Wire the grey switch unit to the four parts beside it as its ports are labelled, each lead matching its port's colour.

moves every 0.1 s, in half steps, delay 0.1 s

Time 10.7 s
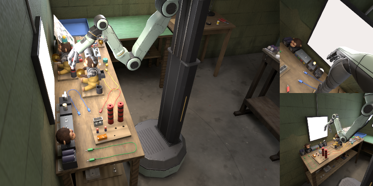C539 R428695551500600500410500456115t519487648i527625649m505626650r484626645e499708585

hold
Rm500498500
Ri497500500m500477498r500488501
Ri495500500m501448482r500451492
Ri493500499m502437455r502430465
Rm502455450r503442438
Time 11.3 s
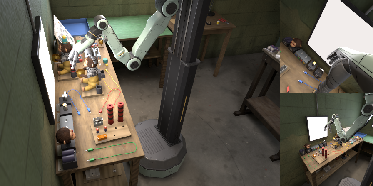C539 R428695551500600500410500456105t519487648i524625649m505597645r484605646e499708585

Rm502481466r503474446
Rm501496487
Rm500499493r500500492
Ri500501500m500500494
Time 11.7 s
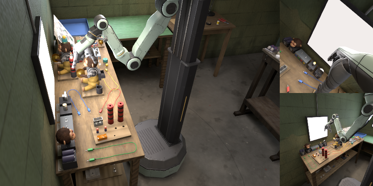C539 R428695551500600500410500456081t520487647i520621650m508553595r486548582e499708585

R499504497499504502500t500503501i500497500
R498510493496510505500t500507501i500493500
R496520486493518510500t500510501i500491500
R493530481489526513500t500511500i500491500
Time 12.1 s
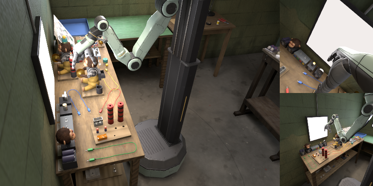C539 R427696550498600499409498459075t520490648i520617650m508553590r486548580e501709585

R493540477486534517500t500510500i500490500
R489548476483538520500t500510500i500490500
R487556475479542519500t500510500i500490500
R486562477478544516500t500511500i500490500
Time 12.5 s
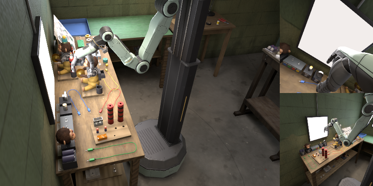C539 R425704545485598491403484483055t520504649i520604650m508553589r486548580e515715586

R483566480478544516500t500511500i500489500
R480572483476544516500t500510500i500489500
R480576485476542511500t500510500i500489500
R480578490477542507500t500510500i501489500
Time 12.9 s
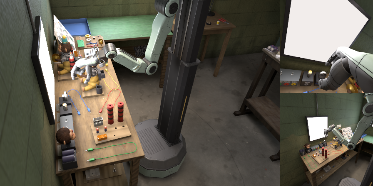C539 R420718540470593482406473520035t520517649i520590650m508553589r486548580e528719589

R480580491477544505500t500510500i501489500
R482582490478546504500t500510500i501489500
R485582489477546499500t500510500i501489500
R487582488478546495500t500511500i500495500
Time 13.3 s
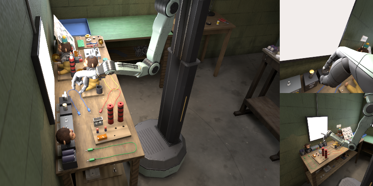C539 R415736537459588478419476554016t520530649i521576650m508552589r486548580e530719588

R491578489480544491500t500511500i500495500
R495572490482542490500t501510497i502488496m500500499r500501498
R497564491485536489500t500500499i500498500m500500501r500500499
R499552491488530490500t500500501m500500501
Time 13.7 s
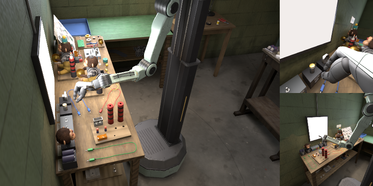C539 R413754535456587479442490581000t520543648i522566650m508553589r486548580e524717581

R502540494490524491500t500508498i501494498m500500499r500500499
R501528496494518494500t502525491i504476490m500499496r500500497
R501516498497510497500t499500501i499503501m500500501r500500501
R502508501499504497500t499496502i498507502m500500502
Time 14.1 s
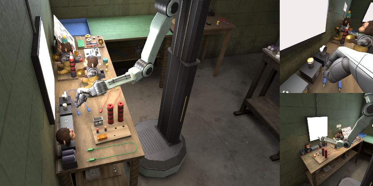C539 R413763533457588480458500591000t520548647i524561648m508552588r486548578e518714576

Ri497507502
Ri499503500
Ri499501500
R496504499501500498500i499500500
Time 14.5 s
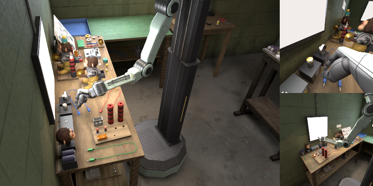C539 R413764533457588481460501592000t519544649i523568650m508552590r486548580e518714575

R492516498501500496500
R490522499502500494500
R489524501502500494500
R490524499502500494500
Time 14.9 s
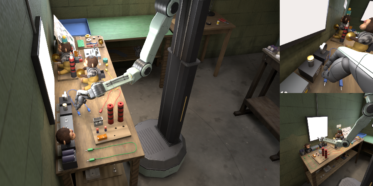C539 R412767533460590481460501592000t519544649i522569650m508552590r486548580e515713574

R492522500502500494500
R492522500502500494500
R492522500502500494500
R494522500502498494500
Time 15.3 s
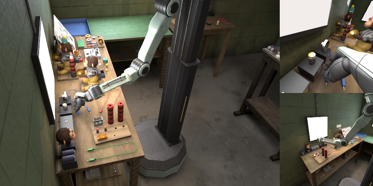C539 R410773533464592483460501592000t519544649i522568650m508552590r486548580e512711572

R496524499
R498518499
hold
hold
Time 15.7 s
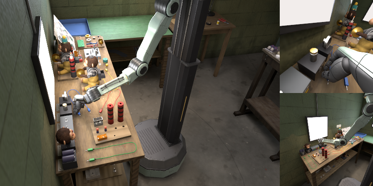C539 R409778533466593483459502591000t519544649i522568650m508552590r486548580e509709570

hold
hold
R500504500
R500508500
R500508500
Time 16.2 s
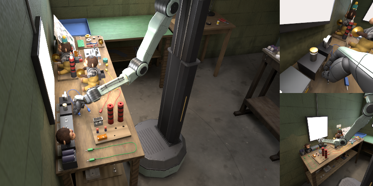C539 R409778533466593483459502591000t519544649i522568650m508552590r486548580e509709570

R500510500
R500510500
R500510500
R500512500
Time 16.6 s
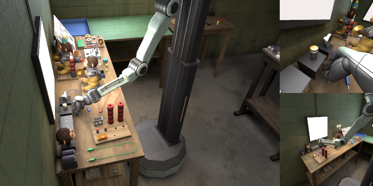C539 R409780533466593483459502591000t519544649i522568650m508552590r486548580e509709570

R500500500
hold
hold
hold
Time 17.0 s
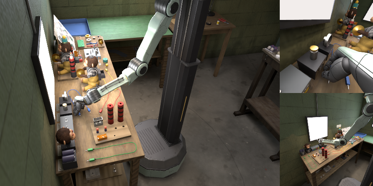C539 R409780533466593483459502591000t519544649i522568650m508552590r486548580e509709570

hold
hold
R506502506t500501500i500499500
R515502511502502501500
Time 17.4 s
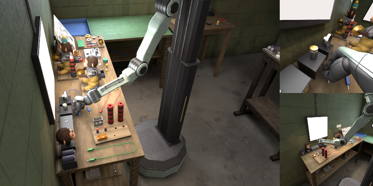C539 R409780533466593483459502591000t520544649i522568650m508552590r486548580e509709570

R523504514
R523504514
R521504513t498500500
R518504510t497499500
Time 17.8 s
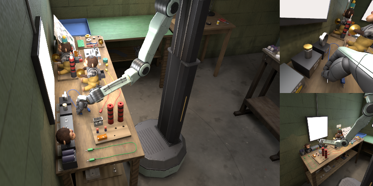C539 R414780536466593484460501592000t521546649i522567650m508552590r486548580e513711573

R511504506
R506504502501500498500
Rt496499500
Rt496498500
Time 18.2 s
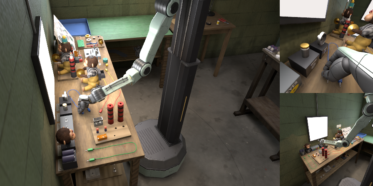C539 R415780537466593484460501592000t521546649i522567650m508552590r486548580e515713574

R502502501t496497500i500502500
R501486503t496492500i499506500
R499468502502496501500t497488500i499509500
R494460505503488505500t501491500
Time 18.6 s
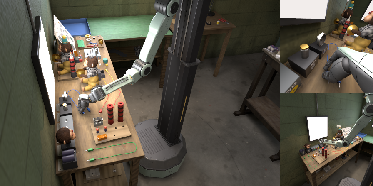C539 R416778537466593484460501592002t517541649i521571650m508552590r486548580e515713575

R494464511504478508500t502496500
R493466517507466511500t502500500
R491466520509458511500
R493466523511454512500
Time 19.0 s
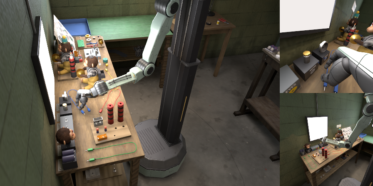C539 R414770540465592481442494581010t519535648i521576650m508552590r486548580e521716581

R497464522511450512500
R504468522512450510500
R508472521514450509500
R512482514517450507500
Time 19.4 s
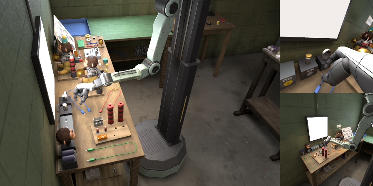C539 R414762544466591476417483553010t519535648i521576650m508552590r486548580e531720591

R515494507515450505500
R515504498516452501500
R512510495515454498500
R508520494515456492500
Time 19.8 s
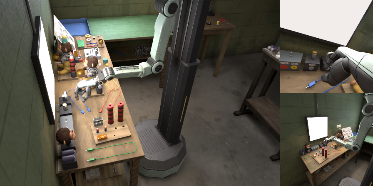C539 R417761545474594476404477516010t519535648i521576650m508552590r486548580e538721597

R503522497516458488500
R498524499516458484500
R494524500512460481500
R492522504508462482500
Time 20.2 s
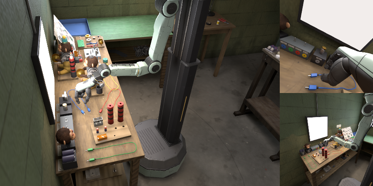C539 R418767545490598481403487482010t519535648i521576650m508552590r486548580e534721596

R494518506505468483500
R494512506504474487500
R496508507501482490500
R498506506500490494500
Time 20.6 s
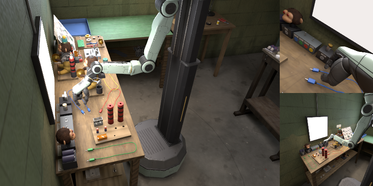C539 R418770546505599485409499459010t519535648i521576650m508552590r486548580e524719595

hold
R500500500501498498500
hold
hold
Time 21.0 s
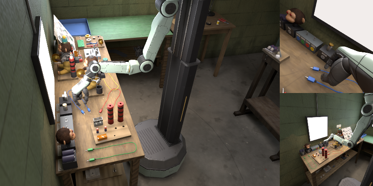C539 R418771546508599485410501456010t519535648i521576650m508552590r486548580e521718595

R500510485500498500500
R503520471500494500500
R503528463500492500500
R501532465500492500500
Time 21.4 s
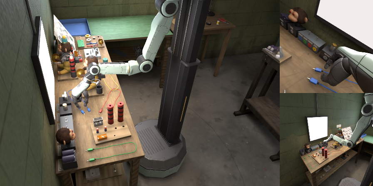C539 R418774542509599485412501453010t519535648i521576650m508552590r486548580e520718594

R501534477500494500500
R500530492
R500516500
hold
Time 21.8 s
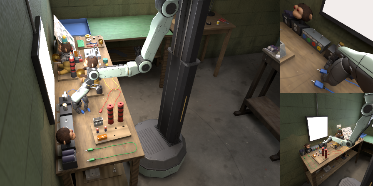C539 R418780538510599486413501450009t519535648i521575650m508552590r486548580e518717592

Ri499502500
hold
Rt501501500i500499500
R502506501t500504500i500496500
hold
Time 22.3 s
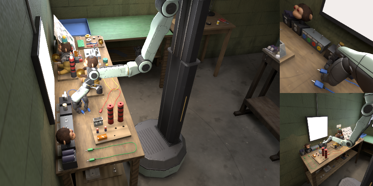C539 R418780538509599486413501450009t519536648i521576650m508552590r486548580e518717592

Rt500505500i500495500
Rt500504500i501494500
Rt500505500i501494500
Rt500504500i501493500
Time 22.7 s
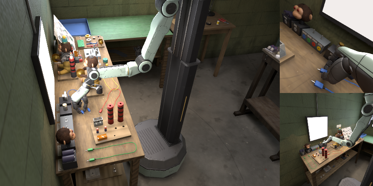C539 R418780538509599486413501450002t519541649i521572651m508552590r486548580e518717592

Rt500503499i501494498
R503504503t501512496i502486495m500500497r500500497
R503490503t502521492i504478491m500499496r500500496
R502470501500502500500t503524491i505476490
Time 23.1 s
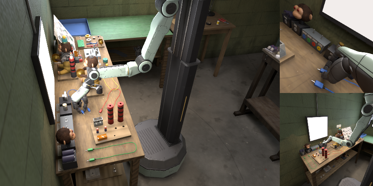C539 R418780538509599486413501450000t519542648i521569650m508552588r486548578e518717592

R502460501500510506500t502516494i503483493m500500496r500500496
R504460501499520510500t501508498i497489496m500500496
R506464502495530515500t506508498i494489496m500500496r500500497
R507464504492536518500t507512497i499486495m500500496r500501497
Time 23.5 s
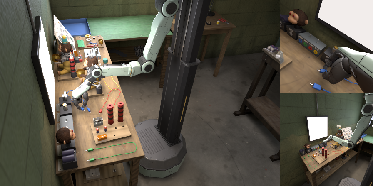C539 R418771538502599484408495460000t516543648i523569650m508552583r487548574e523718593

R508462509490540518500t506516495i502484494m500500496r500501497
R507458513486544517500t505519493i503482493m500500496r500501497
R507458517484544516500t505521492i504480492m500501497r500501497
R507460519483544514500t505523491i504478490m500501498
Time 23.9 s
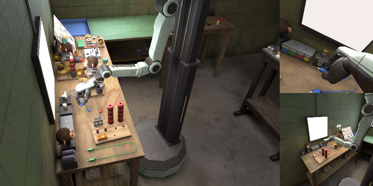C539 R419762541483596478402481492000t519543648i522568650m508552578r486550570e535721596

R505464518482546509500m500501498r500502498
R503468518481546507500m500501499
R502476515482546503500t505522492m500501499
R503486511482548498500
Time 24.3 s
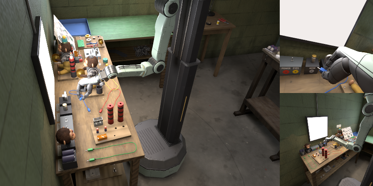C539 R419754545468591473407476529000t519543648i522569650m508554576r486552567e541721598

R501496503480548496500
R501508496483548493500
R502518488484548491500
R503528482483548488500
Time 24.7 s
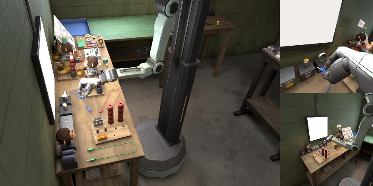C539 R420754545460588474424485564000t519543648i522569650m508554576r486552567e538721595

R507534479483546486500
R509534478483546486500
R511532478486544485500
R512530481488538484500
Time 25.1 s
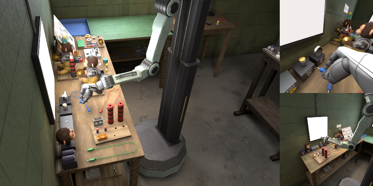C539 R421761541459588476451501587000t519543648i522569650m508554576r486552567e529719587

R511526485490532484500
R510520488492528487500
R509514490492522491500
R506510494495514494500t506520493i503480492
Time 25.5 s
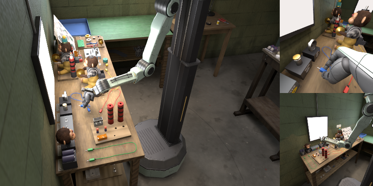C539 R424767537462590479474511596000t519543648i522569650m508554576r486552567e522716579

R503506497499508496500t505513496i501487496
Rt505509497i500490497
R500500500
hold
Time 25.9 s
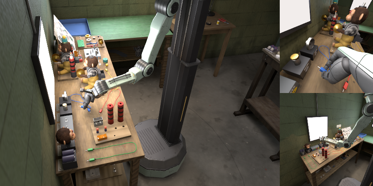C539 R424768537463591480480513597000t521543648i521570650m508554576r486552567e519715577

hold
R489490496500498492500
R477482493502498486500
R466474487504498480500t502511497i502488496
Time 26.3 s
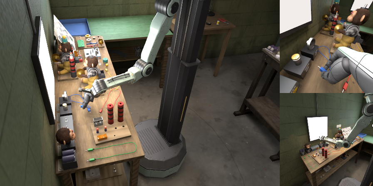C539 R423766536467592480479513597000t522542648i521570650m508554576r486552567e518714576

R462470488508498475500t502510498i502489497
R466474487507500477500t502511497i502488496
R473488492505500483500t502510497i502489496
R485512495501498490500
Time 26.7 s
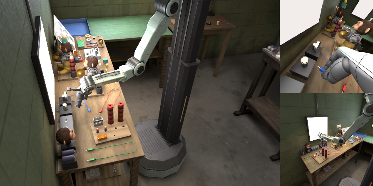C539 R416761534483597485481512597000t521542648i522569650m508554576r486552567e505706568

R492534498499500496500
R496550499501500498500t501512496i501489496
R498552499t502514495i502486495
R498544499t502516495i502484494
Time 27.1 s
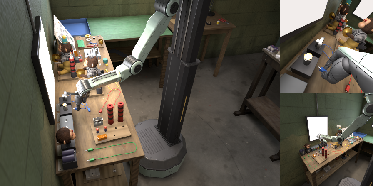C539 R415770533487598486481512597000t521542648i521569650m508554576r486552567e500703565

R500532500t503518494i503481493
R500516500t503520493i504479492
Rt503518494i504481493
Rt502511497i502488496
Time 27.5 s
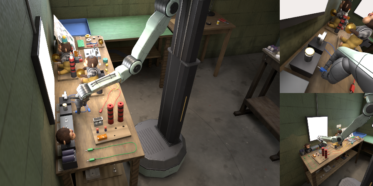C539 R414776533487598485481512597000t521543648i522569650m508554576r486552567e499702564

Rt502509498i500490497
Rt502510497
hold
hold
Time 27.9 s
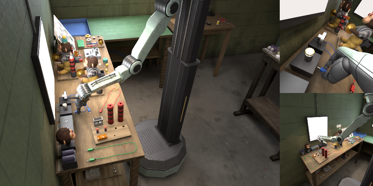C539 R414776533487598485481512597000t520542648i522569650m508554576r486552567e499702564

R500502500
hold
R496502499
R492500498
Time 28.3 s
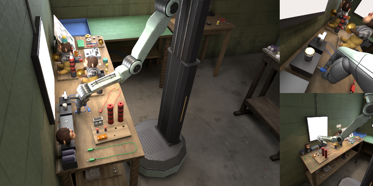C539 R414776533487598485481512597000t520542648i521569650m508554576r486552567e499702564

R492498498500498500500
R492498500500496500500
R492496500500496500500
R494496500500496500500
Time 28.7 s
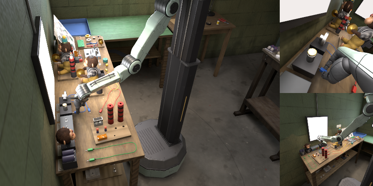C539 R413776533487598485479512597000t520542648i521569650m508554576r486552567e498701564

hold
R498500499499498502500
hold
R498500499500500500500t503512496i502487495
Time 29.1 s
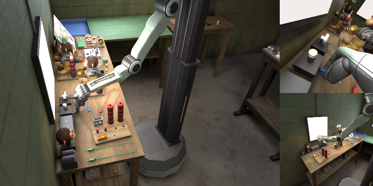C539 R412776533487598485477512597000t520543648i521570651m508554576r486552567e498701564

Rt504514495i503484494
Rt504517494i503482493
Rt504523492i504477491
Rt506534485i507465483m500500501r500500501
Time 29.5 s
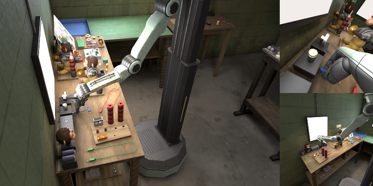C539 R412776533487598485477512597000t520543648i522569650m508554576r486552567e498701564

Rt507537482i508462480
Rt507538482i508461479
R497500497r500500499
R495500496m500500499
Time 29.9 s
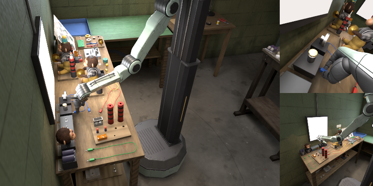C539 R412776533487598485477512597000t519544648i522569650m508554576r486552568e498701564

hold
R493498496
R491500495
R489500494
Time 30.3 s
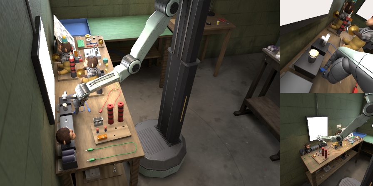C539 R411775532487598485477512597000t520544648i522569650m508554576r486552567e497700563

R489500494
R486500491
R484502491
R482500490
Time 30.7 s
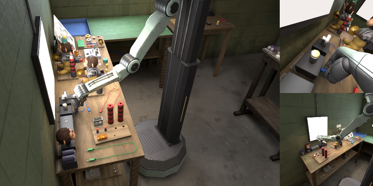C539 R410776532488598485478512597000t518545648i521569650m508554576r486552567e495699562

R480500490
R482502490
Rt506536482
hold
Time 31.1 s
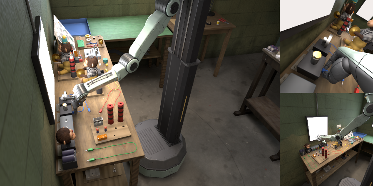C539 R409775532488598485478512597000t518545647i521569650m508554576r486552567e494697561

hold
R497502497t504519493i504478492
R504500501t501500500i500499500
R504500501t500499500i500500499
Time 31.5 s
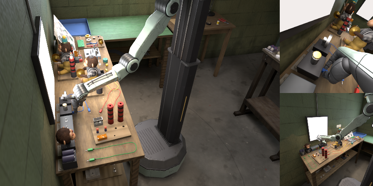C539 R409775532487598485478512597000t517545647i522570651m508554576r486552567e494698562

R504502501t500499500i500500499
R502502501
Rt500499500i500501500
Rt500496500i499504500m500500501r500500501
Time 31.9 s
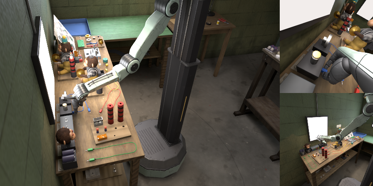C539 R409775532487598485477512597002t517542648i521572650m508554576r486552567e495699563

R502496501t501493500i499506499m500500502r500498506
R504480501i499504500m500499508r500497508
R506468500499498502500t502497501m500499505r500497508
R511468497500490506500t501499501m500499508r500499506
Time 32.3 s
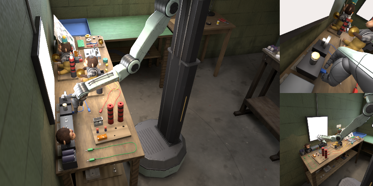C539 R410772532487598485477512597010t518536648i520578650m508553581r487549574e496700563

R514474494499482510500i500499500m500500506r500500504
R517480486499470516500m500500506
R521486479500462521500
R525488481502456521500m500500502r500500501
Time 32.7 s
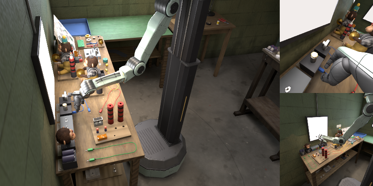C539 R413767530480596481459509591010t519535649i520577650m508552588r487548579e505707568

R526486485504452522500
R521482494504450520500
R514480509505450518500
R510482522506448514500
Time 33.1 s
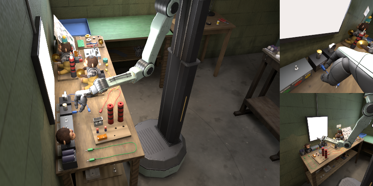C539 R417763527474593475428499570010t519535649i521577650m508552589r486548580e520715578

R509484530507448513500
R511488533505448510500
R516496530506448508500
R516504524508452507500
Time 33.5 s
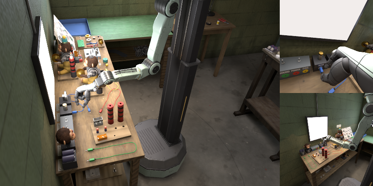C539 R420760533478593470407489535010t519535649i521577650m508552589r486548580e532720591

R513510519510454503500
R510516516509456499500
R507520513508458496500
R503524511507458492500
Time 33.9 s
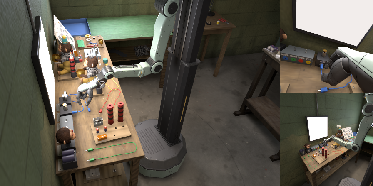C539 R423763537488595470401487500010t519535649i521577650m508552589r486548580e537721596

R496524513506458489500
R494524513502460486500
R494524513500464485500
R493518510499472489500
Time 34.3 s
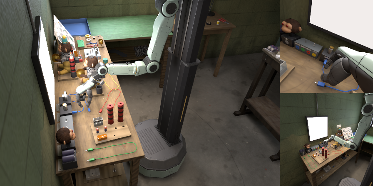C539 R423768540505596472405496470010t519535649i521577650m508552589r486548580e531720596

R493512508499480491500
R496508507500488494500
R499502504501494498500
R500500500
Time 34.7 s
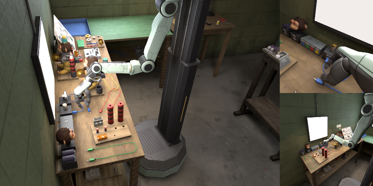C539 R423771542514595472410501457010t519535649i521577650m508552589r486548580e523719595

hold
hold
R511510504500506500500
R522520509500510500500
R528530511500512500500
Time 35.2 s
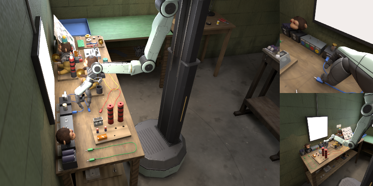C539 R424772542514595472409501459010t519535649i521577650m508552589r486548580e525719596

R526534512500512500500
R517534507
R506528502500502500500
R500518500
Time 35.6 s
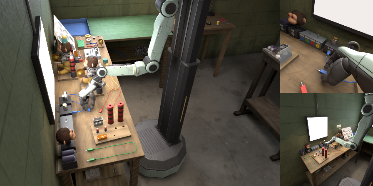C539 R428778544512595471406501465010t519535649i521577650m508552589r486548580e531720597

hold
Rt500501500
hold
Rt500502500i500497500
Rt500506500i501494500
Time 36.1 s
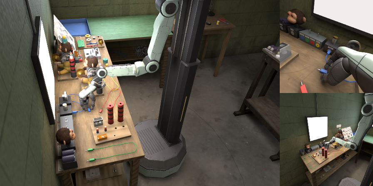C539 R428780544512595471406501465011t520535649i521577650m508552589r486548580e531720597

R500508500
Rt500507500i501494500
R501508498t499508499i500494500
Rt499509499i500494500
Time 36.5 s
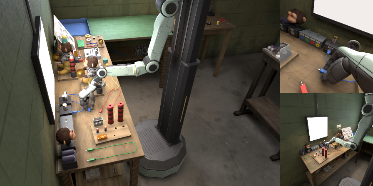C539 R428780544512595471406502465005t520537650i522570651m508552589r486548580e531720597

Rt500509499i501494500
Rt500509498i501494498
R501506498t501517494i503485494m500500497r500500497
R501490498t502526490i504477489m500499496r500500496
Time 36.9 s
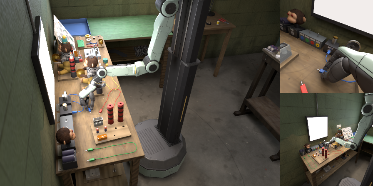C539 R429780544512595471406502465001t520539650i522567651m508552589r486548580e531720597

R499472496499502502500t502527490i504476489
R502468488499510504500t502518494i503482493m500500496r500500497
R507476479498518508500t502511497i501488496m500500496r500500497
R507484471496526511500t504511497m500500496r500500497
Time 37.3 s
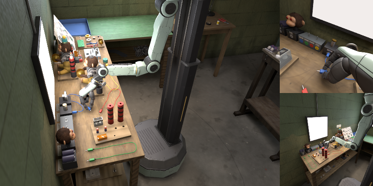C539 R429775542509595470405500470000t517542649i524567651m508552584r487549575e533720597

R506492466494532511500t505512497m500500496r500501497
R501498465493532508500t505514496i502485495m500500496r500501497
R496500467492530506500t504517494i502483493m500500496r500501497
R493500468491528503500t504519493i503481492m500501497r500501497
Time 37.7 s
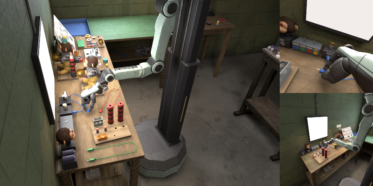C539 R429773535495594466401492493000t519541649i522567651m508552579r486550571e539721598

R490500465489530501500t504522492i504479491
R486502464490530499500t504524491i504477490m500502499r500501498
R485504462490532497500t504525491i503476489r500501499
R486506458492534493500i500475489r500501499
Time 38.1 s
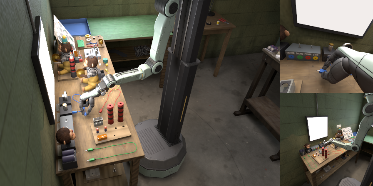C539 R426773528487592462401492514000t519542648i527567651m508553576r486551568e537721595

R489506455490536493500t507524492
R494508454490536491500t509524492i503476490
R499508451491536489500
R500504448492538487500
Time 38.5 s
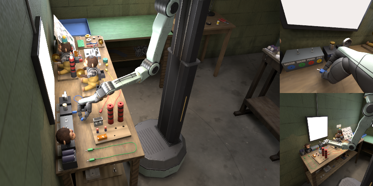C539 R424775517481590460410500543000t519541649i522567650m508554576r486552567e530719588

R500502446492538487500
R503500442492536487500
R508498442490534484500
R511496445491534482500
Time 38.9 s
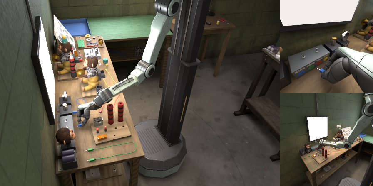C539 R424776504478589459426512567000t521541649i522567650m508554576r486552567e521715575

R514496448491534482500
R516496450489534482500
R515496452490534480500
R509494457490532480500
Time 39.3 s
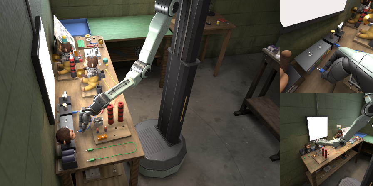C539 R428775493478588458449527582000t521541649i522567650m508554576r486552567e514707561

R506490462489532482500
R503488470491530482500
R501488477492524485500
R495496494493518489500
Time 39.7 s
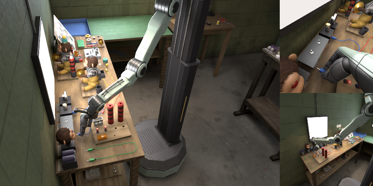C539 R429773485480588456474538589000t521541649i522567650m508554576r486552567e506698550

R491506510496512492500t504522493i504479491
R490516520499506496500t503515496i503485495m500500499
R488516524t503512497i502488496
R495512517
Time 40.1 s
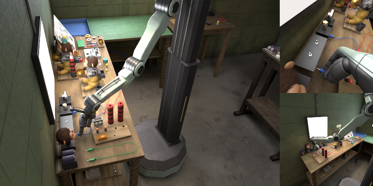C539 R427775487480588456483541590001t521541649i522567651m508554576r486552567e502695549

hold
Rt502512496
hold
hold
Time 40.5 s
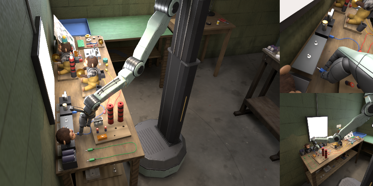C539 R427776488480587456483541589001t522540649i522567651m508554575r486552567e502696550

R501502496
R500504494
R499504496
R497500497
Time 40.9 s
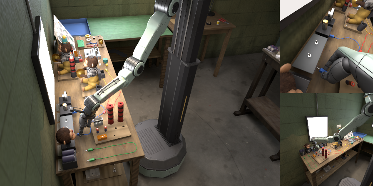C539 R427776488480588456483541589001t522540649i522567651m508554575r486552567e502695549

R494498500498494499500
R491496503498486499500
R490498505500484500500
R491498503500486500500
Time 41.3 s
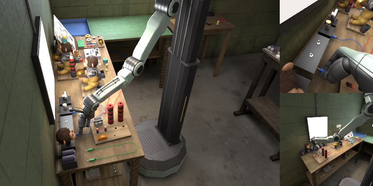C539 R425776488484587454477542588001t522540649i522567651m508554575r486552567e502695550

R495498503500492500500t500512497
hold
hold
hold
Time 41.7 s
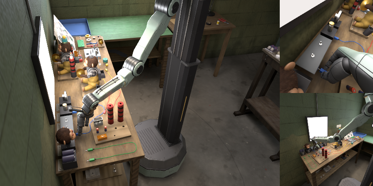C539 R425776488486587453473542587001t521540649i522567651m508554575r486552567e502696551

hold
hold
hold
R499500497t501517495i503482493m500500501
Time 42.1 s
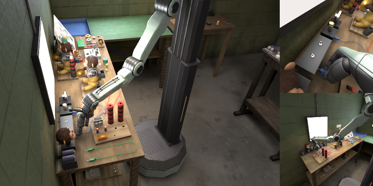C539 R425776488486587453473542587001t521540649i522567651m508554575r486552567e502696551

Rt502520494i504480492
R498500499
R496500499t501523491i504476489
Rt502527489i504471486
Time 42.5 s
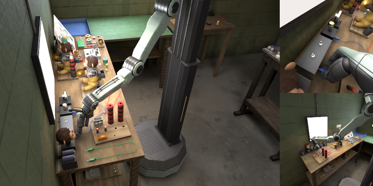C539 R424776488486587454473542587000t522541649i524567651m508554576r486552567e501696551

R495500496t502531487i504467483
R494500494t503534486i505464481
R493500496t503533486i506465482m500500499
R489500494t504534485
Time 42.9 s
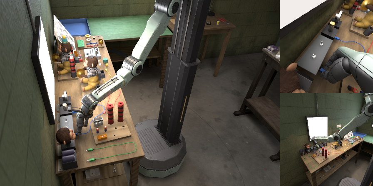C539 R423776488486587454473542587000t521542649i522567650m508554576r486552567e500695550

R488500492t504538483i508462479
R486502491t505539482i508460477
R486502491
R484502491
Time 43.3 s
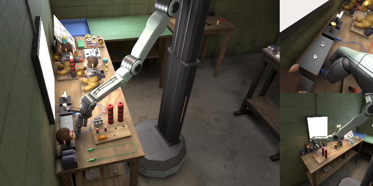C539 R422776487486588454473542587000t520542649i522567650m508554575r486552567e499692549

hold
Rt505540481i508461478
hold
hold
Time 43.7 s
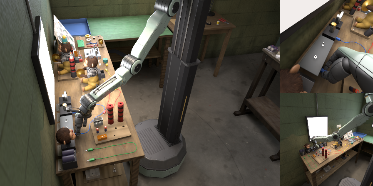C539 R422776487486588454473542587000t519543648i522567650m508554575r486552567e498692548

R495502496t504531487i506469485
R502500501t501511497i502489496
R504502501t500499500i500500499
Ri500500499
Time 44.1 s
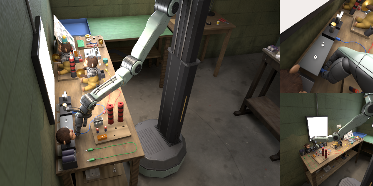C539 R422776487486587453473542587000t519542649i522569651m508554575r486552567e499693549

Rt500499500i500500499
R500500500i500500501
Rt500498499i500502500
R502496501t500494500i499506500m500498503r500499504
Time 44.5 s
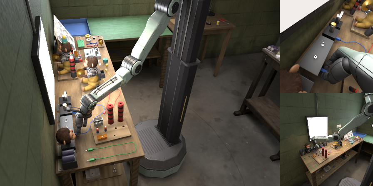C539 R422776487486587453473542587004t519540649i521571651m508554575r486552567e499694549

R506484502t500493500i499509499m500499505r500499506
R506472506t500497500i499506500m500499509r500499506
R505470516501502503500i500502500m500501506r500499506
R504474528503506503500i500499500m500500503r500499506
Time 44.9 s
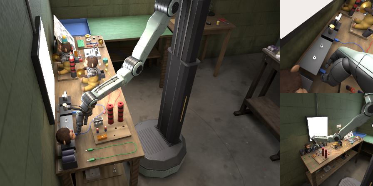C539 R423771488485587454473542587012t519534649i520578650m509552582r487550574e501696551

R505484552506514506500m499500503r500499505
R506492575508520509500r500499503
R515498593505522510500m500500503
R523498606505524512500m500500503
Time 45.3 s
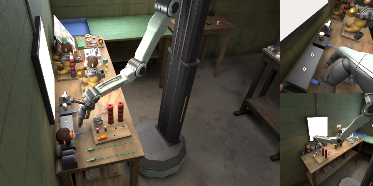C539 R424768502476588460481537591011t519535648i521578650m508552586r487549579e506702558

R532500611503524511500
R541502609501524511500m500500502
R546504607501526509500
R551504606500524506500m500500501
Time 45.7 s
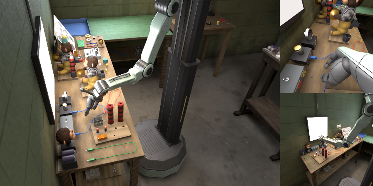C539 R431768526462586466495535594011t519535648i521578650m508552589r487548580e518714574

R552504602499524504500
R554506603500524500500
R554506603501524498500
R554506603501524498500
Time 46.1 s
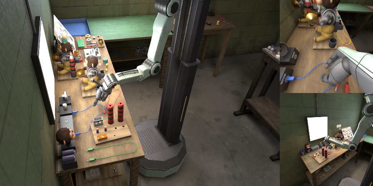C539 R442769549455585473511536593011t519535648i521578650m508552589r487548580e532720589

R552506602503524499500
R549508604503524499500
R547508603503524497500
R545510604503524497500
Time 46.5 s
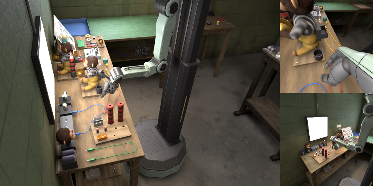C539 R452770569452585480526535590011t519535648i521578650m508552589r487548580e545721600

R538510606503522497500
R533508607504522495500
R527508609504524493500
R518508610504524493500
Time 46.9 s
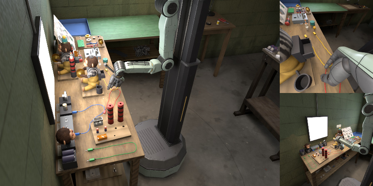C539 R462772597453588490544533584011t519535648i521578650m508552589r487548580e557721606

R508506607503522490500
R501504605502522488500
R492502605502522488500
R486500605500522485500
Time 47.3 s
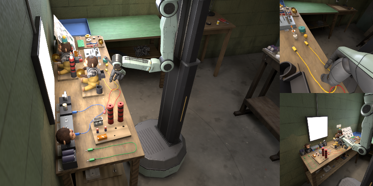C539 R464773621459591498559529575011t519535648i521578650m508552589r487548580e558721603

R477498606500522481500
R468498609501522477500
R464500608500522475500
R463500604500520473500
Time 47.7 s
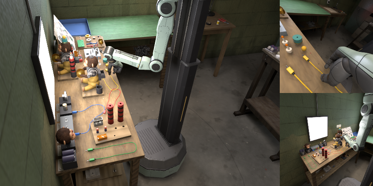C539 R459773644473596502574520564011t519535648i521578650m508552589r487548580e542721602

R466500588501518475500
R470500568503514478500
R477500552503510482500
R485502533502506488500
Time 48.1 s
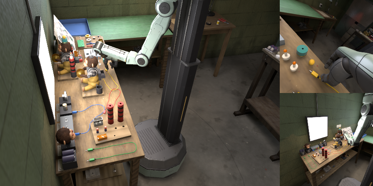C539 R453774662491599504584505554011t519535648i521577650m508552589r487548580e518717611

R490502518502504494500
R496500507
hold
hold
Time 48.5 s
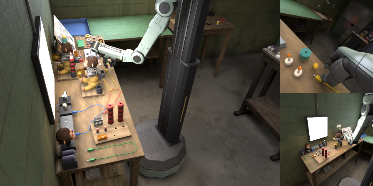C539 R452774666495600505586502552011t519535648i521577650m508552589r487548580e511714614

R489504494500498500500
R478510489499496497500
R474518488
R478524491498498499500
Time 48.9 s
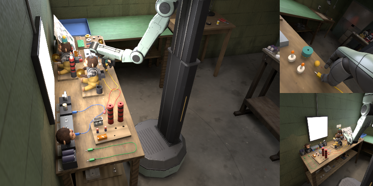C539 R449776664496600505585501553011t519535648i521577650m508552589r487548580e509714614

R487524494
R499522497
R500512500
hold
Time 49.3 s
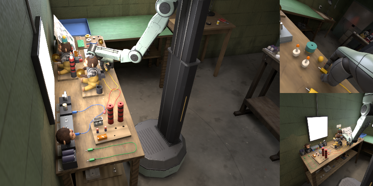C539 R447780663496600504584501554011t519535648i521577650m508552589r487548580e506712614

hold
R500508500t500503500i500498500
Rt500504500i500496500
R500508500t500504500
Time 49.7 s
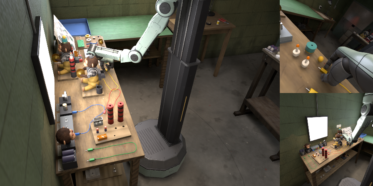C539 R447780663496600505584501554010t519535648i521577650m508552589r487548580e506712614

Rt500504500i500496500
Rt500504500i500495500
Ri501495500
Rt500504500i501494500
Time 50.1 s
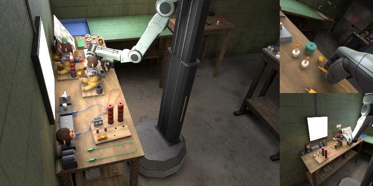C539 R447780664497600505584500554003t519541648i521575651m508552589r487548580e506712614

R496506499497498501500i501492499
R499492496497494501500t500504500i501491499
R503476490500486500500t500503499i501492498
R508462488500476500500t502514495i502486495m500500497r500500497
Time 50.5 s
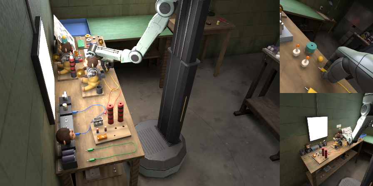C539 R447778663496600504583501556000t519542649i521570651m508552589r487548580e507713614

R516458482500466500500t503523491i504478491m500500496r500500496
R523462480503460499500t503525490i504477490
R529468482503456499500t504525490i505476490m500500496r500500497
R526474483503460499500t504524491i504476490m500500496r500500497
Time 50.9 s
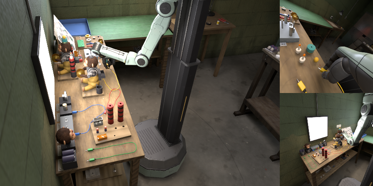C539 R451770659496600504564500576000t518544648i521570650m508552586r487548576e517717609

R525478481502466501500m500500496r500500497
R527482460503476509500t507522492i500475490m500500496r500501497
R530484438503486518500i504476491m500500496r500501497
R538484418503490524500
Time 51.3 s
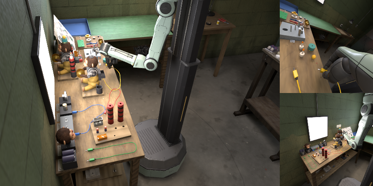C539 R456765652490599505546500589000t517545648i526569651m508553580r487549572e533720604

R543482404502490526500i500476489m500501497r500501497
R539484397499488523500
R527486393497486518500
R518492390492482512500t507523491i504476490m500501499r500502499
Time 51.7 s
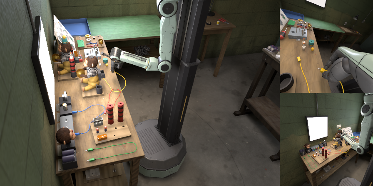C539 R464761631472596505537506593000t518544648i521570651m508554577r487550568e555721601

R510498388487480507500
R506500387487478502500
R504498386487476502500
R496492386486476506500
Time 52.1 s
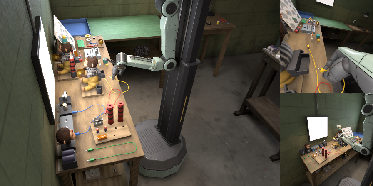C539 R466760606468594494521514597000t518544648i521570650m508555576r487552568e562720606

R487486387485476508500
R475486387487478508500
R463492390491480510500t507523491
R451498395494482506500
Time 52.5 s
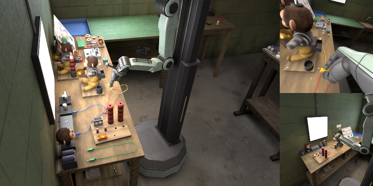C539 R463757580464591481504522597000t518544648i521569650m508555576r487552568e557721608

R442502398494484505500
R435504400496484501500
R433506401497486497500
R430506403496488492500
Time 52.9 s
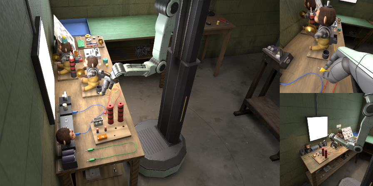C539 R450757558464590474491524597000t519544648i521569650m508555576r487552568e543721598

R427506406495488488500
R426504408493486483500
R429504413492486479500
R433504420491488476500
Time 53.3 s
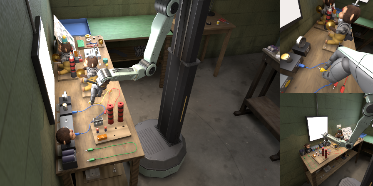C539 R435759536477592468485529594000t519544648i521569650m508555576r487552568e524717582

R437502428491488474500t507524491i504477491
R442502438491488476500
R452502447490490480500
R466510462492494485500
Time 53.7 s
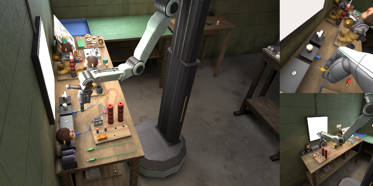C539 R423760520497592461483538591000t520544648i521570651m508555576r487552568e504706568

R479526479495496490500
R488544490
R495556496
R498556499
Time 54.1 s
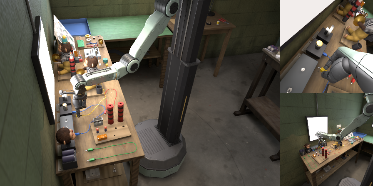C539 R419767516505591459483542589000t520544648i521570651m508555576r487552568e495699563

R497544501
R499528502500500500500
hold
hold
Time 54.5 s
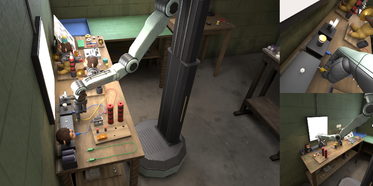C539 R418776516505591459483542589000t520544648i521570651m508555576r487552568e494698563

hold
R500500500
R501500498
R500498494
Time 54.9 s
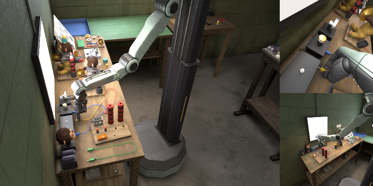C539 R418776516505591459483542589000t520544648i521570651m508555576r487552568e494698563

R498496493
R495498496
R492500498
R490500499500496500500
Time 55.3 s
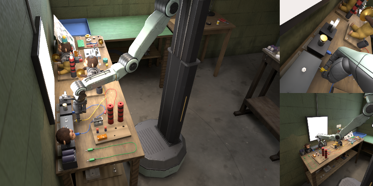C539 R418776515505591459483542589000t520544648i521570651m508555576r487552568e493697562

R492500500500494500500
R494500500500496500500
R494500500500496500500
hold
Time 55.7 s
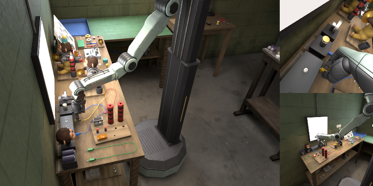C539 R416775514506591459480542589000t520544648i521570651m508555576r487552568e492696561

hold
Rt506529488i505472488
Rt508538481i508463481
R496500499t508539480i508462480
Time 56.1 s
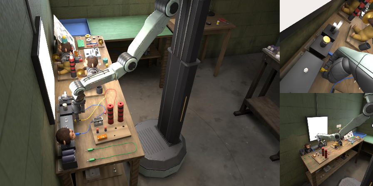C539 R416775514507591459479542589000t520545648i522570651m508555576r487552568e492696561

R495500496t508539480i507461479
Ri508461480
R495500496
R493500496
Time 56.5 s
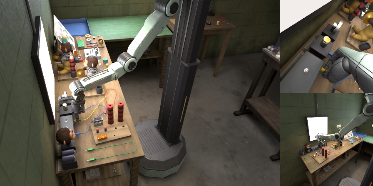C539 R416776514507591459479541589000t519545648i521570651m508554576r487552568e491695561

R491500495
R489502494
R488502492
R484502491
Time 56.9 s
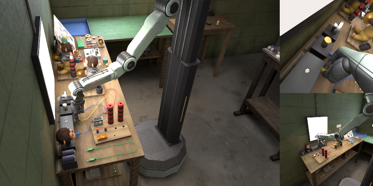C539 R415776514507591459480541589000t518546647i521570651m508554576r487552568e490694560

R480502490
R476500488t507537482i509458478
R476500488
hold
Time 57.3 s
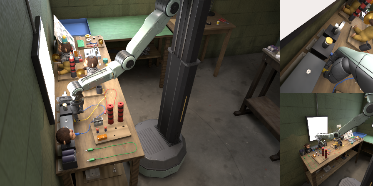C539 R414776514507591459480541589000t514547647i521571651m508554576r487552568e488691559

hold
hold
hold
R492498493
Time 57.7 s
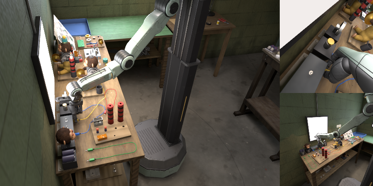C539 R413776513506591459480541589000t514547647i521571651m508554576r487552568e487690558

hold
hold
hold
hold
hold
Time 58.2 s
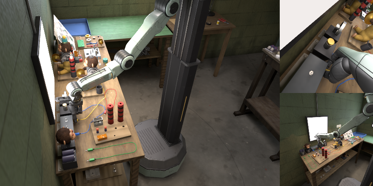C539 R412776513506591459481541589000t515547647i521571651m508554576r487552568e487690558

hold
hold
hold
R498500499500496500500t505523491i505473489
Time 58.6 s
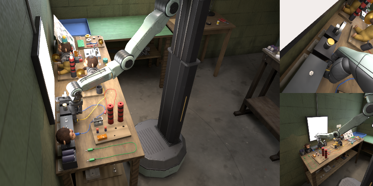C539 R412776513505591459481542589000t515547647i521571651m508554576r487552568e487690558

R500500500t501504499i501495499
R500500500t500499500i500501500
R504502501
R515502505501502498500i500500499
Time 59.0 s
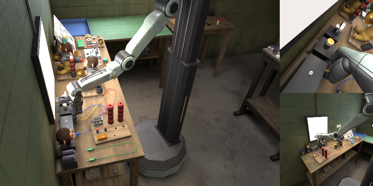C539 R412776513505591458480542589000t515544648i521572651m508554576r487552568e488691559

R528502511501506496500t500500499i500500499
R534502511501508496500t500497499i500504499
R532502510501510498500t502494500i499506500m500501504r500498505
R519500506t503494501i499503500m500498508r500499506
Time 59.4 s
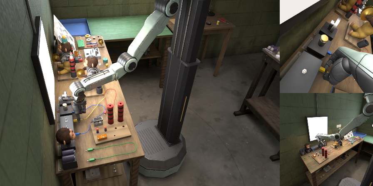C539 R418776515504591459486541590004t515542647i521575650m508555576r487552568e492696561

Rm500496507r500499506
Rt502499501i500498500m500499507r500499506
Rm500502504r500498505
Ri500497500m500501505r500498505
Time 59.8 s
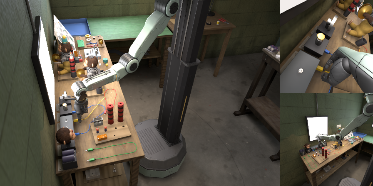C539 R420777515504591459487541590008t518537648i521576650m508552585r487550576e494698562

R502500501t501504501i501494500
Rt501504500i501494500r500500501
Rt501505500i501493500
R498500499t500505500i500494500
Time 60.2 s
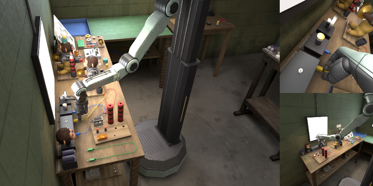C539 R420777516504591459487541590002t519540649i522570651m508552589r487548580e494698562

Rt500504500i501493500
R496498499t500505500i501494499
R495498496t500503500i500497499
R493500496t501512496i502486495m500500499r500500499
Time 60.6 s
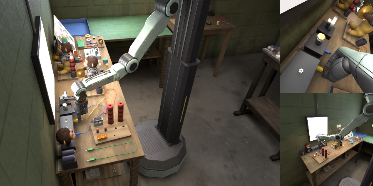C539 R419777515504591459487541590000t519544649i522566651m508552589r487549580e494698562

R490500493t503525490i505472489m500500496r500500496
R486498491t506536482i508461480
R480496490t507536482i508460479m500500496r500500496
R477496486t508535483m500500496r500500497
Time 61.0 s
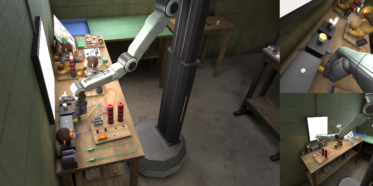C539 R418777515505591459487541590000t516548648i522565651m508553586r487549576e492696561

R475496486m500500496r500500497
R473494485m500500496r500501497
R473494485m500500496r500501497
hold
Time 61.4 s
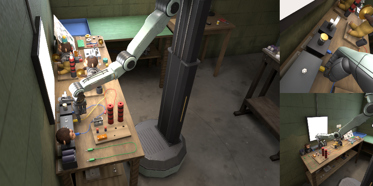C539 R418777514506591460488541591000t515549647i522566651m508553580r487549572e489692559

R473494485m500500497r500501497
hold
Rm500501498r500501498
R471494480
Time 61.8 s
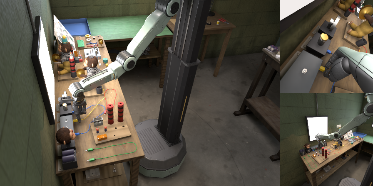C539 R418777514506591460488540591000t515549647i522566651m508553577r487550569e489692559

R470494476
R467492477
R466490481
R463492484
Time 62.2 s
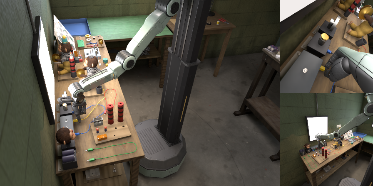C539 R418777514506592460489540591000t514551646i521568652m508554576r487551568e488691558

R462494488
R463496484
R464498480
hold
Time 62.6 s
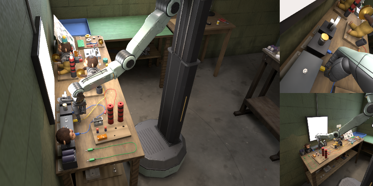C539 R418777514506592460489540591000t514551646i521567652m508554576r487551568e488690558

hold
R482498490t510531485r500501499
R498500499t509521491i506468486m500500503r500500502
R502502501t507501499i502491496m500498508r500499506
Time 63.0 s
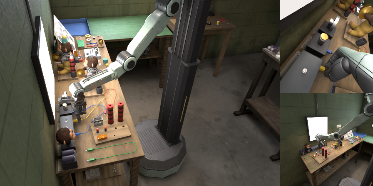C539 R418777514505591460488541591000t514551647i522567652m508554576r487551568e489692559

Rt505488502i499507499m500499509r500497511
Rt506486502i499511499m500500507
R497496497t504487502i499512499m500500506r500499506
Rt501494501i499507500m500500503r500500502
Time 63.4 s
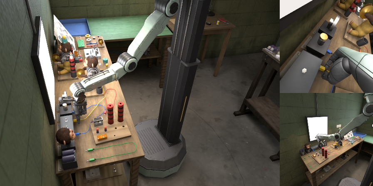C539 R418777514504591459487541590006t520539648i521574650m508553586r487548578e492695560

R500496500t500499500i500501500m500500502
R504484501t499501500
R508470500i500498500
R509468497500494506500
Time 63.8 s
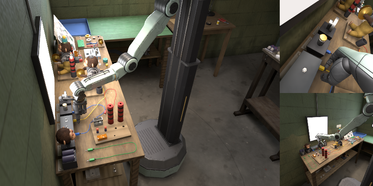C539 R418775514504591459487541590010t520536649i521577650m508552589r487548580e492696561

R509472492502486515500t500501500
R510478488503478524500
R512482489504470533500
R519484493506466535500
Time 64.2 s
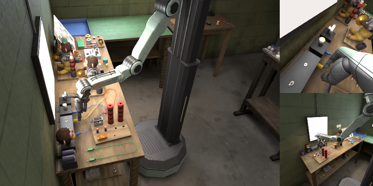C539 R420769512496592460470537588009t520536649i521576650m508552589r487548580e500702563

R523482499506462535500
R527480508504460533500
R530478518505456531500
R531476527506454527500
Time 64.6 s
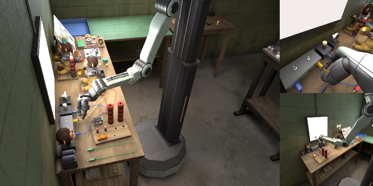C539 R425764513485591461438522575009t520537649i521576650m508552589r487548580e516712572

R534476532507452523500
R536480539507452519500
R538484546506450514500
R543488549505452510500
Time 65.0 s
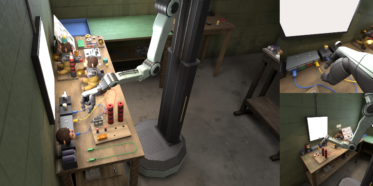C539 R433759521485591460412506548009t520537649i521576650m508552589r487548580e531719587

R548494549504454508500
R545498543501460503500
R539498535502468501500
R528500524502476501500
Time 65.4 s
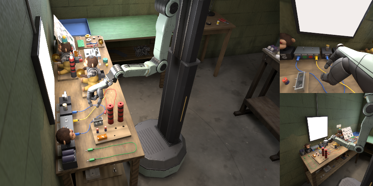C539 R442758530493591459402501520009t520537649i521576650m508552589r487548580e545721600

R520500515501484498500
R510500507501492498500
hold
R500500500
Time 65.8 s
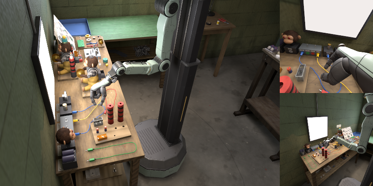C539 R447757534499592460400501506009t520537649i521576650m508552589r487548580e550721604

hold
R500502500
R500510500e500510500
R500526500e500526500
R500540500e502538501
R500548500e502542501
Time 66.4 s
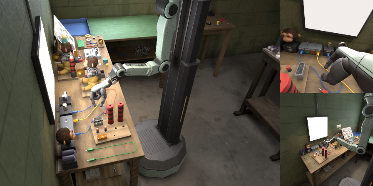C539 R447762534499592460400501506009t520537649i521576650m508552589r487548580e550724604

R500546500e502542501
R500538500e500540500
R500524500e498536499
R500510500
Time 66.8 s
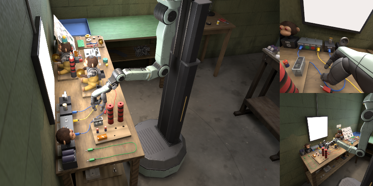C539 R447771534499592460400501506009t520537649i521576650m508552589r487548580e550733604

hold
hold
hold
hold
R514508496
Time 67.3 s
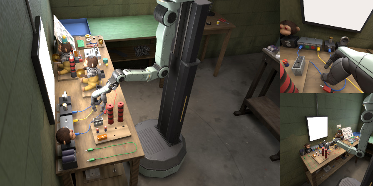C539 R447772534499592460400501506009t520537649i521576650m508552589r487548580e550735604

R528518490
R535524488497500501500
R537528489
R526530491
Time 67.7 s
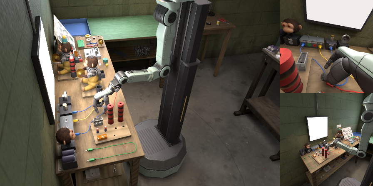C539 R452775532498591459400501506009t520537649i521576650m508552589r487548580e554735606

R513528498501502498500
R505518510503504499500
R504506520504506499500
R504502526506508500500
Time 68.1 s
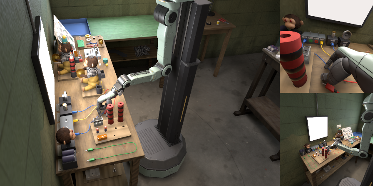C539 R456780532498591460400501508009t521537649i521576650m508552589r487548580e556735609

R504502526506508500500t498500499
R503502524507508498500t497500499
R502502521509508499500t497499500
R503504518509508499500
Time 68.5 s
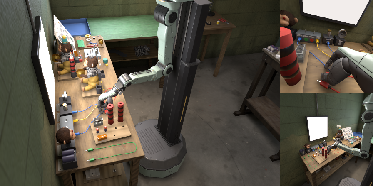C539 R456780537496593464401501514008t520537648i521576650m508552589r487548580e558735610

R503504516509508499500t499502500i500498500
R503504511t500506498i501493498m500500498r500500497
Rt500509498i501491498m500500496r500500496
Rt499505499i500495499
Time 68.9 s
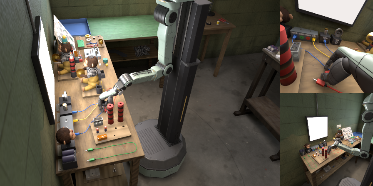C539 R457780540495595469402501519005t521539648i521573649m508552589r487548579e558734610

Rt498494502i499507502m499500503r500500503
Rt498491502i499510502m499500503
R498500499t497489502i498510502m500500503r500500503
R500500500t498490501i499508501
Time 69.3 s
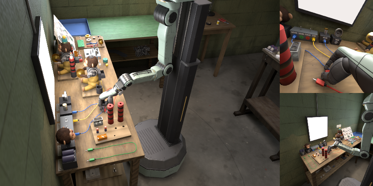C539 R457780541495595469402501519004t521540648i521574650m508552589r487548579e558734610

R500500500500498500500t498492500i499506500m500500501
R500500500500496500500
R499500504502488501500t499498500
R500500508502482501500t500502500i500499500
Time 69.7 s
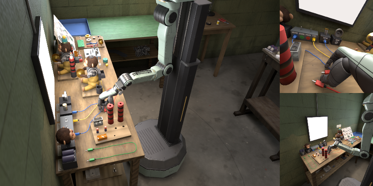C539 R457780541496595469402501518017t519530649i520581650m508553590r487548580e558734610

R499500510501476498500t501513498i501489498m500500498r500500498
R498500512501470498500t502524494i503478494m500499496r500500496
R494500511500468500500t503529490i505473490
R494500511499468502500t500492502i499508502m500500502r500500502
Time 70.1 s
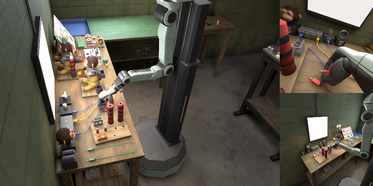C539 R457780543502595470400502499001t520542647i522571648m508552588r487548578e559734609

R492500512498468499500t499489503i498510503
R493500510498468499500t499488503i497511503
R494504506500480500500t500495501i498509502
R497508503500494500500t500501500
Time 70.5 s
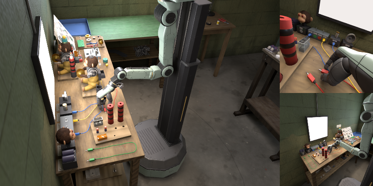C539 R456780545509595470403501474012t519533649i521577650m508552589r487548580e558735606

hold
Rt500502499
Rt500502499i498506500
hold
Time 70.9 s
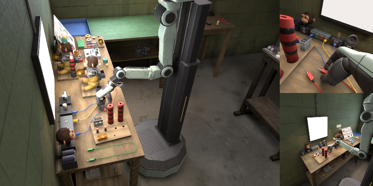C539 R456780545510595470404501471012t520534649i521577650m508552590r487548580e558735606

Rt500502500i499501500
R500508500t500504500i500498500
R500510500
Rt499504500i500497500
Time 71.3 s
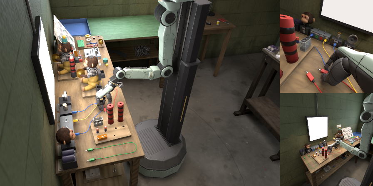C539 R455780545509595470404501471009t520537648i521576650m508552590r487548580e558735606

R502508501t499504500
Rt499504500i500497500
R502510501t499505500i500496501
Rt499505500
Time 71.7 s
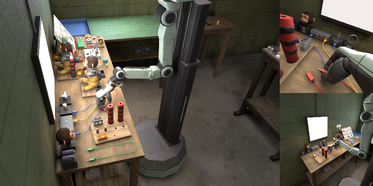C539 R456780545510595470404501472005t520540649i521574650m508552590r487548580e558735605

R500506500t499506500i501495500
R498492499t499507499i501492499
R499474497502502501500t499506498i501493498
R493462496501510504500t501515495i503484495m500500497r500500497
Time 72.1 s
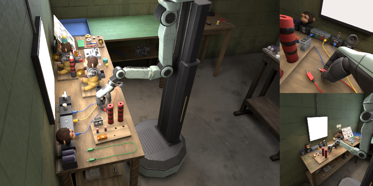C539 R456780546510595470404502472001t520542650i521571651m508552590r487548580e558735605

R488462492499518510500t502517494i503483494m500499496r500500496
R478466489498528512500t501514496i502486496
R469470486496536513500t501516495i502484495m500500496r500500497
R462472482494542513500t502519494i503481493m500500496r500500497
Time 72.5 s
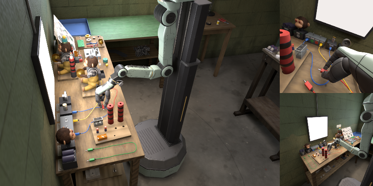C539 R452771544500595469401496485000t519543649i522570651m508552586r487548576e558735607

R457472478493546510500t503522492i504478491m500500496r500500497
R455476471492548506500t503525491i504476490m500500496r500501497
R453484462491548503500t504527490i504474489m500500496r500501497
R454492454492550500500m500500496r500501497
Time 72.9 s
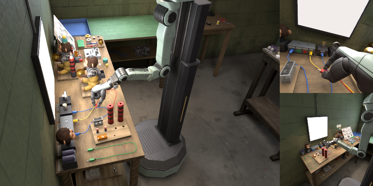C539 R442765539483593467403489520000t518543649i521569651m508552581r487549572e551735605

R458498447490550497500m500501497r500501497
R462502442490550497500
R465504439491548495500
R469502440490548493500t508525490i499473488m500501499r500502499
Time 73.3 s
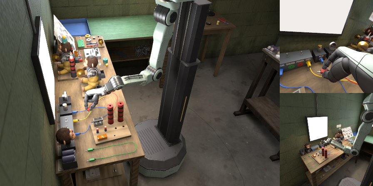C539 R432764528471591470417492556000t516545649i527569651m508553577r487550569e536734591

R472500443491550489500
R475494446492548487500
R480486452492546485500t510525491i501474489
R483482459494542486500
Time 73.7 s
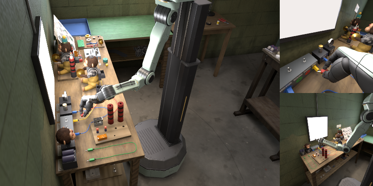C539 R426765516467591474440501580000t516545648i525569651m508554576r487552568e520727571

R487480467496538486500
R491484476496532486500
R491490482498526487500
R493510489499516491500
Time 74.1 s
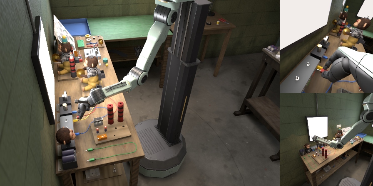C539 R423761507470593481471510595000t519544649i523569651m508554576r487552568e508716555

R494532492499508496500t507524491i503476490
R497550497501504498500t506523492i502477491
R498556499t506524491i501476490
R498550499t506526490i501473489
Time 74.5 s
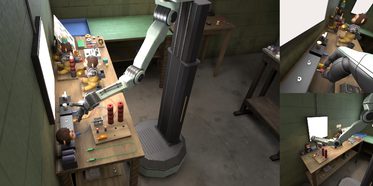C539 R422767506472595484481511597000t520544649i525569651m508554576r487552568e504711551

R498536499498500499500i504474490
R500518500i503474489
Rt505524491
Rt508515495i490483492r500500499
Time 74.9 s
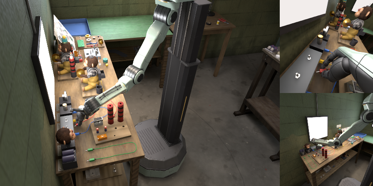C539 R421775506472595483481512597000t520545649i534567651m508554576r487552568e503711551

Rt508511497i490487495
R500500500
Ri499486495
Ri502487496
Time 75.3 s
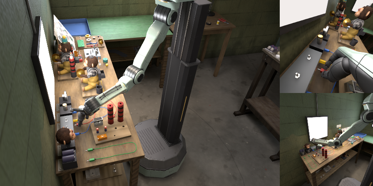C539 R421775506472595483481512597000t521543649i521570651m508554576r487552567e503711551

hold
hold
hold
Rt502514495
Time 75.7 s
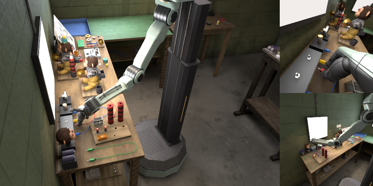C539 R421775506472595483481512597000t522543650i521570651m508554576r487552567e503711551

hold
hold
R502498494
R501498490t501514496i502486495
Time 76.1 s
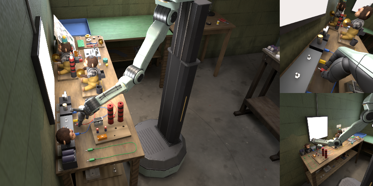C539 R421775506472595483481512597000t522543649i521570651m508554576r487552567e503711551

R498498493
R494500498
R492502500500496500500
R492500500500492500500
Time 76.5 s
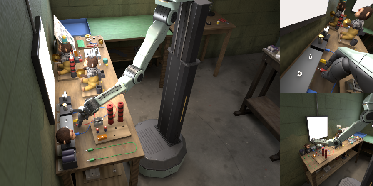C539 R421775504472595483481512597000t521543649i521569651m508554576r487552567e503710550

R495500503500492500500
R496500501500494500500
R496500501500496500500
R498500499
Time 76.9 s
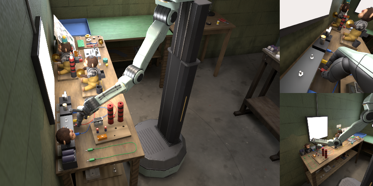C539 R420775504474595482475512596000t521543649i521570651m508554576r487552567e503710551

Rt501515496i502484495r500500501
Rt501513496i502486495
Rt501516495i503483494
R498500499t502520493i504478492
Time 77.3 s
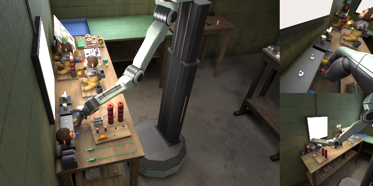C539 R420775504474595482475512596000t520544649i521570651m508554576r487552567e503711551

Rt502521493
R497500497t502523491i504476490
Rt503527490i505471488
R497500497t504530487i506467485
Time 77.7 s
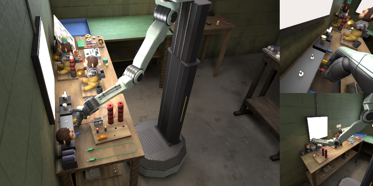C539 R419775504474595482475512596000t520544649i521570651m508554576r487552568e503710551

R495500496t504534485i507464483
R493500496t505537483i508461480
R491502495t505540480i508457476
R491502495
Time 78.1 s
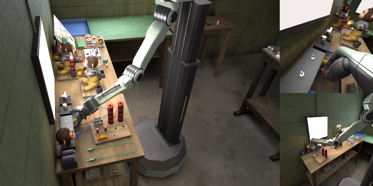C539 R419775504474595482475512596000t520545649i521570651m508554576r487552568e502710550

R490500493i509457477
R486502491
R483502488
R483502488
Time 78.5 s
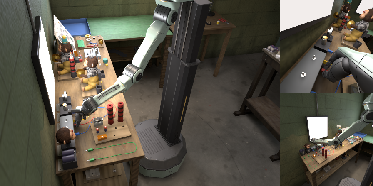C539 R418775504474595482475511596000t518546648i521571651m508554576r487552568e501708549

R482502490
hold
hold
Rt507536482i508458478
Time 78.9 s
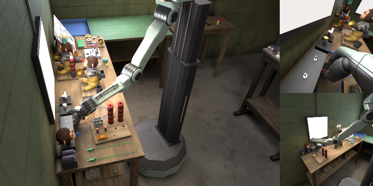C539 R416775504474595482476511596000t518546648i521571651m508554576r487552568e499707548

R495502496t504518493i504478492
R502500501t500500501i500500501
R502502501t499500500i500501500
R502502501t500500499
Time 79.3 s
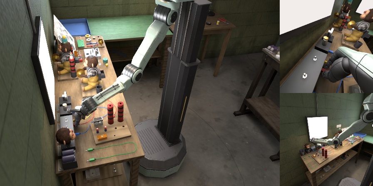C539 R417775504473595482475512596000t518545649i521573652m508554576r487552568e500708549

Rt500500499i500500499
R500500500t500499499i500501499
Rt500495500i499504499m500500501r500499501
R502496501t501491500i499506499m500499506r500498505
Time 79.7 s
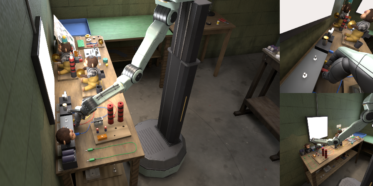C539 R417775504474595482475512596001t518543648i521574651m508554576r487552568e500708549

R504482501t501493500i499504499m500499505r500497508
R505468506i500501499m500499508r500497508
R503462516498502506500i500499500m500501505r500499506
R503460530499506510500i500498500m500501505r500500504
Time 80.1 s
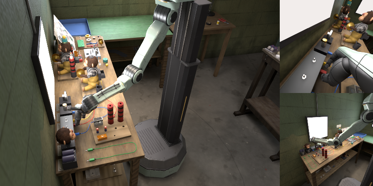C539 R417770504473594481475512596011t519536648i521578650m508552584r487548576e501710550

R498458552497508516500m500500503
R493456569495510522500t501500501m500500503
R496454580492510525500
R499450584492510525500m500500502
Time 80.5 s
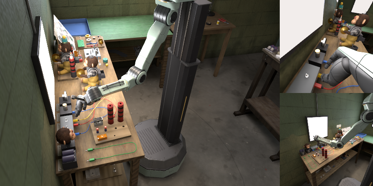C539 R416760517459589480479512597011t519535649i521577650m508553588r487549579e507718559

R502448587491510522500
R506444588489510522500
R512448583490510520500
R513452578491508516500
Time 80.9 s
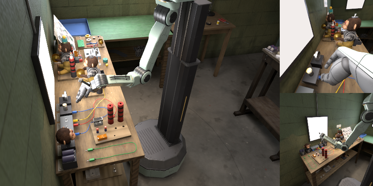C539 R417748535444579476484518597010t520535649i521577650m508553589r487549579e516727573

R513458565490506512500
R511466552493506510500
R509474538495506509500
R507482530496504505500
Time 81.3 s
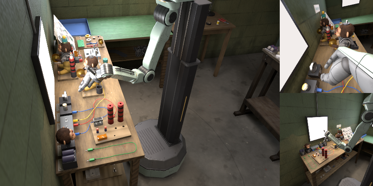C539 R419739549436572474486523596010t520535649i521577650m508553589r487549579e523731582

R503490516497502503500
R500496506
hold
hold
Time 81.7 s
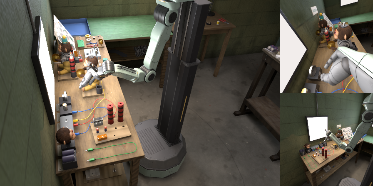C539 R420736552434570473487525596010t520536649i521577650m508553589r487549579e525732584

hold
B497500502
B492500505
B485500510
B478500514
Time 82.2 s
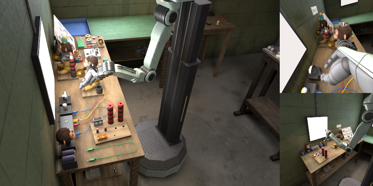C539 R421737552435571473486525596010t520535649i521577650m508553589r487549579e526732585

B471500519
R504498501 B466499523
R503500499 B460499526
R503500499 B455499527
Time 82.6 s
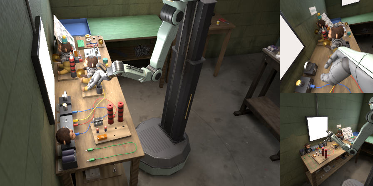C539 R435737549436571469481525595010t520536649i521577650m508553589r487549579e538732588

B450499531
B447498535
B443498537
R502498501 B441498536
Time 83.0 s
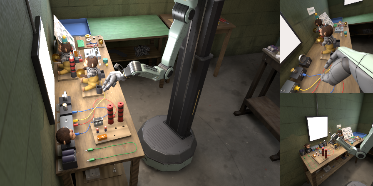C539 R461737548439571463472524593010t520535649i521577650m508553589r487549579e560732596

B439498538
B438498539
B437497540
B438497540
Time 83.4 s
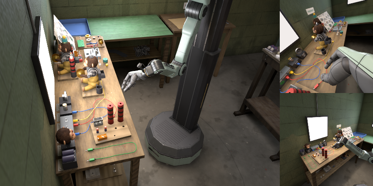C539 R493737549444570456461524589010t520535649i521577650m508553589r487549579e585732609

B439498537
B441498535
B443498536
B446498534
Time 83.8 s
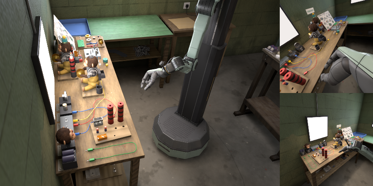C539 R525737555450570450451524583010t520536649i521577650m508553589r487549579e609732626

B450498531
B455498528
B460499524
R496502499 B466499520
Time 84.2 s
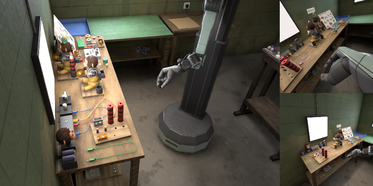C539 R548736561455570445443524579010t520536649i521577650m508553589r487549579e627732641

B472499518
B478499514
B484499509
B491499505
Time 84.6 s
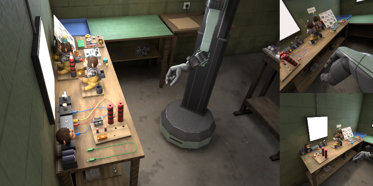C539 R565736568458570442438525575010t520536649i521577650m508553589r487549579e636732651

R496502499 B498499502
B505499501
B511499502
B517500503
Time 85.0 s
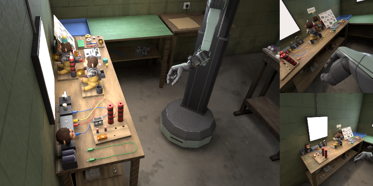C539 R565736569459570442438525574010t520536649i521577650m508553589r487549579e637732652

B522500504
B528500505
B533500505
B538500505
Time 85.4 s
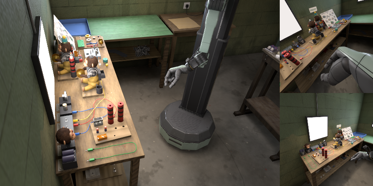C539 R561736561459570442438525574010t520536649i521577650m508553589r487549579e632732644

B543500504
B548500504
B551500503
B554500503
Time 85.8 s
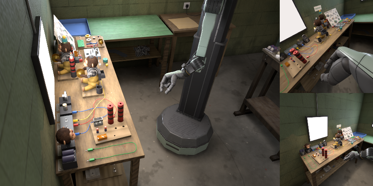C539 R551736544459570442437525574010t520536649i521577650m508553589r487549579e623732628

B557500504
B560501504
B562501504
B563501502
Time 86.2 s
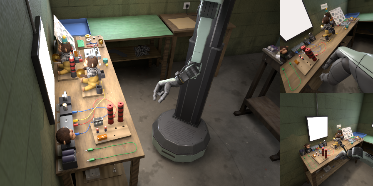C539 R539737522459570442437525574010t520536649i521577650m508553589r487549579e610732606

B564500501
B564500501
B563501502
B563501502
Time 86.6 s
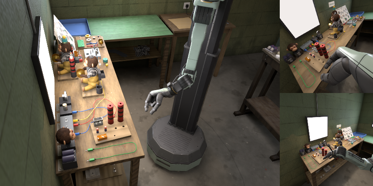C539 R525737497460570442437525573010t520536649i521577650m508553589r487549579e596732581

B561500500
B559500499
B556500501
B553500501
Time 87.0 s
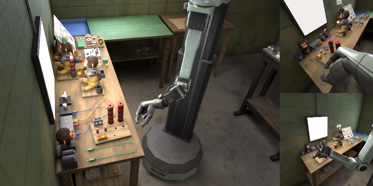C539 R512737472460571441436524573010t520536649i521577650m508553589r487549579e582732557

B550500501
B546500501
B541500501
B536500501
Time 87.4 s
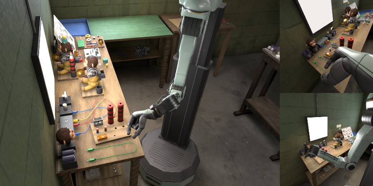C539 R501737453460571441436524573010t520536649i521577650m508553589r487549579e571732538

B531500501
B526500501
B520500501
B514500500
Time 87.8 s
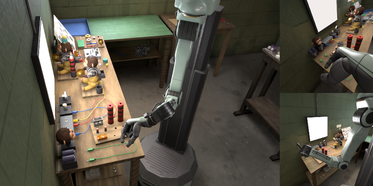C539 R495737440460571441436524573010t520536649i521577650m508553589r487549579e564732525

B508500500
hold
hold
hold
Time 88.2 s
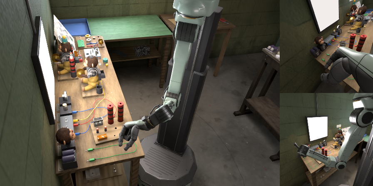C539 R493737436461571441436524572010t520536649i521577650m508553589r487549579e562732522

hold
hold
hold
hold
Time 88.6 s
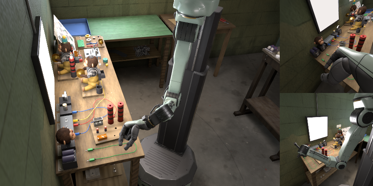C539 R493737436460570441436525573010t520536649i521577650m508553589r487549579e562732522

hold
R488510498503504497500
R475524494506510494500
R463538491511514493500
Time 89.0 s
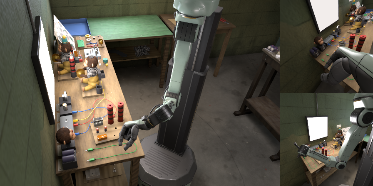C539 R493737437460571441436525573010t520535649i521577650m508553589r487549579e562731521

R453548489514518490500
R441556494517522486500
R435560499517524485500
R436558505517524485500
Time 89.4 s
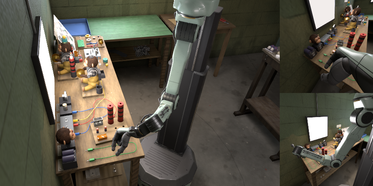C539 R481748435459580455449521584010t520536649i521577650m508553589r487549579e555727511

R440552511517524486500
R445548514519522487500
R449546522519520485500
R454542527517518486500
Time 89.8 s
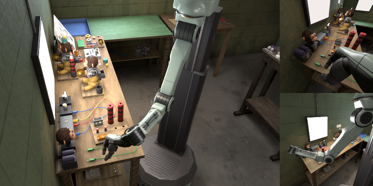C539 R468761438462589474468513594010t520536649i521577650m508553589r487549579e544719499

R461532530516516488500
R469524526514512490500
R479516519509508492500
R488510513506506495500
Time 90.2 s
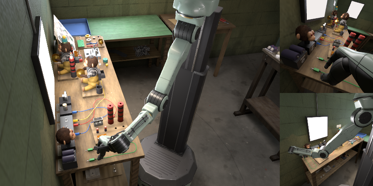C539 R459769444468594490480504598010t520536649i521577650m508553589r487549579e535711492

R496504507
hold
R500500500
hold
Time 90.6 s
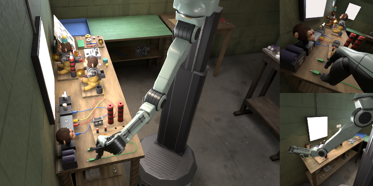C539 R457771446470595493483501599010t520536649i521577650m508553589r487549579e532709491

R496502499
R484512497499498502500
R472522495499496502500
R468532496499494502500
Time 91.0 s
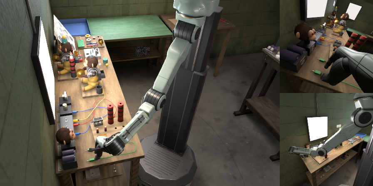C539 R455773446469595493482501598010t520536649i521577650m508553589r487549579e531708491

R472536495
R486532498
R496522499
R502512501
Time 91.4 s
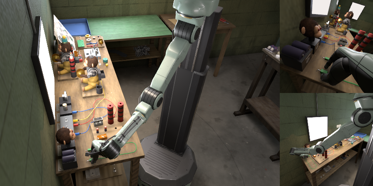C539 R450780445469595492480501598010t520536649i521577650m508553589r487549579e527703487

hold
hold
R500506500t499501500
R500508500t499504500i500497500
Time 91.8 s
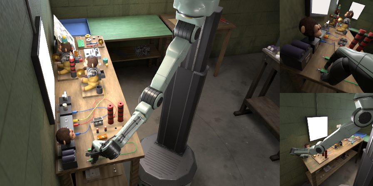C539 R450780445469595492480502598010t520536649i521576650m508553589r487549579e527702487

Rt499505500i500496500
R500506500t499506500
R499508502t499507499i500495500
Rt500507499i501496500
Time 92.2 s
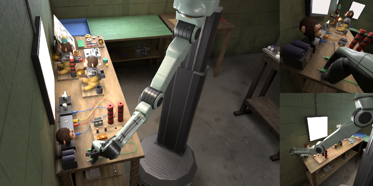C539 R450780444469595491480502598005t520539649i521573650m508553589r487549579e527702487

Rt500507499i501495500
R500504506t500502499i500499500
R501496504t500510497i501492497m500500499r500500499
R499482502502498501500t501519493i503483493m500499496r500500496
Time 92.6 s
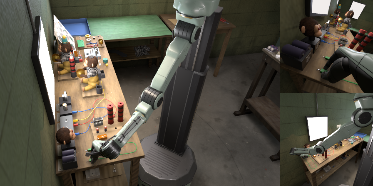C539 R450780445469595491480502598001t520541649i521570650m508553589r487549579e527703487

R499464502499498502500t502521492i504480492
R501456503497498503500t501514496i502487496m500500496r500500496
R499446502494496505500t501511497i501489496m500500496r500500497
R499440504490496505500t502513496i501486495m500500496r500500497
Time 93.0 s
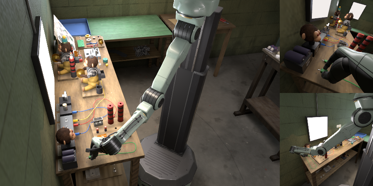C539 R450773445468594490478503598000t520543648i523569650m508552585r487549575e529707490

R496432505487494507500t502516495i502484494m500500496r500501497
R496426505485492508500t503519493i503482493m500500496r500501497
R496416505484492512500t503522492i504479491m500500496r500501497
R494404505483492514500t503523492i504478491m500500497r500501497
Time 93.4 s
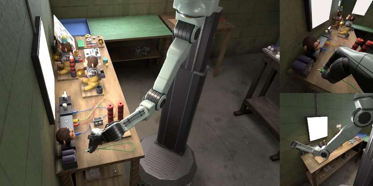C539 R449756445464590478472512595000t519543648i522569650m508552579r487550571e533714497

R492394504481490515500m500501497
R492388506483492515500r500501498
R492384506484494518500m500501499r500501499
R490382505484494518500
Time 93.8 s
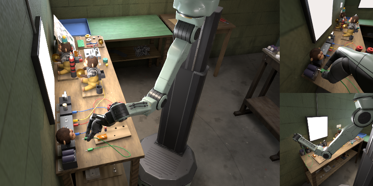C539 R448731446456582463464522591000t519543648i522569650m508553576r487551568e535717502

R492384506486496519500
R490382505488498519500
R490382505488498519500
R490384505490498520500
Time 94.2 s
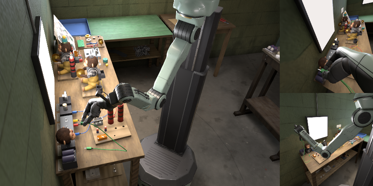C539 R445704447446570453458526587000t519543648i522569650m508554576r487551567e533715500

R490384505490498518500
R488384505490500518500
R488384505490500518500
R490386505490498518500
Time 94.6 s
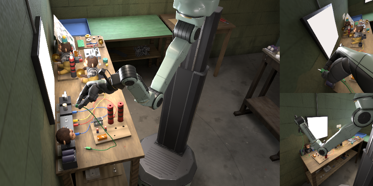C539 R443678448438558447453527584000t519543648i522569650m508554576r487551567e528709494

R492392506492498518500
R492402504493500515500
R492410504494500513500
R492420504494500513500t504519493i503482493
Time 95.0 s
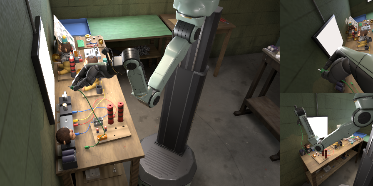C539 R440654449432547444449526582000t519543648i522569650m508554576r487551567e523700488

R493432502494500511500t503511496i502489496m500501499
R493442502495500509500t503510497i502490497
R496452501496500507500
R497462501498500508500i501490497
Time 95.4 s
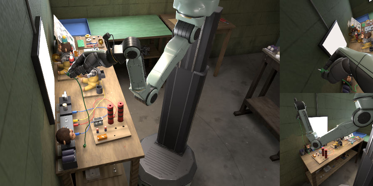C539 R439639449429540442447525581000t520543648i522569650m508555575r487551567e518692483

R497472501498500506500
hold
R500498500
hold
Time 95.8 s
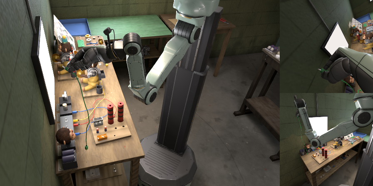C539 R438634450428538441447524581000t520543648i521570650m508555575r487551567e517690482

hold
hold
hold
hold
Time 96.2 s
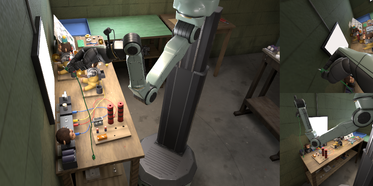C539 R438634449428538441447524581000t521543648i521570650m508555575r487551567e517690482

hold
hold
hold
hold
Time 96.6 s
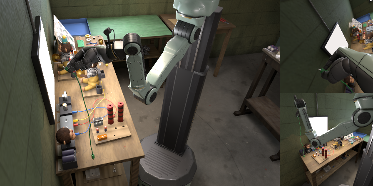C539 R438634450428537441447524581000t521543648i521570650m508555575r487551567e517690482

hold
Rt501510497
hold
hold
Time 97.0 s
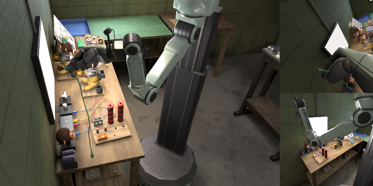C539 R438634450428538441447524581000t520543648i521570650m508555575r487551567e517690482

hold
hold
hold
hold
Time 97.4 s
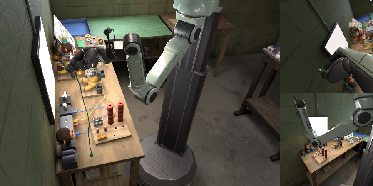C539 R438634450428538441447524581000t520543648i521570650m508555575r487551567e517690482

hold
hold
hold
hold
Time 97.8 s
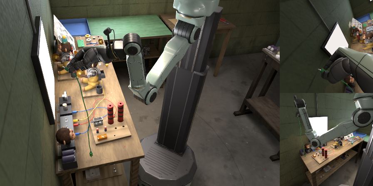C539 R438634450428538441447524581000t520543648i521570650m508555575r487551567e517690482

hold
hold
hold
hold
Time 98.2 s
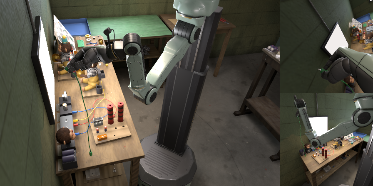C539 R438634450428538441447524581000t520543648i521570650m508555575r487551567e517690482

hold
hold
hold
hold
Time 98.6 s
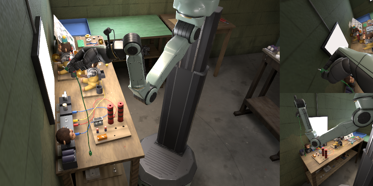C539 R438634450428538441447524581000t520543648i521570650m508555575r487551567e517690482

hold
hold
hold
hold
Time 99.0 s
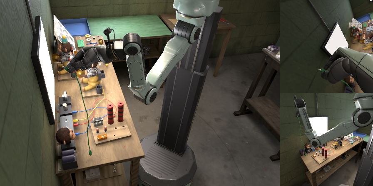C539 R438634450428538441447524581000t520543648i521570650m508555575r487551567e517690482

Rt501509497i502489496
hold
hold
hold
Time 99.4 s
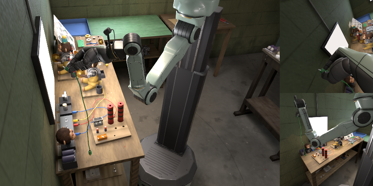C539 R438634450428538441447524581001t520542648i522569650m508555575r487551567e517690482

hold
hold
hold
hold
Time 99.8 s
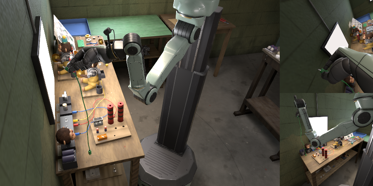C539 R438634450428538441447524581001t520542648i522569650m508555575r487551567e517690482

hold
R499500502
R496502513504500499500
R491506529508502500500
R486510544511502499500
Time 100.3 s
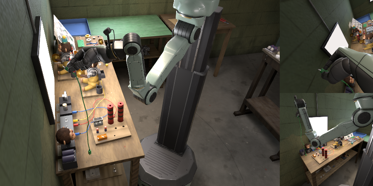C539 R438635451428538442447523581001t520542648i522569650m508555575r487551567e517690482

R483512555515504498500
R477516566517504499500
R472522577520504498500t501512497i501489496
R468528588522506496500m500499501
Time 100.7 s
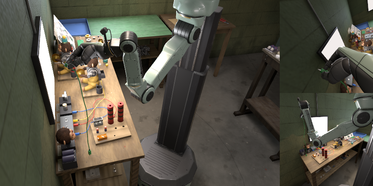C539 R434638463427545448449515585001t520542648i522569650m508555575r487551567e513693488

R468534597522506496500t501514496i502487495
R466538601522508496500t502517495i503484494
R464546602520508496500t502519494i503482493
R465550598518510495500t503521493i504480492
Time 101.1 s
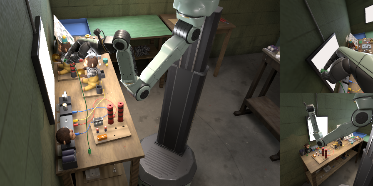C539 R426646484426555460453501588000t520542649i522569649m509554576r487551567e509698500

R464554596516510497500t503523492i504477491
R464558596512510495500
R466562594510512495500
R467566590510512495500
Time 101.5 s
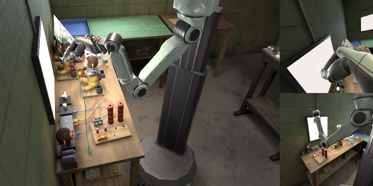C539 R418658507426561471459493591000t520543649i522568650m509554576r487551567e508706514

R468570588510512495500
R472574583508512494500t503521493i504480492
R476580583508510494500t503523491i504478490
R479584579507510492500
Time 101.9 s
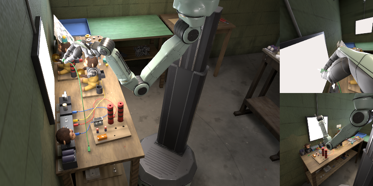C539 R411674527427566482466488593000t520543649i522568650m509554576r487551567e512714527

R483588574507510492500
R487592569507508492500t503523492
R488596565505508491500
R491600562503508490500
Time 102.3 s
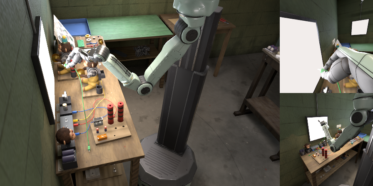C539 R406694544431572490471485595000t520543649i522568649m509554576r487551567e518720536

R494602559504508489500
R496604553504506489500
R498606547504506487500
R500610540501508484500
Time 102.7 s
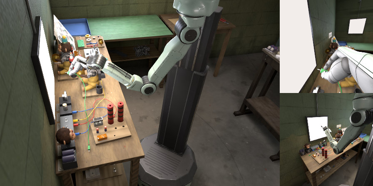C539 R405717558437577496475485596000t520542649i522568649m509554576r487551567e525725542

R501610530499506483500
R503606511498506480500
R507600498495506477500
R509590484493504477500
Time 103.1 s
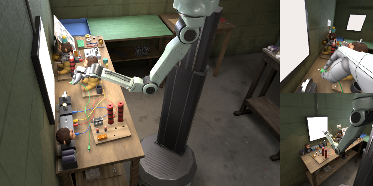C539 R405742564448585498478488597000t520542649i522568649m509554576r487551567e527726544

R510584476493504477500
R508574473492504479500
R507566477493502481500
R501558484496500486500
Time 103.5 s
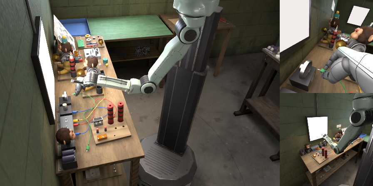C539 R408762560463593495480497598000t520542649i522568649m509554576r487551567e524724543

R495548488498500493500
R494538492
R495528496499500497500
R496512499t503520493i503481492
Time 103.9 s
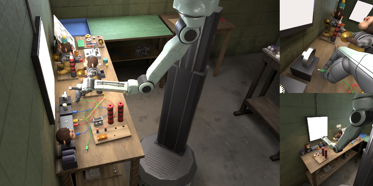C539 R408774557469595493480501598000t520542649i522568649m509554576r487551567e521722542

Rt502513496i502488496m500501499
Rt502510497i501491497
R502500501
hold
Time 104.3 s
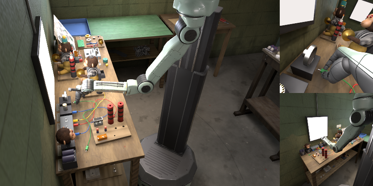C539 R407775557470595493480501598000t520542649i522569650m509555575r487551567e520722542

R497500501
hold
R494498500
R492500498500502500500
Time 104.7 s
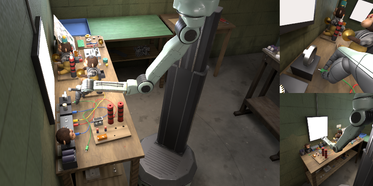C539 R407775557470595493480501598001t520542649i522569650m509555575r487551567e520722542

R493500496500506500500
R494500494500510500500
R494498494500512500500
R495498494500512500500
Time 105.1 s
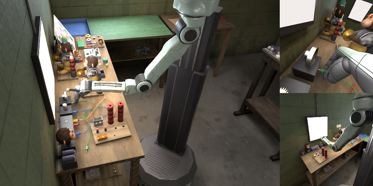C539 R405775556470595494484501599001t520542649i522569650m509555575r487551567e517720541

Rt503511497i502488496
Rt503514496i502486495m500499501
Rt504516495i503484494
Rt503519494i503482493
Rt504525491i504476490
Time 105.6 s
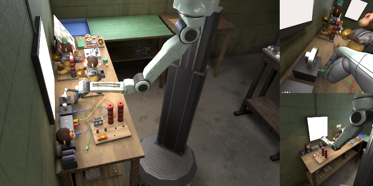C539 R405775556470595496490501599000t519543649i522569650m509554576r487551567e515718540

Rt506537483i507464481
R497500497t507538482i508463480
Rt507538482i508462480
R497500497i508462479
R494500498
R495500496
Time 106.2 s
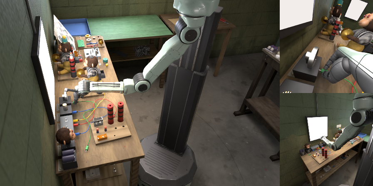C539 R405775555470595496490501599000t519544648i522569650m509554576r487551567e514718540

R493502496
R491502495
R489502494
R488502492
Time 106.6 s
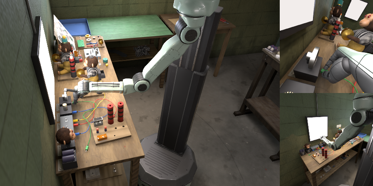C539 R404775555470595496490501599000t519544648i522569650m509554576r487551567e513718540

R486502491
R482502490
R480502490
R482502490t511537483
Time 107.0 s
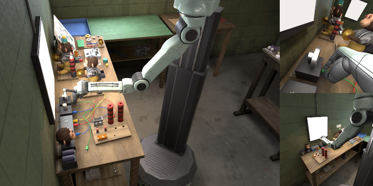C539 R403775555470595496490501600000t516545648i522569650m509554576r487551567e512716539

hold
Rt515536483
hold
hold
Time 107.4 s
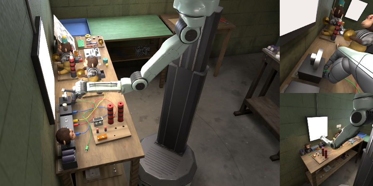C539 R401775554470595496490501600000t515545648i522569650m509554576r487551567e510715539

R497502497t507519494i503479492
R502500501t499500500i500499500
R504500501t500499500i500501500
R504502501500500500500
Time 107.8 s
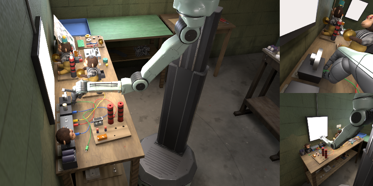C539 R401775554469595496490501599000t514543648i521570650m509554576r487551567e511716539

Rt501500499i500500499
R503500499
Rt500496500i499504500m500500501r500500501
R500494500t502492501i499507500m500501504r500498506
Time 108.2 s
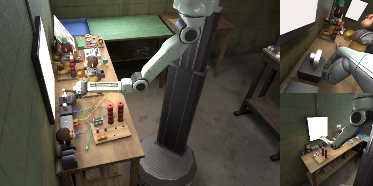C539 R402775554469595496490501599002t515542647i521572650m509554576r487551567e511716539

R504480499t503493501i499507500m500499505r500499506
R511466497500498500500t504496501i500502500m499499509r500499507
R523464488504492501500i500499500m499500505r500499506
R533468475506484502500m499501504r500498505
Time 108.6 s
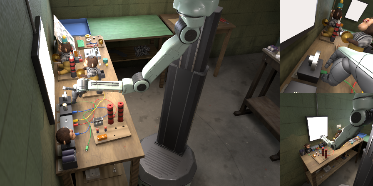C539 R403771554469595495489501599012t518535648i520579650m508553582r487550574e513717539

R545478451506476506500m500500503r500499503
R551486426508468509500m500500503
R550494407507462511500r500500501
R548498395505458510500m500500502
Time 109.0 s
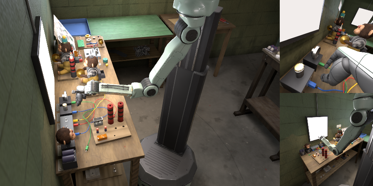C539 R413765541466594494468494595011t519535649i521577650m508553588r487548579e527725538

R545500390504456508500
R543502390502454507500
R542504392501452504500
R542504392502452501500
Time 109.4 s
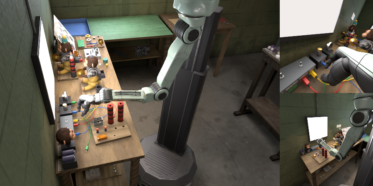C539 R423765517464592485439489579011t519535649i521577650m508553589r487548580e543731537

R540504391503452497500
R540506391502452494500
R538510399499456489500
R534512406498460487500
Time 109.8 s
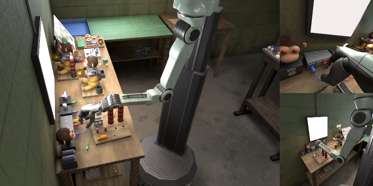C539 R433766493474593476415489552011t519535649i521577650m508553589r487548580e550733536

R528514419498464487500
R523516434498470487500
R516514450497478489500
R510512468498486493500
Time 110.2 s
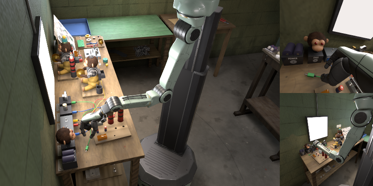C539 R440770476489595471404498530011t519535649i521577650m508553589r487548580e548732534

R505506483497492495500
hold
hold
hold
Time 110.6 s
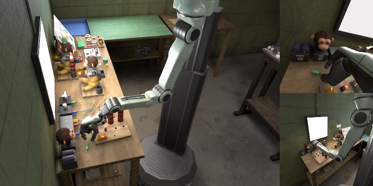C539 R441771473494595470403501525011t519535649i521577650m508553589r487548580e547731533

R497510489497502501500
R493522475497504501500
R491530468496504501500
R493534470495504503500
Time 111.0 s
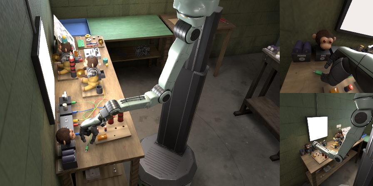C539 R440774469493595468404501526011t519535649i521577650m508553589r487548580e546731532

R495534484
R499528496
R500514500
R502506501
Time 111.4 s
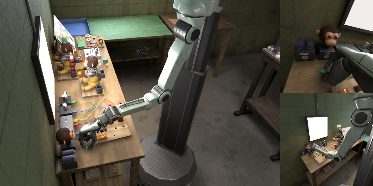C539 R439780466491594466404501528011t519535649i521577650m508553589r487548580e545730530

Rt500501500
hold
Rt500502500i500499500
R500508500t500505500i500496500
hold
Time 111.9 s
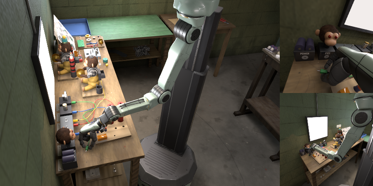C539 R439780466491594466404501528010t519535649i521577650m508553589r487548580e545730530

Rt500506500i500496500
Rt500506499i501496500
Rt500507499i501496500
Rt500507499i501495500
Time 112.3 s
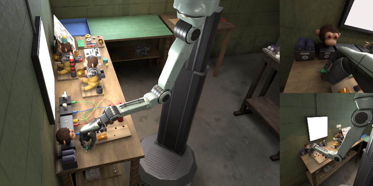C539 R439780466491594466404501528005t520538649i521572650m508553589r487548580e545730530

Ri500496500
R499504502t500505498i500496498
R499490502t501514495i502487495m500499497r500501497
R501472503500502500500t502522492i504479492m500500496r500500496
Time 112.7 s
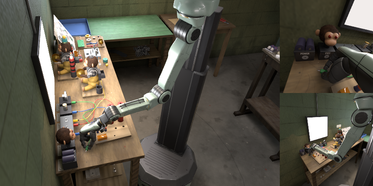C539 R439780466491594466404501528001t520541649i521569650m508553589r487548580e545730530

R505464512499510502500t501517494i503484494
R509468524501520504500t500509497i501491497m500500496r500500497
R509472532501528504500t500511497i501490496m500500496r500500497
R504474539501536504500t501513496i502487495m500500496r500500497
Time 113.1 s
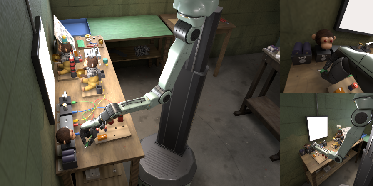C539 R440774469487594467406500535000t520542648i522569650m508553585r487548575e546731531

R495472542501544504500t501516495i502485494m500500496r500501497
R485470541499550504500t502518494i503483493m500500496r500501497
R472472542499550502500t502521493i503481493r500501497
R464476541498550499500t503523491i504479491m500501497r500501497
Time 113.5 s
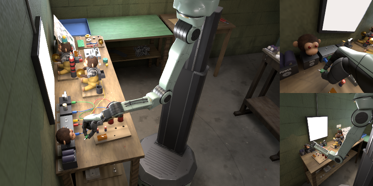C539 R438767478474593473423497563000t520542648i522568649m508553579r487549571e547731529

R462478542499552497500
R463480545500550494500t502522492i504478491m500501498r500501498
R468482542500546492500r500501499
R474484536500540492500
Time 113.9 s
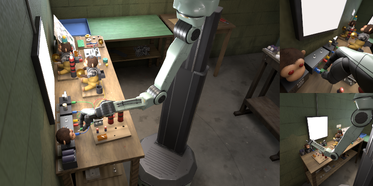C539 R430762488467593483452500588000t520543648i523569650m508554576r487551568e536726523

R480486529502532492500
R486494525502526494500t503519493i501481492
R490516518501518496500t503516495i501483494
R493536508501510496500t502509498i500490497m500500499r500501499
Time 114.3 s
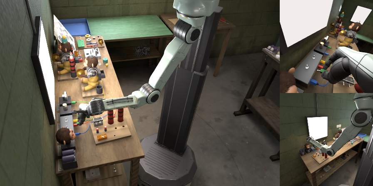C539 R426760495469595491476501597000t519543648i523569650m508554576r487551568e526720518

R495552503i501491497
R498556499t502511497i501489496
R500548500m500500501
R500534500t502514495i502487495r500500501
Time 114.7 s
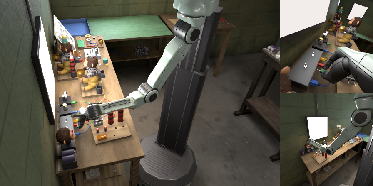C539 R424771496470595493481501598001t520542649i522569650m508554575r487552567e524719518

R500518500t502516494i503485494
Rt501510497i501491497
hold
hold
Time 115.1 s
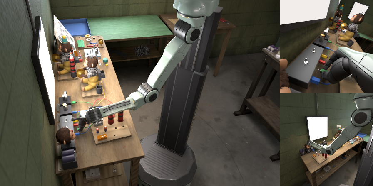C539 R424775496470595493480501598000t520542648i522569650m508554576r487552568e524719518

R500498500
R497496501
R494496500
R490498497500502500500
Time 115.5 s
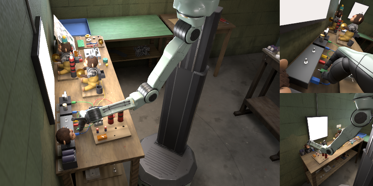C539 R424775497470595493480501598001t520542648i522569650m508554576r487552568e524719518

R491500495500508500500
R494502494500514500500
R496500492500516500500
R496498492500514500500
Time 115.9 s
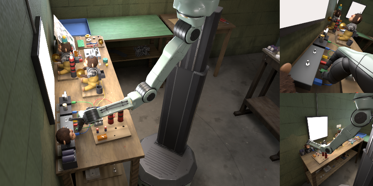C539 R422775496470595495486501599001t520542648i522569650m508554576r487552568e520716515

R497500495500508500500
Rt502512497i502488496
Rt502514496i503485495
Rt502511497i502487496
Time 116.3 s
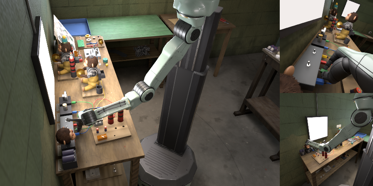C539 R422775495469595497493501600000t520542648i522569650m508554576r487552568e518713513

Rt502516494i503482493
R498500499t504526490i505473488r500499500
Rt503521492i504478491
R496500499t502518493i503481492
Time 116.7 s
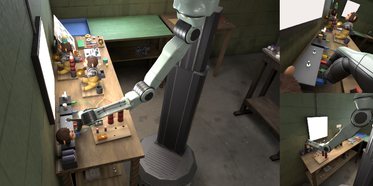C539 R422775495469595497493501600000t520543648i522569650m508554576r487552568e518713513

Rt503522492i504477490
R497500497t504526490i505473488
R495500496t504530487i506469485
R493500496t505533485i507466483
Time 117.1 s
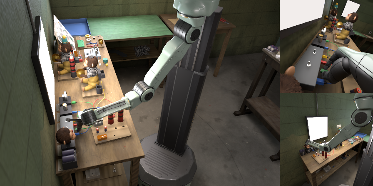C539 R422775495469595497493501600000t520543648i522569650m508554576r487551568e517713513

R491500495t506537483i508463480
R489502494t506536483
R487502494
R486502491i508462479
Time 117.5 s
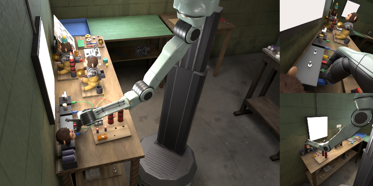C539 R421775495470595497493501600000t519544648i522569650m508554576r487551568e516712512

R483502488
R483502488
R482502490
hold
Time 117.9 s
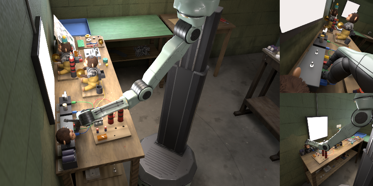C539 R419775494470595498493500600000t518545647i521570650m508554576r487551568e514710511

hold
hold
R497500497t505518494i503480492
R502500501t501500500i500499500
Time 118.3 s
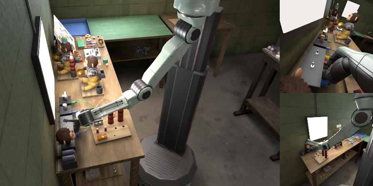C539 R419775494470595498493500600000t516546647i521570650m508554576r487551568e513709511

R504500501t500499500i500501500
hold
Rt500500499i500500499
hold
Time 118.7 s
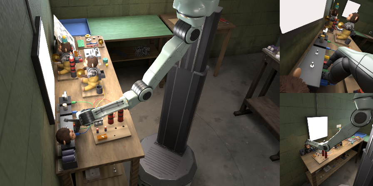C539 R419775494469595497493501600001t516543648i521572650m508554576r487551568e515711512

Rt500495500i499504500m500500501r500500501
R500496500t501492501i499506500m500501504r500498505
R504482501t502493501m500498508r500499506
R505468504t503496501i500501500m500496507r500499507
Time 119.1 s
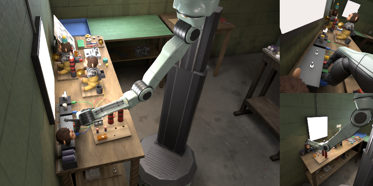C539 R419774494469595497493501600009t517538648i521577650m508555579r487550571e515711512

R505464512501494504500t502499501m500499507r500499506
R504466528504488508500m500500506r500499505
R503472549505482510500m500501504r500499503
R502478566507474513500m500500502
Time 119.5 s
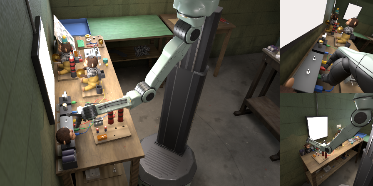C539 R420766498466594496486499599010t519535649i521577650m508552588r487549578e520716515

R509480578508468513500m500500501r500500501
R516480583510466514500
R525480587510466514500
R536478591511462512500
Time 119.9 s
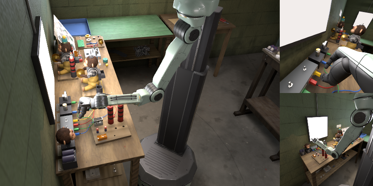C539 R421762513460591493466492594010t519535649i521577650m508552589r487549579e534727529

R545478590512460510500
R555482580513462506500
R562490563512462502500
R568504542509462499500
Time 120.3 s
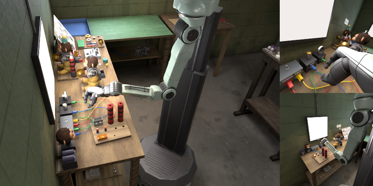C539 R433757533458590487438481576010t519535649i521577650m508552589r487549580e556734543

R576518526508462496500
R588530515506458489500
R592536506503458484500
R588534500499460483500
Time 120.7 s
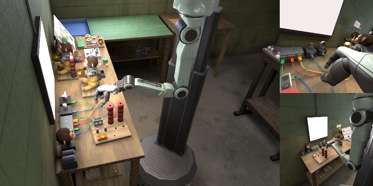C539 R451762538468593480417483552010t519535649i521577650m508552589r487549580e577735549

R578532497497464482500
R564528495495472482500
R552524495495478484500
R538518499496482486500
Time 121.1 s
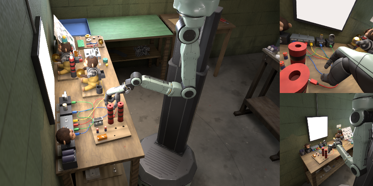C539 R467768538484595473406494532010t519535649i521577650m508552589r487549580e590734548

R525510500497488491500
R511504499
hold
hold
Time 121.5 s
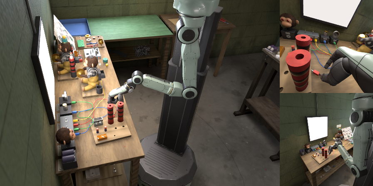C539 R473771537493595470403501523010t519535649i521577650m508552589r487549580e592733547

R497510489
R495522477
R492530472500498500500
R491534474498498499500
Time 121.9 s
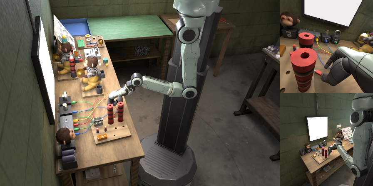C539 R472774534494595470403501523010t519535649i521577650m508552589r487549580e592733548

R495534484
R500528494
R502516501
hold
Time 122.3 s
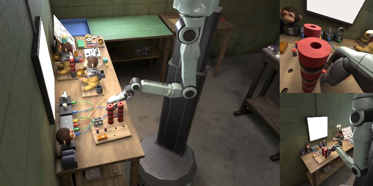C539 R472780531494595469403501523010t519535649i521577650m508552589r487549580e591733549

hold
hold
R500506500t499503500i500497500
Rt499505500i500496500
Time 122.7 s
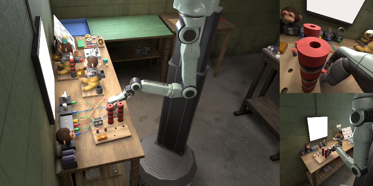C539 R472780531494595469403502523010t520536649i521577650m508552589r487549580e591733549

Ri500496500
Rt499506499i500496500
Rt499507499i500496500
R498508499i500495500
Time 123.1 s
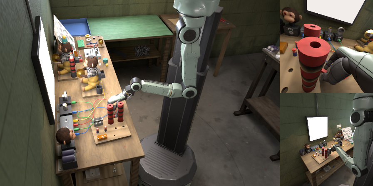C539 R472780531494595469403502523005t520538649i521572650m508552589r487549580e591733549

Ri500495500
R498502499t499504500i500499500
R497486501t500510497i501492497m500500499r500500499
R492466506499500502500t501519494i503483493m500500496r500500496
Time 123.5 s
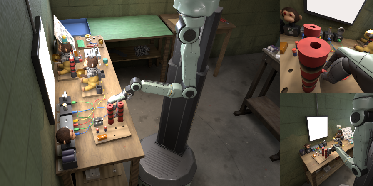C539 R472780531495595469403502523002t520540649i521570651m508552589r487549580e591733549

R480446517496502505500i503482493
R470434530491502510500t502510497i502489496m500500496r500500496
R458428541488502513500m500500496r500500497
R447428548488504513500m500500496r500500497
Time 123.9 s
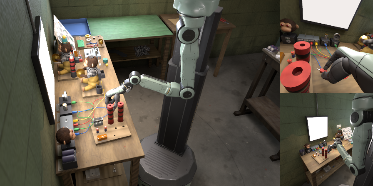C539 R466767536489593464403498524000t519542649i522568650m508552585r487549575e588734547

R444430552486506512500m500500496r500501497
R444428552485506514500
R445428548487504515500i501490497m500500496r500501497
R446426546487504515500
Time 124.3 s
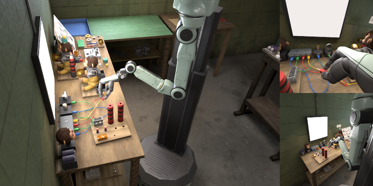C539 R453751546478586455404490528000t519541649i522568650m508552580r487550571e576735547

R445424535486504512500m500501497r500501497
R443420520488504511500
R441418500491504508500
R443418482494504506500
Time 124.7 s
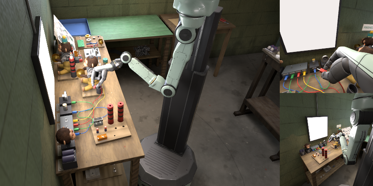C539 R440733552469579448406485532000t519542649i522569650m508553577r487551568e561735551

R449420463495504503500
R453422450t503511497i502488496m500501499r500501499
R455424444500502500500
R455424442501504498500t503514496i502486495
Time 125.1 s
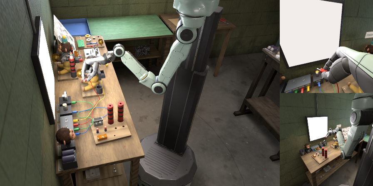C539 R429715543467577446407485534001t520542649i522569650m508554576r487551567e545732554

R455424442t503517495i503484494
R456426440498502499500t503519494i503482493
R457428438498500499500t504521492i504479491
R460430433500496500500t504523491i504477490
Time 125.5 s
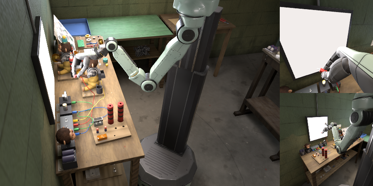C539 R419699530467578446408486536000t520542649i522568650m508554576r487552567e527726551

R470440423502490501500
R483454415504482501500
R499474410503472503500
R513492406502464507500t503520493i503480492
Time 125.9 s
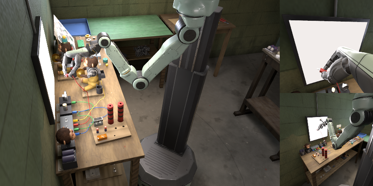C539 R413687512473579445405485526000t520542648i522568650m508554576r487552567e512717545

R522504402501460509500t504522492i504479491
R527512401501458509500t504523492i504478491
R529516402501458511500
R528516404499456510500
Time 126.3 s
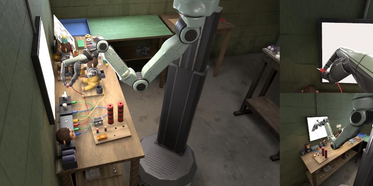C539 R419688490486579440402479496000t520542648i522568650m508554576r487552567e512716539

R529514402494456511500
R526514403493458510500
R526520403494460513500
R526526405494462513500
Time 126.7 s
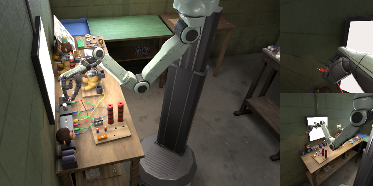C539 R426691468500577436411471466000t520542648i522568650m508554576r487552567e513716535

R522540409496468513500
R518552417498474514500
R512558435500482513500
R507554450503490511500
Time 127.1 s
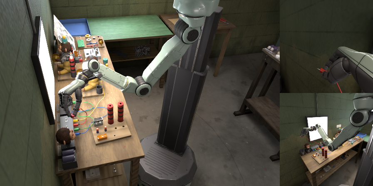C539 R430700449507576436424462447000t520542648i522568650m508554576r487552567e514716529

R504544466504496508500
R503532476503498505500
R501516490t504520493i504480492
R501506498t503513496i502487495
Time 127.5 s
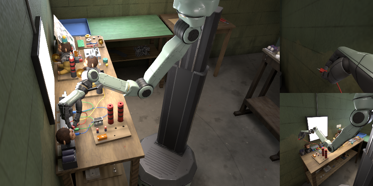C539 R431709441506578438428460443000t520542648i522568650m508554576r487552567e517717526

Rt503510497i501490496
hold
Rt502510497
hold
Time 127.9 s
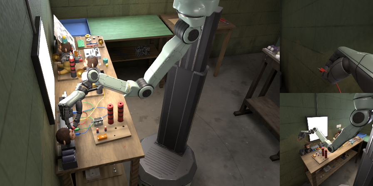C539 R431709442506578438428460443001t521542649i522569650m508554576r487552567e517718526

hold
hold
R501514490501498503500
R501532477505498506500
R503550463506498508500
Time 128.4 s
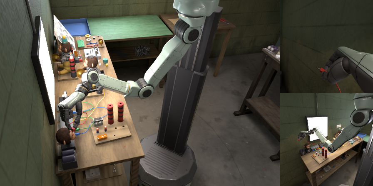C539 R431710441506578438429459442001t521542649i522569650m508554576r487552567e518718526

R504564455507496511500
R504574447508496513500t501511497i502488497
R503580444510496514500t501514496i502486496
R503582442510496514500t502516495i503483494
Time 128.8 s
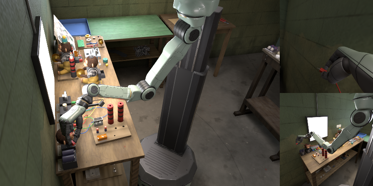C539 R432727430500583443435457437001t521542649i522569650m508554576r487552567e520719523

R503582442510498514500t502519494i503481493
R505582445511504512500t503521492i504479491
R507578452508510509500t503523491i504477490
R508566463503518503500
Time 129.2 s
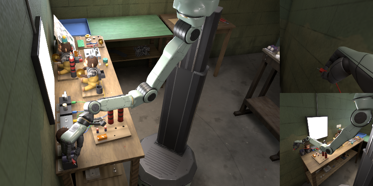C539 R432745418493587450438457434000t521542648i522568650m508554576r487552567e522718517

R508552475501526498500
R507538485497530497500
R506526494495530496500
R508518496494530494500
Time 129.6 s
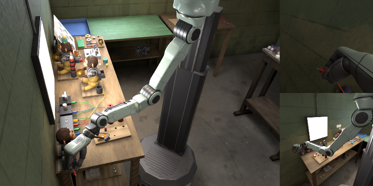C539 R434756413486587452428458445000t521542648i522568650m508554576r487552567e527719514

R507518498494530494500
R505518497494530494500
R505518497494528494500
R507518498492528493500
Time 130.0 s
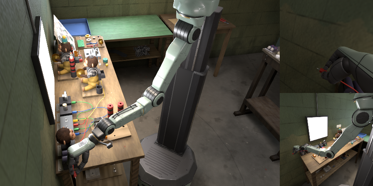C539 R435760412479585452414460467000t521542648i522568650m508554576r487552567e532721513

R507520498492528493500
R505520497492528493500
R506520495490528493500
R506520495490530493500
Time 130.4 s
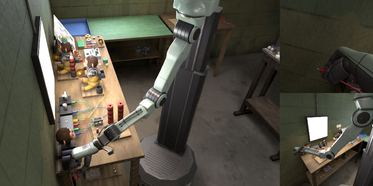C539 R436764412473583451407464489000t521542648i522568650m508554576r487552567e536721510

R507522498488532490500
R507524498487536489500
R508526496484538491500
R508528494482538490500
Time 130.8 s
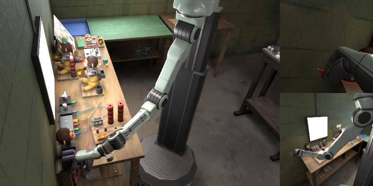C539 R437770411467580451406471516000t521542648i522568650m508554576r487552567e537720506

R509530497483540488500
R511526499483540486500
R514522502481540486500
R520516510483538480500
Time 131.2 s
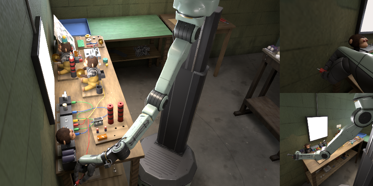C539 R439776411459577451413484547000t521542648i522568650m508554576r487552567e536715497

R526508519488536477500
R530500526491536474500
R535494534494536471500
R541490538498534468500
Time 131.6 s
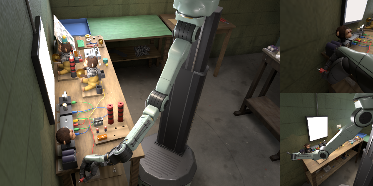C539 R445777416459579455429503571000t521542648i522568650m508554576r487552567e536712493

R540490540499534468500
R537490541499534468500
R531488541499534470500
R514488542498530474500
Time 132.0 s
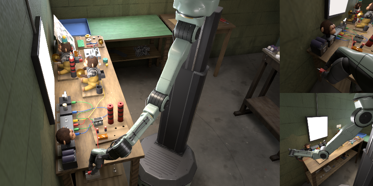C539 R453775424466586463450516585000t521542648i522568650m508554576r487552567e537712493

R494490546497526476500
R466492554496522480500
R445494556493518483500
R440498552492514487500t502519494i503480492
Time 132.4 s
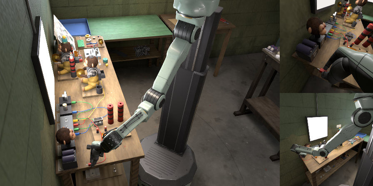C539 R450773436474591467474526593000t521542648i522568650m508554576r487552567e531711495

R446504546493510489500t502512497i502487495
R462510534t502509497i502490496
R476512524t502510497
R490508512500500500500
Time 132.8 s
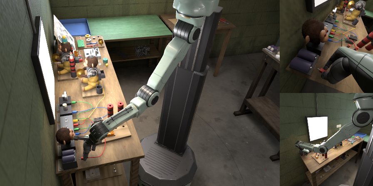C539 R440775445478591465481532593001t521541649i522568650m508554576r487552567e523709498

hold
R500500500
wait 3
R501502498
R497502497
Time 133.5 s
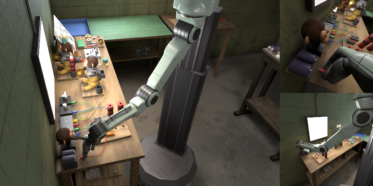C539 R439775446478591465482532593001t521541648i522568650m508554576r487552567e522709499

R492500498
R492498500500502500500
R492500498
R494500498
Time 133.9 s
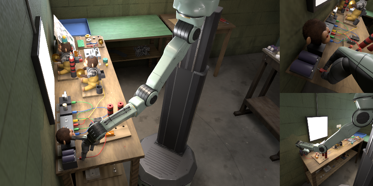C539 R438776446478591465482532593001t520541648i522568650m508554576r487552567e521707498

R494500498
hold
Rt503513497i502487496
Rt503515496i502485495
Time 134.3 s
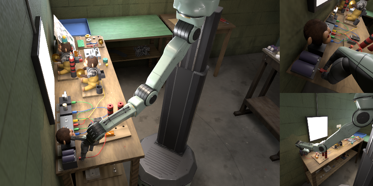C539 R437776445478591465482532593001t520541648i522568650m508554576r487552567e520706497

Rt504518494i503483493
Rt505523492i504477490r500500501
Rt506535484i507466482m500499501
R496500499t506538482i507463479
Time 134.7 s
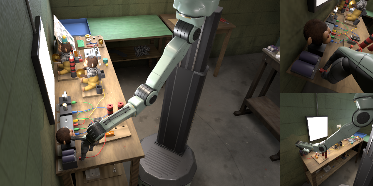C539 R437776445478591465482532593000t520542648i522568650m508554576r487552568e520706497

Rt507538482i508462479
R496500499m500501500
R495500496r500500499
hold
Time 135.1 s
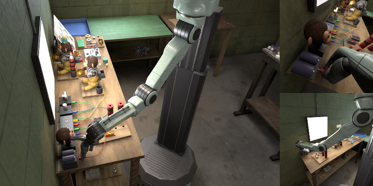C539 R437776445478591465482532593000t519543648i522568650m508554576r487552568e520706497

R493500496
R491502495
R489502494
R487500494
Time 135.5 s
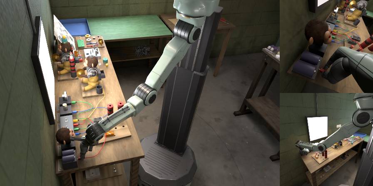C539 R436776445478591465482532593000t519543648i522568650m508554576r487552567e519705497

R484502491
R482502490
R480502490t506538482m500500499
R478502489
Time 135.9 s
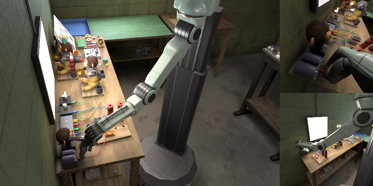C539 R435776445478591465483531593000t518544648i522568650m508554576r487552567e517703495

R480502490
hold
hold
R491502495t508528488i506470486
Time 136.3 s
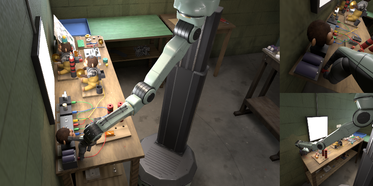C539 R434776444478591465483531593000t513545647i522569650m508554575r487552567e516701495

R496500499t503510497i502489496
R498502499t500499500i500501500
R501502498
R512502502500502500500
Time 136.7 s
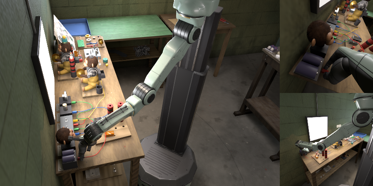C539 R434776445478591465483532593001t513543647i521571650m508554575r487552567e517703496

R523504505501504498500t501500500i500500499
R527506506501504498500t500498500i500502500
R525504506501504498500t502495500i499505500m500498503r500499504
R516502503t504495501m500500505r500498506
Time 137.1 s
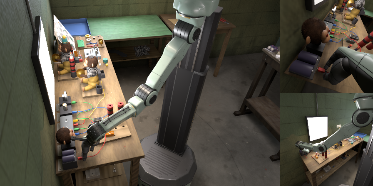C539 R438776445478591466485532594002t514542647i521572650m508554575r487552567e520706497

Rt504497501i499502500m500499509r500499506
Rt503499501m499500506r500499507
Rr500499506
R500500500t501502500i500498500m500500506r500499505
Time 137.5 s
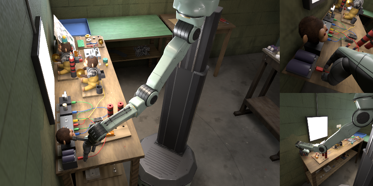C539 R440777446478591466486532594008t518537649i521576650m508553584r487550576e521707498

R502500501t501505500i501494500r500499503
Rt501505500
R500500500t501505500i501494500
R498500499t501504500i501494500
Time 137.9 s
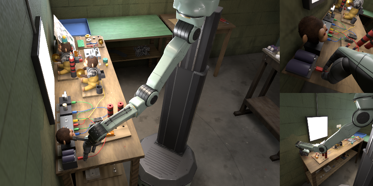C539 R440777446478591466486532594001t519542649i522570650m508553589r487548580e521707498

Rt500504500i500494500
R496500499t500504500i500494500
R495500496t500507498i501491497r500500499
R493500496t503522492i505476490m500500497r500500497
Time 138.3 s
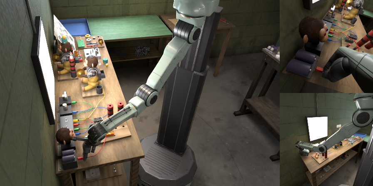C539 R440777446478591466486532594000t518545649i522566651m508553589r487548580e521707497

R490498493t505536484i507463482m500499496r500500496
R485498489t506540481i508461479r500500496
R480498485m500500496r500500496
R474496483m500500496r500500497
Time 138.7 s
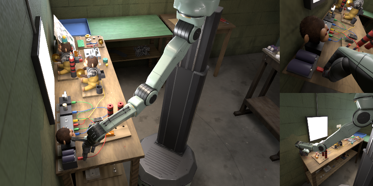C539 R439777445479592467487531594000t517547648i522565651m508552586r487548575e519705496

R470496482m500500496r500500497
R468496482t508536483m500500496r500501497
R468494482
Rm500500496r500501497
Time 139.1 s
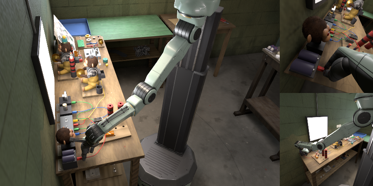C539 R438777444480592467488531594000t516550647i521568652m508552580r487549571e517701494

R474498488496498505500
hold
Rm500502498r500502498
R476498488t508533484
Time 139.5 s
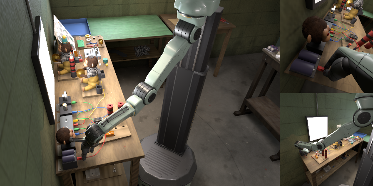C539 R438777444479592467488531594000t516551647i521568652m508552577r487550569e517701494

R487500494t506522490i506467486m500500502r500500502
R500500500t504501498i501492496m500499507r500497507
R502500501t503487501i499507498m500497510r500498507
R503500499t503485501i499510498m500499509r500499507
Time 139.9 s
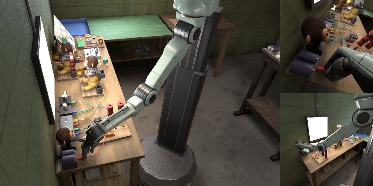C539 R438777445478591466487532594000t518548647i521568651m508553581r487549572e519704496

R501498498t502485502i499511499m500499505r500500506
Rt500493501i499506500m500500503
Rt500499500i500501500m499501502
R500496500t500502500i500498501
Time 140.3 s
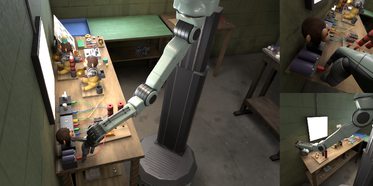C539 R438777444478591466486532594013t520533649i520579650m508551588r487549579e519705496

R504480501
R509464505
R514456515503498505500
R518452524505496512500
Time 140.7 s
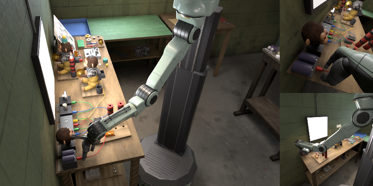C539 R440771445477591466486532594010t520535649i521577651m508552589r487549580e521706497

R520450536505494516500
R524450545507494517500
R526448550507494519500
R529444555508492521500
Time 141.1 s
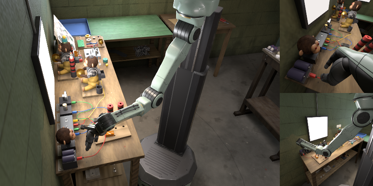C539 R444759454468589468478526594010t520535649i521577651m508552589r487549580e530716504

R532444558508490521500
R537440564510490520500
R541436570510490520500
R546436575510488520500
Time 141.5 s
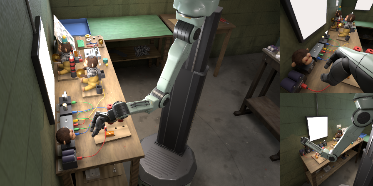C539 R451746467457585471467516593010t520535649i521577651m508552589r487549580e541725515

R548436582512486521500
R546436588515486519500
R543440591516484516500
R536448599517484514500
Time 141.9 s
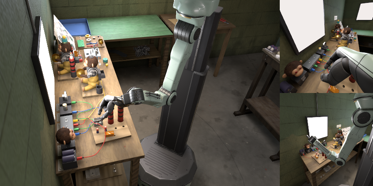C539 R461731486448581473456502590010t520535649i521577651m508552589r487549580e554732529

R525458606520484510500
R513472613523484507500
R503488616523486505500
R496500614526488504500
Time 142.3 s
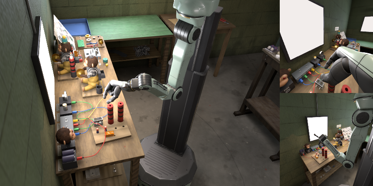C539 R465723510446581477445486582010t520535649i521577651m508552589r487549580e566735544

R490510612527490500500
R487516607526490498500
R487518603524492497500
R489518601524494497500
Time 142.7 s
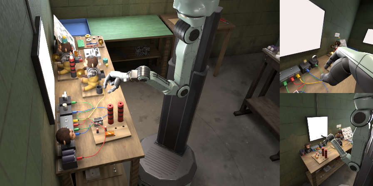C539 R463726535449585488437472573010t520535649i521577651m508552589r487549580e578735552

R492518600525494495500
R494518599523494495500
R496520599523494495500
R498520600523496493500
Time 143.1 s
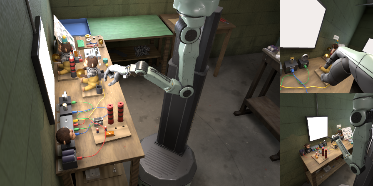C539 R462729557453588500432464563010t520535649i521577651m508552589r487549580e586734551

R504520600522496490500
R509520599521496492500
R511522600521496492500
R516526597519494491500
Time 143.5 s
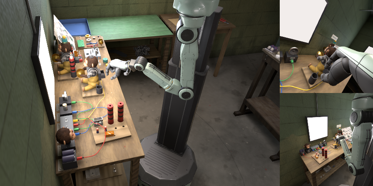C539 R463734579458590512427459554010t520535649i521577651m508552589r487549580e587734546

R520528596518494491500
R520530596516494490500
R520532596516494490500
R516538597514492490500
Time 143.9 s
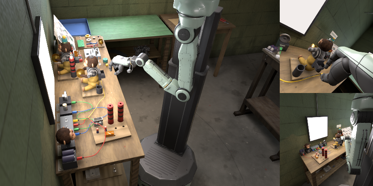C539 R467740601464591521421458545010t520535649i521577651m508552589r487549580e584734541

R509542599511488487500
R494550599505482483500
R475554599501478484500
R460552588495478482500
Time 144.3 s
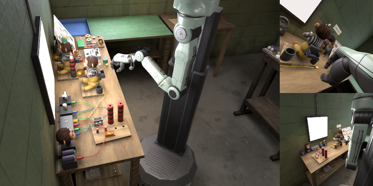C539 R468751623471593522412465532010t520535649i521577651m508552589r487549580e573735546

R449546570489478482500
R444540558486478483500
R443532547484478484500
R444528537484480484500
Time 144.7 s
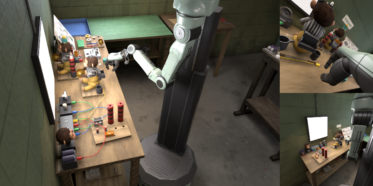C539 R457761638481598509404479518010t520535649i521577651m508552589r487549580e555733566

R446526531485484487500
R450522526485486489500
R453518523485486489500
R455516522485486489500
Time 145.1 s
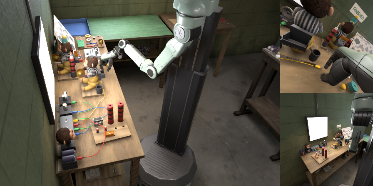C539 R445767644491599495401491507010t520535649i521577651m508552589r487549580e539724584

R460514519486488491500
R466512515488490492500
R474510511490492493500
R481506509491494495500
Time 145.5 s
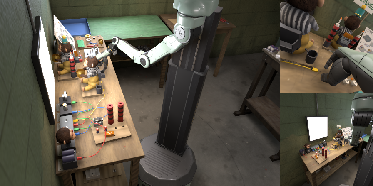C539 R437770648500599483400499498010t520535649i521577651m508552589r487549580e526711598

R487504507495496496500
R492502504496498499500
hold
R500500500500500500500
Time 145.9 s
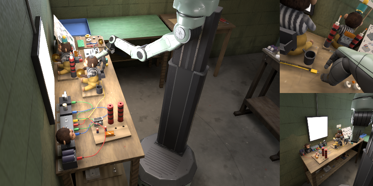C539 R435771649502598479400501495010t520535649i521577651m508552589r487549580e520703604

R500500500
hold
R499502496
R501510484502500501500
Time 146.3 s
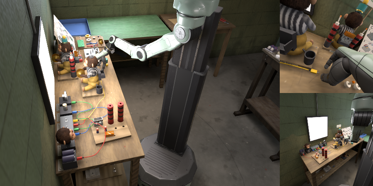C539 R435771649503598479400502495010t520535649i521577651m508552589r487549580e520702604

R503520470
R503530463502500501500
R504534468502502501500
R502534480
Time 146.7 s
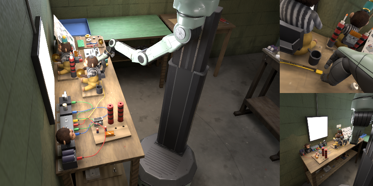C539 R435776642502598480400501495010t520535649i521577651m508552589r487549580e522707599

R500528494
R500514500
hold
hold
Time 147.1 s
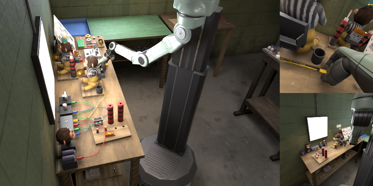C539 R435780641502598480400501496010t520535649i521576650m508552589r487549580e523709597

R502508501t500502500i500497500
Rt499505500i500494500
hold
Rt500505500i501492500
Rt500505500i501492499
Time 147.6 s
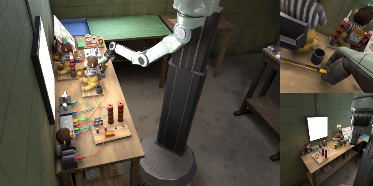C539 R435780641501598481400500496005t519539649i521574651m508552589r487549580e523709597

Rt500502500i501491499
Rt500504499i501491498
R504506499t502513495i503483494m501500497r500500497
R509490499t503523492i505475490m501500496
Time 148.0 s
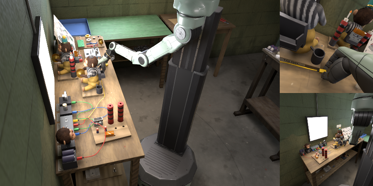C539 R435780641501598481400500496002t519541649i521570652m507552589r487549580e523709597

R515474500t503525490i505474489m500500496r500500496
R529468503501498498500m500500496r500500497
R549474505503498497500t505522492i500478490m500500496r500500497
R572484506503498497500t506524491i504477490m500500496r500500497
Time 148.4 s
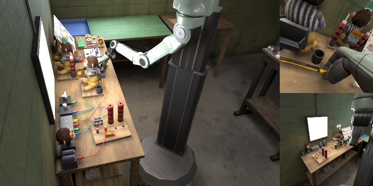C539 R438776641502598481400501495000t517542648i522567651m508553584r487549575e526712596

R584492501501496496500t506525491m500500496r500501497
R583494484501492496500m500500496r500501497
R573496462501488498500t506524491i499477489m500500497r500501497
R559498439501486498500t508523491i499476489m500501497r500501497
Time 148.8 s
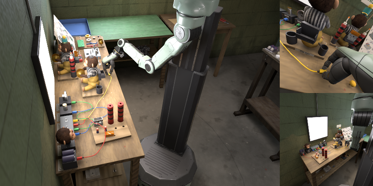C539 R455773641504599484400503492000t517543648i528566651m508553579r487550571e537720590

R547500418501484498500
R535500408500482500500t510523492i499477490r500501498
R528500404499480502500t511525491i504478491
R526502403497480501500
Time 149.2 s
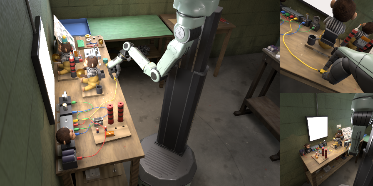C539 R466772624506599486402503481000t517541648i522566650m508554576r487551568e546728578

R524502403498482499500
R522502402498480499500
R520502404497476501500t504526491
R509502411497470501500
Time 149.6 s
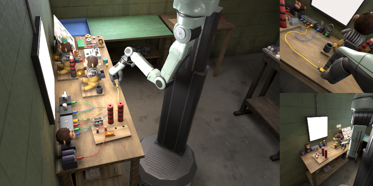C539 R471773606507599487405503469000t522541649i522567650m508554576r487551567e554733565

R499504418499464502500
R487506435499460502500
R475508452500458500500t502525490
R468508463498456499500
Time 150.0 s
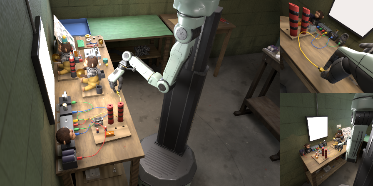C539 R473774585509599490417502444000t523542649i522568651m508554576r487551567e556734560

R468506467497458501500
R473508473497464501500
R478512476500470500500
R486522485500480500500
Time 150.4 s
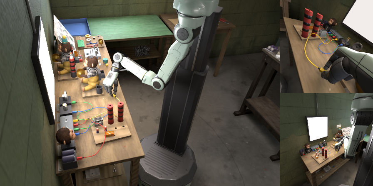C539 R466775578512599493439501421000t522543648i522568651m508554576r487551567e546731564

R492526491500490500500
R497518497
Rt502521492i504478491
Rt502518494i503481493
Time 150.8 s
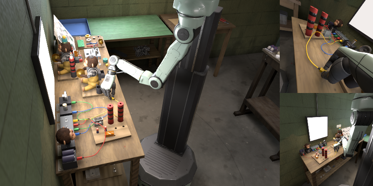C539 R464780576513599494447502415000t521542648i522568651m508554576r487551567e542730565

Rt502520493i503479492
Rt502523491i503477490
Rt502519494i503481493
Rt501506498i501494498
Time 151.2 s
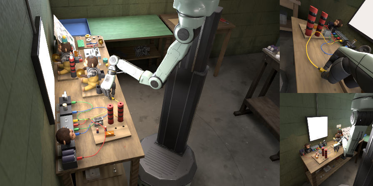C539 R464780576513599494447502415000t521542648i522568651m508554576r487551567e543730565

R500500500t500499500i500501500
hold
R500502500t500499500i500501500
R500500500
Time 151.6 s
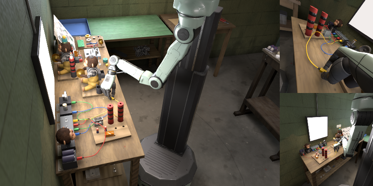C539 R464780576513599494447502415003t521540649i522570651m508554576r487551567e543730565

Rt501498500i500503500
Rt500494499i499508499m500499503r500499503
R500498500t499493500i498510499m500497505r500498507
R497482501t498496500i498506499m500499508r500498509
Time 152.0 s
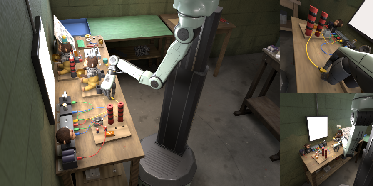C539 R464780576513599494447502415007t521537649i522573651m508553577r487551568e543730565

R493466502499502502500t499500500i499501500m500500505r500499507
R489464496502510507500t499502500i500498500m500500503r500499505
R487470489505520510500m500500503
R483474480508530513500r500500502
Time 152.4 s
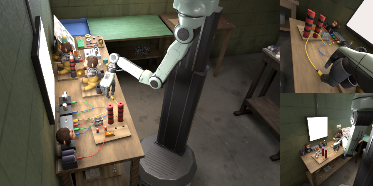C539 R462774576510599494444501417012t520534648i520578650m508552584r487549578e543730564

R481476473509536518500m500500503
R480474471508542521500m500500503
R480470471507546523500
R484470472505548523500m500501502
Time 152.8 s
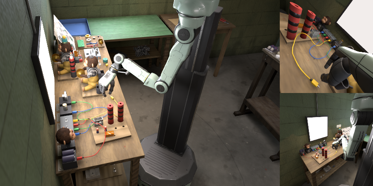C539 R457768571497600500424497435010t519535649i521577650m508551588r487549580e553734557

R487470475502550521500
R491472482497550522500
R497474491495548522500
R503478497494548519500
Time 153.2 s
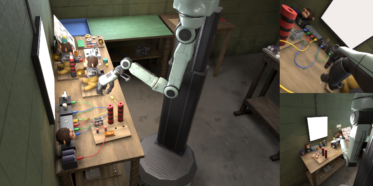C539 R454762566482598505407484468011t519535649i521577650m508552589r487549580e568735549

R508482502491550516500
R513488511488550513500
R519494514486550510500
R524500518486550506500
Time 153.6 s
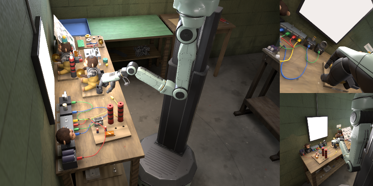C539 R455757566473596507404472506011t519535649i521577650m508552589r487549580e580735546

R525504520485550502500
R526506523484552499500
R526504523485552502500
R525502520486550504500
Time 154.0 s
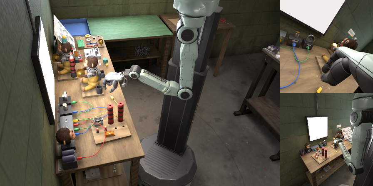C539 R460757571473596506415473545011t519535649i521577650m508552589r487549580e586734546

R524500518486550504500
R520498515487552507500
R517498512489552509500
R516500509487550508500
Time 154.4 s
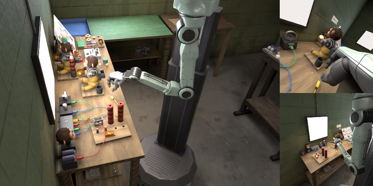C539 R465757575470595507441476577011t519535649i521577650m508552589r487549580e587734548

R516504509487550508500
R515510505487550508500
R515518498485552508500
R514526494484552505500
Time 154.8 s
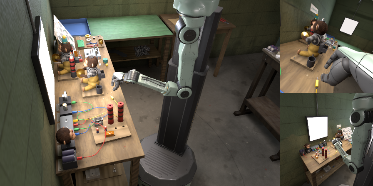C539 R469757577465593510476481595011t519535649i521577650m508552589r487549580e583735549

R514532490484550503500
R514536483484548499500
R512536481484544497500
R510532482487538496500
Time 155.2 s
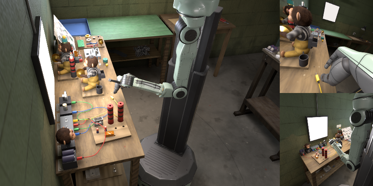C539 R472764575466593512515493599011t519535649i521577650m508552589r487549580e574735549

R507528485489532496500
R506520489490524497500
R504512493493516496500
R501506496
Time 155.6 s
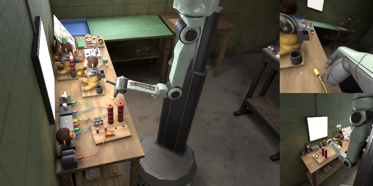C539 R474770572470594513539500592011t519535649i521577650m508552589r487549580e567735548

R501502498
hold
hold
R487510508500508500500
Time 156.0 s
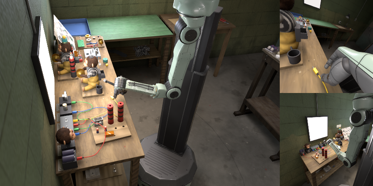C539 R475771571471595512542501591011t519535649i521577650m508552589r487549580e565735547

R472520516500518500500
R465526518500520500500
R465532518500520500500
R479534512
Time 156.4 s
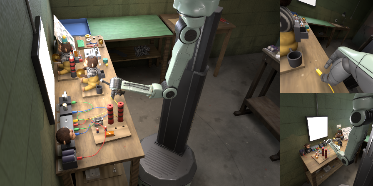C539 R470775574473595515551501586011t519535649i521577650m508552589r487549580e558735547

R495530503500504500500
R500516500
R500506500
R500506500t500502500i500498500
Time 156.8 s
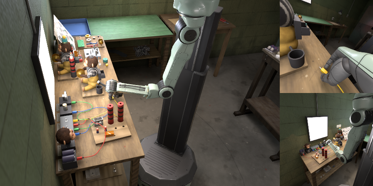C539 R467780576474595516556501583010t519536648i521577650m508552589r487549580e553734547

Rt501506499i501494499m500500497r500500498
Rt501511497i502489497m500499496r500500496
Rt502519494i503482494m500500496
R502506501t502521493i503482493m500500496r500500496
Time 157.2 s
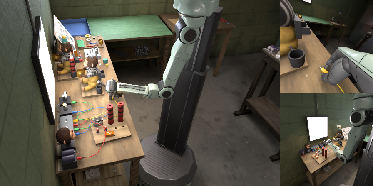C539 R467780576473595516556502583003t520539648i522571649m508552587r487549578e553734547

Rm500500496r500500497
Rm500500496r500500497
Rm500500496r500501497
Rt501519494i502483494m500500496r500501497
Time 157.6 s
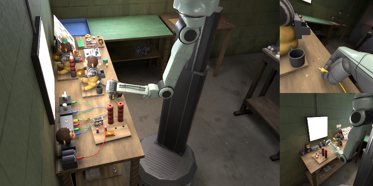C539 R467780576473595516556502583000t520542647i522569648m508552582r487549573e553734547

Rm500500496r500501497
R501500503
R502484501500498500500t502520493i503482493m500501498r500501498
R496466499499496502500
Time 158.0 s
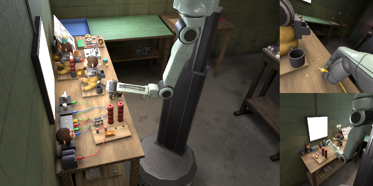C539 R467780576474595516556502583000t520543647i522569649m509552577r487550570e553734547

R481456494501488504500t503512497i502487496m500502499r500501498
R466456489501478509500t503506499i501494498r499501498
R453460483504470514500
R447464481506466514500t503508498i501492498r500501500
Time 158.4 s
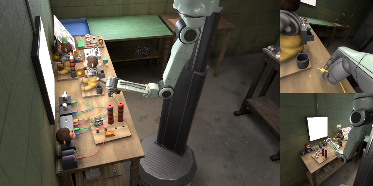C539 R462772574468594513548503588000t519543648i522570649m509554576r486551567e553734546

R445466483505464516500t502511497i501490497
R445466483505464518500t502513496i502487496
R445466481509464518500t503515494i503485494
R443466482511466518500t503517494i503483493
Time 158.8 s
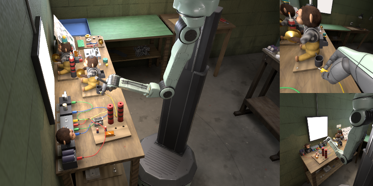C539 R449764570455589507522504597000t519543648i522570649m509554576r486552567e555734546

R440470483511466518500t503519493i503481492
R439474487513466519500
R436478490517468518500t504521493i504481493
R434480490520468517500
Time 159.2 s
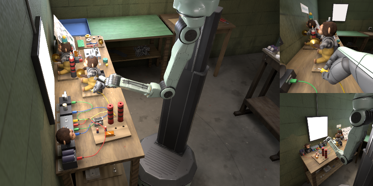C539 R436757566443582501496496600000t519543647i522569649m509554576r486552567e556734546

R432482483521468513500
R433486475522470511500t504519493i501479491
R438488457520470510500
R445490441516470509500
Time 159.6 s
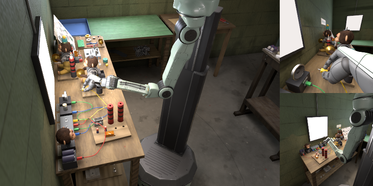C539 R420752562436577499474479594000t519544647i523570649m509554576r486552567e552734546

R455490429514470509500
R461490423512472508500
R466494420510476507500t506520493i504480492
R468494421508476507500
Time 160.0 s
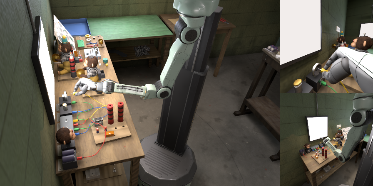C539 R409750547432573493456467583000t519544648i522569649m509554576r486552567e548733544

R469494419508476507500t505517494i503483493
R469494419509476505500t505518493i502481492
R471494420509476505500t505520493i502480492
R473494418506478506500
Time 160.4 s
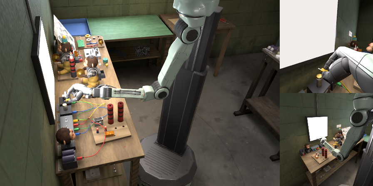C539 R402748529431571486444459571000t519543648i522569649m509554576r486552567e544732541

R484500417503482503500
R497502415500486500500t505517494i503483493
R517510419497492497500t505515495i503485494
R532514424492498491500t504512496i502488496
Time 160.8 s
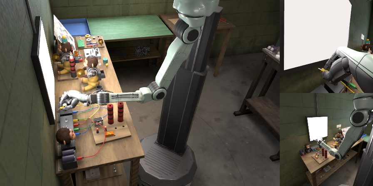C539 R399748510432570479435455562000t520543648i522569649m509554576r486552567e540730536

R546520433488504486500t504515495i502486495
R557522440485508483500t504517494i503483494
R561526446483512480500t504519493i503481492
R564526449484516478500t504520493i503480492
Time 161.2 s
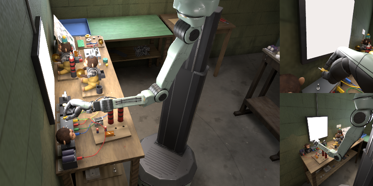C539 R407752496436573476433464565000t521543648i522570649m509554576r486552567e542730532

R562528450484518476500t504521493i503479492
R558530449485520474500
R551530451486522472500
R542530452488526471500
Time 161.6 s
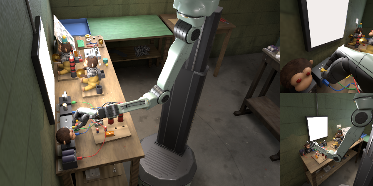C539 R421758484446580474438483577000t520543648i522569649m509554576r486552567e543729528

R530530457490528472500
R520528462492528472500
R513528466494528471500
R508526467496530472500
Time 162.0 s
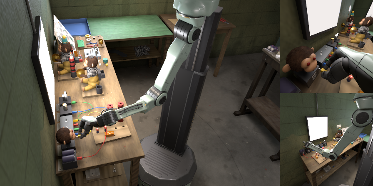C539 R431766473458588476456503590000t520543648i522569649m509554576r486552567e536724518

R505524472499528477500
R502524480500522481500
R497524495500514487500
R493522508499508491500
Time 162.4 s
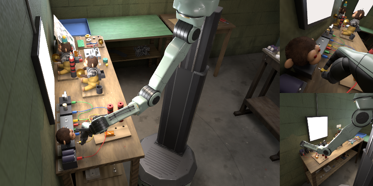C539 R433772467470594482477511597000t520543648i522569649m509554576r486552567e525715506

R495514509t504518494i503482493
Rt503511497i502489496
Rt503508498i501492497
hold
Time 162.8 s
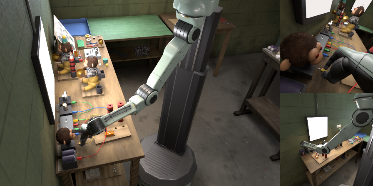C539 R432775469473595483481512597000t520543648i522569649m509554576r486552567e522712505

hold
R499500497
R497500495
R495500494
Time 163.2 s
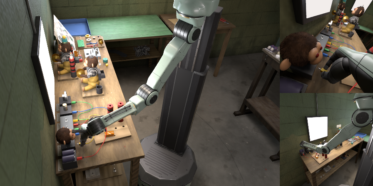C539 R432775468473595483481512597001t521542649i522570649m509554576r486552567e522712505

R493500496
R492498498500498500500
R492498500500494500500
R491498501500492500500
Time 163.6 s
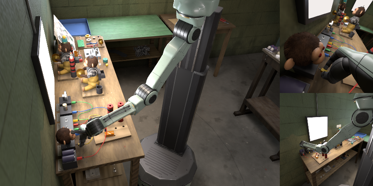C539 R431775467473595483480512597001t521542649i522570649m509554576r486552567e521711504

R493498502500492500500
hold
hold
Rt501511496i502489496
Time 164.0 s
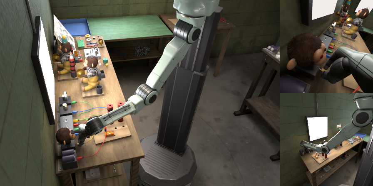C539 R430775468474595482475512596001t522542649i522570649m509554576r486552567e521712505

Rt501514495i502487495
Rt501516495i502485495
Rt502518494i503482494
Rt502520493i503480492
Rt502520492i504478491
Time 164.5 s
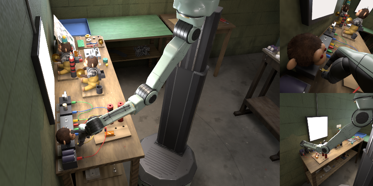C539 R429775468474595482475512596000t521543648i522570650m509554576r486552567e521712505

Rt503525490i505474489
Rt504535484i507466482
Rt504536483i507464481
R496502499t505537482i508463480
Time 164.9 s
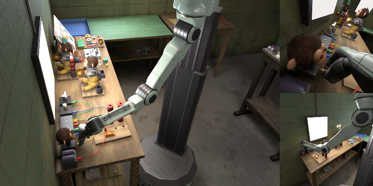C539 R429775468474595482475512596000t521544648i522569649m509554576r486552567e521712505

hold
R497500497
R495500496
R493502496
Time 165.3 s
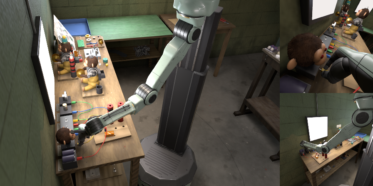C539 R429775468474595482475512596000t521544648i522569649m509554576r486552567e521711505

R491502495
R487500494
R486502491
R486502491
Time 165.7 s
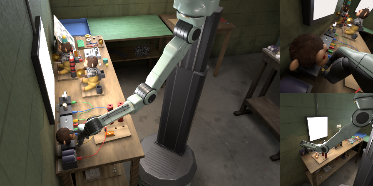C539 R428775467474595482475512596000t520545648i522569649m509554576r486552567e520710504

R484502491
R482502490
R480502490
Rt506536482i508463481
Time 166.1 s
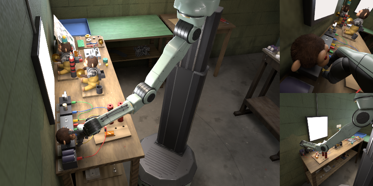C539 R427775467475595482476511596000t518545647i522570649m509554576r486552567e518708503

R485502489
hold
hold
R493502496t507527489i506470487
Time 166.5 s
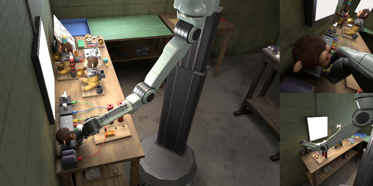C539 R427775467475595482476511596000t515546647i521571650m509554576r486552567e517708503

R498500499t502509497i502489497
R498502499499498502500t500499500i500501500
R500502500
R513504504500504500500
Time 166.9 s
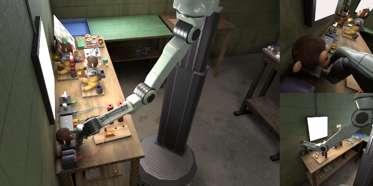C539 R426775467474595482475512596000t515544647i521572650m509554576r486552567e518709504

R527506508500510500500t501500500i500500499
R532506510501514498500t500498500i500502500
R531506510501512498500t500498499i500503499
R517502505500508500500i500502500
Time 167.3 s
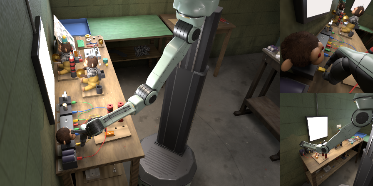C539 R431776468473595483482512598002t516543647i521573650m509554576r486552567e521711504

R506502502t501497500m500501504r500498505
Rt502496502m500498508r500499506
Rt503497502m500496507r500499506
Rt503498501m499498510r500498508
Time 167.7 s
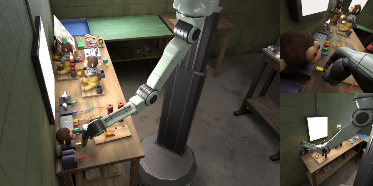C539 R433777469472595484485512598007t517538648i521575650m509553581r486551572e522712505

Rt502503500i500497500
R502500501t501505500
Rt500504500i500496500
R498500499t500503500i500496500
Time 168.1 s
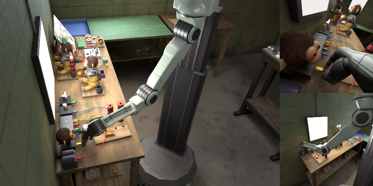C539 R434777469472595484485512598002t519541648i521573650m508552589r486549579e522712505

Rt500503500i500496500
R496500499t500503500i500496500
R497500497t500503500i501496500
R493498496t500499500i500496500
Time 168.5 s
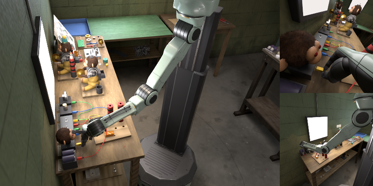C539 R433777469472595484485512598000t519544648i522568650m508552590r486549579e522712505

R490498493t501504499i501495499
R486498491t503514495i503485494m500500497r500500497
R483498488t505525490i505474488m500500496
R477498486t506533485i507465482r500500496
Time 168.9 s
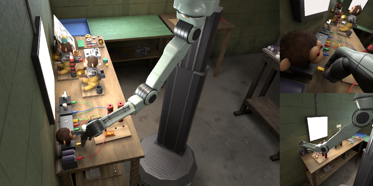C539 R432777468473595485486511598000t517546648i522569651m508552588r486549578e520710503

R473496485t507533484i508463481m500500496r500500497
R469494484m500500496r500500497
Rm500500496r500500497
R475494486t507529486m500500496r500501497
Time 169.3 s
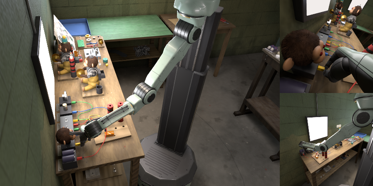C539 R431777467474596486486511598000t517551646i521569651m508552583r487549574e518707501

Rm500500496r500501497
hold
R476496488i508462481m500500498r500500497
R489498494t505520491i505471487m500500501r500500501
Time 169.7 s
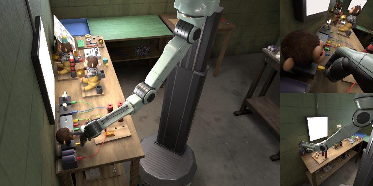C539 R431777467474596486487511599000t517552646i521569651m508552579r486550570e517707501

R500500500t503502499i502490495m500501505r500499506
R502500501t502489502i500503499m500500506
Rt501487503i498505500m500500503r500499507
Rt502488503i499506501m500498505r500500505
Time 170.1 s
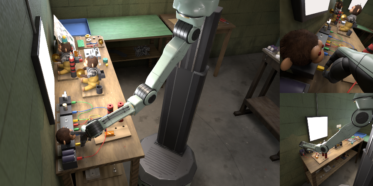C539 R432777467473595485486512598000t519545647i522570650m508553584r487549575e520710503

Rt501494501i499504500m500499505
R500500500t500499500i500501500
R500496500t500501500m500501502
R506480502i500499500
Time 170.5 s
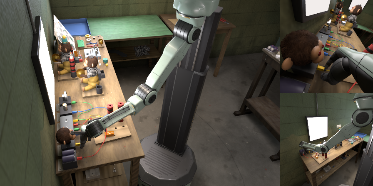C539 R432777467472595484485512598007t520537649i521575650m508552589r487549579e520710503

R512466502501500503500t500501500
R529460503502502507500
R547458504504502514500
R564460510504504520500
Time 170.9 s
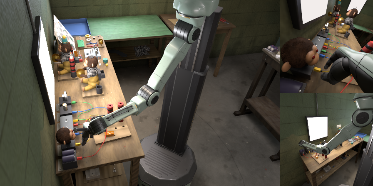C539 R436769468469594485485510598006t520538649i521574650m508552589r487549579e524713505

R576460513503504524500
R582462519505502525500
R586462525503500524500
R586476533502500521500
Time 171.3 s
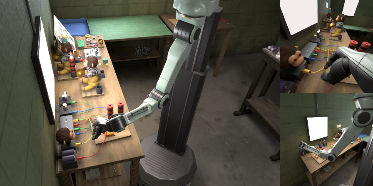C539 R452760471452587488485505599006t520538649i521574650m508552589r487549579e540724512

R582496540500498519500
R580516544499496516500
R582530551500496515500
R576532551500496513500
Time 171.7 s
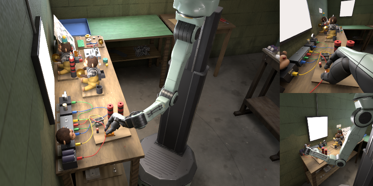C539 R470760480441579486482504598006t520538649i521574650m508552589r487549579e557732527

R564526543501498511500
R551520533502498507500
R536516524503498505500
R522510515
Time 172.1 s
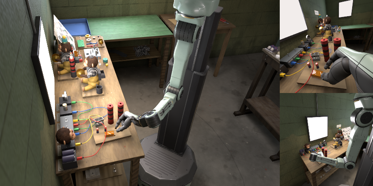C539 R483765489435575485480502598006t520538649i521574650m508552589r487549579e568735543

R508504507
hold
hold
hold
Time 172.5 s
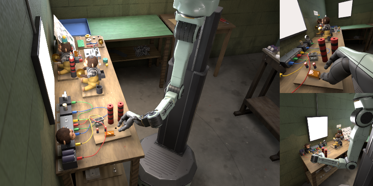C539 R485766491435575485480501598006t520538649i521574650m508552589r487549579e570735546

R496514499t499505499i500497500
R494528500t500506499i501495500
R492536500
R490536499t500504500i500495500
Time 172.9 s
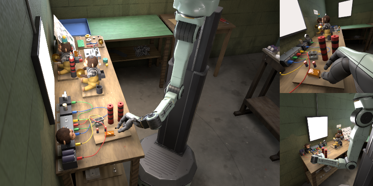C539 R484770491435575486480501598000t519543648i522570650m508552589r487549579e570735546

R484528497i500495500
R477518495t500503500i501495500
R472508495t500504500i501495500
R472502495
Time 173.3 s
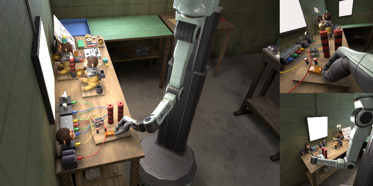C539 R480775490435575486480501598000t520546648i522565650m508552589r487549579e569735544

R473500494t500504500
R475500494t501506498i501491497m500500499r500500499
R477498495499500502500t502515494i503482493m500500497r500500497
R480498496t503524490i505475489m500500496r500500496
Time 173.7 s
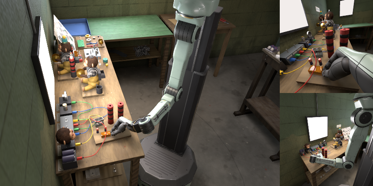C539 R474775489435575486480501598000t520548649i522562650m508552589r487549579e566735541

R486500498i504476489m500500496
R492500500m500500496r500500497
R496500499m500500496r500500497
R498500499m500500496r500500497
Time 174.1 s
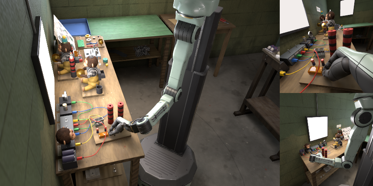C539 R471775488435574485480501598000t519549648i523561650m508552583r487549574e565735539

Rm500500496r500501497
Rm500500496r500501497
R502498501i503477490
R515490500t502514494i502485494m500500501r500499501
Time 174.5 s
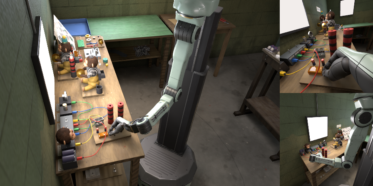C539 R471775488435574485480501598000t519549648i524561650m508553578r487550570e565735539

R529478503t501498499i499503499m500500507r500499506
R539462504500496500500t500487500i497518501m500500507r500499507
R541446504500492500500t500486500i498516500m500500508r500500507
R531428501499490502500i498511500m500500506
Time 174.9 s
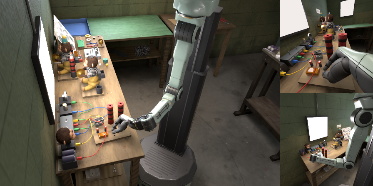C539 R478769489435574484478501597001t519542648i522571651m508552584r487548577e567735542

R521418498499486502500t500495501i499503500m500500503
R518414497501486503500m500500502
R515416498501486503500
R513424498499486502500t500501500
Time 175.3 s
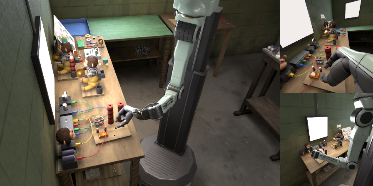C539 R483751488436573477468501595012t519534649i521578651m508552589r487549579e570735546

R511434497499488504500
R509450499499492504500
R504466499499494502500
R503482499
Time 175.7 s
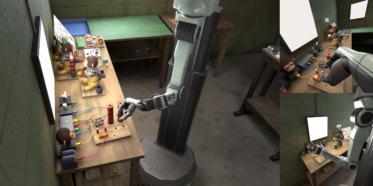C539 R485738488437572472460501592011t519535649i521578651m508552590r487549579e570735547

hold
hold
hold
hold
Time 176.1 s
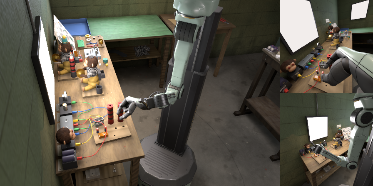C539 R486736488437572471459501591011t519535649i521578651m508552590r487549579e570735547

hold
hold
hold
hold
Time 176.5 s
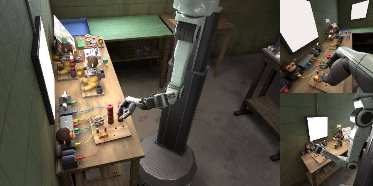C539 R486736488437572471459501591011t519535649i521578651m508552590r487549579e570735547

done
